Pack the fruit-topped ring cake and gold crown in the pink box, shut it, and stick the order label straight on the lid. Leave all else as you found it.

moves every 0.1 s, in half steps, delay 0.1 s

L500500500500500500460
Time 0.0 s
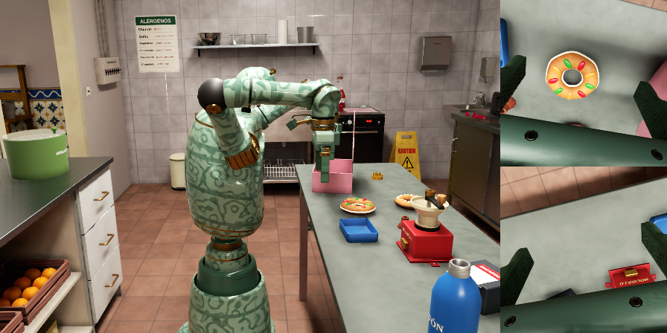C516 R548587531500600499504500600110e476530534 L574601645500600499503501600110e563545716

L504508499501500498460
L511522499499500496460
R497498501 L525544500499500489460
L540568499499500485460
L549588498500502481476
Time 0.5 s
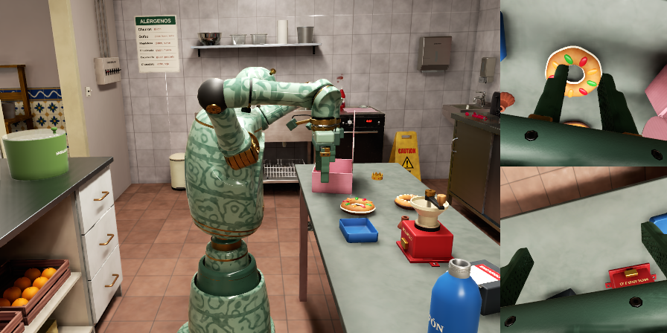C516 R548587531500600500504500600110e476530534 L578607644505600499503501600021e565548716

R500500500 L554594497499502478500
L556596498499500478500
L556594498499500477500
L556594498499500477500
L554590497499500478500e515572494
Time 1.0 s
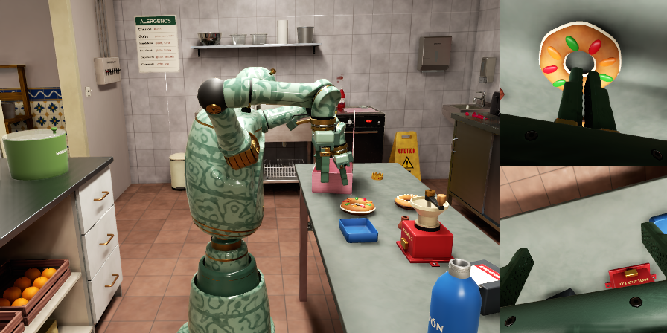C516 R548587531500600500504500600110e476530534 L593632644523597500504499600005e571563714

L545576498497500482500e511562493
L532552498498500487500e506542496
L517528499
hold
hold
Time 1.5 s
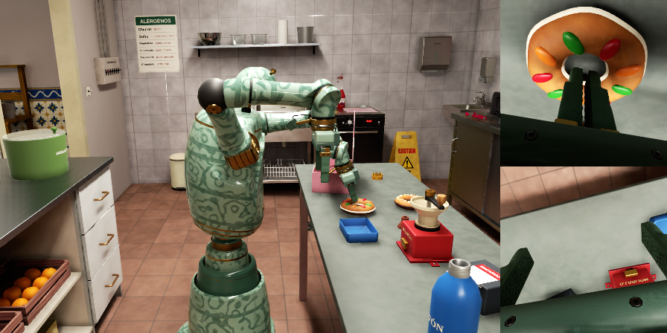C516 R548587531500600500504500600110e476530534 L602647643534594499503500600005e573576712

hold
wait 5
L504502501
L508504503499502497500
L508506503
L507506504
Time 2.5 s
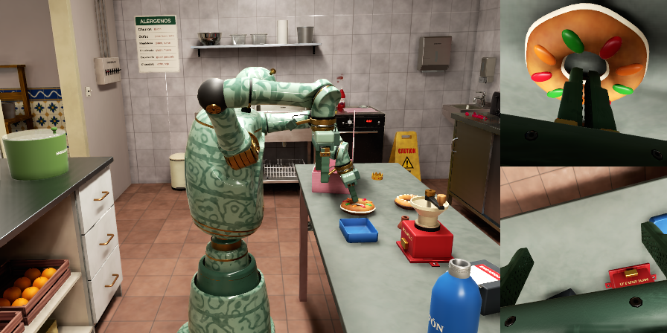C516 R548587531500600500504500600110e476530534 L603648643534594499504500600005e573576713

L506508502
L504510501
L504510499
L504510499
L503510499
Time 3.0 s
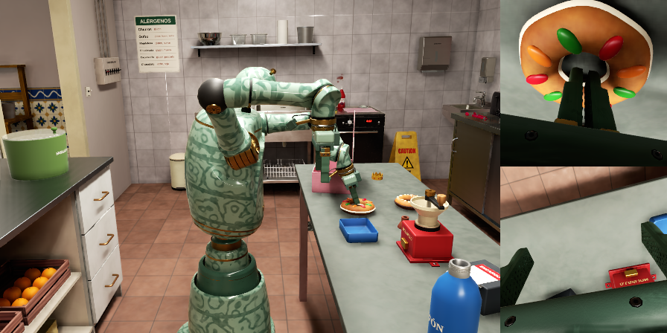C516 R548587531500600500504500600110e476530534 L604650644535594498504500600005e573578713

L502510501
L502510501
L504510501
L504510499
L504510499
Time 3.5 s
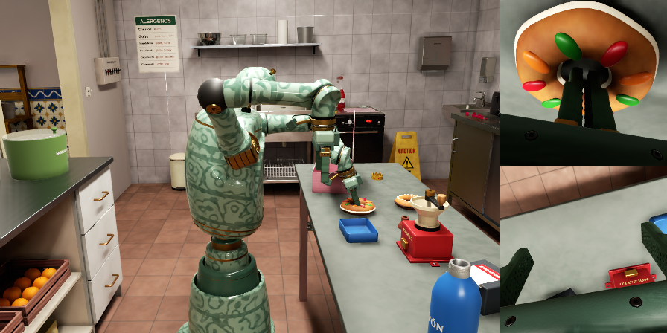C516 R548587531500600500504500600110e476530534 L605653644535594498504500600005e573581712

L502510501
L502510501
L502508501500500500524
hold
hold
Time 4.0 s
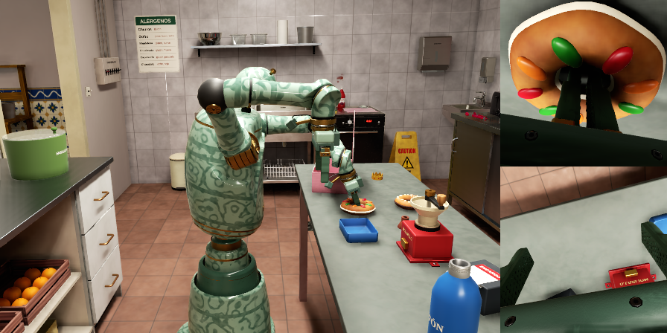C516 R548587531500600500504500600110e476530534 L606656644535594498504500600022e573583712

hold
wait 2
L497490501
L494478504
L480460515500504500500
L461446527500506500500
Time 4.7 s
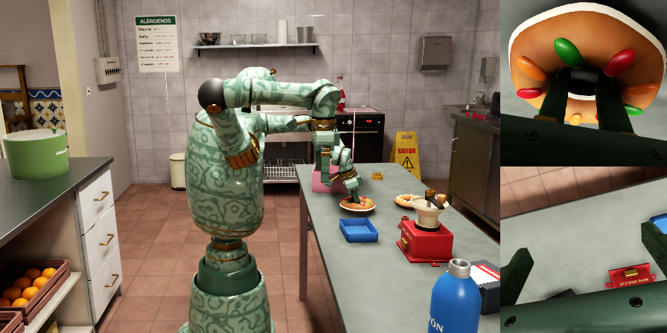C516 R548587531500600500504500600110e476530534 L606653644535594498504500600026e573581712

L446436543500508500500
L437436557502508501500
L435438569501508503500
L439440575501506503500
L451446583500506500500
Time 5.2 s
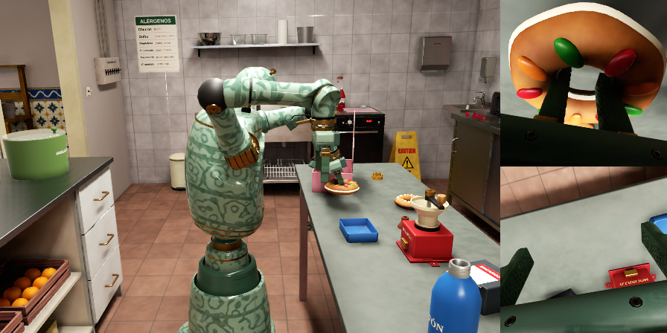C516 R548587531500600500504500600110e476530534 L591637658534594496512500599026e570569728

L464452589
L478462596502504501500
L491468602
L504478607501504503500
L515486606501506503500
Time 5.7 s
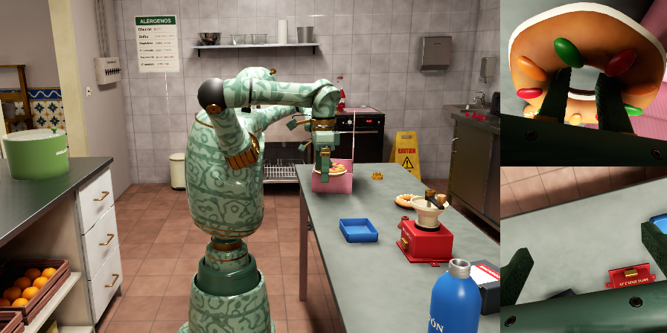C516 R548587531500600500504500600110e476530534 L585627682534594494516500599026e558563753

L525494609502506501500
L531500609502506501500
L535504609502506501500
L535504602502506501500
L528502581
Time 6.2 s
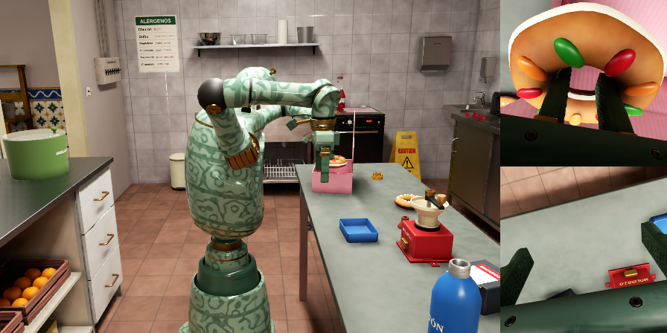C516 R548587531500600500504500600110e476530534 L592626710533594492522500598026e539571775

L518500553501502498500
L509500524
L502500507
hold
hold
hold
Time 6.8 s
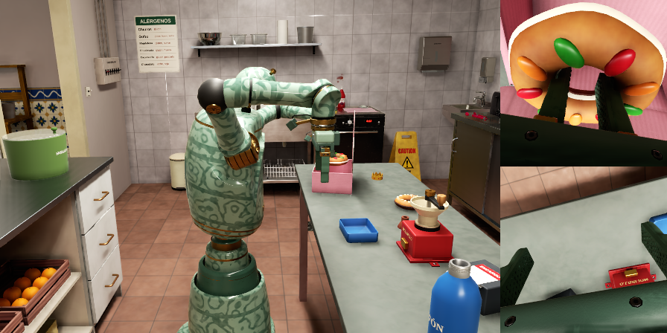C516 R548587531500600500504500600110e476530534 L596627720533594492523500597026e531574780

L500512500
L500530500
L497554501
L497572501499502502500
L497582501
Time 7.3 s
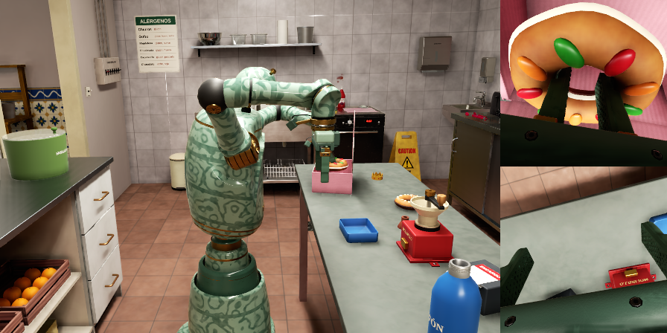C516 R548587531500600500504500600110e476530534 L596635720533594492523500597026e532577780

L498580499500500500500
L498562499
L498540499
L497520501
hold
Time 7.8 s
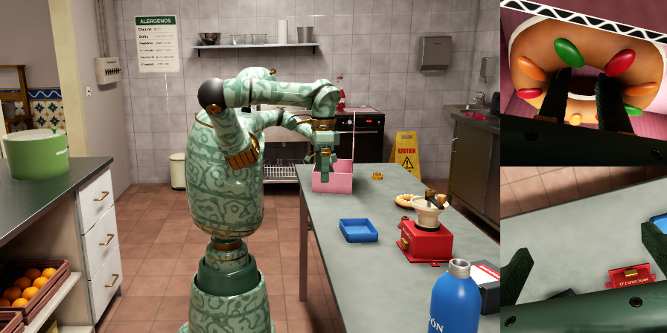C516 R548587531500600500504500600110e476530534 L596651720533594492523500597026e534583779

hold
hold
L500500500
L500506500
L499510497
L499510497
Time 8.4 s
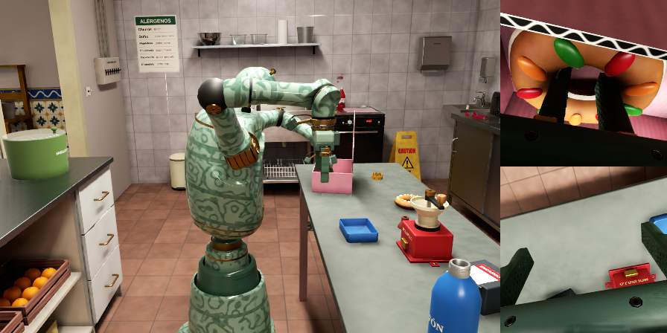C516 R548587531500600500504500600110e476530534 L596653720533594492523500597026e534584779

L500510500
L500510500
L498510499498500499500
L500510500
L500498500
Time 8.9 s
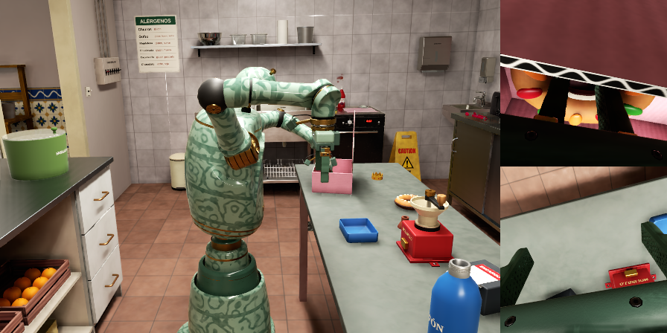C516 R548587531500600500504500600110e476530534 L596655720533594492523500597026e534585779

hold
hold
hold
hold
hold
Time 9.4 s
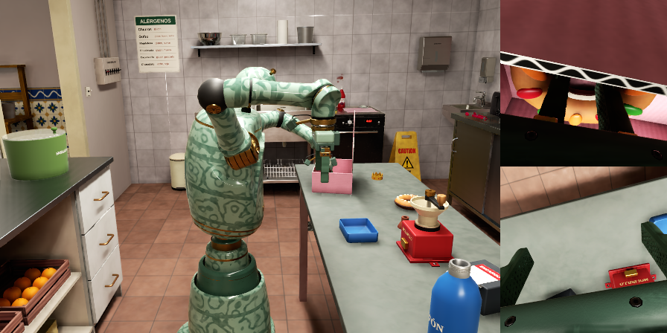C516 R548587531500600500504500600110e476530534 L596655720533594492523500597026e534585779

L499500502500500500490
L499498502500500500490
L498498499500500500491
hold
L500500500
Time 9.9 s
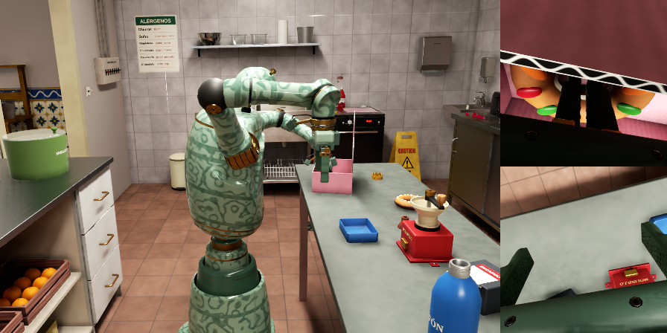C516 R548587531500600500504500600110e476530534 L596655720533594492523500597007e534585779

hold
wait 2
L498486499
L498470499
L499446502
L499428502
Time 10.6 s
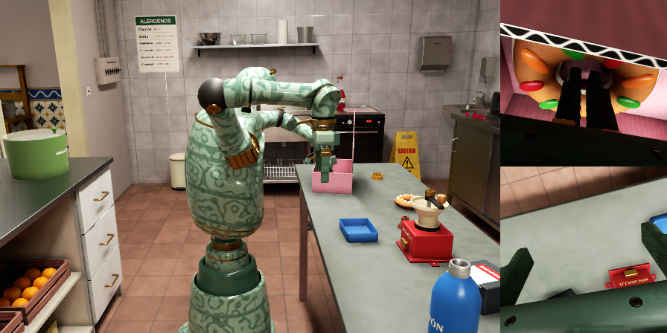C516 R548587531500600500504500600110e476530534 L596652720533594492523500597007e534584779

L500412500
L500408500502500501500
L500404500
L500408500502500501540
L500428500500500500540
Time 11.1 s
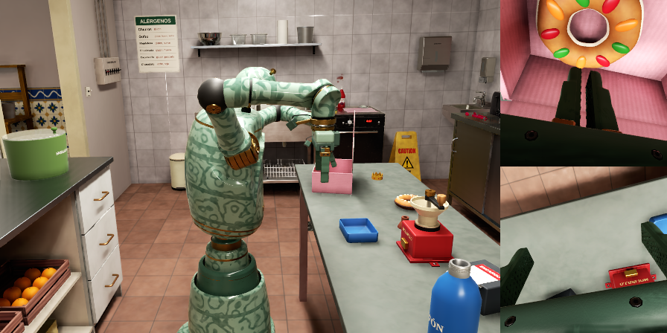C516 R548587531500600500504500600110e476530534 L596630720533594492524500597007e531577780

L500452500500500500540
L500476500500500500539
hold
hold
hold
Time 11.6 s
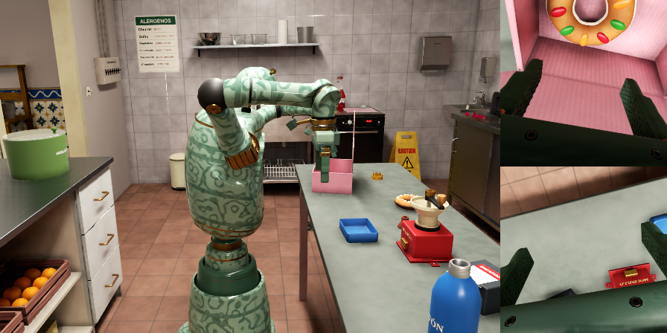C516 R548587531500600500504500600110e476530534 L596619720533594492524500597080e531573780

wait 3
B499502498
B497504496
B496506494
B495508492
B493511490
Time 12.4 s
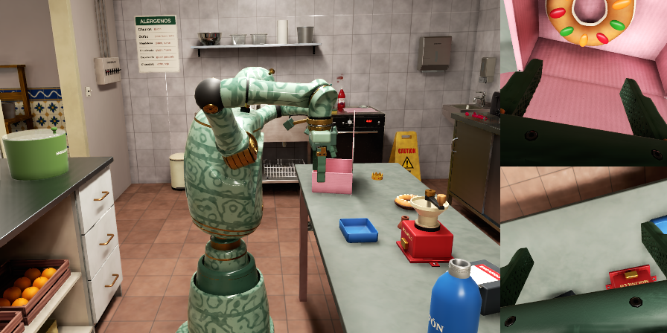C516 R545587532500600500505500600110e473530535 L595619720533594491525500597080e532573780

B492513488
B491515487
B490517485
B488519482
B487521480
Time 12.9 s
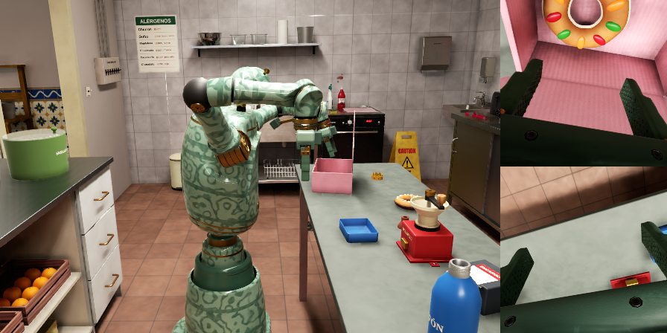C516 R535587536500600500510500600110e464530543 L594619722533594490530500596080e534573785

B485524479
B484526477
B484527475
B483529473
B481531472
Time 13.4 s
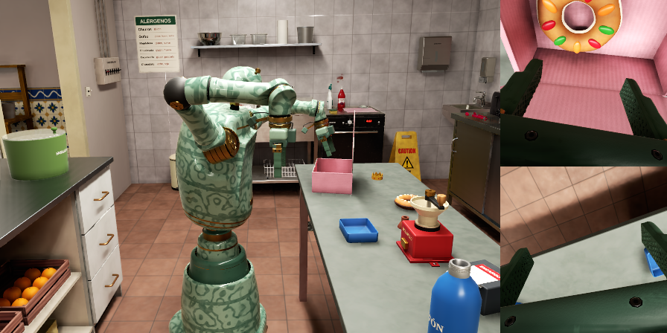C516 R518587545500600500518500598110e449530557 L592619725532594487538500593080e537573792

B480533470
B480534469
B479536467
B478537466
B477539464
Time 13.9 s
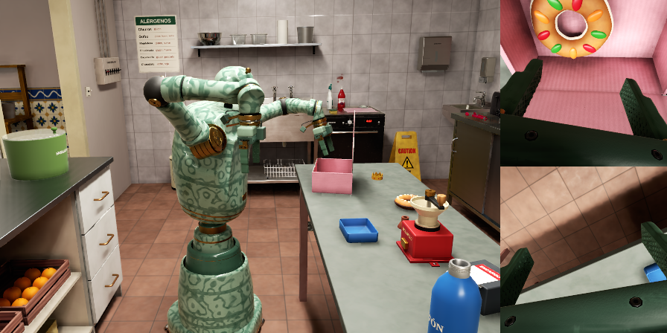C516 R496587558500600500529500596110e429530578 L591619729530594484548500588080e543573802

B476540463
B475542462
B474543461
B474545460
B473545459
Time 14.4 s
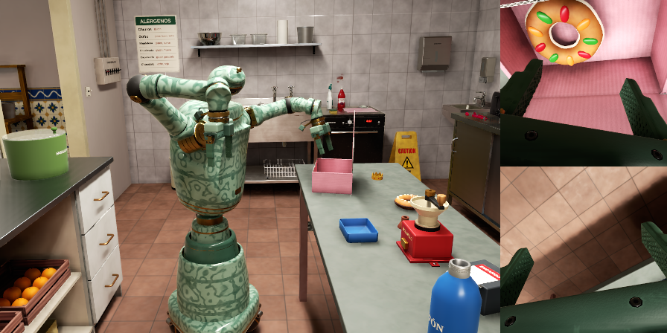C516 R472587579500600500542500591110e408530606 L589619734527594480560500580080e552573813

B473546458
B472547457
B472548456
B472549456
B471550455
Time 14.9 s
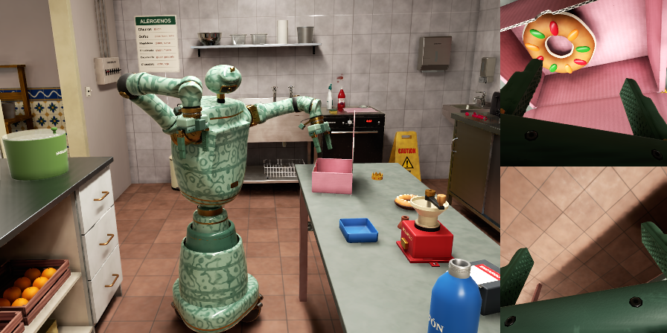C516 R448587605500600500556500583110e389530642 L588619741524594476571500570080e563573824

B471551454
B471551454
B471551454
B470551454
B470551453
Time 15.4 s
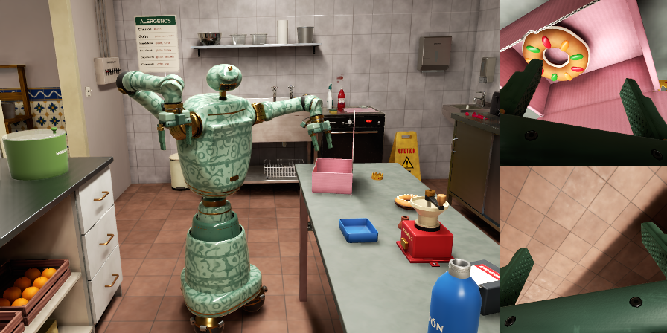C516 R427587638500600500569500572110e376530684 L588619748519594472582500557080e578573834

B470551453
B470551453
B470551454
B470551454
B471551455
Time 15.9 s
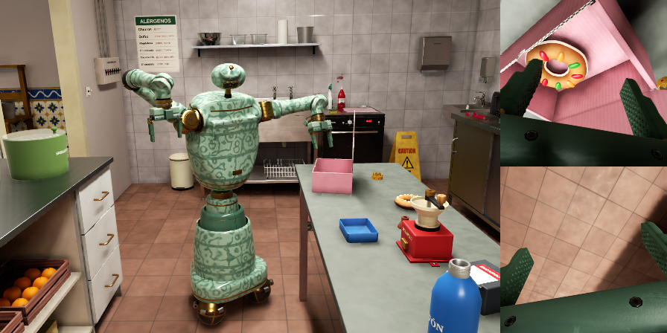C516 R412587673500600500580500560110e369530728 L589619755514594469591500542080e594573841

B471550455
B471549455
B472549455
B472548456
B472547457
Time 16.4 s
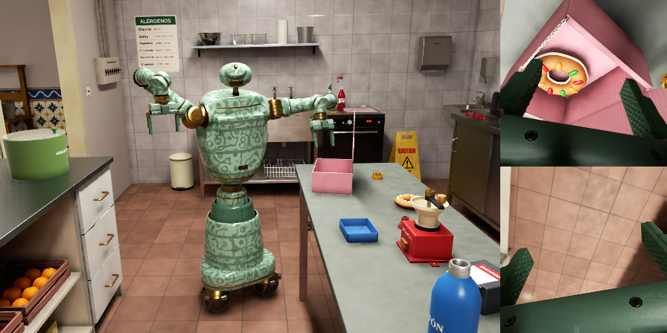C516 R403587710500600500589500545110e370530771 L591619761509594467596500527080e611573846

B473546458
B474546459
B474544460
B474543461
B475542462
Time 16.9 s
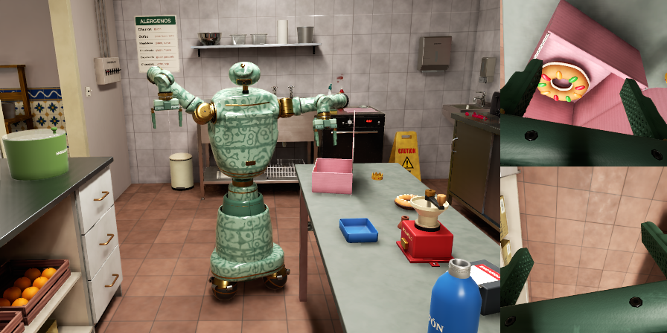C516 R401587744500600500595500532110e377530810 L595619766504594466599500512080e626573847

B476541463
B477539465
B478537466
B479535467
B480534469
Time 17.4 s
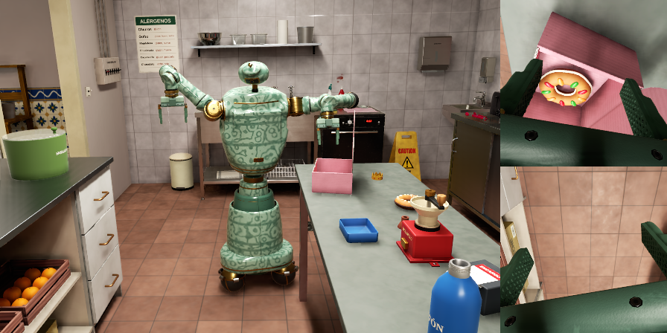C516 R403587774500600500598500519110e388530843 L598619771499594466600500499080e640573847

B480533471
B481531472
B483529473
B484527475
B485525477
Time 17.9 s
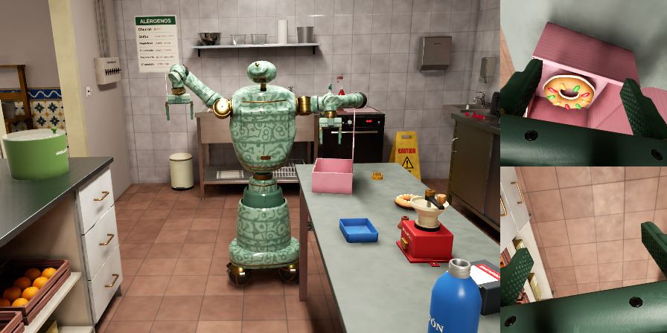C516 R408587798500600500600500508110e400530868 L601619774496594466599500488080e651573845

B486523479
B487521481
B488519483
B489517484
B491514486
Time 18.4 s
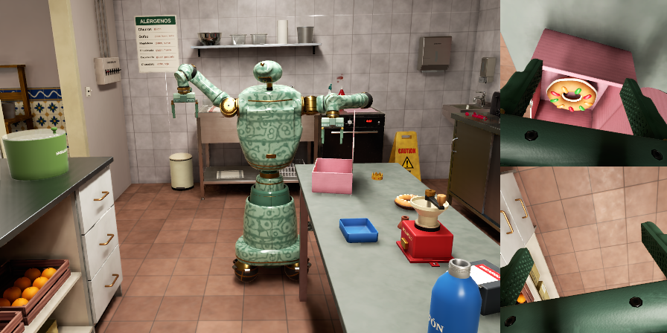C516 R412587814500600500600500501110e411530885 L603619776493594466598500481080e659573843

B492512488
B494510491
B495509493
B496506494
B497504496
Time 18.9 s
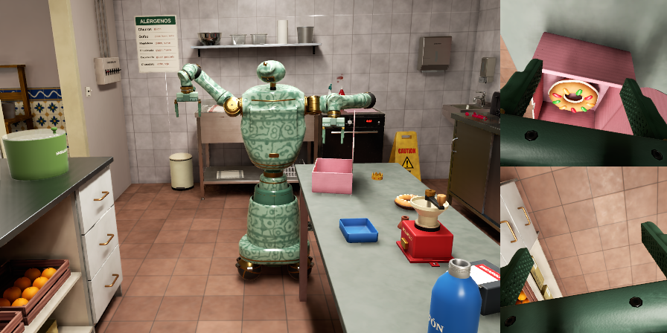C516 R415587821500600500600500498110e416530894 L604619777492594467597500478080e663573842

hold
hold
hold
L518506510503502499500
L540514520504504499500
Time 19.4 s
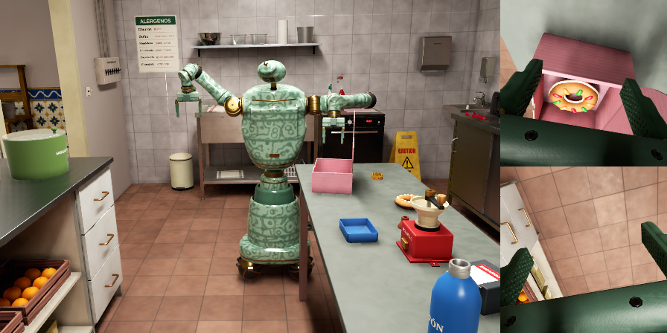C516 R415587822500600500600500497110e417530895 L605619777492594467597500477080e664573842

L572528530508508496500
L596536534510512495500
L608538530515514494500
L609538520516516495500
L601538500517520493500
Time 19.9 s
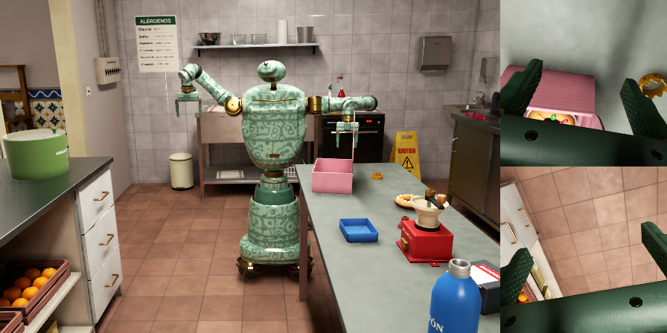C516 R415587823500600500600500497110e417530895 L627627784492597476595500468080e670579856

L594538479518522491500
L581538453518526491500
L568538434517528493500
L551540416513530492500e464494406
L539542401511530491500
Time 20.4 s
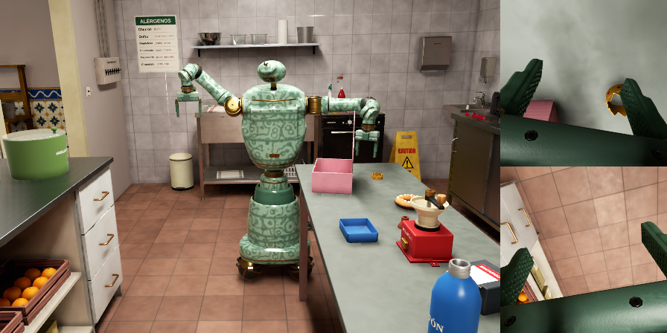C516 R415587822500600500600500497110e417530895 L648638774494600493585502447080e668581851

L530542390507530492500
L522542389504530493500
L513534410503524492500
L508522439500516494500
L504510470499508496500
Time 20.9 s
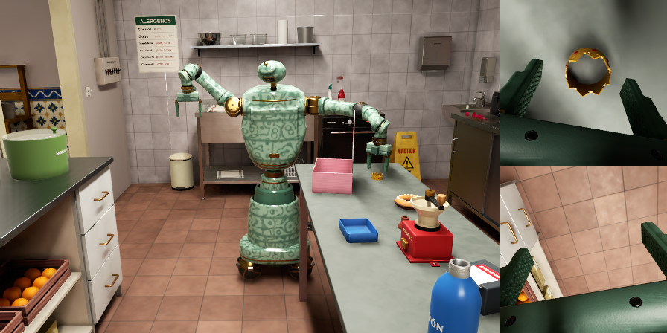C516 R415587822499600500600501497110e417530895 L655648749499600501570502428080e650584822

hold
hold
hold
L498498499498500499500
L498498499
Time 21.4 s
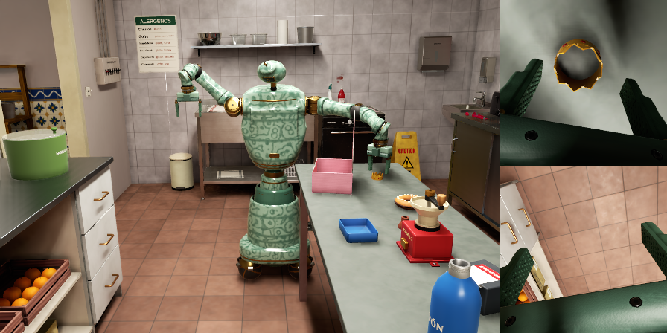C516 R415587822500600500600500497110e417530895 L656649747500600500568500427080e645586818

L496502501
L493506502
L495510503
L495510503498502499500
L495508503
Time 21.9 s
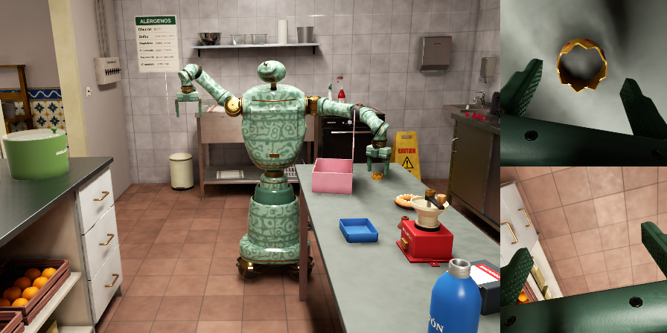C516 R415587822500600500600500497110e417530895 L654650747500600500568500427080e646586818

L495508503
L497510501
L499512502
L499512502
L499510502
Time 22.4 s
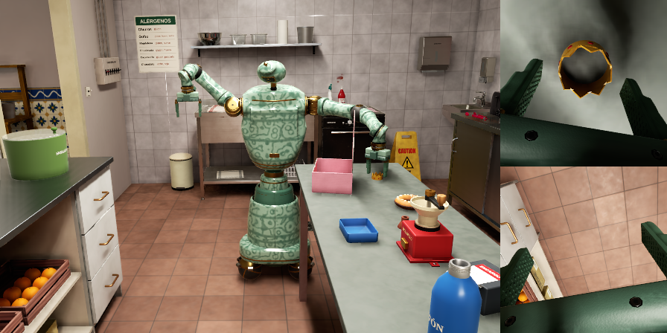C516 R415587822500600500600500497110e417530895 L654653747500600499567499426080e647587819

L500510500
L500510500
L500508500
hold
hold
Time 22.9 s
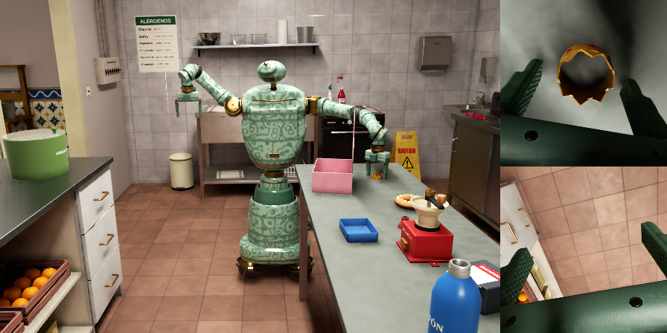C516 R415587822500600500600500497110e417530895 L654656747500600499567499426080e646589819

L499500502500500500466
hold
hold
hold
hold
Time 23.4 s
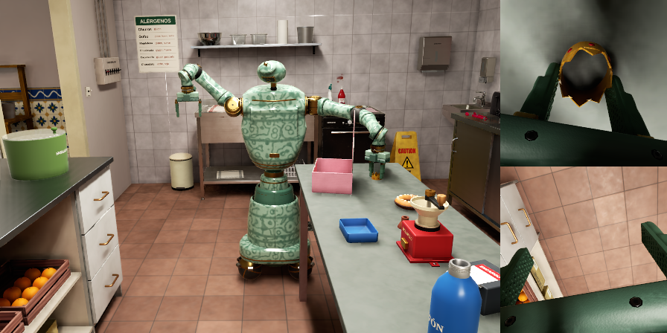C516 R415587822500600500600500497110e417530895 L654656747500600499567499426046e646589819

hold
L501488503
L503474509500506500500
L504452527500518500500
L505436548500532500500
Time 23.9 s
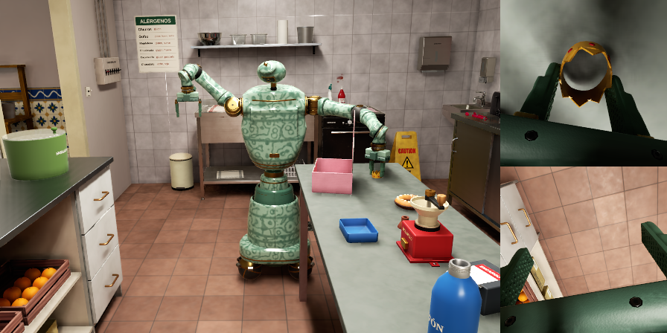C516 R415587822500600500600500497110e417530895 L654653749500600499565499424046e647588820

L510428571502546501500e561462571
L514426585502556501500
L512428590502560501500
L511430586502560501500
L509444568502548501500
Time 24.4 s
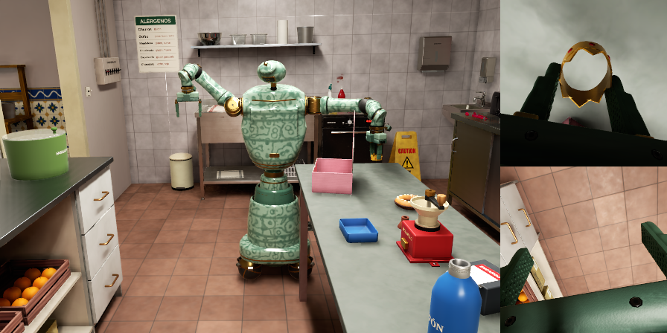C516 R415587822500600500600500497110e417530895 L657634768501600499525499403046e662580838

L508462547502532501500
L503482524504516501500
L501494509
hold
hold
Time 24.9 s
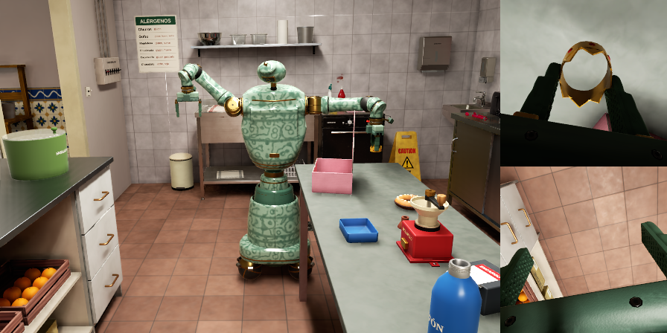C516 R415587822500600500600500497110e417530895 L658628776500600500506500400046e667579848

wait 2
B500499501
B501498503
B502497504
B502497505
B502496505
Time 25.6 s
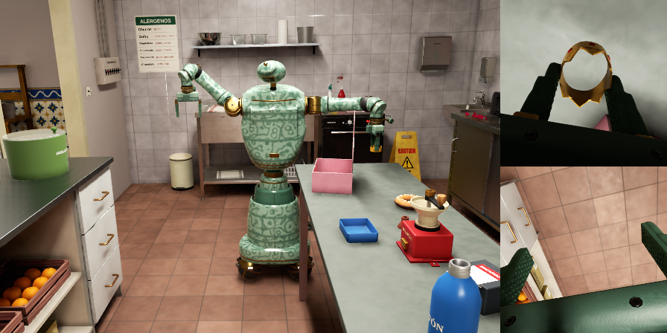C516 R415587821499600500600501498110e417530894 L658628777500600500506500400046e667579848

B503496506
B503495507
B503494509
B504493510
B504493510
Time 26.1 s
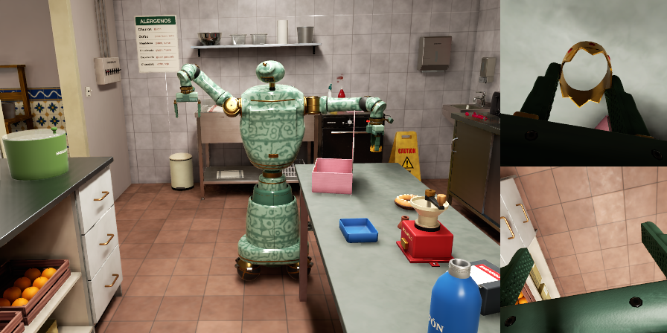C516 R414587817499600500600501500110e415530890 L659628779500600500509500400046e665579850

B505492510
B505492511
B505492512
B505491513
B505491513
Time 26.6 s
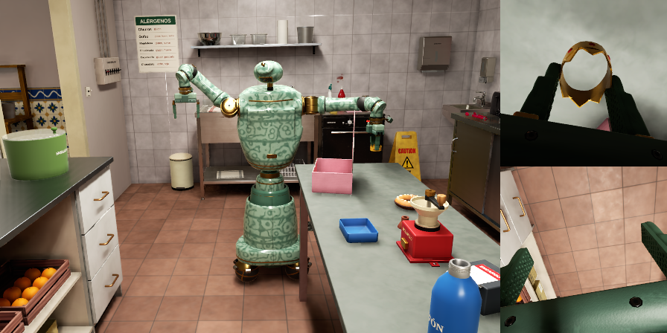C516 R414587810500600500600500504110e411530883 L659628781500600500513500401046e663579853

B505491513
B506491513
B506490514
B506490514
B505490514
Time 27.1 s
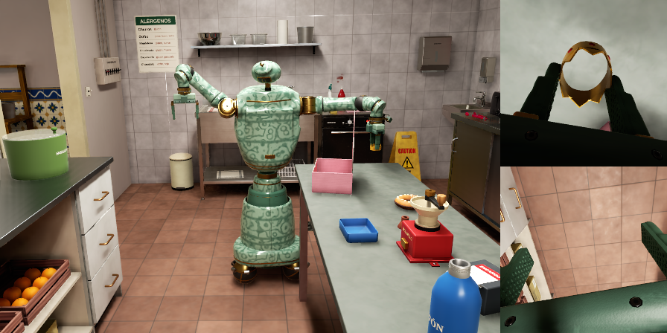C516 R413587801500600500600501509110e407530874 L660628785500600500518500402046e660579856

B505490514
B506491514
B506491513
B505491513
B505491513
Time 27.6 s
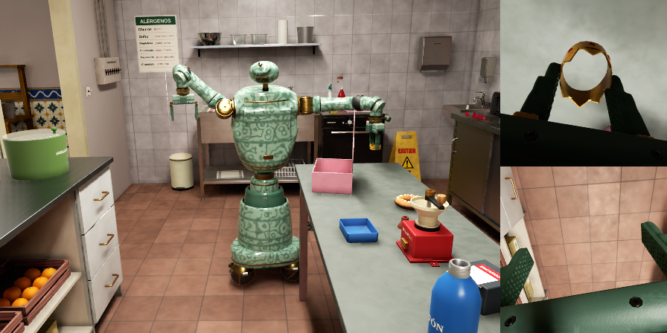C516 R414587792500600500599500514110e404530864 L661628788500600500523500403046e657579860

B505491512
B505492511
B505492511
B504493511
B504493510
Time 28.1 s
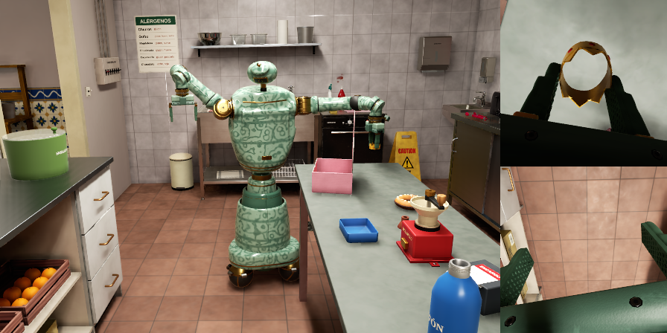C516 R414587785500600500598500518110e401530856 L661628791500600500527500404046e655579863

B503494508
B503494508
B503495507
B503496506
B502497505
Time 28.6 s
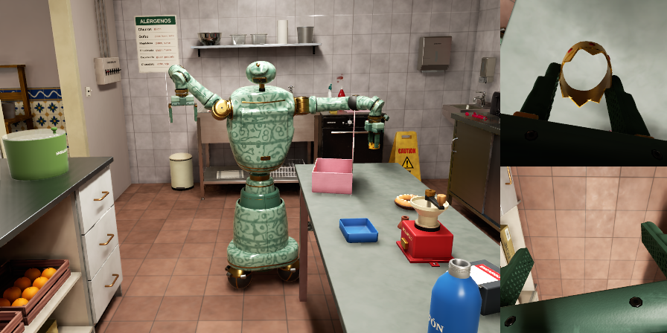C516 R414587779500600500598500522110e399530850 L661628794500600500530500405046e652579865

B501497504
B501498503
hold
hold
B500499501
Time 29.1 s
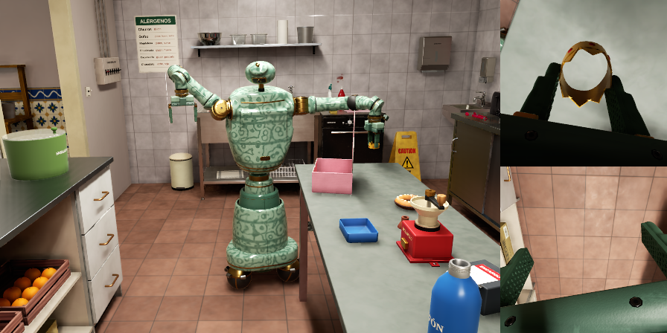C516 R414587777500600500597500523110e398530848 L661628795500600500531500405046e652579866

B501499502
B501498503
B502497503
B502497504
B502496506
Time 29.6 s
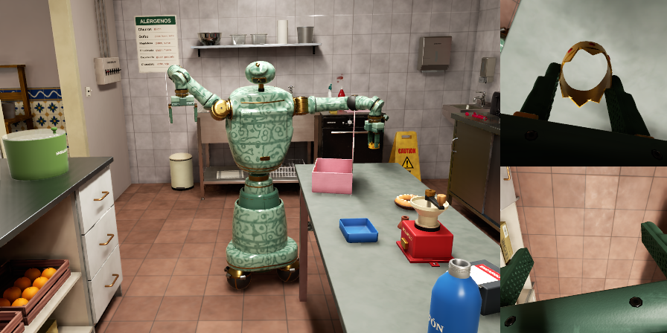C516 R415587776500600500597501524110e398530846 L661628795500600500532500405046e651579866

B502495507
B503494508
B504494508
B504494509
B504493510
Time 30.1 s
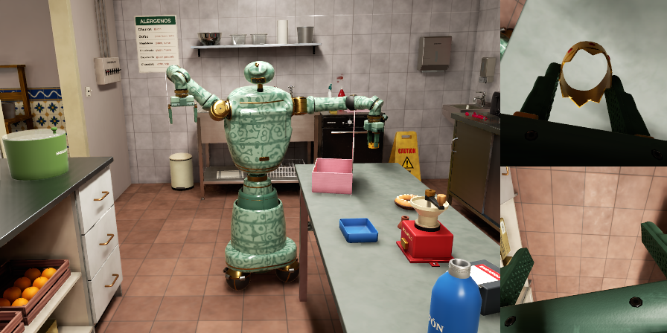C516 R415587771500600500597500526110e397530842 L661628797500600500534500406046e649579868

B504492511
B505492512
B505492512
B505491512
B505491513
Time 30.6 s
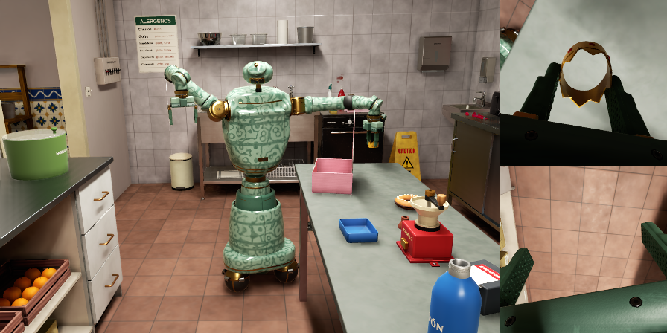C516 R417587764500600500595500530110e395530834 L661628800500600500538500407046e646579870

B506491514
B506491514
B506490513
B506490513
B506490514
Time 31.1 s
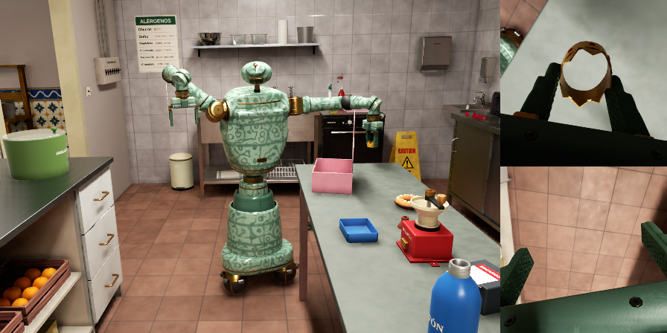C516 R419587756500600500594501534110e394530824 L661628803500600500542500409046e643579873

B505490514
B505490514
B505491513
B506491513
B505491512
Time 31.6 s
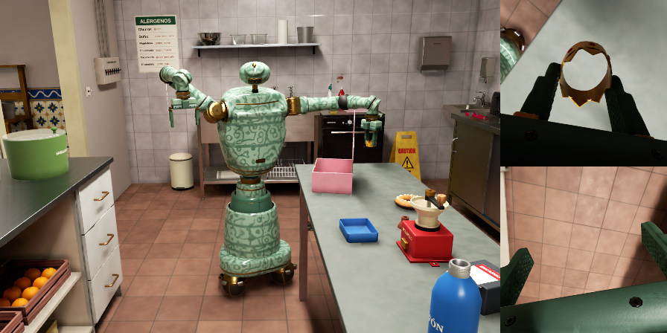C516 R421587747500600500592500539110e393530814 L660628807500600500547500412046e639579875

B505492512
B505492511
B505492511
B504493510
B504494510
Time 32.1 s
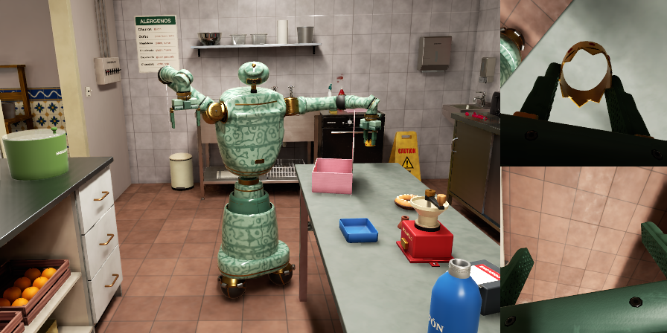C516 R423587740500600500590501543110e392530806 L660628810500600500551500414046e636579877

B503494509
B503495508
B503495506
B502496505
B502497504
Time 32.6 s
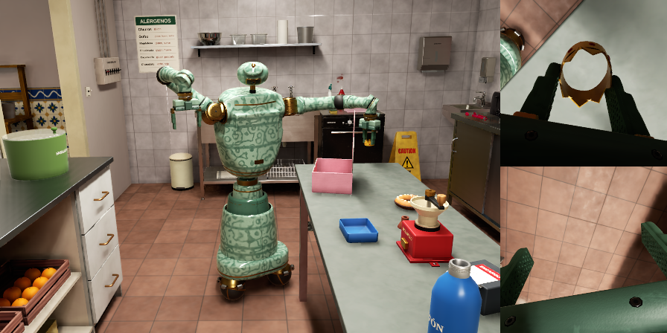C516 R425587735500600500589500546110e392530800 L660628812500600500553500415046e633579879

B501498504
B501498503
hold
hold
B500499501
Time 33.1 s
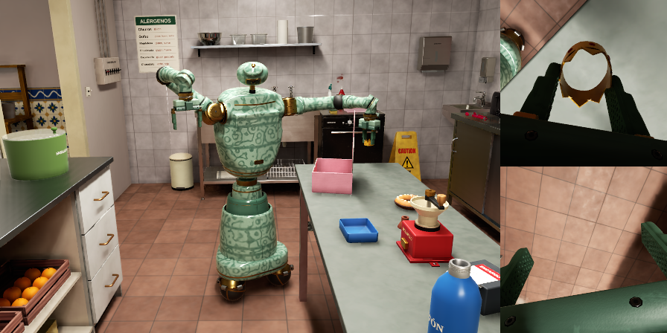C516 R426587733500600500588500547110e392530797 L660628813500600500554500416046e632579879

B501499502
B501498503
B502497504
B502496505
B503496506
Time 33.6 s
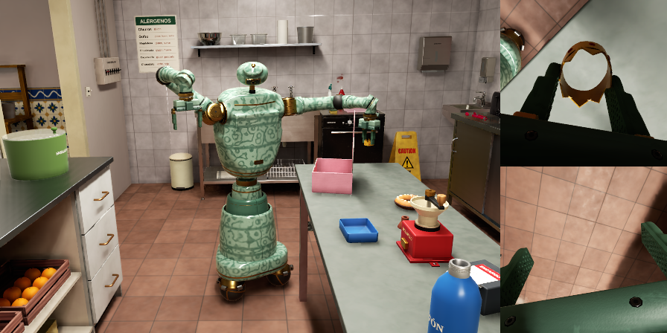C516 R426587732500600500588501548110e392530796 L659628814500600500555500416046e632579880

B503495507
B503494508
B503494509
B504494510
B505493510
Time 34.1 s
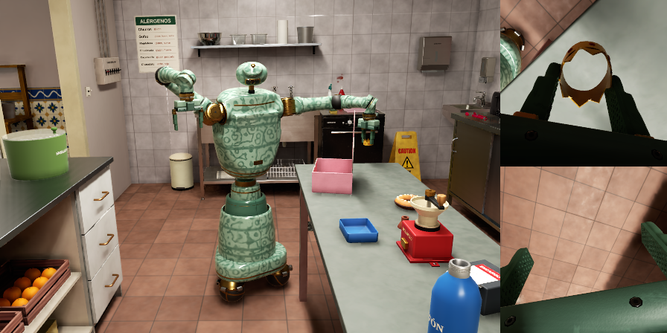C516 R428587727500600500587500550110e392530791 L659628815500600500557500418046e629579881

B505492511
B505491512
B505491512
B505491512
B505491513
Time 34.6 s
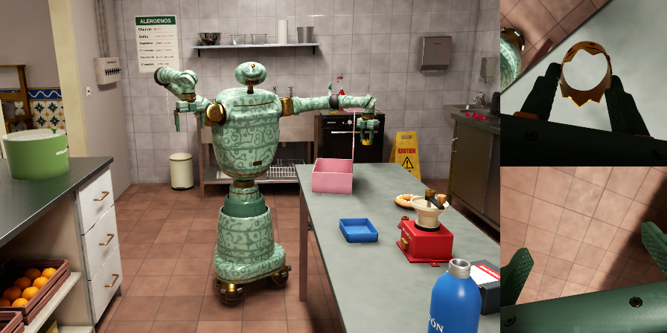C516 R431587721500600500585500553110e392530782 L658628818500600500560500420046e626579882

B505491514
B506491514
B506490514
B506490514
B505490514
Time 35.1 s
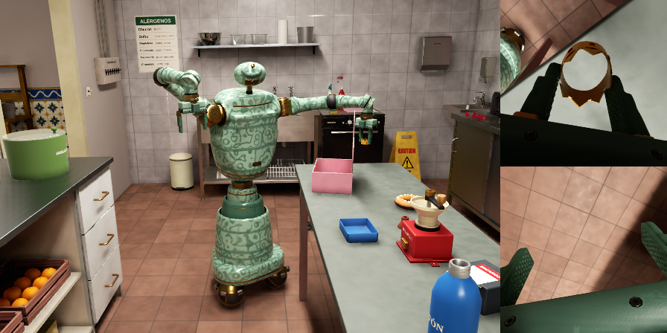C516 R435587713500600500582501558110e394530773 L657628822500600500564500423046e622579884

B505491513
B506491513
B506491513
B505491513
B505491512
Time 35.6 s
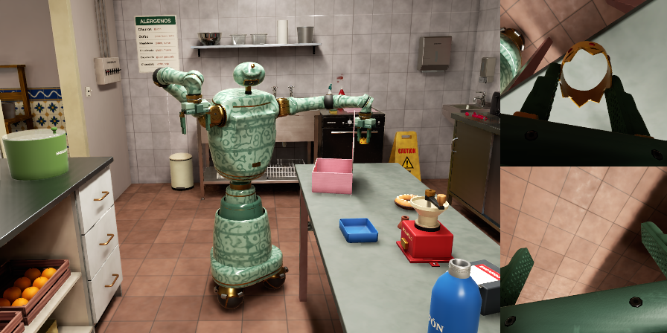C516 R440587706500600500579501561110e395530763 L656628825500600500568500427046e618579885

B505491512
B505492511
B504493511
B504493510
B503494509
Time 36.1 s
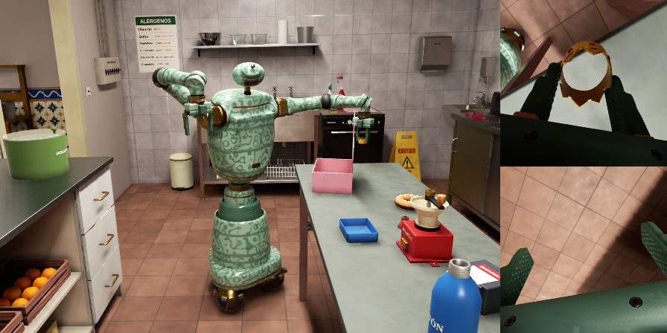C516 R444587699500600500576500565110e397530755 L655628827500600500571500430046e614579886

B503494508
B503495507
B503496506
B502497505
B502497504
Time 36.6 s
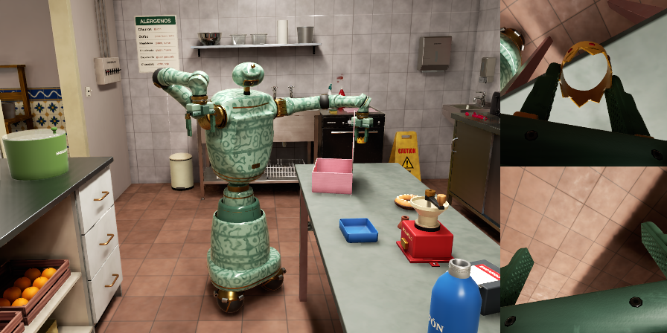C516 R446587695500600500574500567110e398530749 L654628829500600500573500432046e611579887

B501497503
B501498502
hold
hold
B500499501
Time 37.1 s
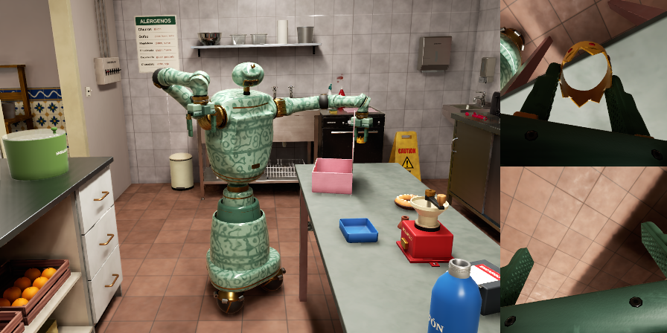C516 R447587693500600500574500568110e398530747 L653628830500600500574500432046e610579887

B501499503
B501498504
B502497504
B502496505
B503495507
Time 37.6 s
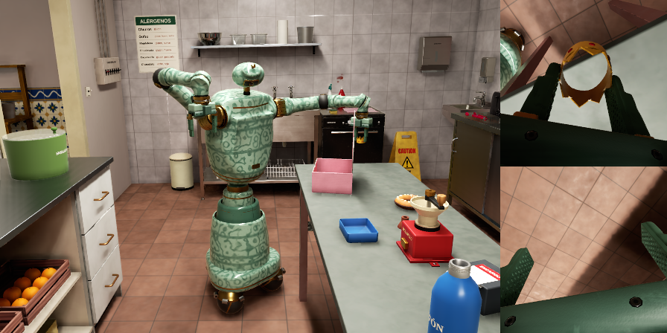C516 R449587692500600499573501568110e399530746 L653628831500600500574500433046e609579888

B503495508
B503494508
B504494509
B504493510
B504492510
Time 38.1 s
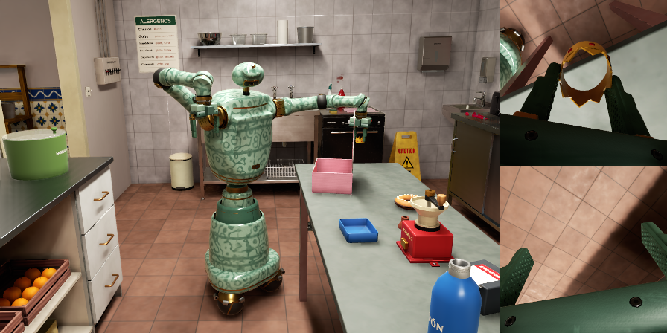C516 R451587689500600499571501570110e400530740 L652628833500600500576500435046e607579888

B505492511
B505492512
B505492513
B505491513
B506490513
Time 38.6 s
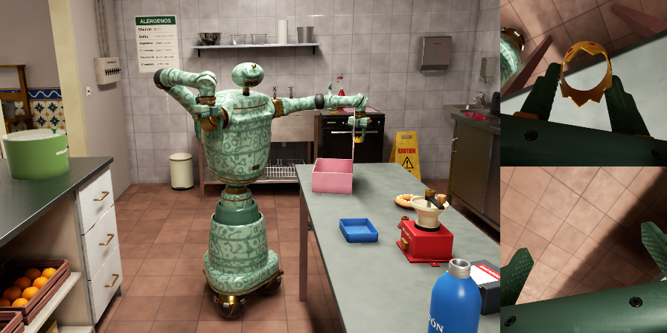C516 R456587683500600500568501573110e403530732 L651628835500600500579500439046e603579889

B506490513
B506491513
B505491514
B505490514
B506490514
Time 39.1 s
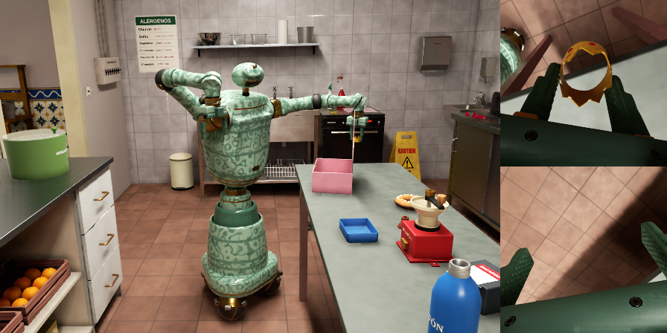C516 R462587676500600500564500577110e407530723 L649628838500600500582500442046e599579889

B506490513
B505491513
B505491513
B505491513
B505491513
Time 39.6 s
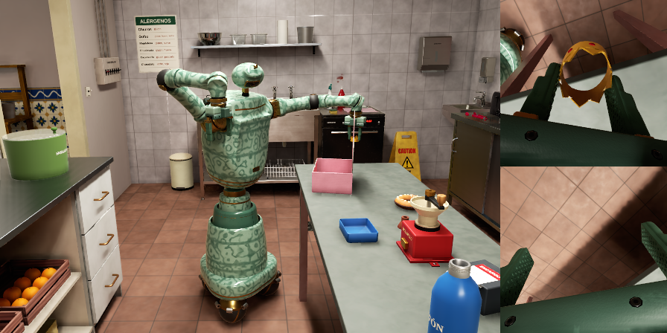C516 R468587670500600500560500580110e410530714 L647628841500600500584500447046e594579890

B505492512
B505492511
B505493510
B504493510
B504494509
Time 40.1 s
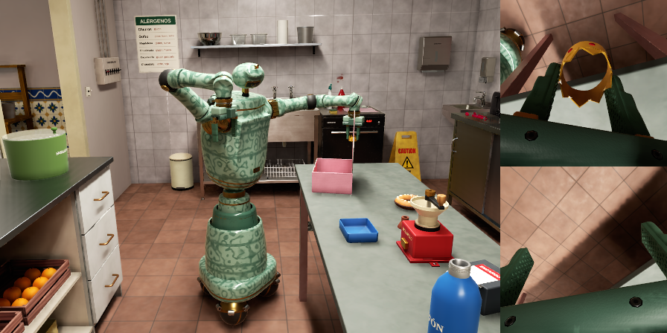C516 R474587665500600499557500582110e414530707 L645628843500600500587500450046e590579890

B503494508
B503495507
B502495507
B502496506
B502497504
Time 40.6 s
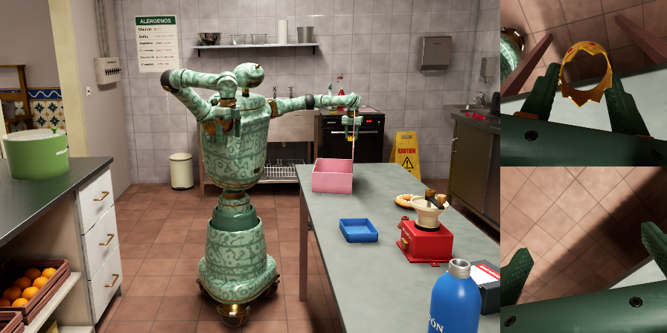C516 R478587662500600500555500584110e417530702 L644628845500600500588500453046e587579890

B502498503
hold
hold
B500499501
hold
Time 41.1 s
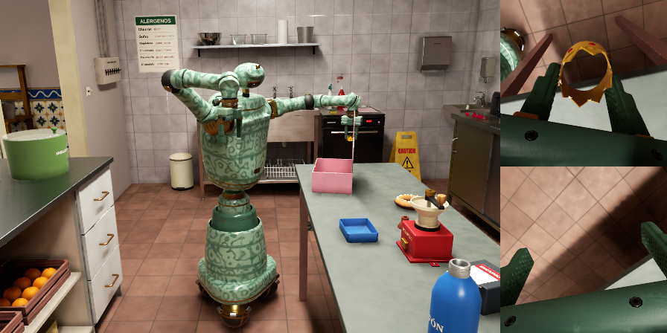C516 R479587660500600500554500584110e418530700 L643628845500600500589500454046e587579890

B501498502
B501498503
B502497505
B502496506
B503495506
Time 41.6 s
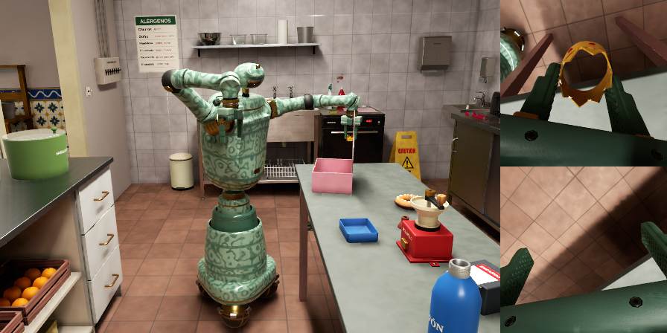C516 R480587660500600499553500585110e419530698 L643628846500600500589500455046e586579890

B503495507
B503494508
B504494510
B504493510
B504493511
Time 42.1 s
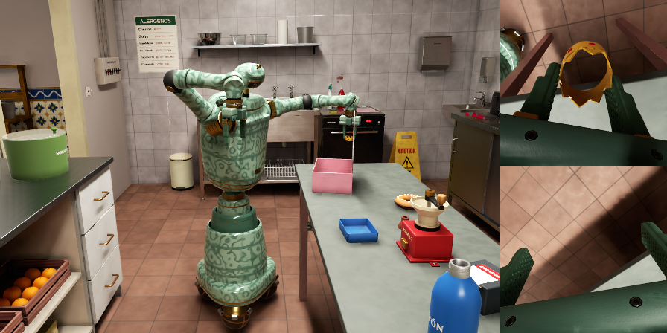C516 R484587657500600499550500586110e422530693 L641628847500600500590500457046e583579889

B505492511
B505491512
B505491512
B505491513
B506491513
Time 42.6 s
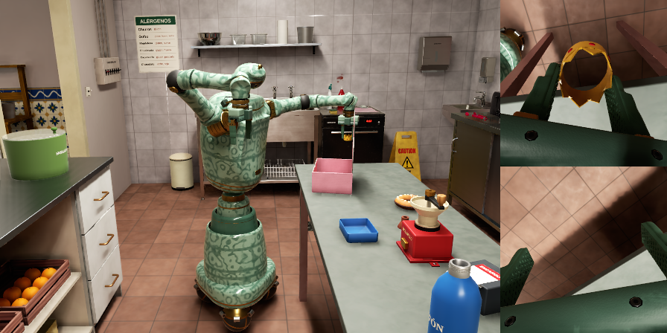C516 R490587652500600500547500588110e426530686 L639628849500600500592500461046e579579889

B506490514
B506490514
B506490514
B505491514
B505491514
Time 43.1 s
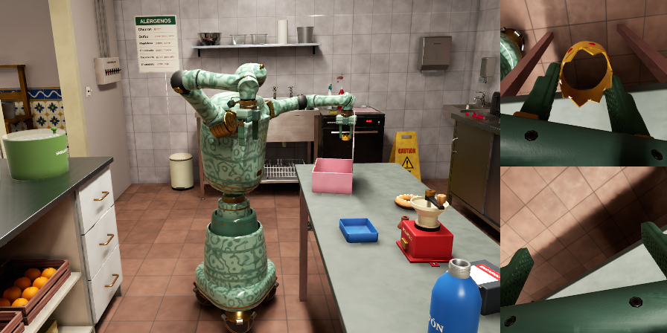C516 R498587647500600500542500591110e432530678 L636628852500600500594500466046e575579888

B506491513
B506490513
B505491513
B505491513
B505492512
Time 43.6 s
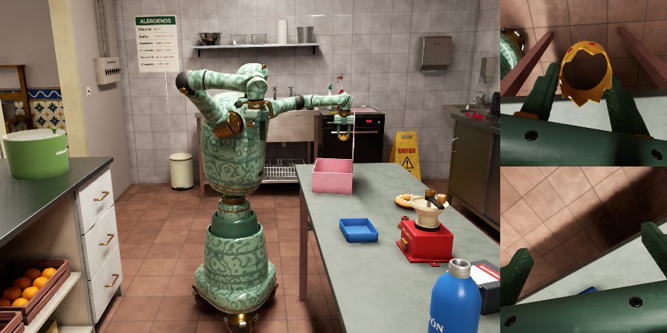C516 R505587643500600500538500593110e438530671 L634628854500600500595500470046e570579888

B505492511
B504493510
B504493510
B504494509
B503494508
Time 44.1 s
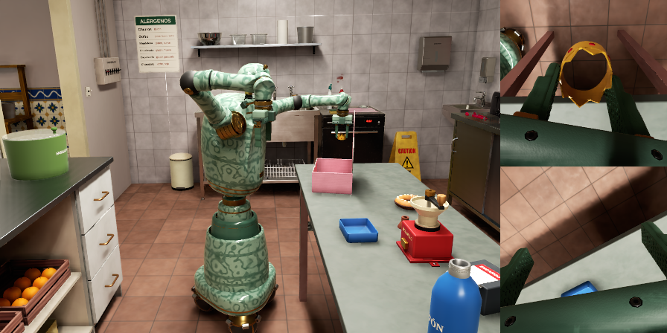C516 R512587640500600500534500594110e443530665 L631628856500600500597500474046e567579887

B503495507
B502495506
B502496505
B502497504
B502498503
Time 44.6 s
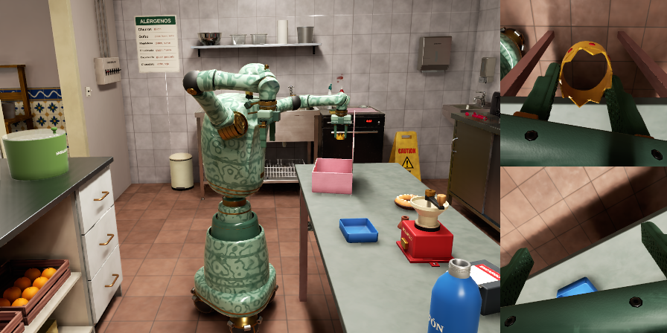C516 R515587638500600499532500595110e447530661 L630628857500600500597500476046e564579886

B501499502
hold
hold
hold
hold
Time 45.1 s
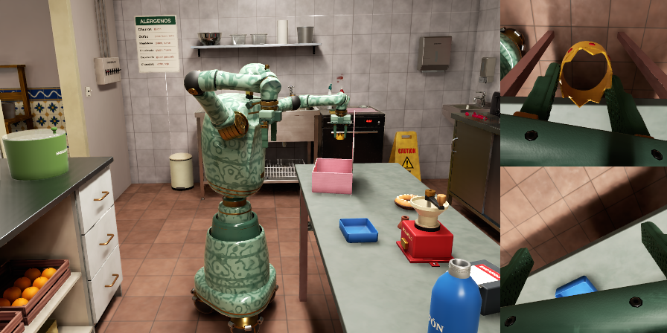C516 R517587637500600499531500595110e448530660 L630628857500600500597500477046e564579886

L494498481
L485498457
L473498423
L465498398
L461498384
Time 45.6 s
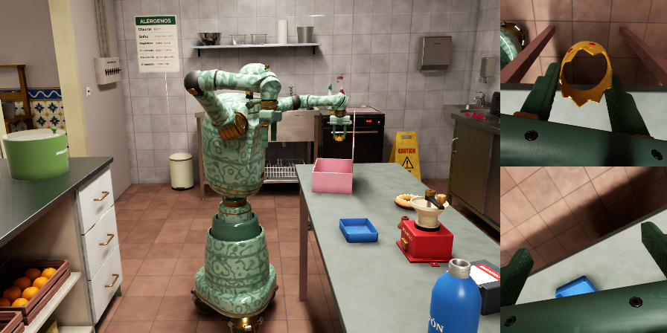C516 R517587637500600499531501595110e448530660 L626628846500600500597500477046e565579885

L458498379
L458498379
L458498380498500499500e541482454
L458498380e544478445
L458496380
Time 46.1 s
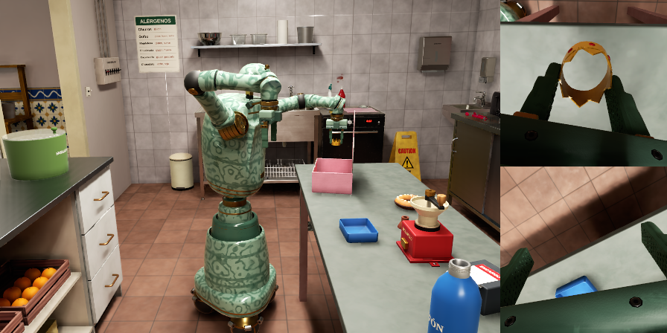C516 R517587637500600499531501595110e448530660 L615627815500600501597500477046e574576876

L458496379
L460496379
L462498380
L465498379
L471498379
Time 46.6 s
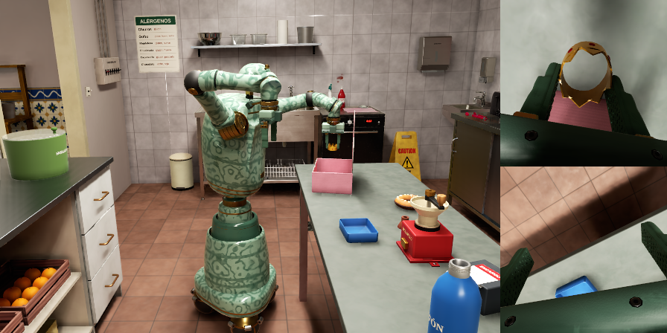C516 R517587637500600499531501595110e448530660 L605627783500600501597500477046e586571855

L478498377
L484498377
L491498383
L495498408
L500500437
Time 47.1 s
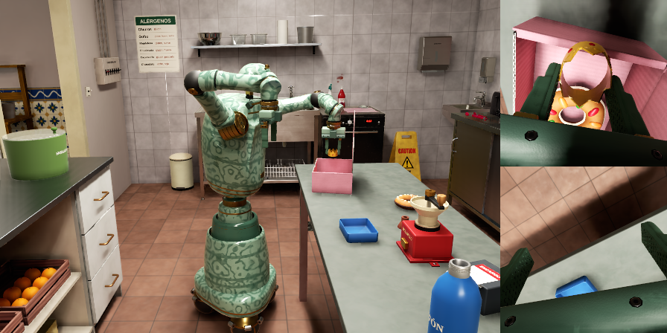C516 R517587637500600499531501595110e448530660 L600627752500600501597501477046e592568825

L502498469
hold
hold
hold
hold
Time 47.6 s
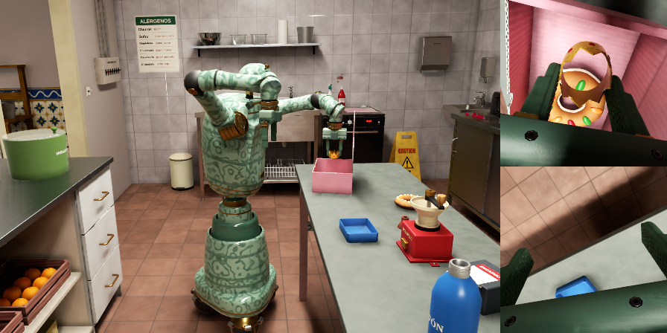C516 R517587637500600499531501595110e448530660 L600627746500600500597500477046e591568817

L502512501
L502528501
L502550501498500499500
L502568501
L499578502
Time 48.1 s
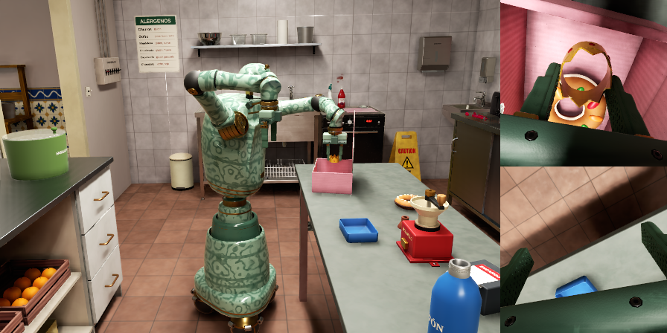C516 R517587637500600500531500595110e448530660 L601634746500600500597500477046e592572817

L500578500
L498568499
L497556501
L499540502
L500528500
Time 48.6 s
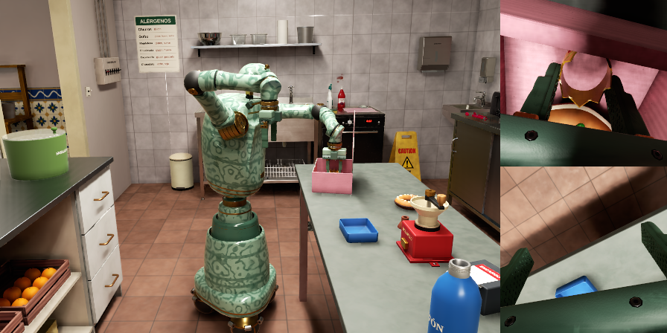C516 R517587637500600500531500595110e448530660 L601652746500600500597500477046e593584817

L500516500
L498510499500500500518
hold
hold
hold
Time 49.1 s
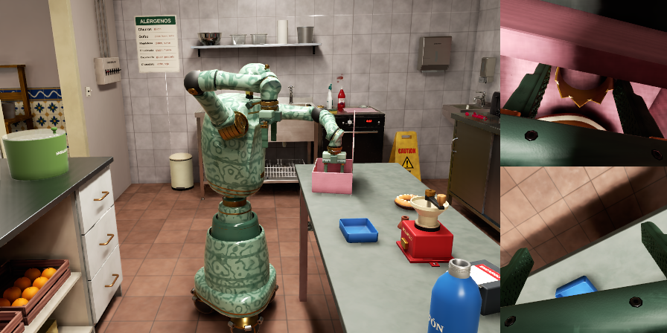C516 R517587637500600499531500595110e448530660 L601656746500600500597500477064e593587816

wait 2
R499502497499498489460e477530486 L499484502
R500508494499494477460e451566471 L499466502
R503514486499486458460e427600465 L500440500
R513518485502478444460 L499420502
R532524492504466436500 L496406511
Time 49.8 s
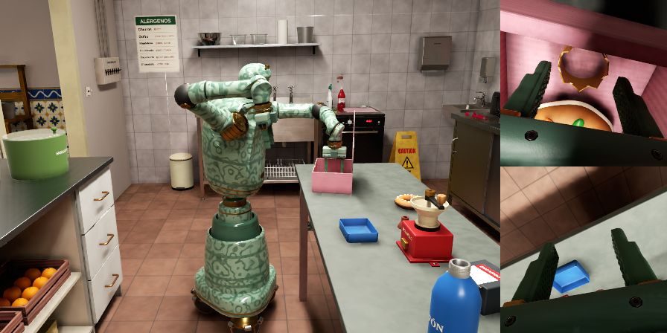C516 R517589635522598500524494597040e438542656 L601647746500600500597500477064e593583817

R553526499504456436500 L495404521500500500466
R579526510504448444500 L494404536
R597526520503442454500 L492404548
R612526531499438464500 L491402558
R619520542496436473500 L492404563
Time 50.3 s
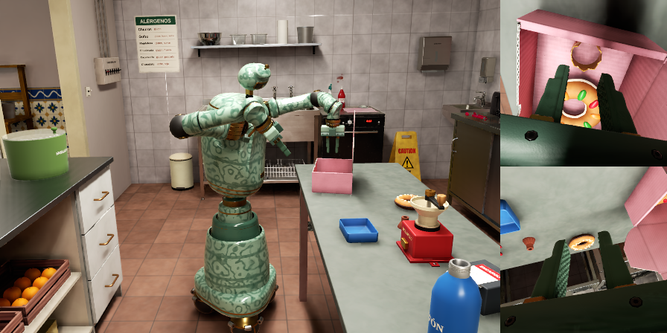C516 R536597637561576524475489596030e434570646 L599622755501600499597499477030e592567825

R619512553491438482500 L499408561
R617504560489442488500 L509416556504500501500
R613496565485444495500 L525428546
R609492566478448501500 L541440535
R607488565470454509500e677508506 L560456522
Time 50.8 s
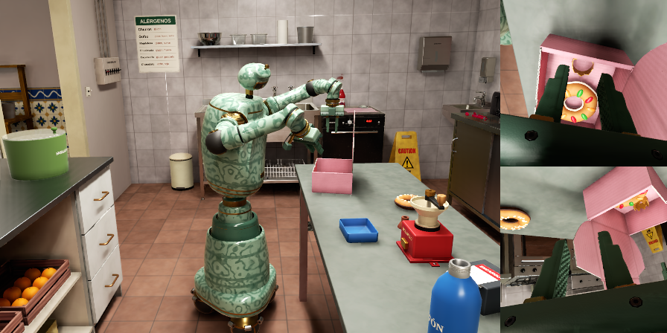C516 R567599651548573549427502569030e468583632 L602600768501600500597499477030e587554838

R602484566461458515500 L575468515
R600480567453462522500 L590478503
R596480566445468526500 L595488494
R592484565442472529500 L577496490
R585490562442474529500 L551500494
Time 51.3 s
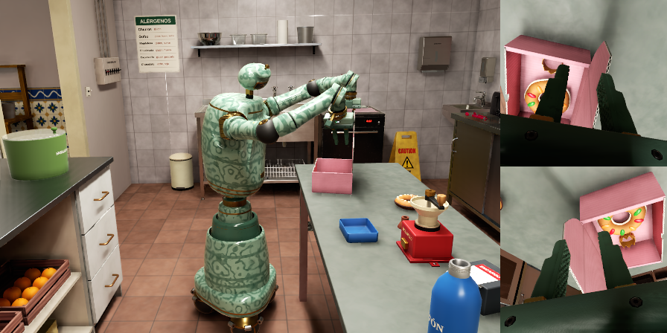C516 R594595668517594528407506536030e515576642 L623593769499600500597501477030e587553832

R563494551453482522500 L524500497
R539498534468490513500 L509500499
R518500515485496506500
hold
R498500499498500499500
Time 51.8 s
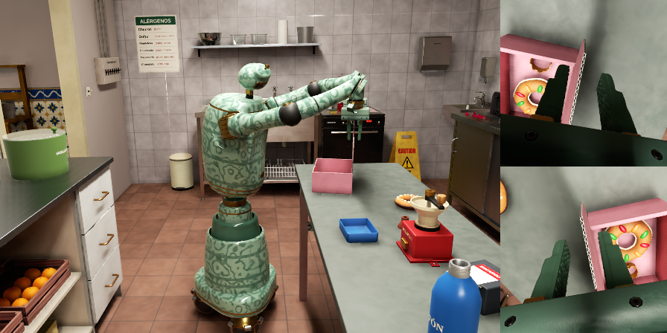C516 R606594678500600501403500523030e539564666 L628593769500600500597500477030e588555827

hold
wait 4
R498498499
hold
hold
hold
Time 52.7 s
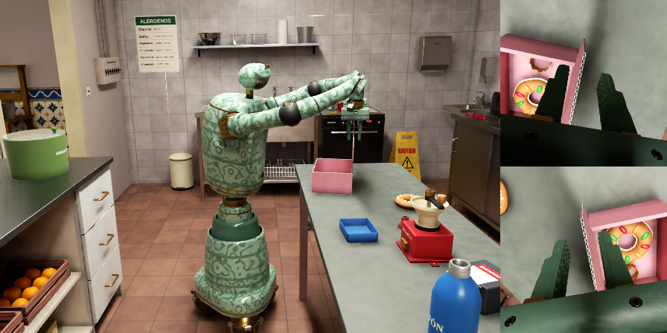C516 R606594678500600500403500523030e539564666 L628593769500600500597500477030e588555827

R497506501 L498506499
R497516501 L496514499
R497530501 L494528498
R497538501 L494538498
R497542501 L496540499
R497540501 L497538501
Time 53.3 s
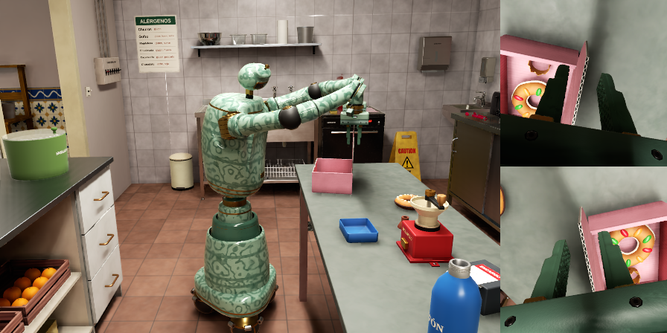C516 R606600678500600500403500523030e539567664 L627599768500600500597500477030e589558828

R498530499 L497528501
R500518500500502500500 L498520499499500502500
hold
hold
hold
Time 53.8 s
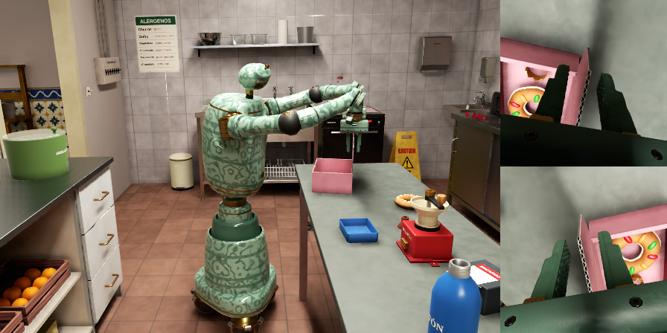C516 R606607678500600500403500523030e538572662 L627606768499600500597501477030e590562829

R497498501500500500470 L497498501500500500470
hold
hold
hold
hold
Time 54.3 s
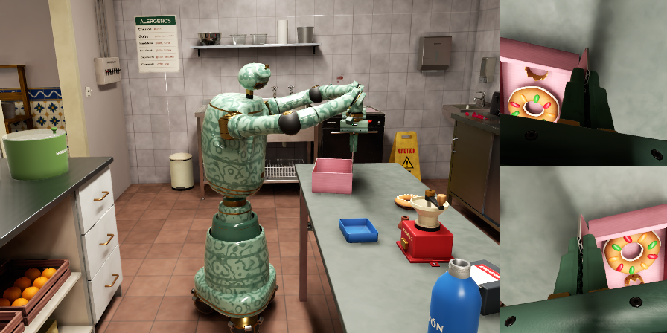C516 R606607678500600500403500524002e538572662 L627606768500600500597500477002e590562829

hold
R491500503500514500505 L491500503502486501505
R481500506500530500500 L482500504503468499500
R473500512500546500500 L472500503503452499500
R467500516500558500500 L464500501502440501500
R465500524502570501500 L458500494502430501500
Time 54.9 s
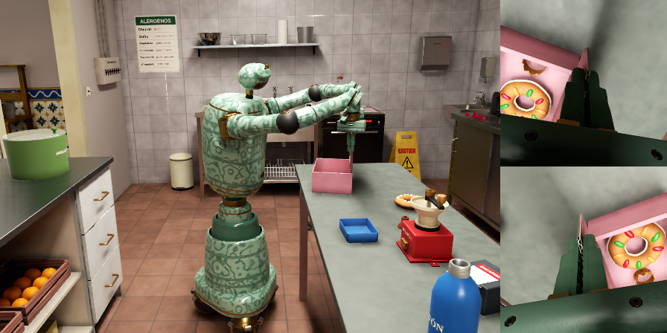C516 R603607679500600500409500542002e536570659 L624606769500600500600500497002e589559831

R465500530502576501500 L455500489502424501500
R468500538502580501500 L456500481502420501500
R473500542501582503500 L456500475502418501500
R478500546501582503500 L460500470502418501500
R484500547501578503500 L467500466502422501500
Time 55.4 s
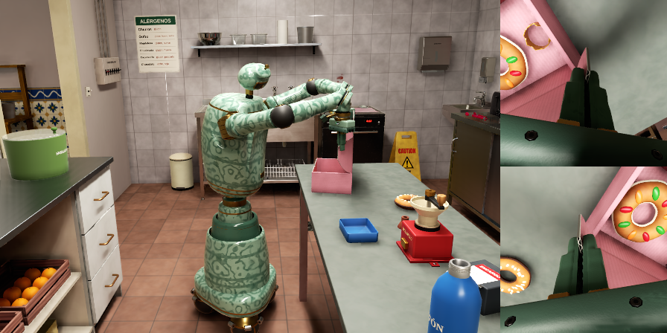C516 R594607687501600500457500590002e530563656 L613606765501600500579500561002e586551832

R492500544499572502500 L474500464500428500500e482462460
R497502541500564500500 L478502465501434498500
R492508535501552492500 L478508472497446491500
R484514530497540482500 L473514480494460481500
R472522520497522472500 L467522491492480472500
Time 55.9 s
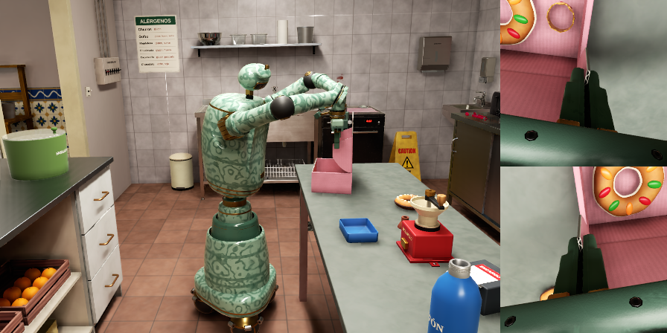C516 R592607698504600499518500598002e530556659 L607606757503600499527500596002e581541824

R466528514494508466500 L463528503492494466500
R463536509492500461500 L462536506491500459500
R463540509491498459500 L463540509491502457500
R468542508491498459500 L466540508492502460500
R472540508493498464500 L471538505492502461500
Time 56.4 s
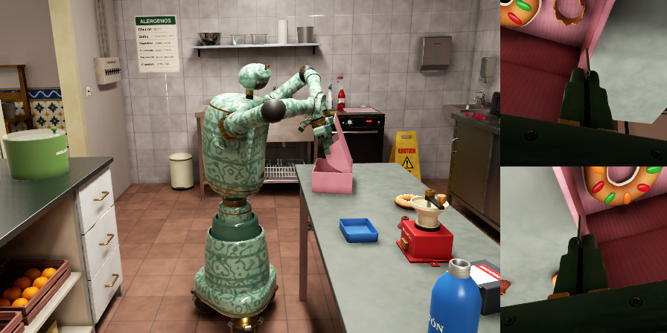C516 R584615701536593491528498596002e520558649 L598614757536593492518502598002e576534827

R479534506494498468500 L477534505494502468500
R485528506495500477500 L484526503495502477500
R492516504497500489500 L491514501496500486500
L498506499
L501500498
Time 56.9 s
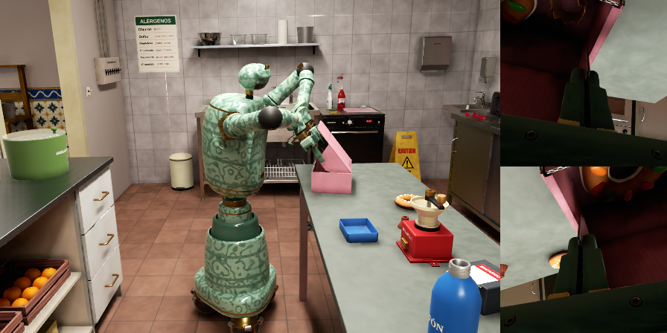C516 R579623703559580486527496596002e518564646 L593622758559580487519503598002e572530818

hold
R499500502499498502524
hold
hold
hold
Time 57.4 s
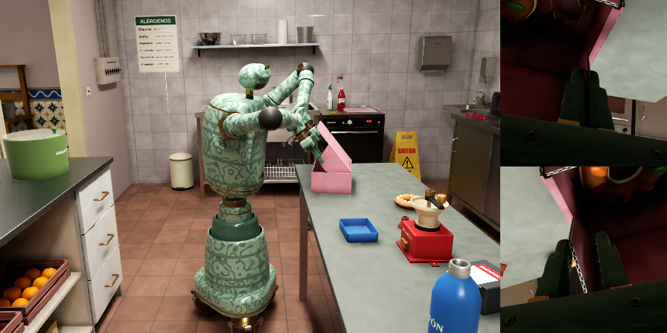C516 R579623703559580486526497596026e518564646 L593622758559580486519503598002e572530818

hold
R489498501
R478498501502502501500
R466502506504510506500
R460510514509520516500
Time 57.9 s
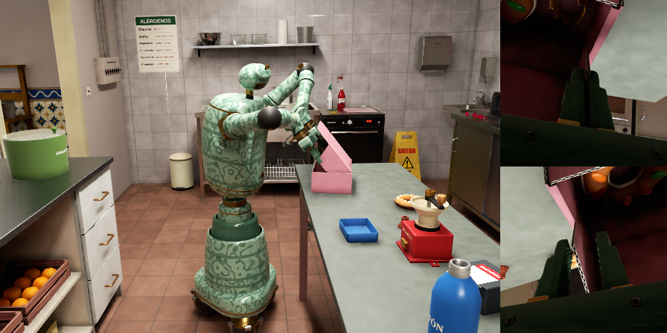C516 R576623703558580487527496596026e517564645 L593622758559580487519503598002e572530818

R462520525518536527500
R471528537526550536500
R475524551538552538500
R471516560552548534540
R466508563565538532540
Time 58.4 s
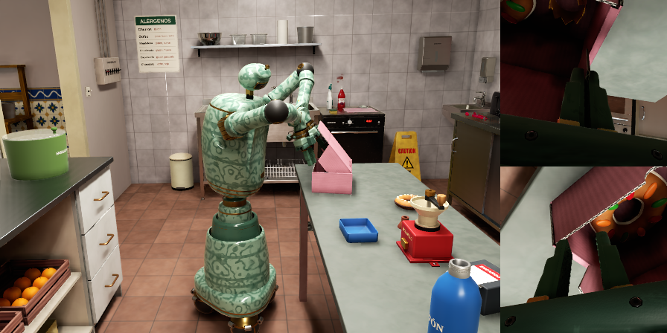C516 R568628713530595492562487577026e524559652 L593622758559580487519502598002e572530818

R464504558574526531540
R468496538580516527540
R476486509582512521538
R487470468572514511500
R500454430559518501500
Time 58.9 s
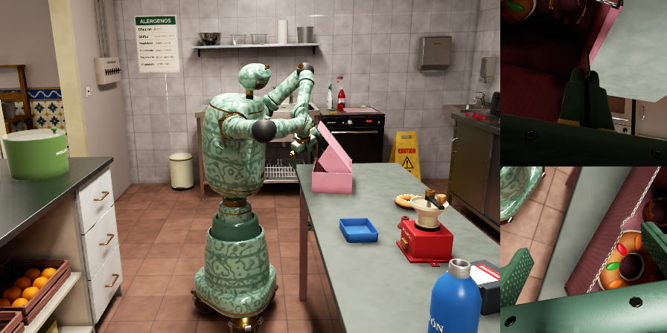C516 R561627721511585551582463545110e511575640 L593622758559580487519502598002e572530818

R508442406539522492500
R518438394522528486500
R539450401515532488500
R561470419516532491500
R580498455525532489500
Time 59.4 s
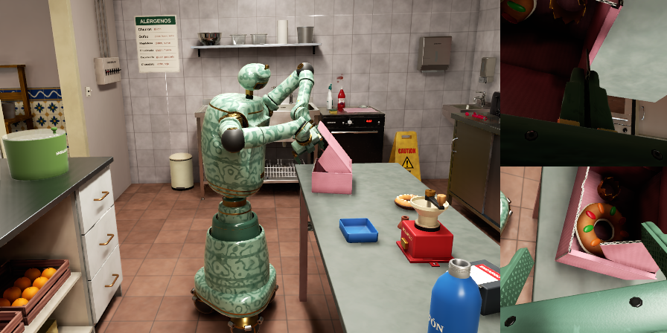C516 R566614697532567568584448512110e483581632 L593622758559580487519502598002e572530818

R587520493532528485500
R573530522528520484500
R554528539520514485500
R538526544510508489500
R528522543
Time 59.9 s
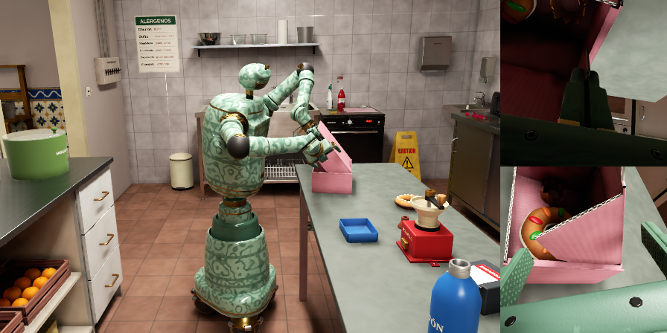C516 R584619698552546572577439484110e488588633 L593622758559580487519502598002e572530818

R518518534501500498500
R511512523500500500472
hold
hold
R499500502
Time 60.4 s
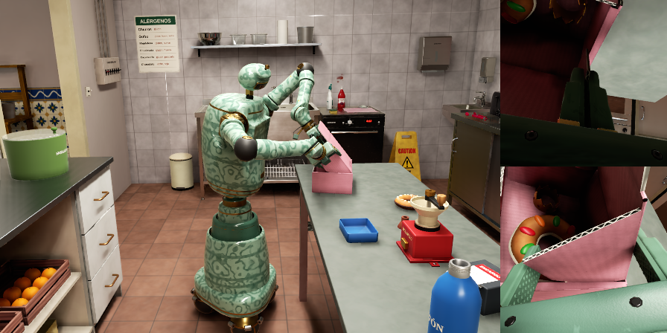C516 R588623704553545572577438483085e494590634 L593622758559580487519502598002e572530818

hold
R499500502500500500496
hold
hold
hold
L500500500499500502524
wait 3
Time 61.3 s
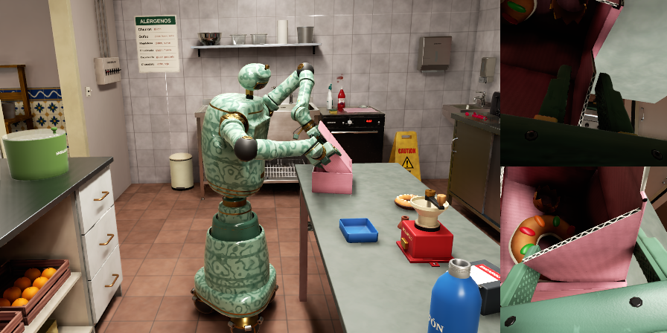C516 R588623704552545572577438483085e494590634 L593622758558580487518503598026e572530818

L496498501
L488498504
L478494509501502498500
L472476516508508496500e491488514
L468454521518516497500e487484532
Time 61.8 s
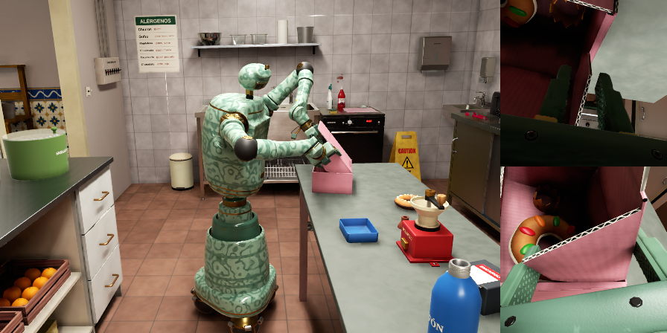C516 R588623704552545572577438483085e494590634 L590621759559580487520502598026e572529818

L482426523533528496500e487486551
L496406524544538496500e480482559
L505394523548546501500e486492567
L506394521548550508500e496502564
L507400517546550515500e499506548
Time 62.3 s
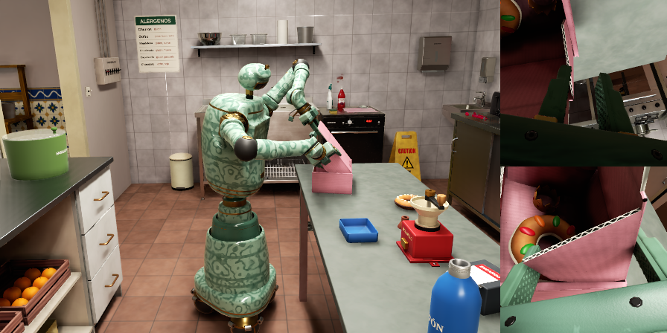C516 R588623704552545572577438483085e494590634 L587599765557582495549472582026e568526831

L508406509542550520500e497502527
L509418492537548523500e502502501
L515428475530544525500
L520444454523538525500
L521456437518536523540
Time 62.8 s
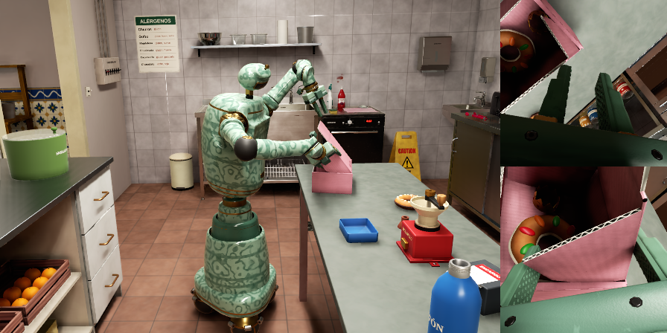C516 R588623704552545572577438483085e494590634 L589578764539592501583464542026e568527836

L521478418514534522540
L522496404509534522540
L519516392505536523519
L515530391503538524500
L508546393504542527500
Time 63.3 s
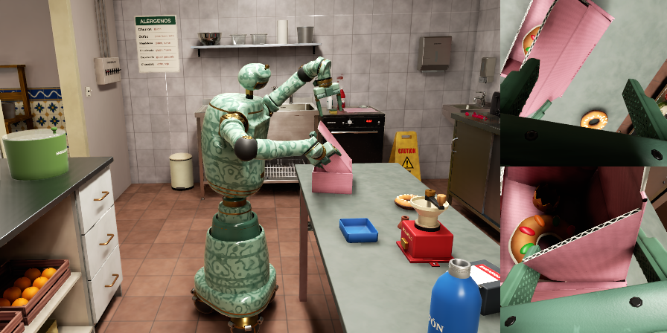C516 R588623704553545572577438483085e494590634 L594575740519598501598481510085e573532813

L502554399504542527500
L497550421501536522500e502568412
L497536446499526515500e499556439
L500520475497512508500e503534467
Le503514491
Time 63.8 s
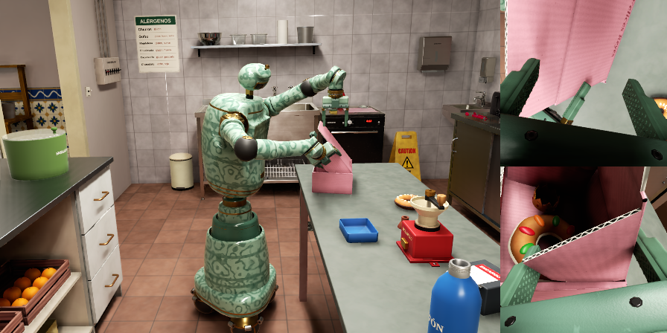C516 R588623704553545572577438483085e494590634 L595586720500600501598500479085e575548788

L500500500500500500500
hold
hold
L491506503
L482514504498498499500
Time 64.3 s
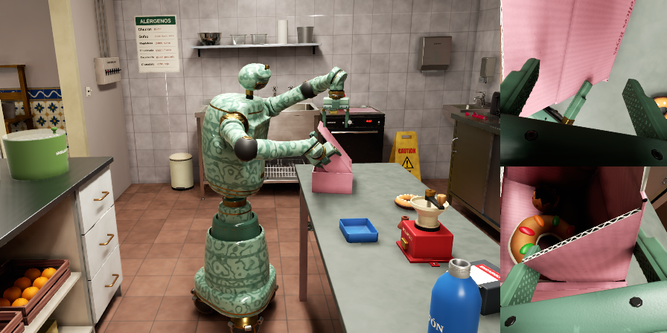C516 R588623704552545572577438483085e494590634 L595587720500600501598500479085e575550786

L477518507
L475520506498500499500
L473524506
L473532506
L477542505
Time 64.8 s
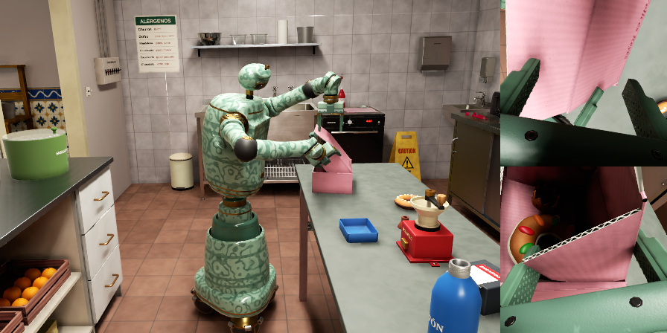C516 R588623704553544573576437483085e494591634 L589592721501600499598499480085e578551791

L482552504
L491554503
L502552501
L511548497
L518544497
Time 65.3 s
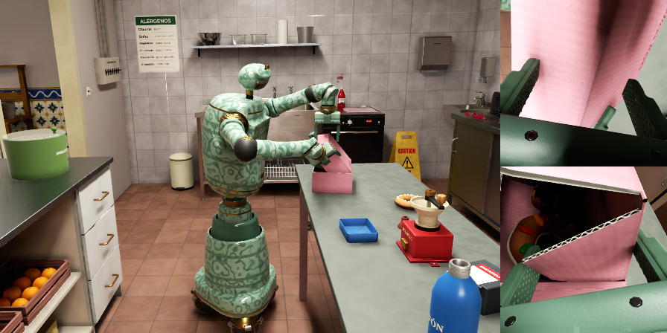C516 R588623704553544572576437483085e494591634 L587604722500600500598500480085e582557793

L522538497
L525530496
L525522496
L520516496501500498491
L509510499
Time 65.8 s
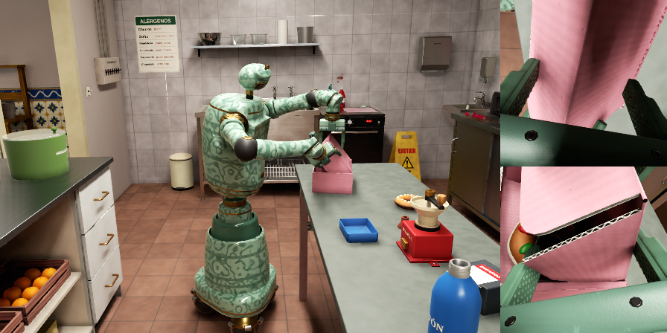C516 R589623704553545572576438483085e494590634 L592612720499600500598501479085e583563792

L499504502499500497491
L492502504
L492500504501500498492
R497498501 L493500502
L493500502501500498497
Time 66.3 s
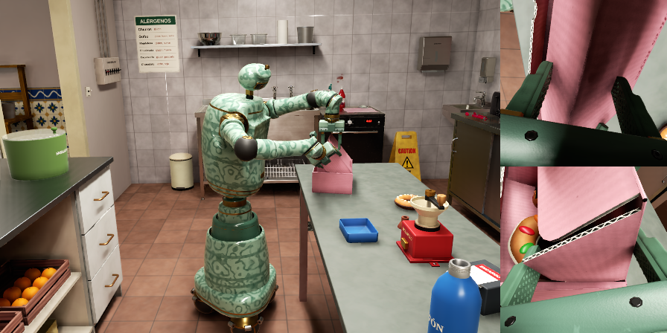C516 R588623704553545572577438483085e494590634 L591612721500600500598500479061e583563792

L493500502
hold
hold
hold
R503498499500502500525
hold
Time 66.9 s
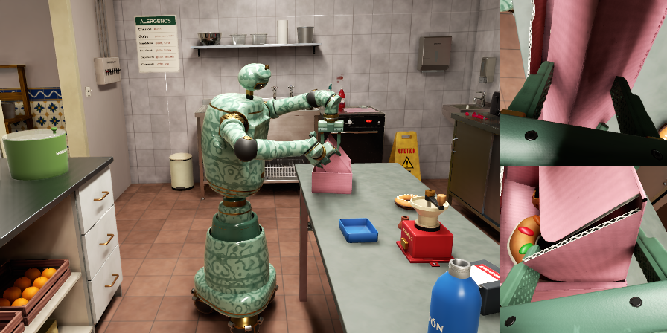C516 R588623704552545573577438483085e494590634 L591612721501600500598499480059e583563793

hold
hold
R494496494
R487490483
R475480466
R464468450
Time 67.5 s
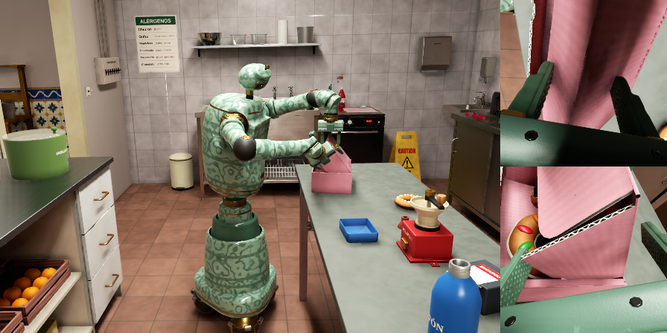C516 R587622702553545572577438483110e493590634 L590612721501600500598499479059e583563793

R461466447 L495506503499500496500
R470472458 L486516504497500484500
R483484475 L479530506493500470500
R492492491 L475540506492500461500
L473548506491500457500
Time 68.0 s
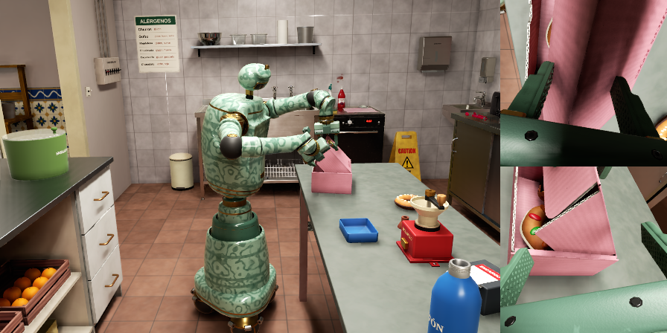C516 R579615692553545572576438482110e481587632 L588615721512599497597487480059e584562795

R500500500 L475550504490502454500
L480546504491502459500
L484540503492502468500
L482526504497502489521
L475510506504500514500
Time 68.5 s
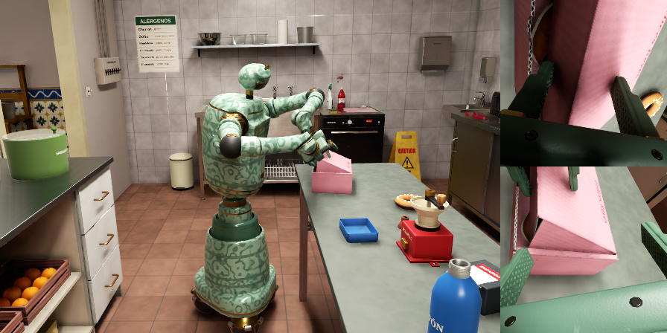C516 R579615691553545572577438483110e481587632 L583627722549587489585450483059e583561793

L475502506507500530500
L480508504508500534500
L484516503508500532500
L488524504507500530500
L491530503504500525500
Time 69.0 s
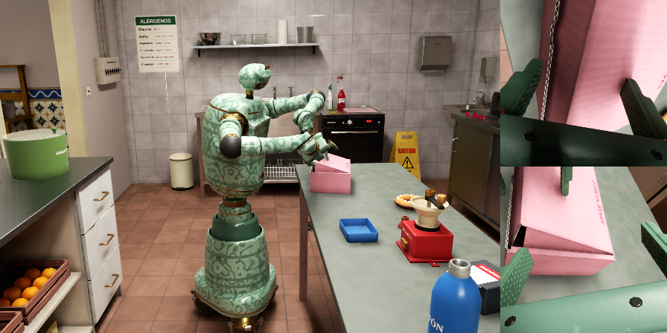C516 R579615691553545572577438483110e481587632 L578630723530595494593469480080e584564794

L495532503503500518500
L497528501501500509500
L497522501
L498514499
hold
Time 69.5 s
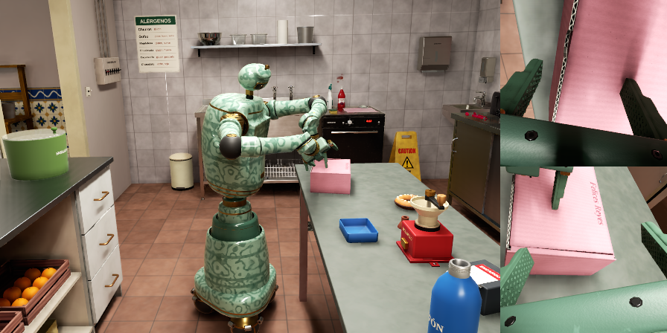C516 R579615691553545572577438483110e481587632 L576637724518598496596481480080e586571794

hold
hold
hold
L499500502
L499490502
L505470504502504507500
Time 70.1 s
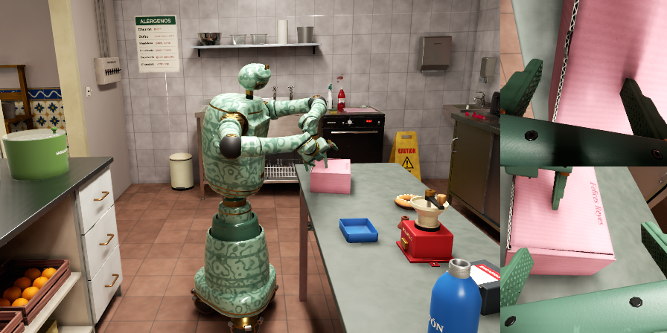C516 R579615691553545572577438482110e481587632 L576637724519598496596481480080e586571794

L515454507503508509500
L527454515504512514500
L535462520505516516460
L531474521504516514460
L522486516503512509470
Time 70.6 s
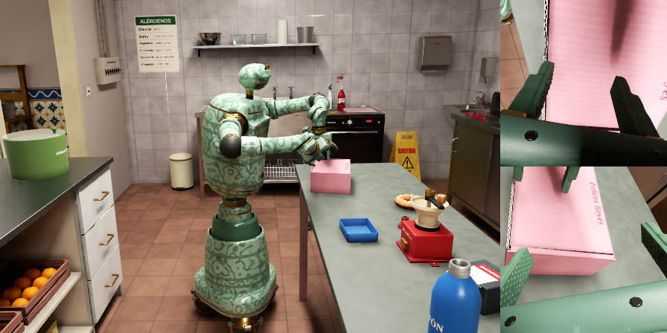C516 R579615691553545572577438483110e481587632 L582627727507600498595492470044e587568799

L512494508503506505500
hold
hold
hold
hold
hold
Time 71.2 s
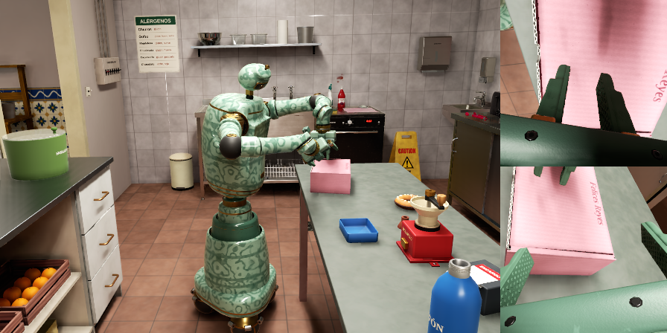C516 R579615691553545572577438483110e481587632 L585626729504600499594496466028e588569801

B501498500
B502493501
B504486502
B506479503
B509471504
B511464505
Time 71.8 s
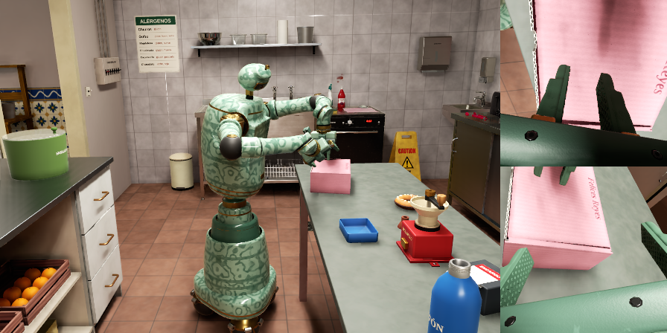C516 R580615687552545573577438483110e481587627 L585626724504600498594496466028e588569796

B513458506
B515452507
B517446508
B518441508
B519438509
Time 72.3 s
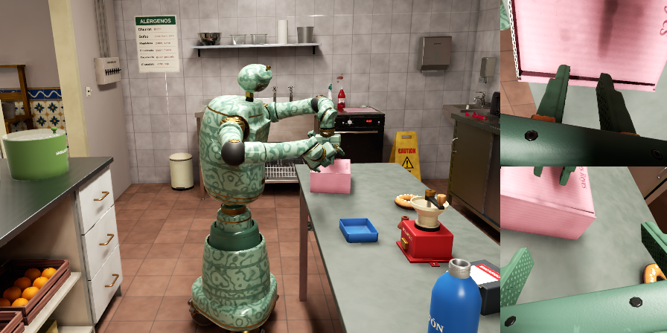C516 R581615665551545574577438485110e485587603 L586626702504600498595496468028e587569775

B520435509
B521432510
B522429510
B522429510
B522429510
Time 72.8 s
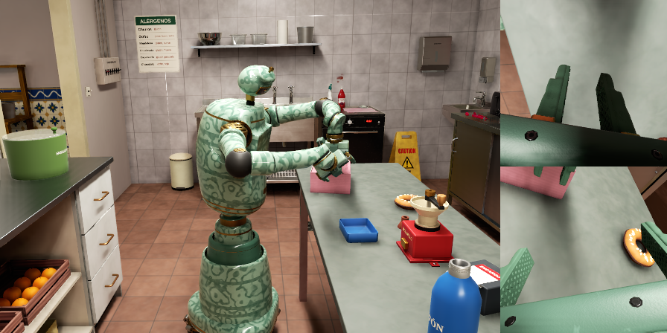C516 R585615632548545576578438487110e490587567 L588626670504600499596496472028e587569742

B522430510
B521431509
B520433509
B519437509
B518441509
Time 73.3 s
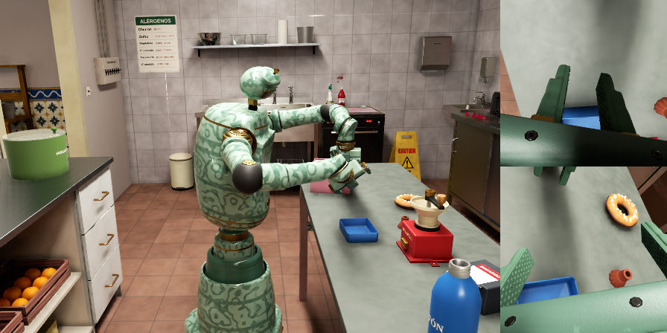C516 R589615598545545577578438490110e497587529 L591626635504600499597496475028e588569708

B517445507
B516450507
B514457506
B511463505
B509470504
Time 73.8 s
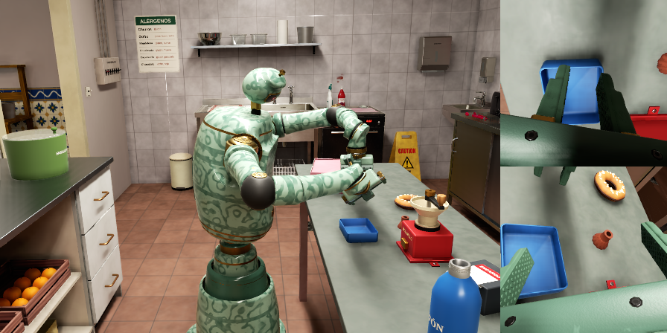C516 R594615571543544579578438492110e504587501 L595626609504600499597496478028e589569682

B507477503
B505484502
B502492501
hold
hold
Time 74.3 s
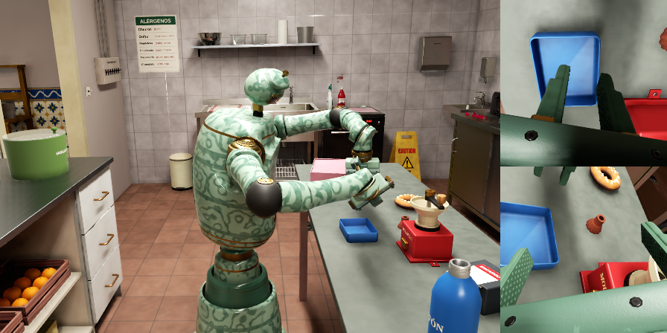C516 R596615561542544579578438493110e506587490 L596626599504600499598496479028e590569672

hold
hold
hold
hold
R499500497500500500460
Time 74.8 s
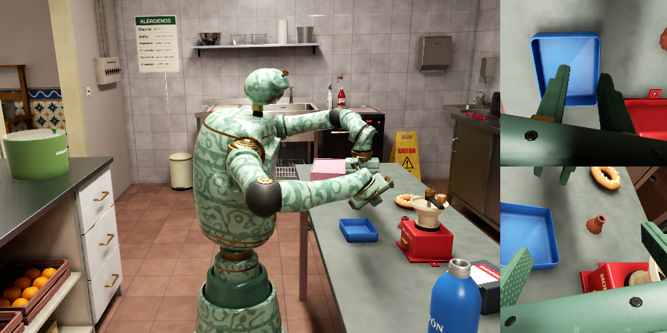C516 R596615562542545579578438493110e506587490 L596626599504600499598496479028e590569672

R504504482500500500460
R508510463500500500460
R518518432499502497464
R525528405496504494500
R529532389491508491500
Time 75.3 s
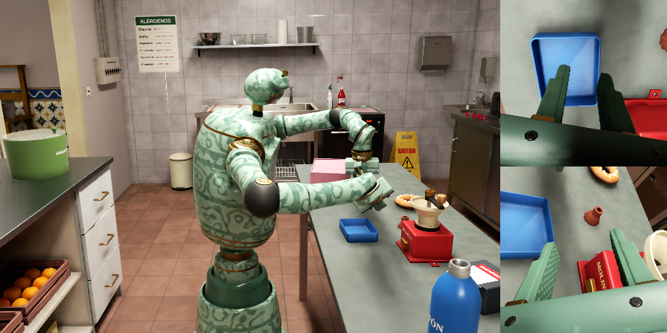C516 R598617554543545579578438493041e505588490 L596626599504600499598496479028e590569672

R530534386485510487500
R532534384480514483500
R535534383475518479500
R536534381470522475500
R536534379467526472500
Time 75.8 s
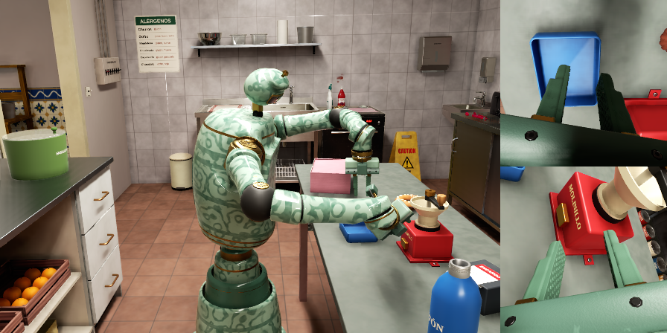C516 R606626524556548567569427495040e503590489 L596626599504600499598496479028e590569672

R536532379467526472500e494502500
R534530379467526472500
R536528379469524473500
R532530386471522473500e513538506
R525522411477518480500e512542508
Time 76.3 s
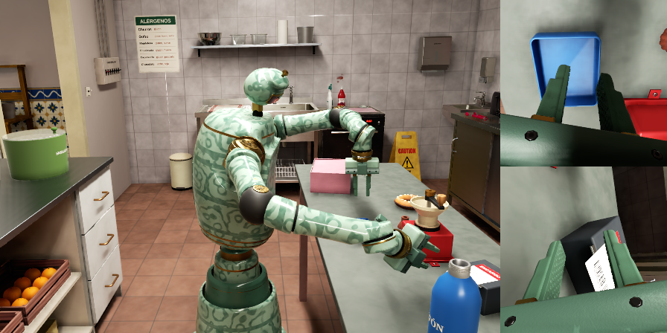C516 R614635492579547539549413506040e503593490 L596626599504600499598496479028e590569672

R515514442485514487500e508532507
R510504472e507516504
hold
hold
hold
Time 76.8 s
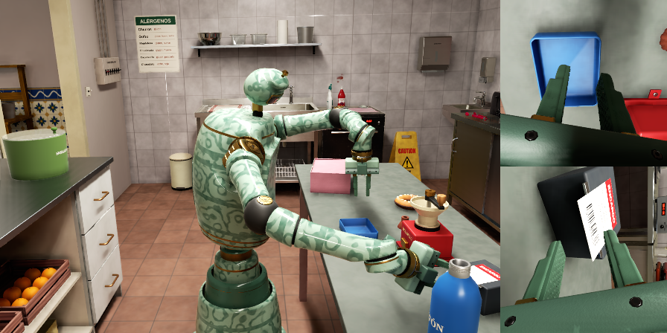C516 R618638478587542526541409512040e505600491 L596626599504600499598496479028e590569672

hold
hold
R499498502
R499496504
hold
R499498502
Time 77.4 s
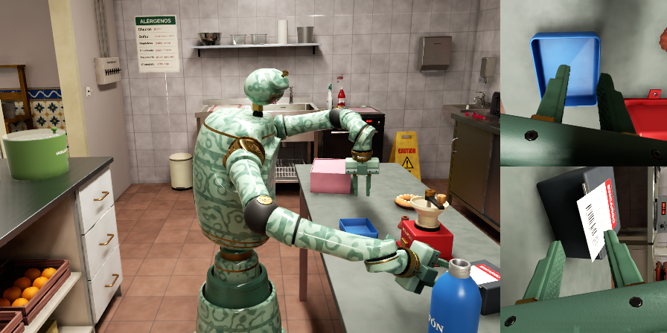C516 R618638478587542526541409512040e505599491 L596626599504600499598496479028e590569672

hold
hold
R508498501498500499500
R516498501
R527500503e524518510
R530500504e530524512
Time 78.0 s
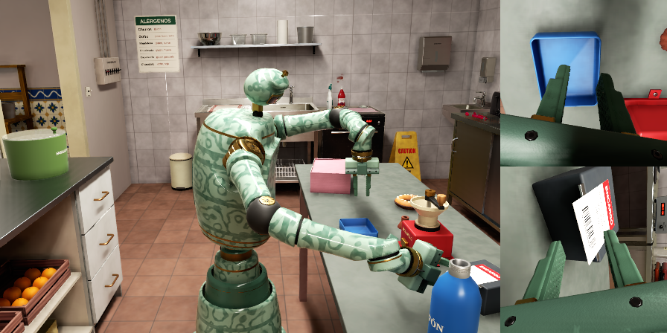C516 R621638479587542526541409512040e507600491 L596626599504600499598496479028e590569672

R532500506e529522514
R529496508
R521496507
R513498504
hold
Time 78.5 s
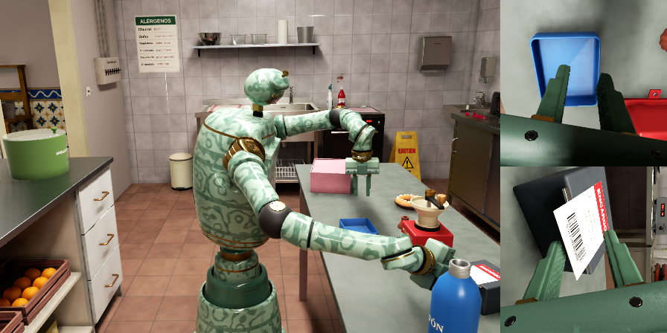C516 R628638480587542526541409512040e514604494 L596626599504600499598496479028e590569672

hold
hold
R499498502500500500460
hold
hold
hold
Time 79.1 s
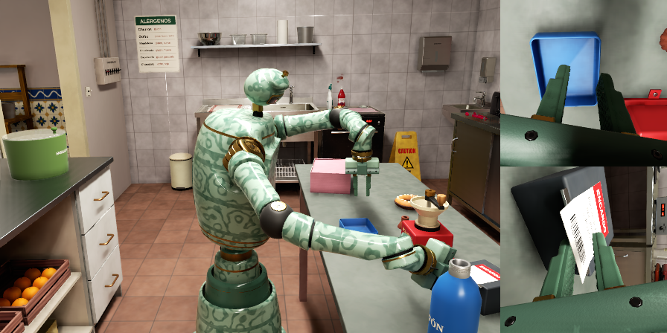C516 R628638480587542526541409512004e515604495 L596626599504600499598496479028e590569672

hold
hold
R498492499 L509498516
R498482499 L520496534
R499466502500504500500 L539494561
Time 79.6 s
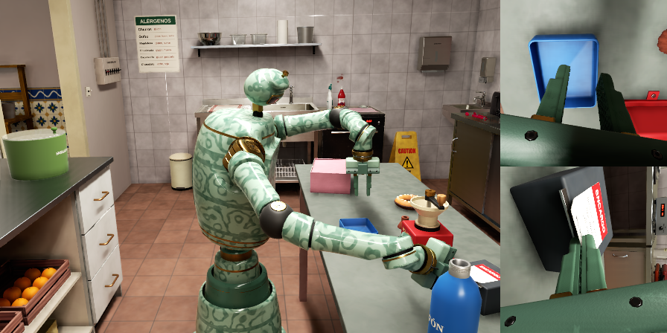C516 R628637480587542526541409512000e515604494 L597626601504600499598496479028e590569673

R499450504499508502500 L552490583
R493438508499516508500 L561490596
R487434513499524515500 L562490599
R478436516498532518500 L561490596
R470438515499536521500 L558490591
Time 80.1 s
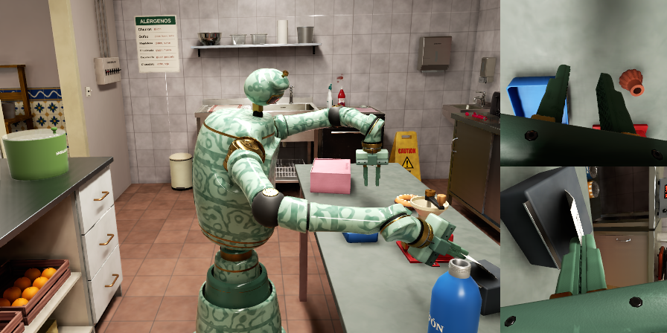C516 R627623482586549513548413506000e510595491 L612624624504600499598496479028e591570692

R458440513499540521500 L556490590
R444444511499542521500 L561490594
R443454506499534516500 L563490597
R453468501501524511500 L564490599
R471484499502512507500 L564490599
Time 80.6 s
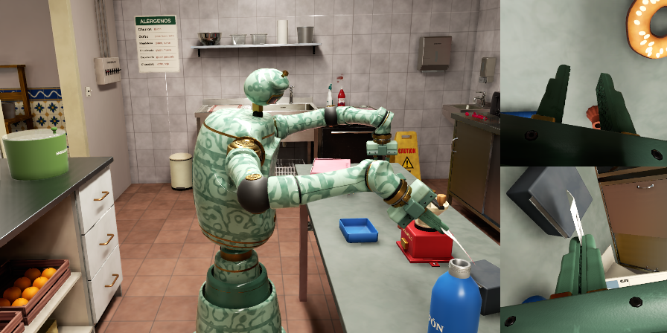C516 R615609485577562486561422490000e501585489 L628621648504600498598496479028e588572709

L564490599
L564490597
L563490595
L550492578
L535494554503500499500
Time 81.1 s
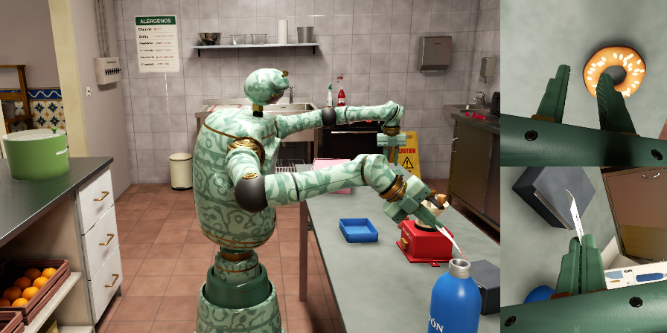C516 R613608485575564484562423487000e500584489 L645619674504600498598496479028e585575717

L518496527
L506498508
hold
hold
hold
B497504500
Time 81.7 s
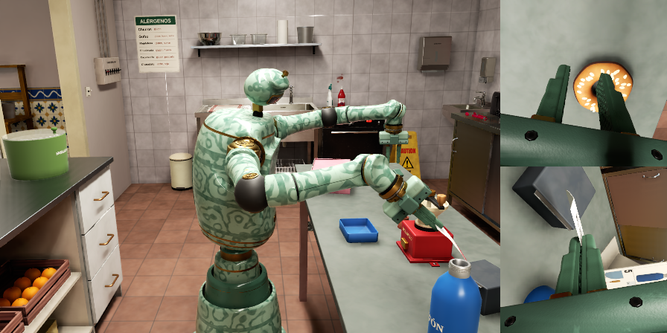C516 R613608485575564484563423487000e500584489 L648619679504600499598496478028e585575717

B494510500
B489516500
L498498506 B485522500
B481528500
B479533500
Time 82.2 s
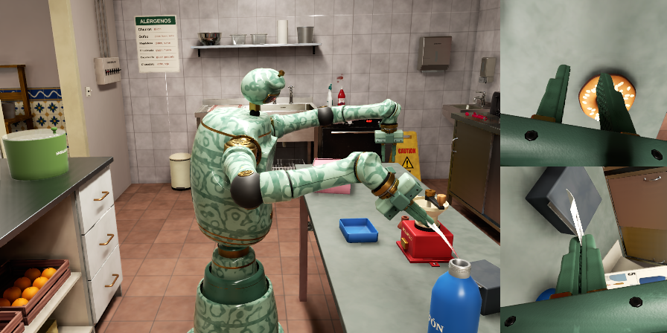C516 R609609493575564484563423487000e497584495 L645619687504600499598496478028e582575724

B476537501
B473541501
B470544501
B468547500
B467548500
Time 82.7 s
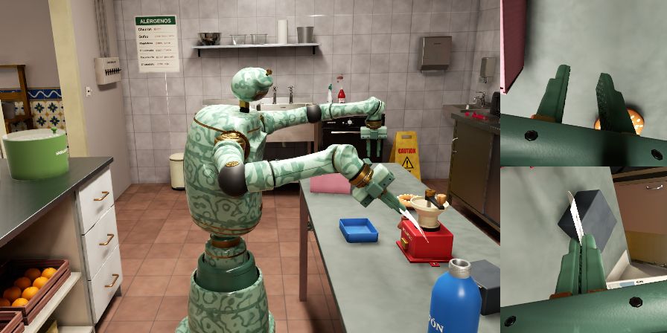C516 R599608517575564484563423487000e488584517 L635619711504600499598496479028e573575746

B467549500
B467550501
B468549501
B469547501
B470545500
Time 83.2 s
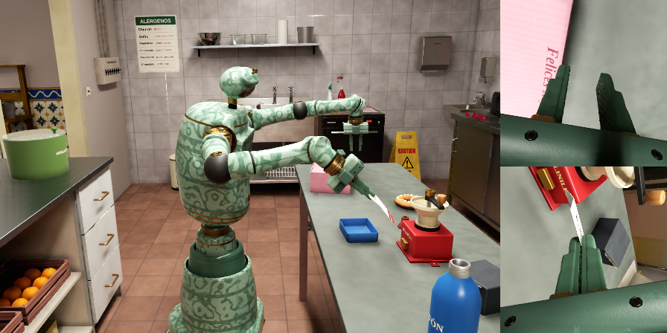C516 R587608546575564484563423487000e476584546 L622619740504600499598495479028e560575775

B472543500
B474538500
B477534501
B481529501
B485524500
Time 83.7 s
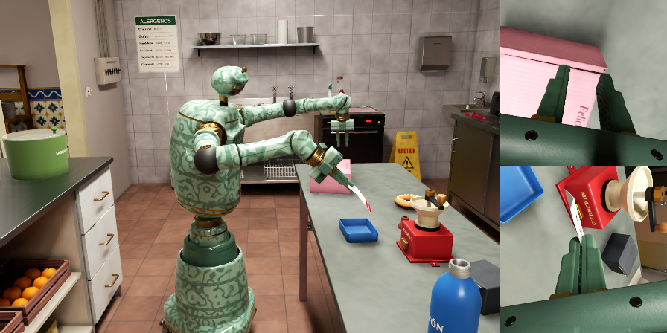C516 R577608568575564485563423487000e465584569 L612619763504600499598495479028e550575798

B488518500
B492511500
B496505500
hold
hold
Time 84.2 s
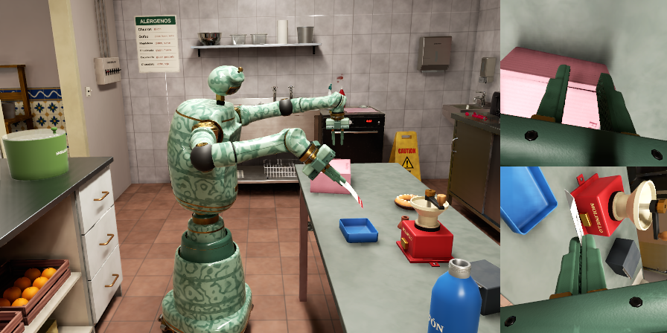C516 R574608576575564485563423487000e461584579 L609619770505600499598495479028e546575808

hold
hold
hold
hold
R500500506499496502500 L494504485
R504500514497488503500 L485512468
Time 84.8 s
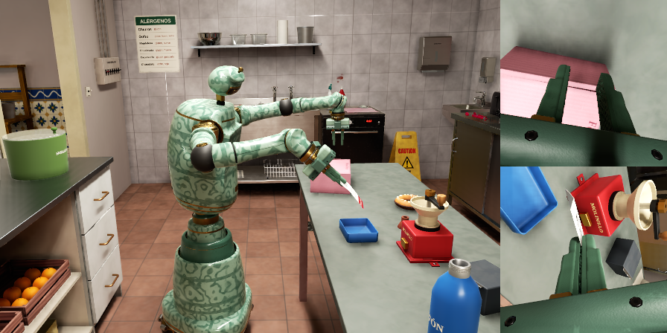C516 R574608576575564485563423487000e461584579 L609619770504600499598496479028e546575808

R509504530492472506500 L477522442
R515508549488456511500 L472526425
R520510568483442513500 L474524432499502502500
R520510578478430516500 L482516454
R517512582476426515500 L491508478
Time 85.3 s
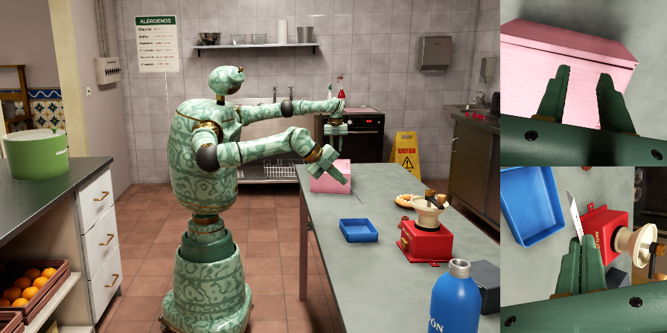C516 R578610585572569501568428513000e467584579 L604624756504600500598496479028e548577803

R515512581476424515500
R512512578475424513500
R511512575476424509500
R508512570475424506500
R508510566475424506500
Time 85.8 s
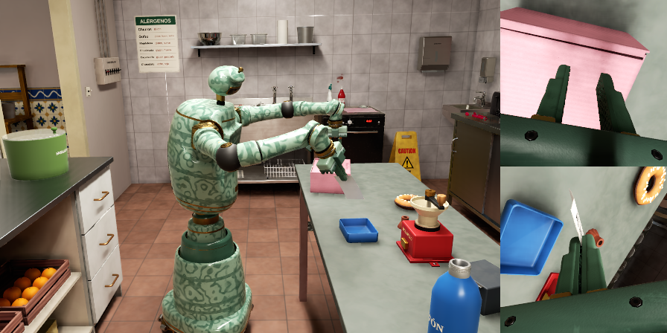C516 R582614606552581529547445569000e483585584 L603625753504600499598496478028e548578802

R506508563475424504500
R503508560474424502500e561490537
R502510558475424500500e558492541
R501508553475424498500e558492542
R502510551477424499500e556492546
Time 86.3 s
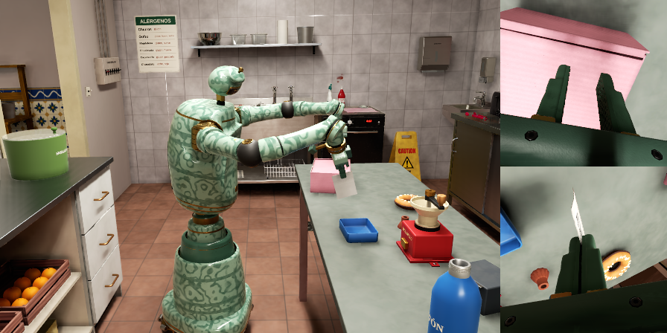C516 R584617622525590536489465593000e500584593 L603625753504600499598496478028e548578802

R502510549477424499500
R501508547477424499500
R500508544477424499500
R501508542477424501500
R501508542477424501500
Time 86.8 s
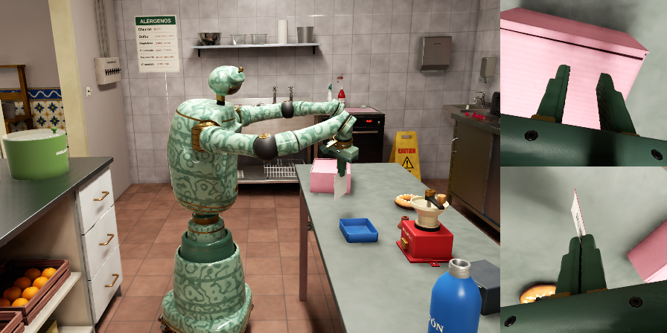C516 R584619635503596527430483569000e514583606 L603625753504600499598496478028e548578802

R501506540477424501500
R503504541477424501500
R504502539476424503500
R506502540476424503500
R508500540476424503500
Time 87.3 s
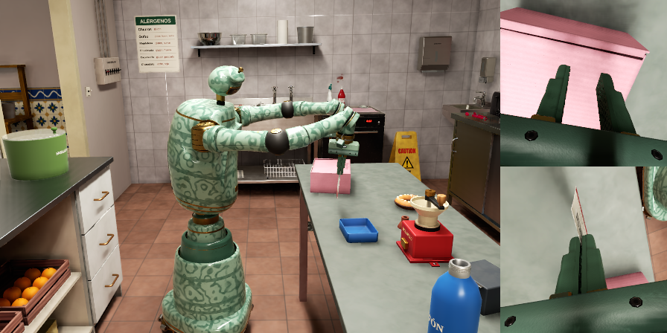C516 R585621646490599503401490509000e524581621 L603625753504600499598496478028e548578802

R507498542475424504500
R509494543473424504500e520484555
R510490546473426504500e515478551
R511486548472426503500e513478551
R513486551471426505500e509484549
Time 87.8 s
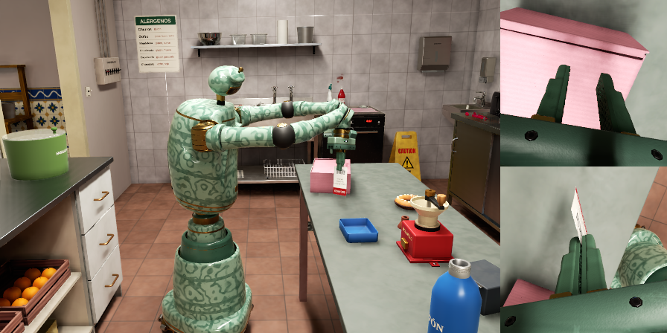C516 R588620657494596474418481447000e529579636 L603625753504600499598496478028e548577802

R514482553469426504500e508484547
R513480557467426504500e508488547
R511476563468428502500e503488541
R512476565466428499500e503496537
R511476567465428497500
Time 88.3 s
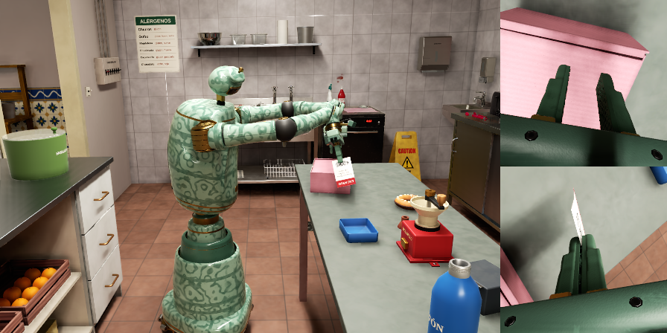C516 R592616671516585450467457416000e531575648 L603625753504600499598496478028e548577802

R510476571463428496500
R508476577464430494500
R506476582464430494500
R502480589466428495500
R497482598467428497500 L498498499
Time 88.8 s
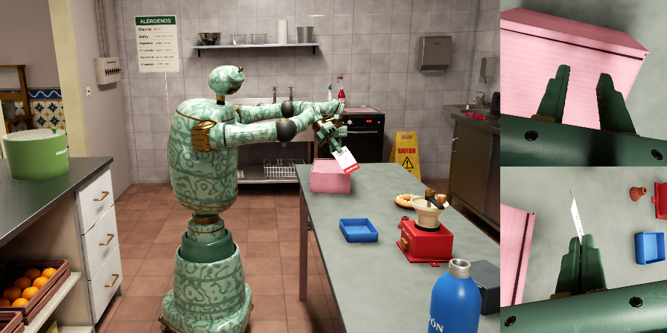C516 R595609691553567448518431430000e532578656 L603625753504600499598496478028e548577802

R489492608470428503500
R482500616472428508500
R476512610478436514500
R475520593484450516500
R481518563491468514500
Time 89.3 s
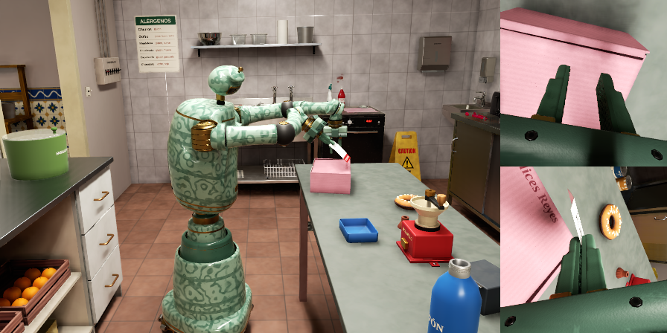C516 R592608719576560474554420473000e532582664 L603625753504600499598496478028e548577802

R489512534497484509500
R494504513498494506500
hold
hold
hold
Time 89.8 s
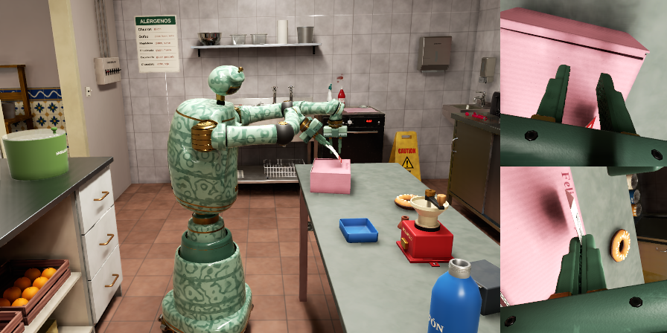C516 R590611728575564483563423487000e531583668 L603625753504600499598496478028e548577802

hold
hold
R499500497
hold
hold
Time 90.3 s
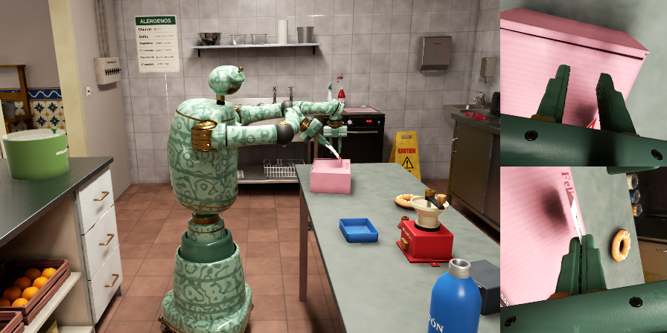C516 R590611728575564483563424486000e531583668 L603625753504600499598496478028e548577802

hold
R498506499
R496514499503498499500
R494524500
R491530501
R487532502
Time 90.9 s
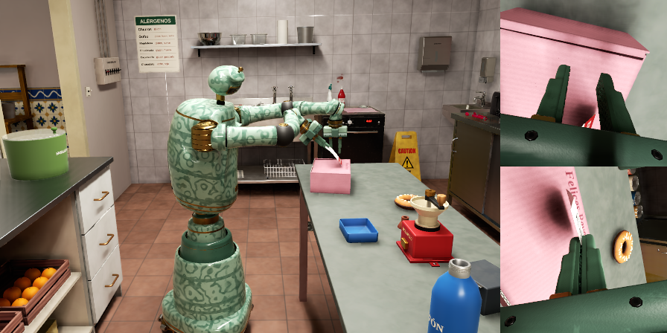C516 R589614728575564484563423486000e531585666 L603625753504600499598496478028e548577802

R482530503
R480530502
R480530504
R484530503
R486532504 L499500497
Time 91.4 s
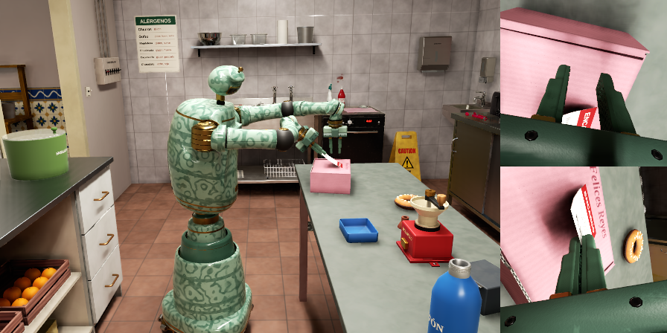C516 R585623729575564484562423486000e531589666 L603625753504600499598496478028e548577802

R489532503 L496500486
R493530502 L492502468
R496524501 L485504442
R498516499 L482506420
L480510413
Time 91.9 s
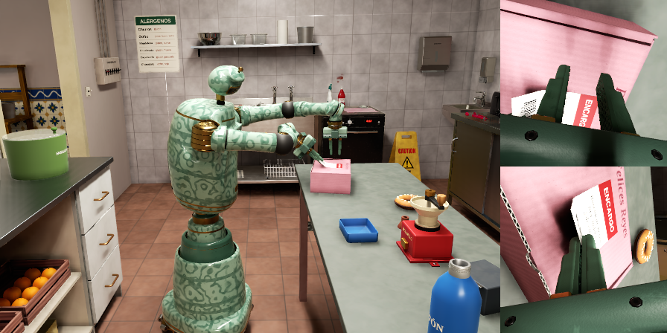C516 R583631729575564484563423486000e531594667 L601626746504600499598496478028e549577798

L481514418
L487524439
L491532463499498497500
L495532484
L497526495
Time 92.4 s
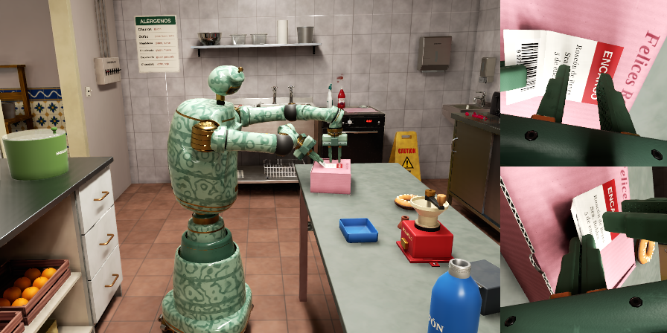C516 R583632729575564484563423486000e531594667 L598631729504600500598496479028e552580787

L498518499
L500512500
hold
hold
R498498499500500500513
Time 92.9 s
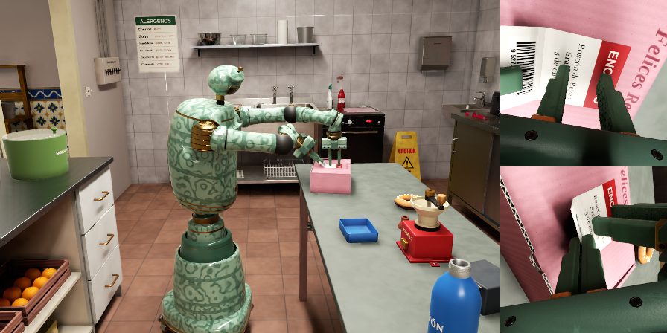C516 R583632729575564484563423486000e531594667 L597634728504600499598496479028e552581786

hold
hold
hold
R497498501
R493500502
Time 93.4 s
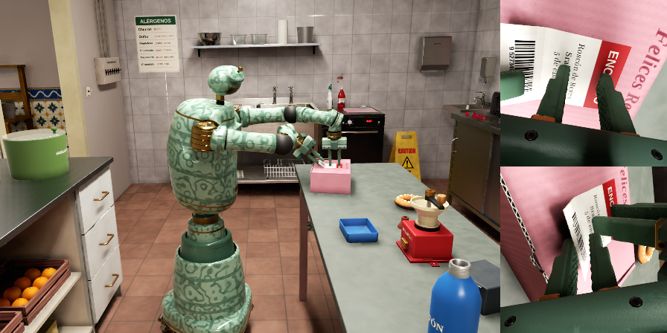C516 R583632729575564484562423486013e531594667 L597634728504600499598496479028e552581786

R484498503
R475496504
R464490507 L500508500
R457486509 L500502500
R451478509 L497490501
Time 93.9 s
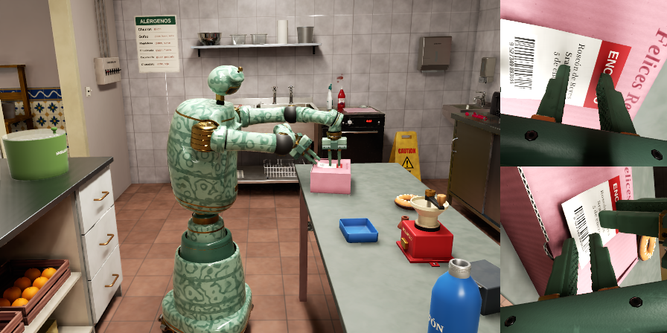C516 R577631730575564484562423486013e531594667 L597634728504600499598496479028e552581786

R446472509 L495476503
R450472511 L481470506
R464480507 L459480509
R480490504 L452496511
L457508509
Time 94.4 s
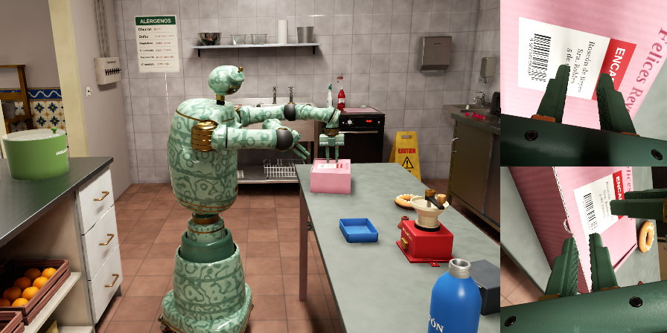C516 R565625733575564484562423486013e531589669 L593630729505600499598495479028e552579790

R497498501 L471518505
L487526502
L497524501
L500518500
L498510499
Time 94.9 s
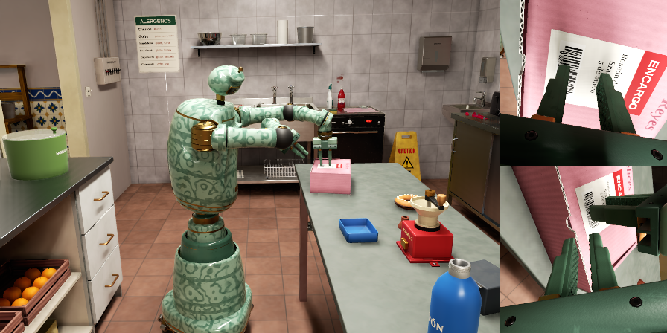C516 R565624733575564484563423486013e531588670 L587635730505600499598495479028e551581794

hold
hold
hold
hold
R500496494500500500537 L500496500
R497490489 L499482502
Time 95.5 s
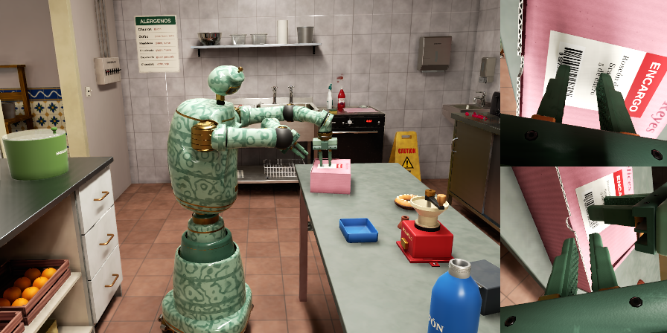C516 R564624733575564484563423486016e531588670 L587635730504600499598495479028e551581794

R495482477 L503458511
R491476470 L504440527500500500531
R492472466 L511434554
R492474468 L517440575
R494480475 L514454572
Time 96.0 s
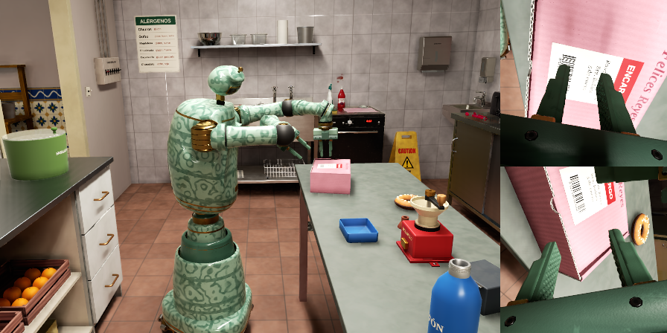C516 R563619726575564485563423486050e532584664 L589623738505600499598495479028e549575798

R495488484 L508470551
R499494491 L504484525
hold
hold
hold
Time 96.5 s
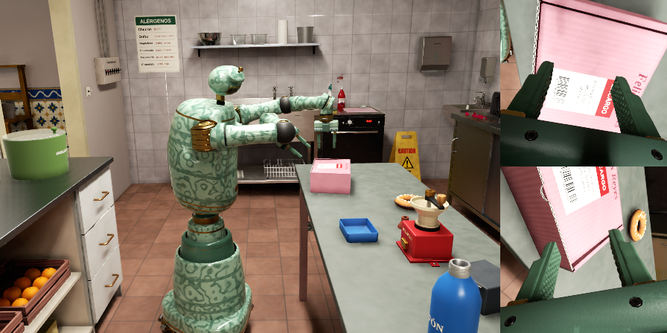C516 R563617723575564484563423486050e532580660 L591617747504600499598496479059e546572806

hold
hold
hold
hold
hold
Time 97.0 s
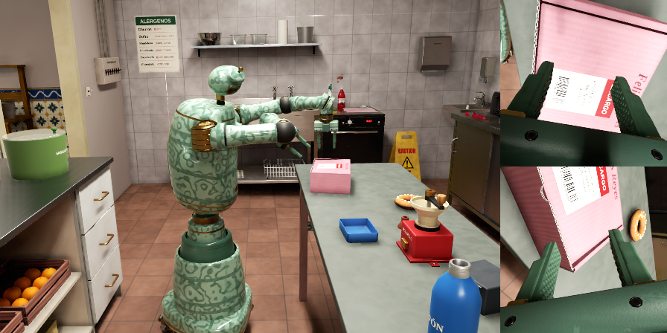C516 R563617723575564484563423486050e532580661 L591617747504600499598496479059e546572805

hold
hold
hold
hold
hold
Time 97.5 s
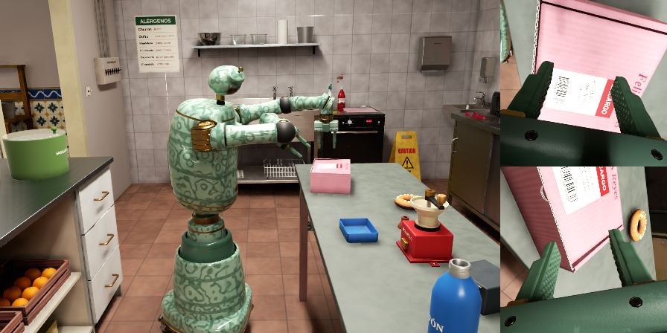C516 R563617723575564484563423486050e532580661 L591617747504600499598496479059e546572805

done
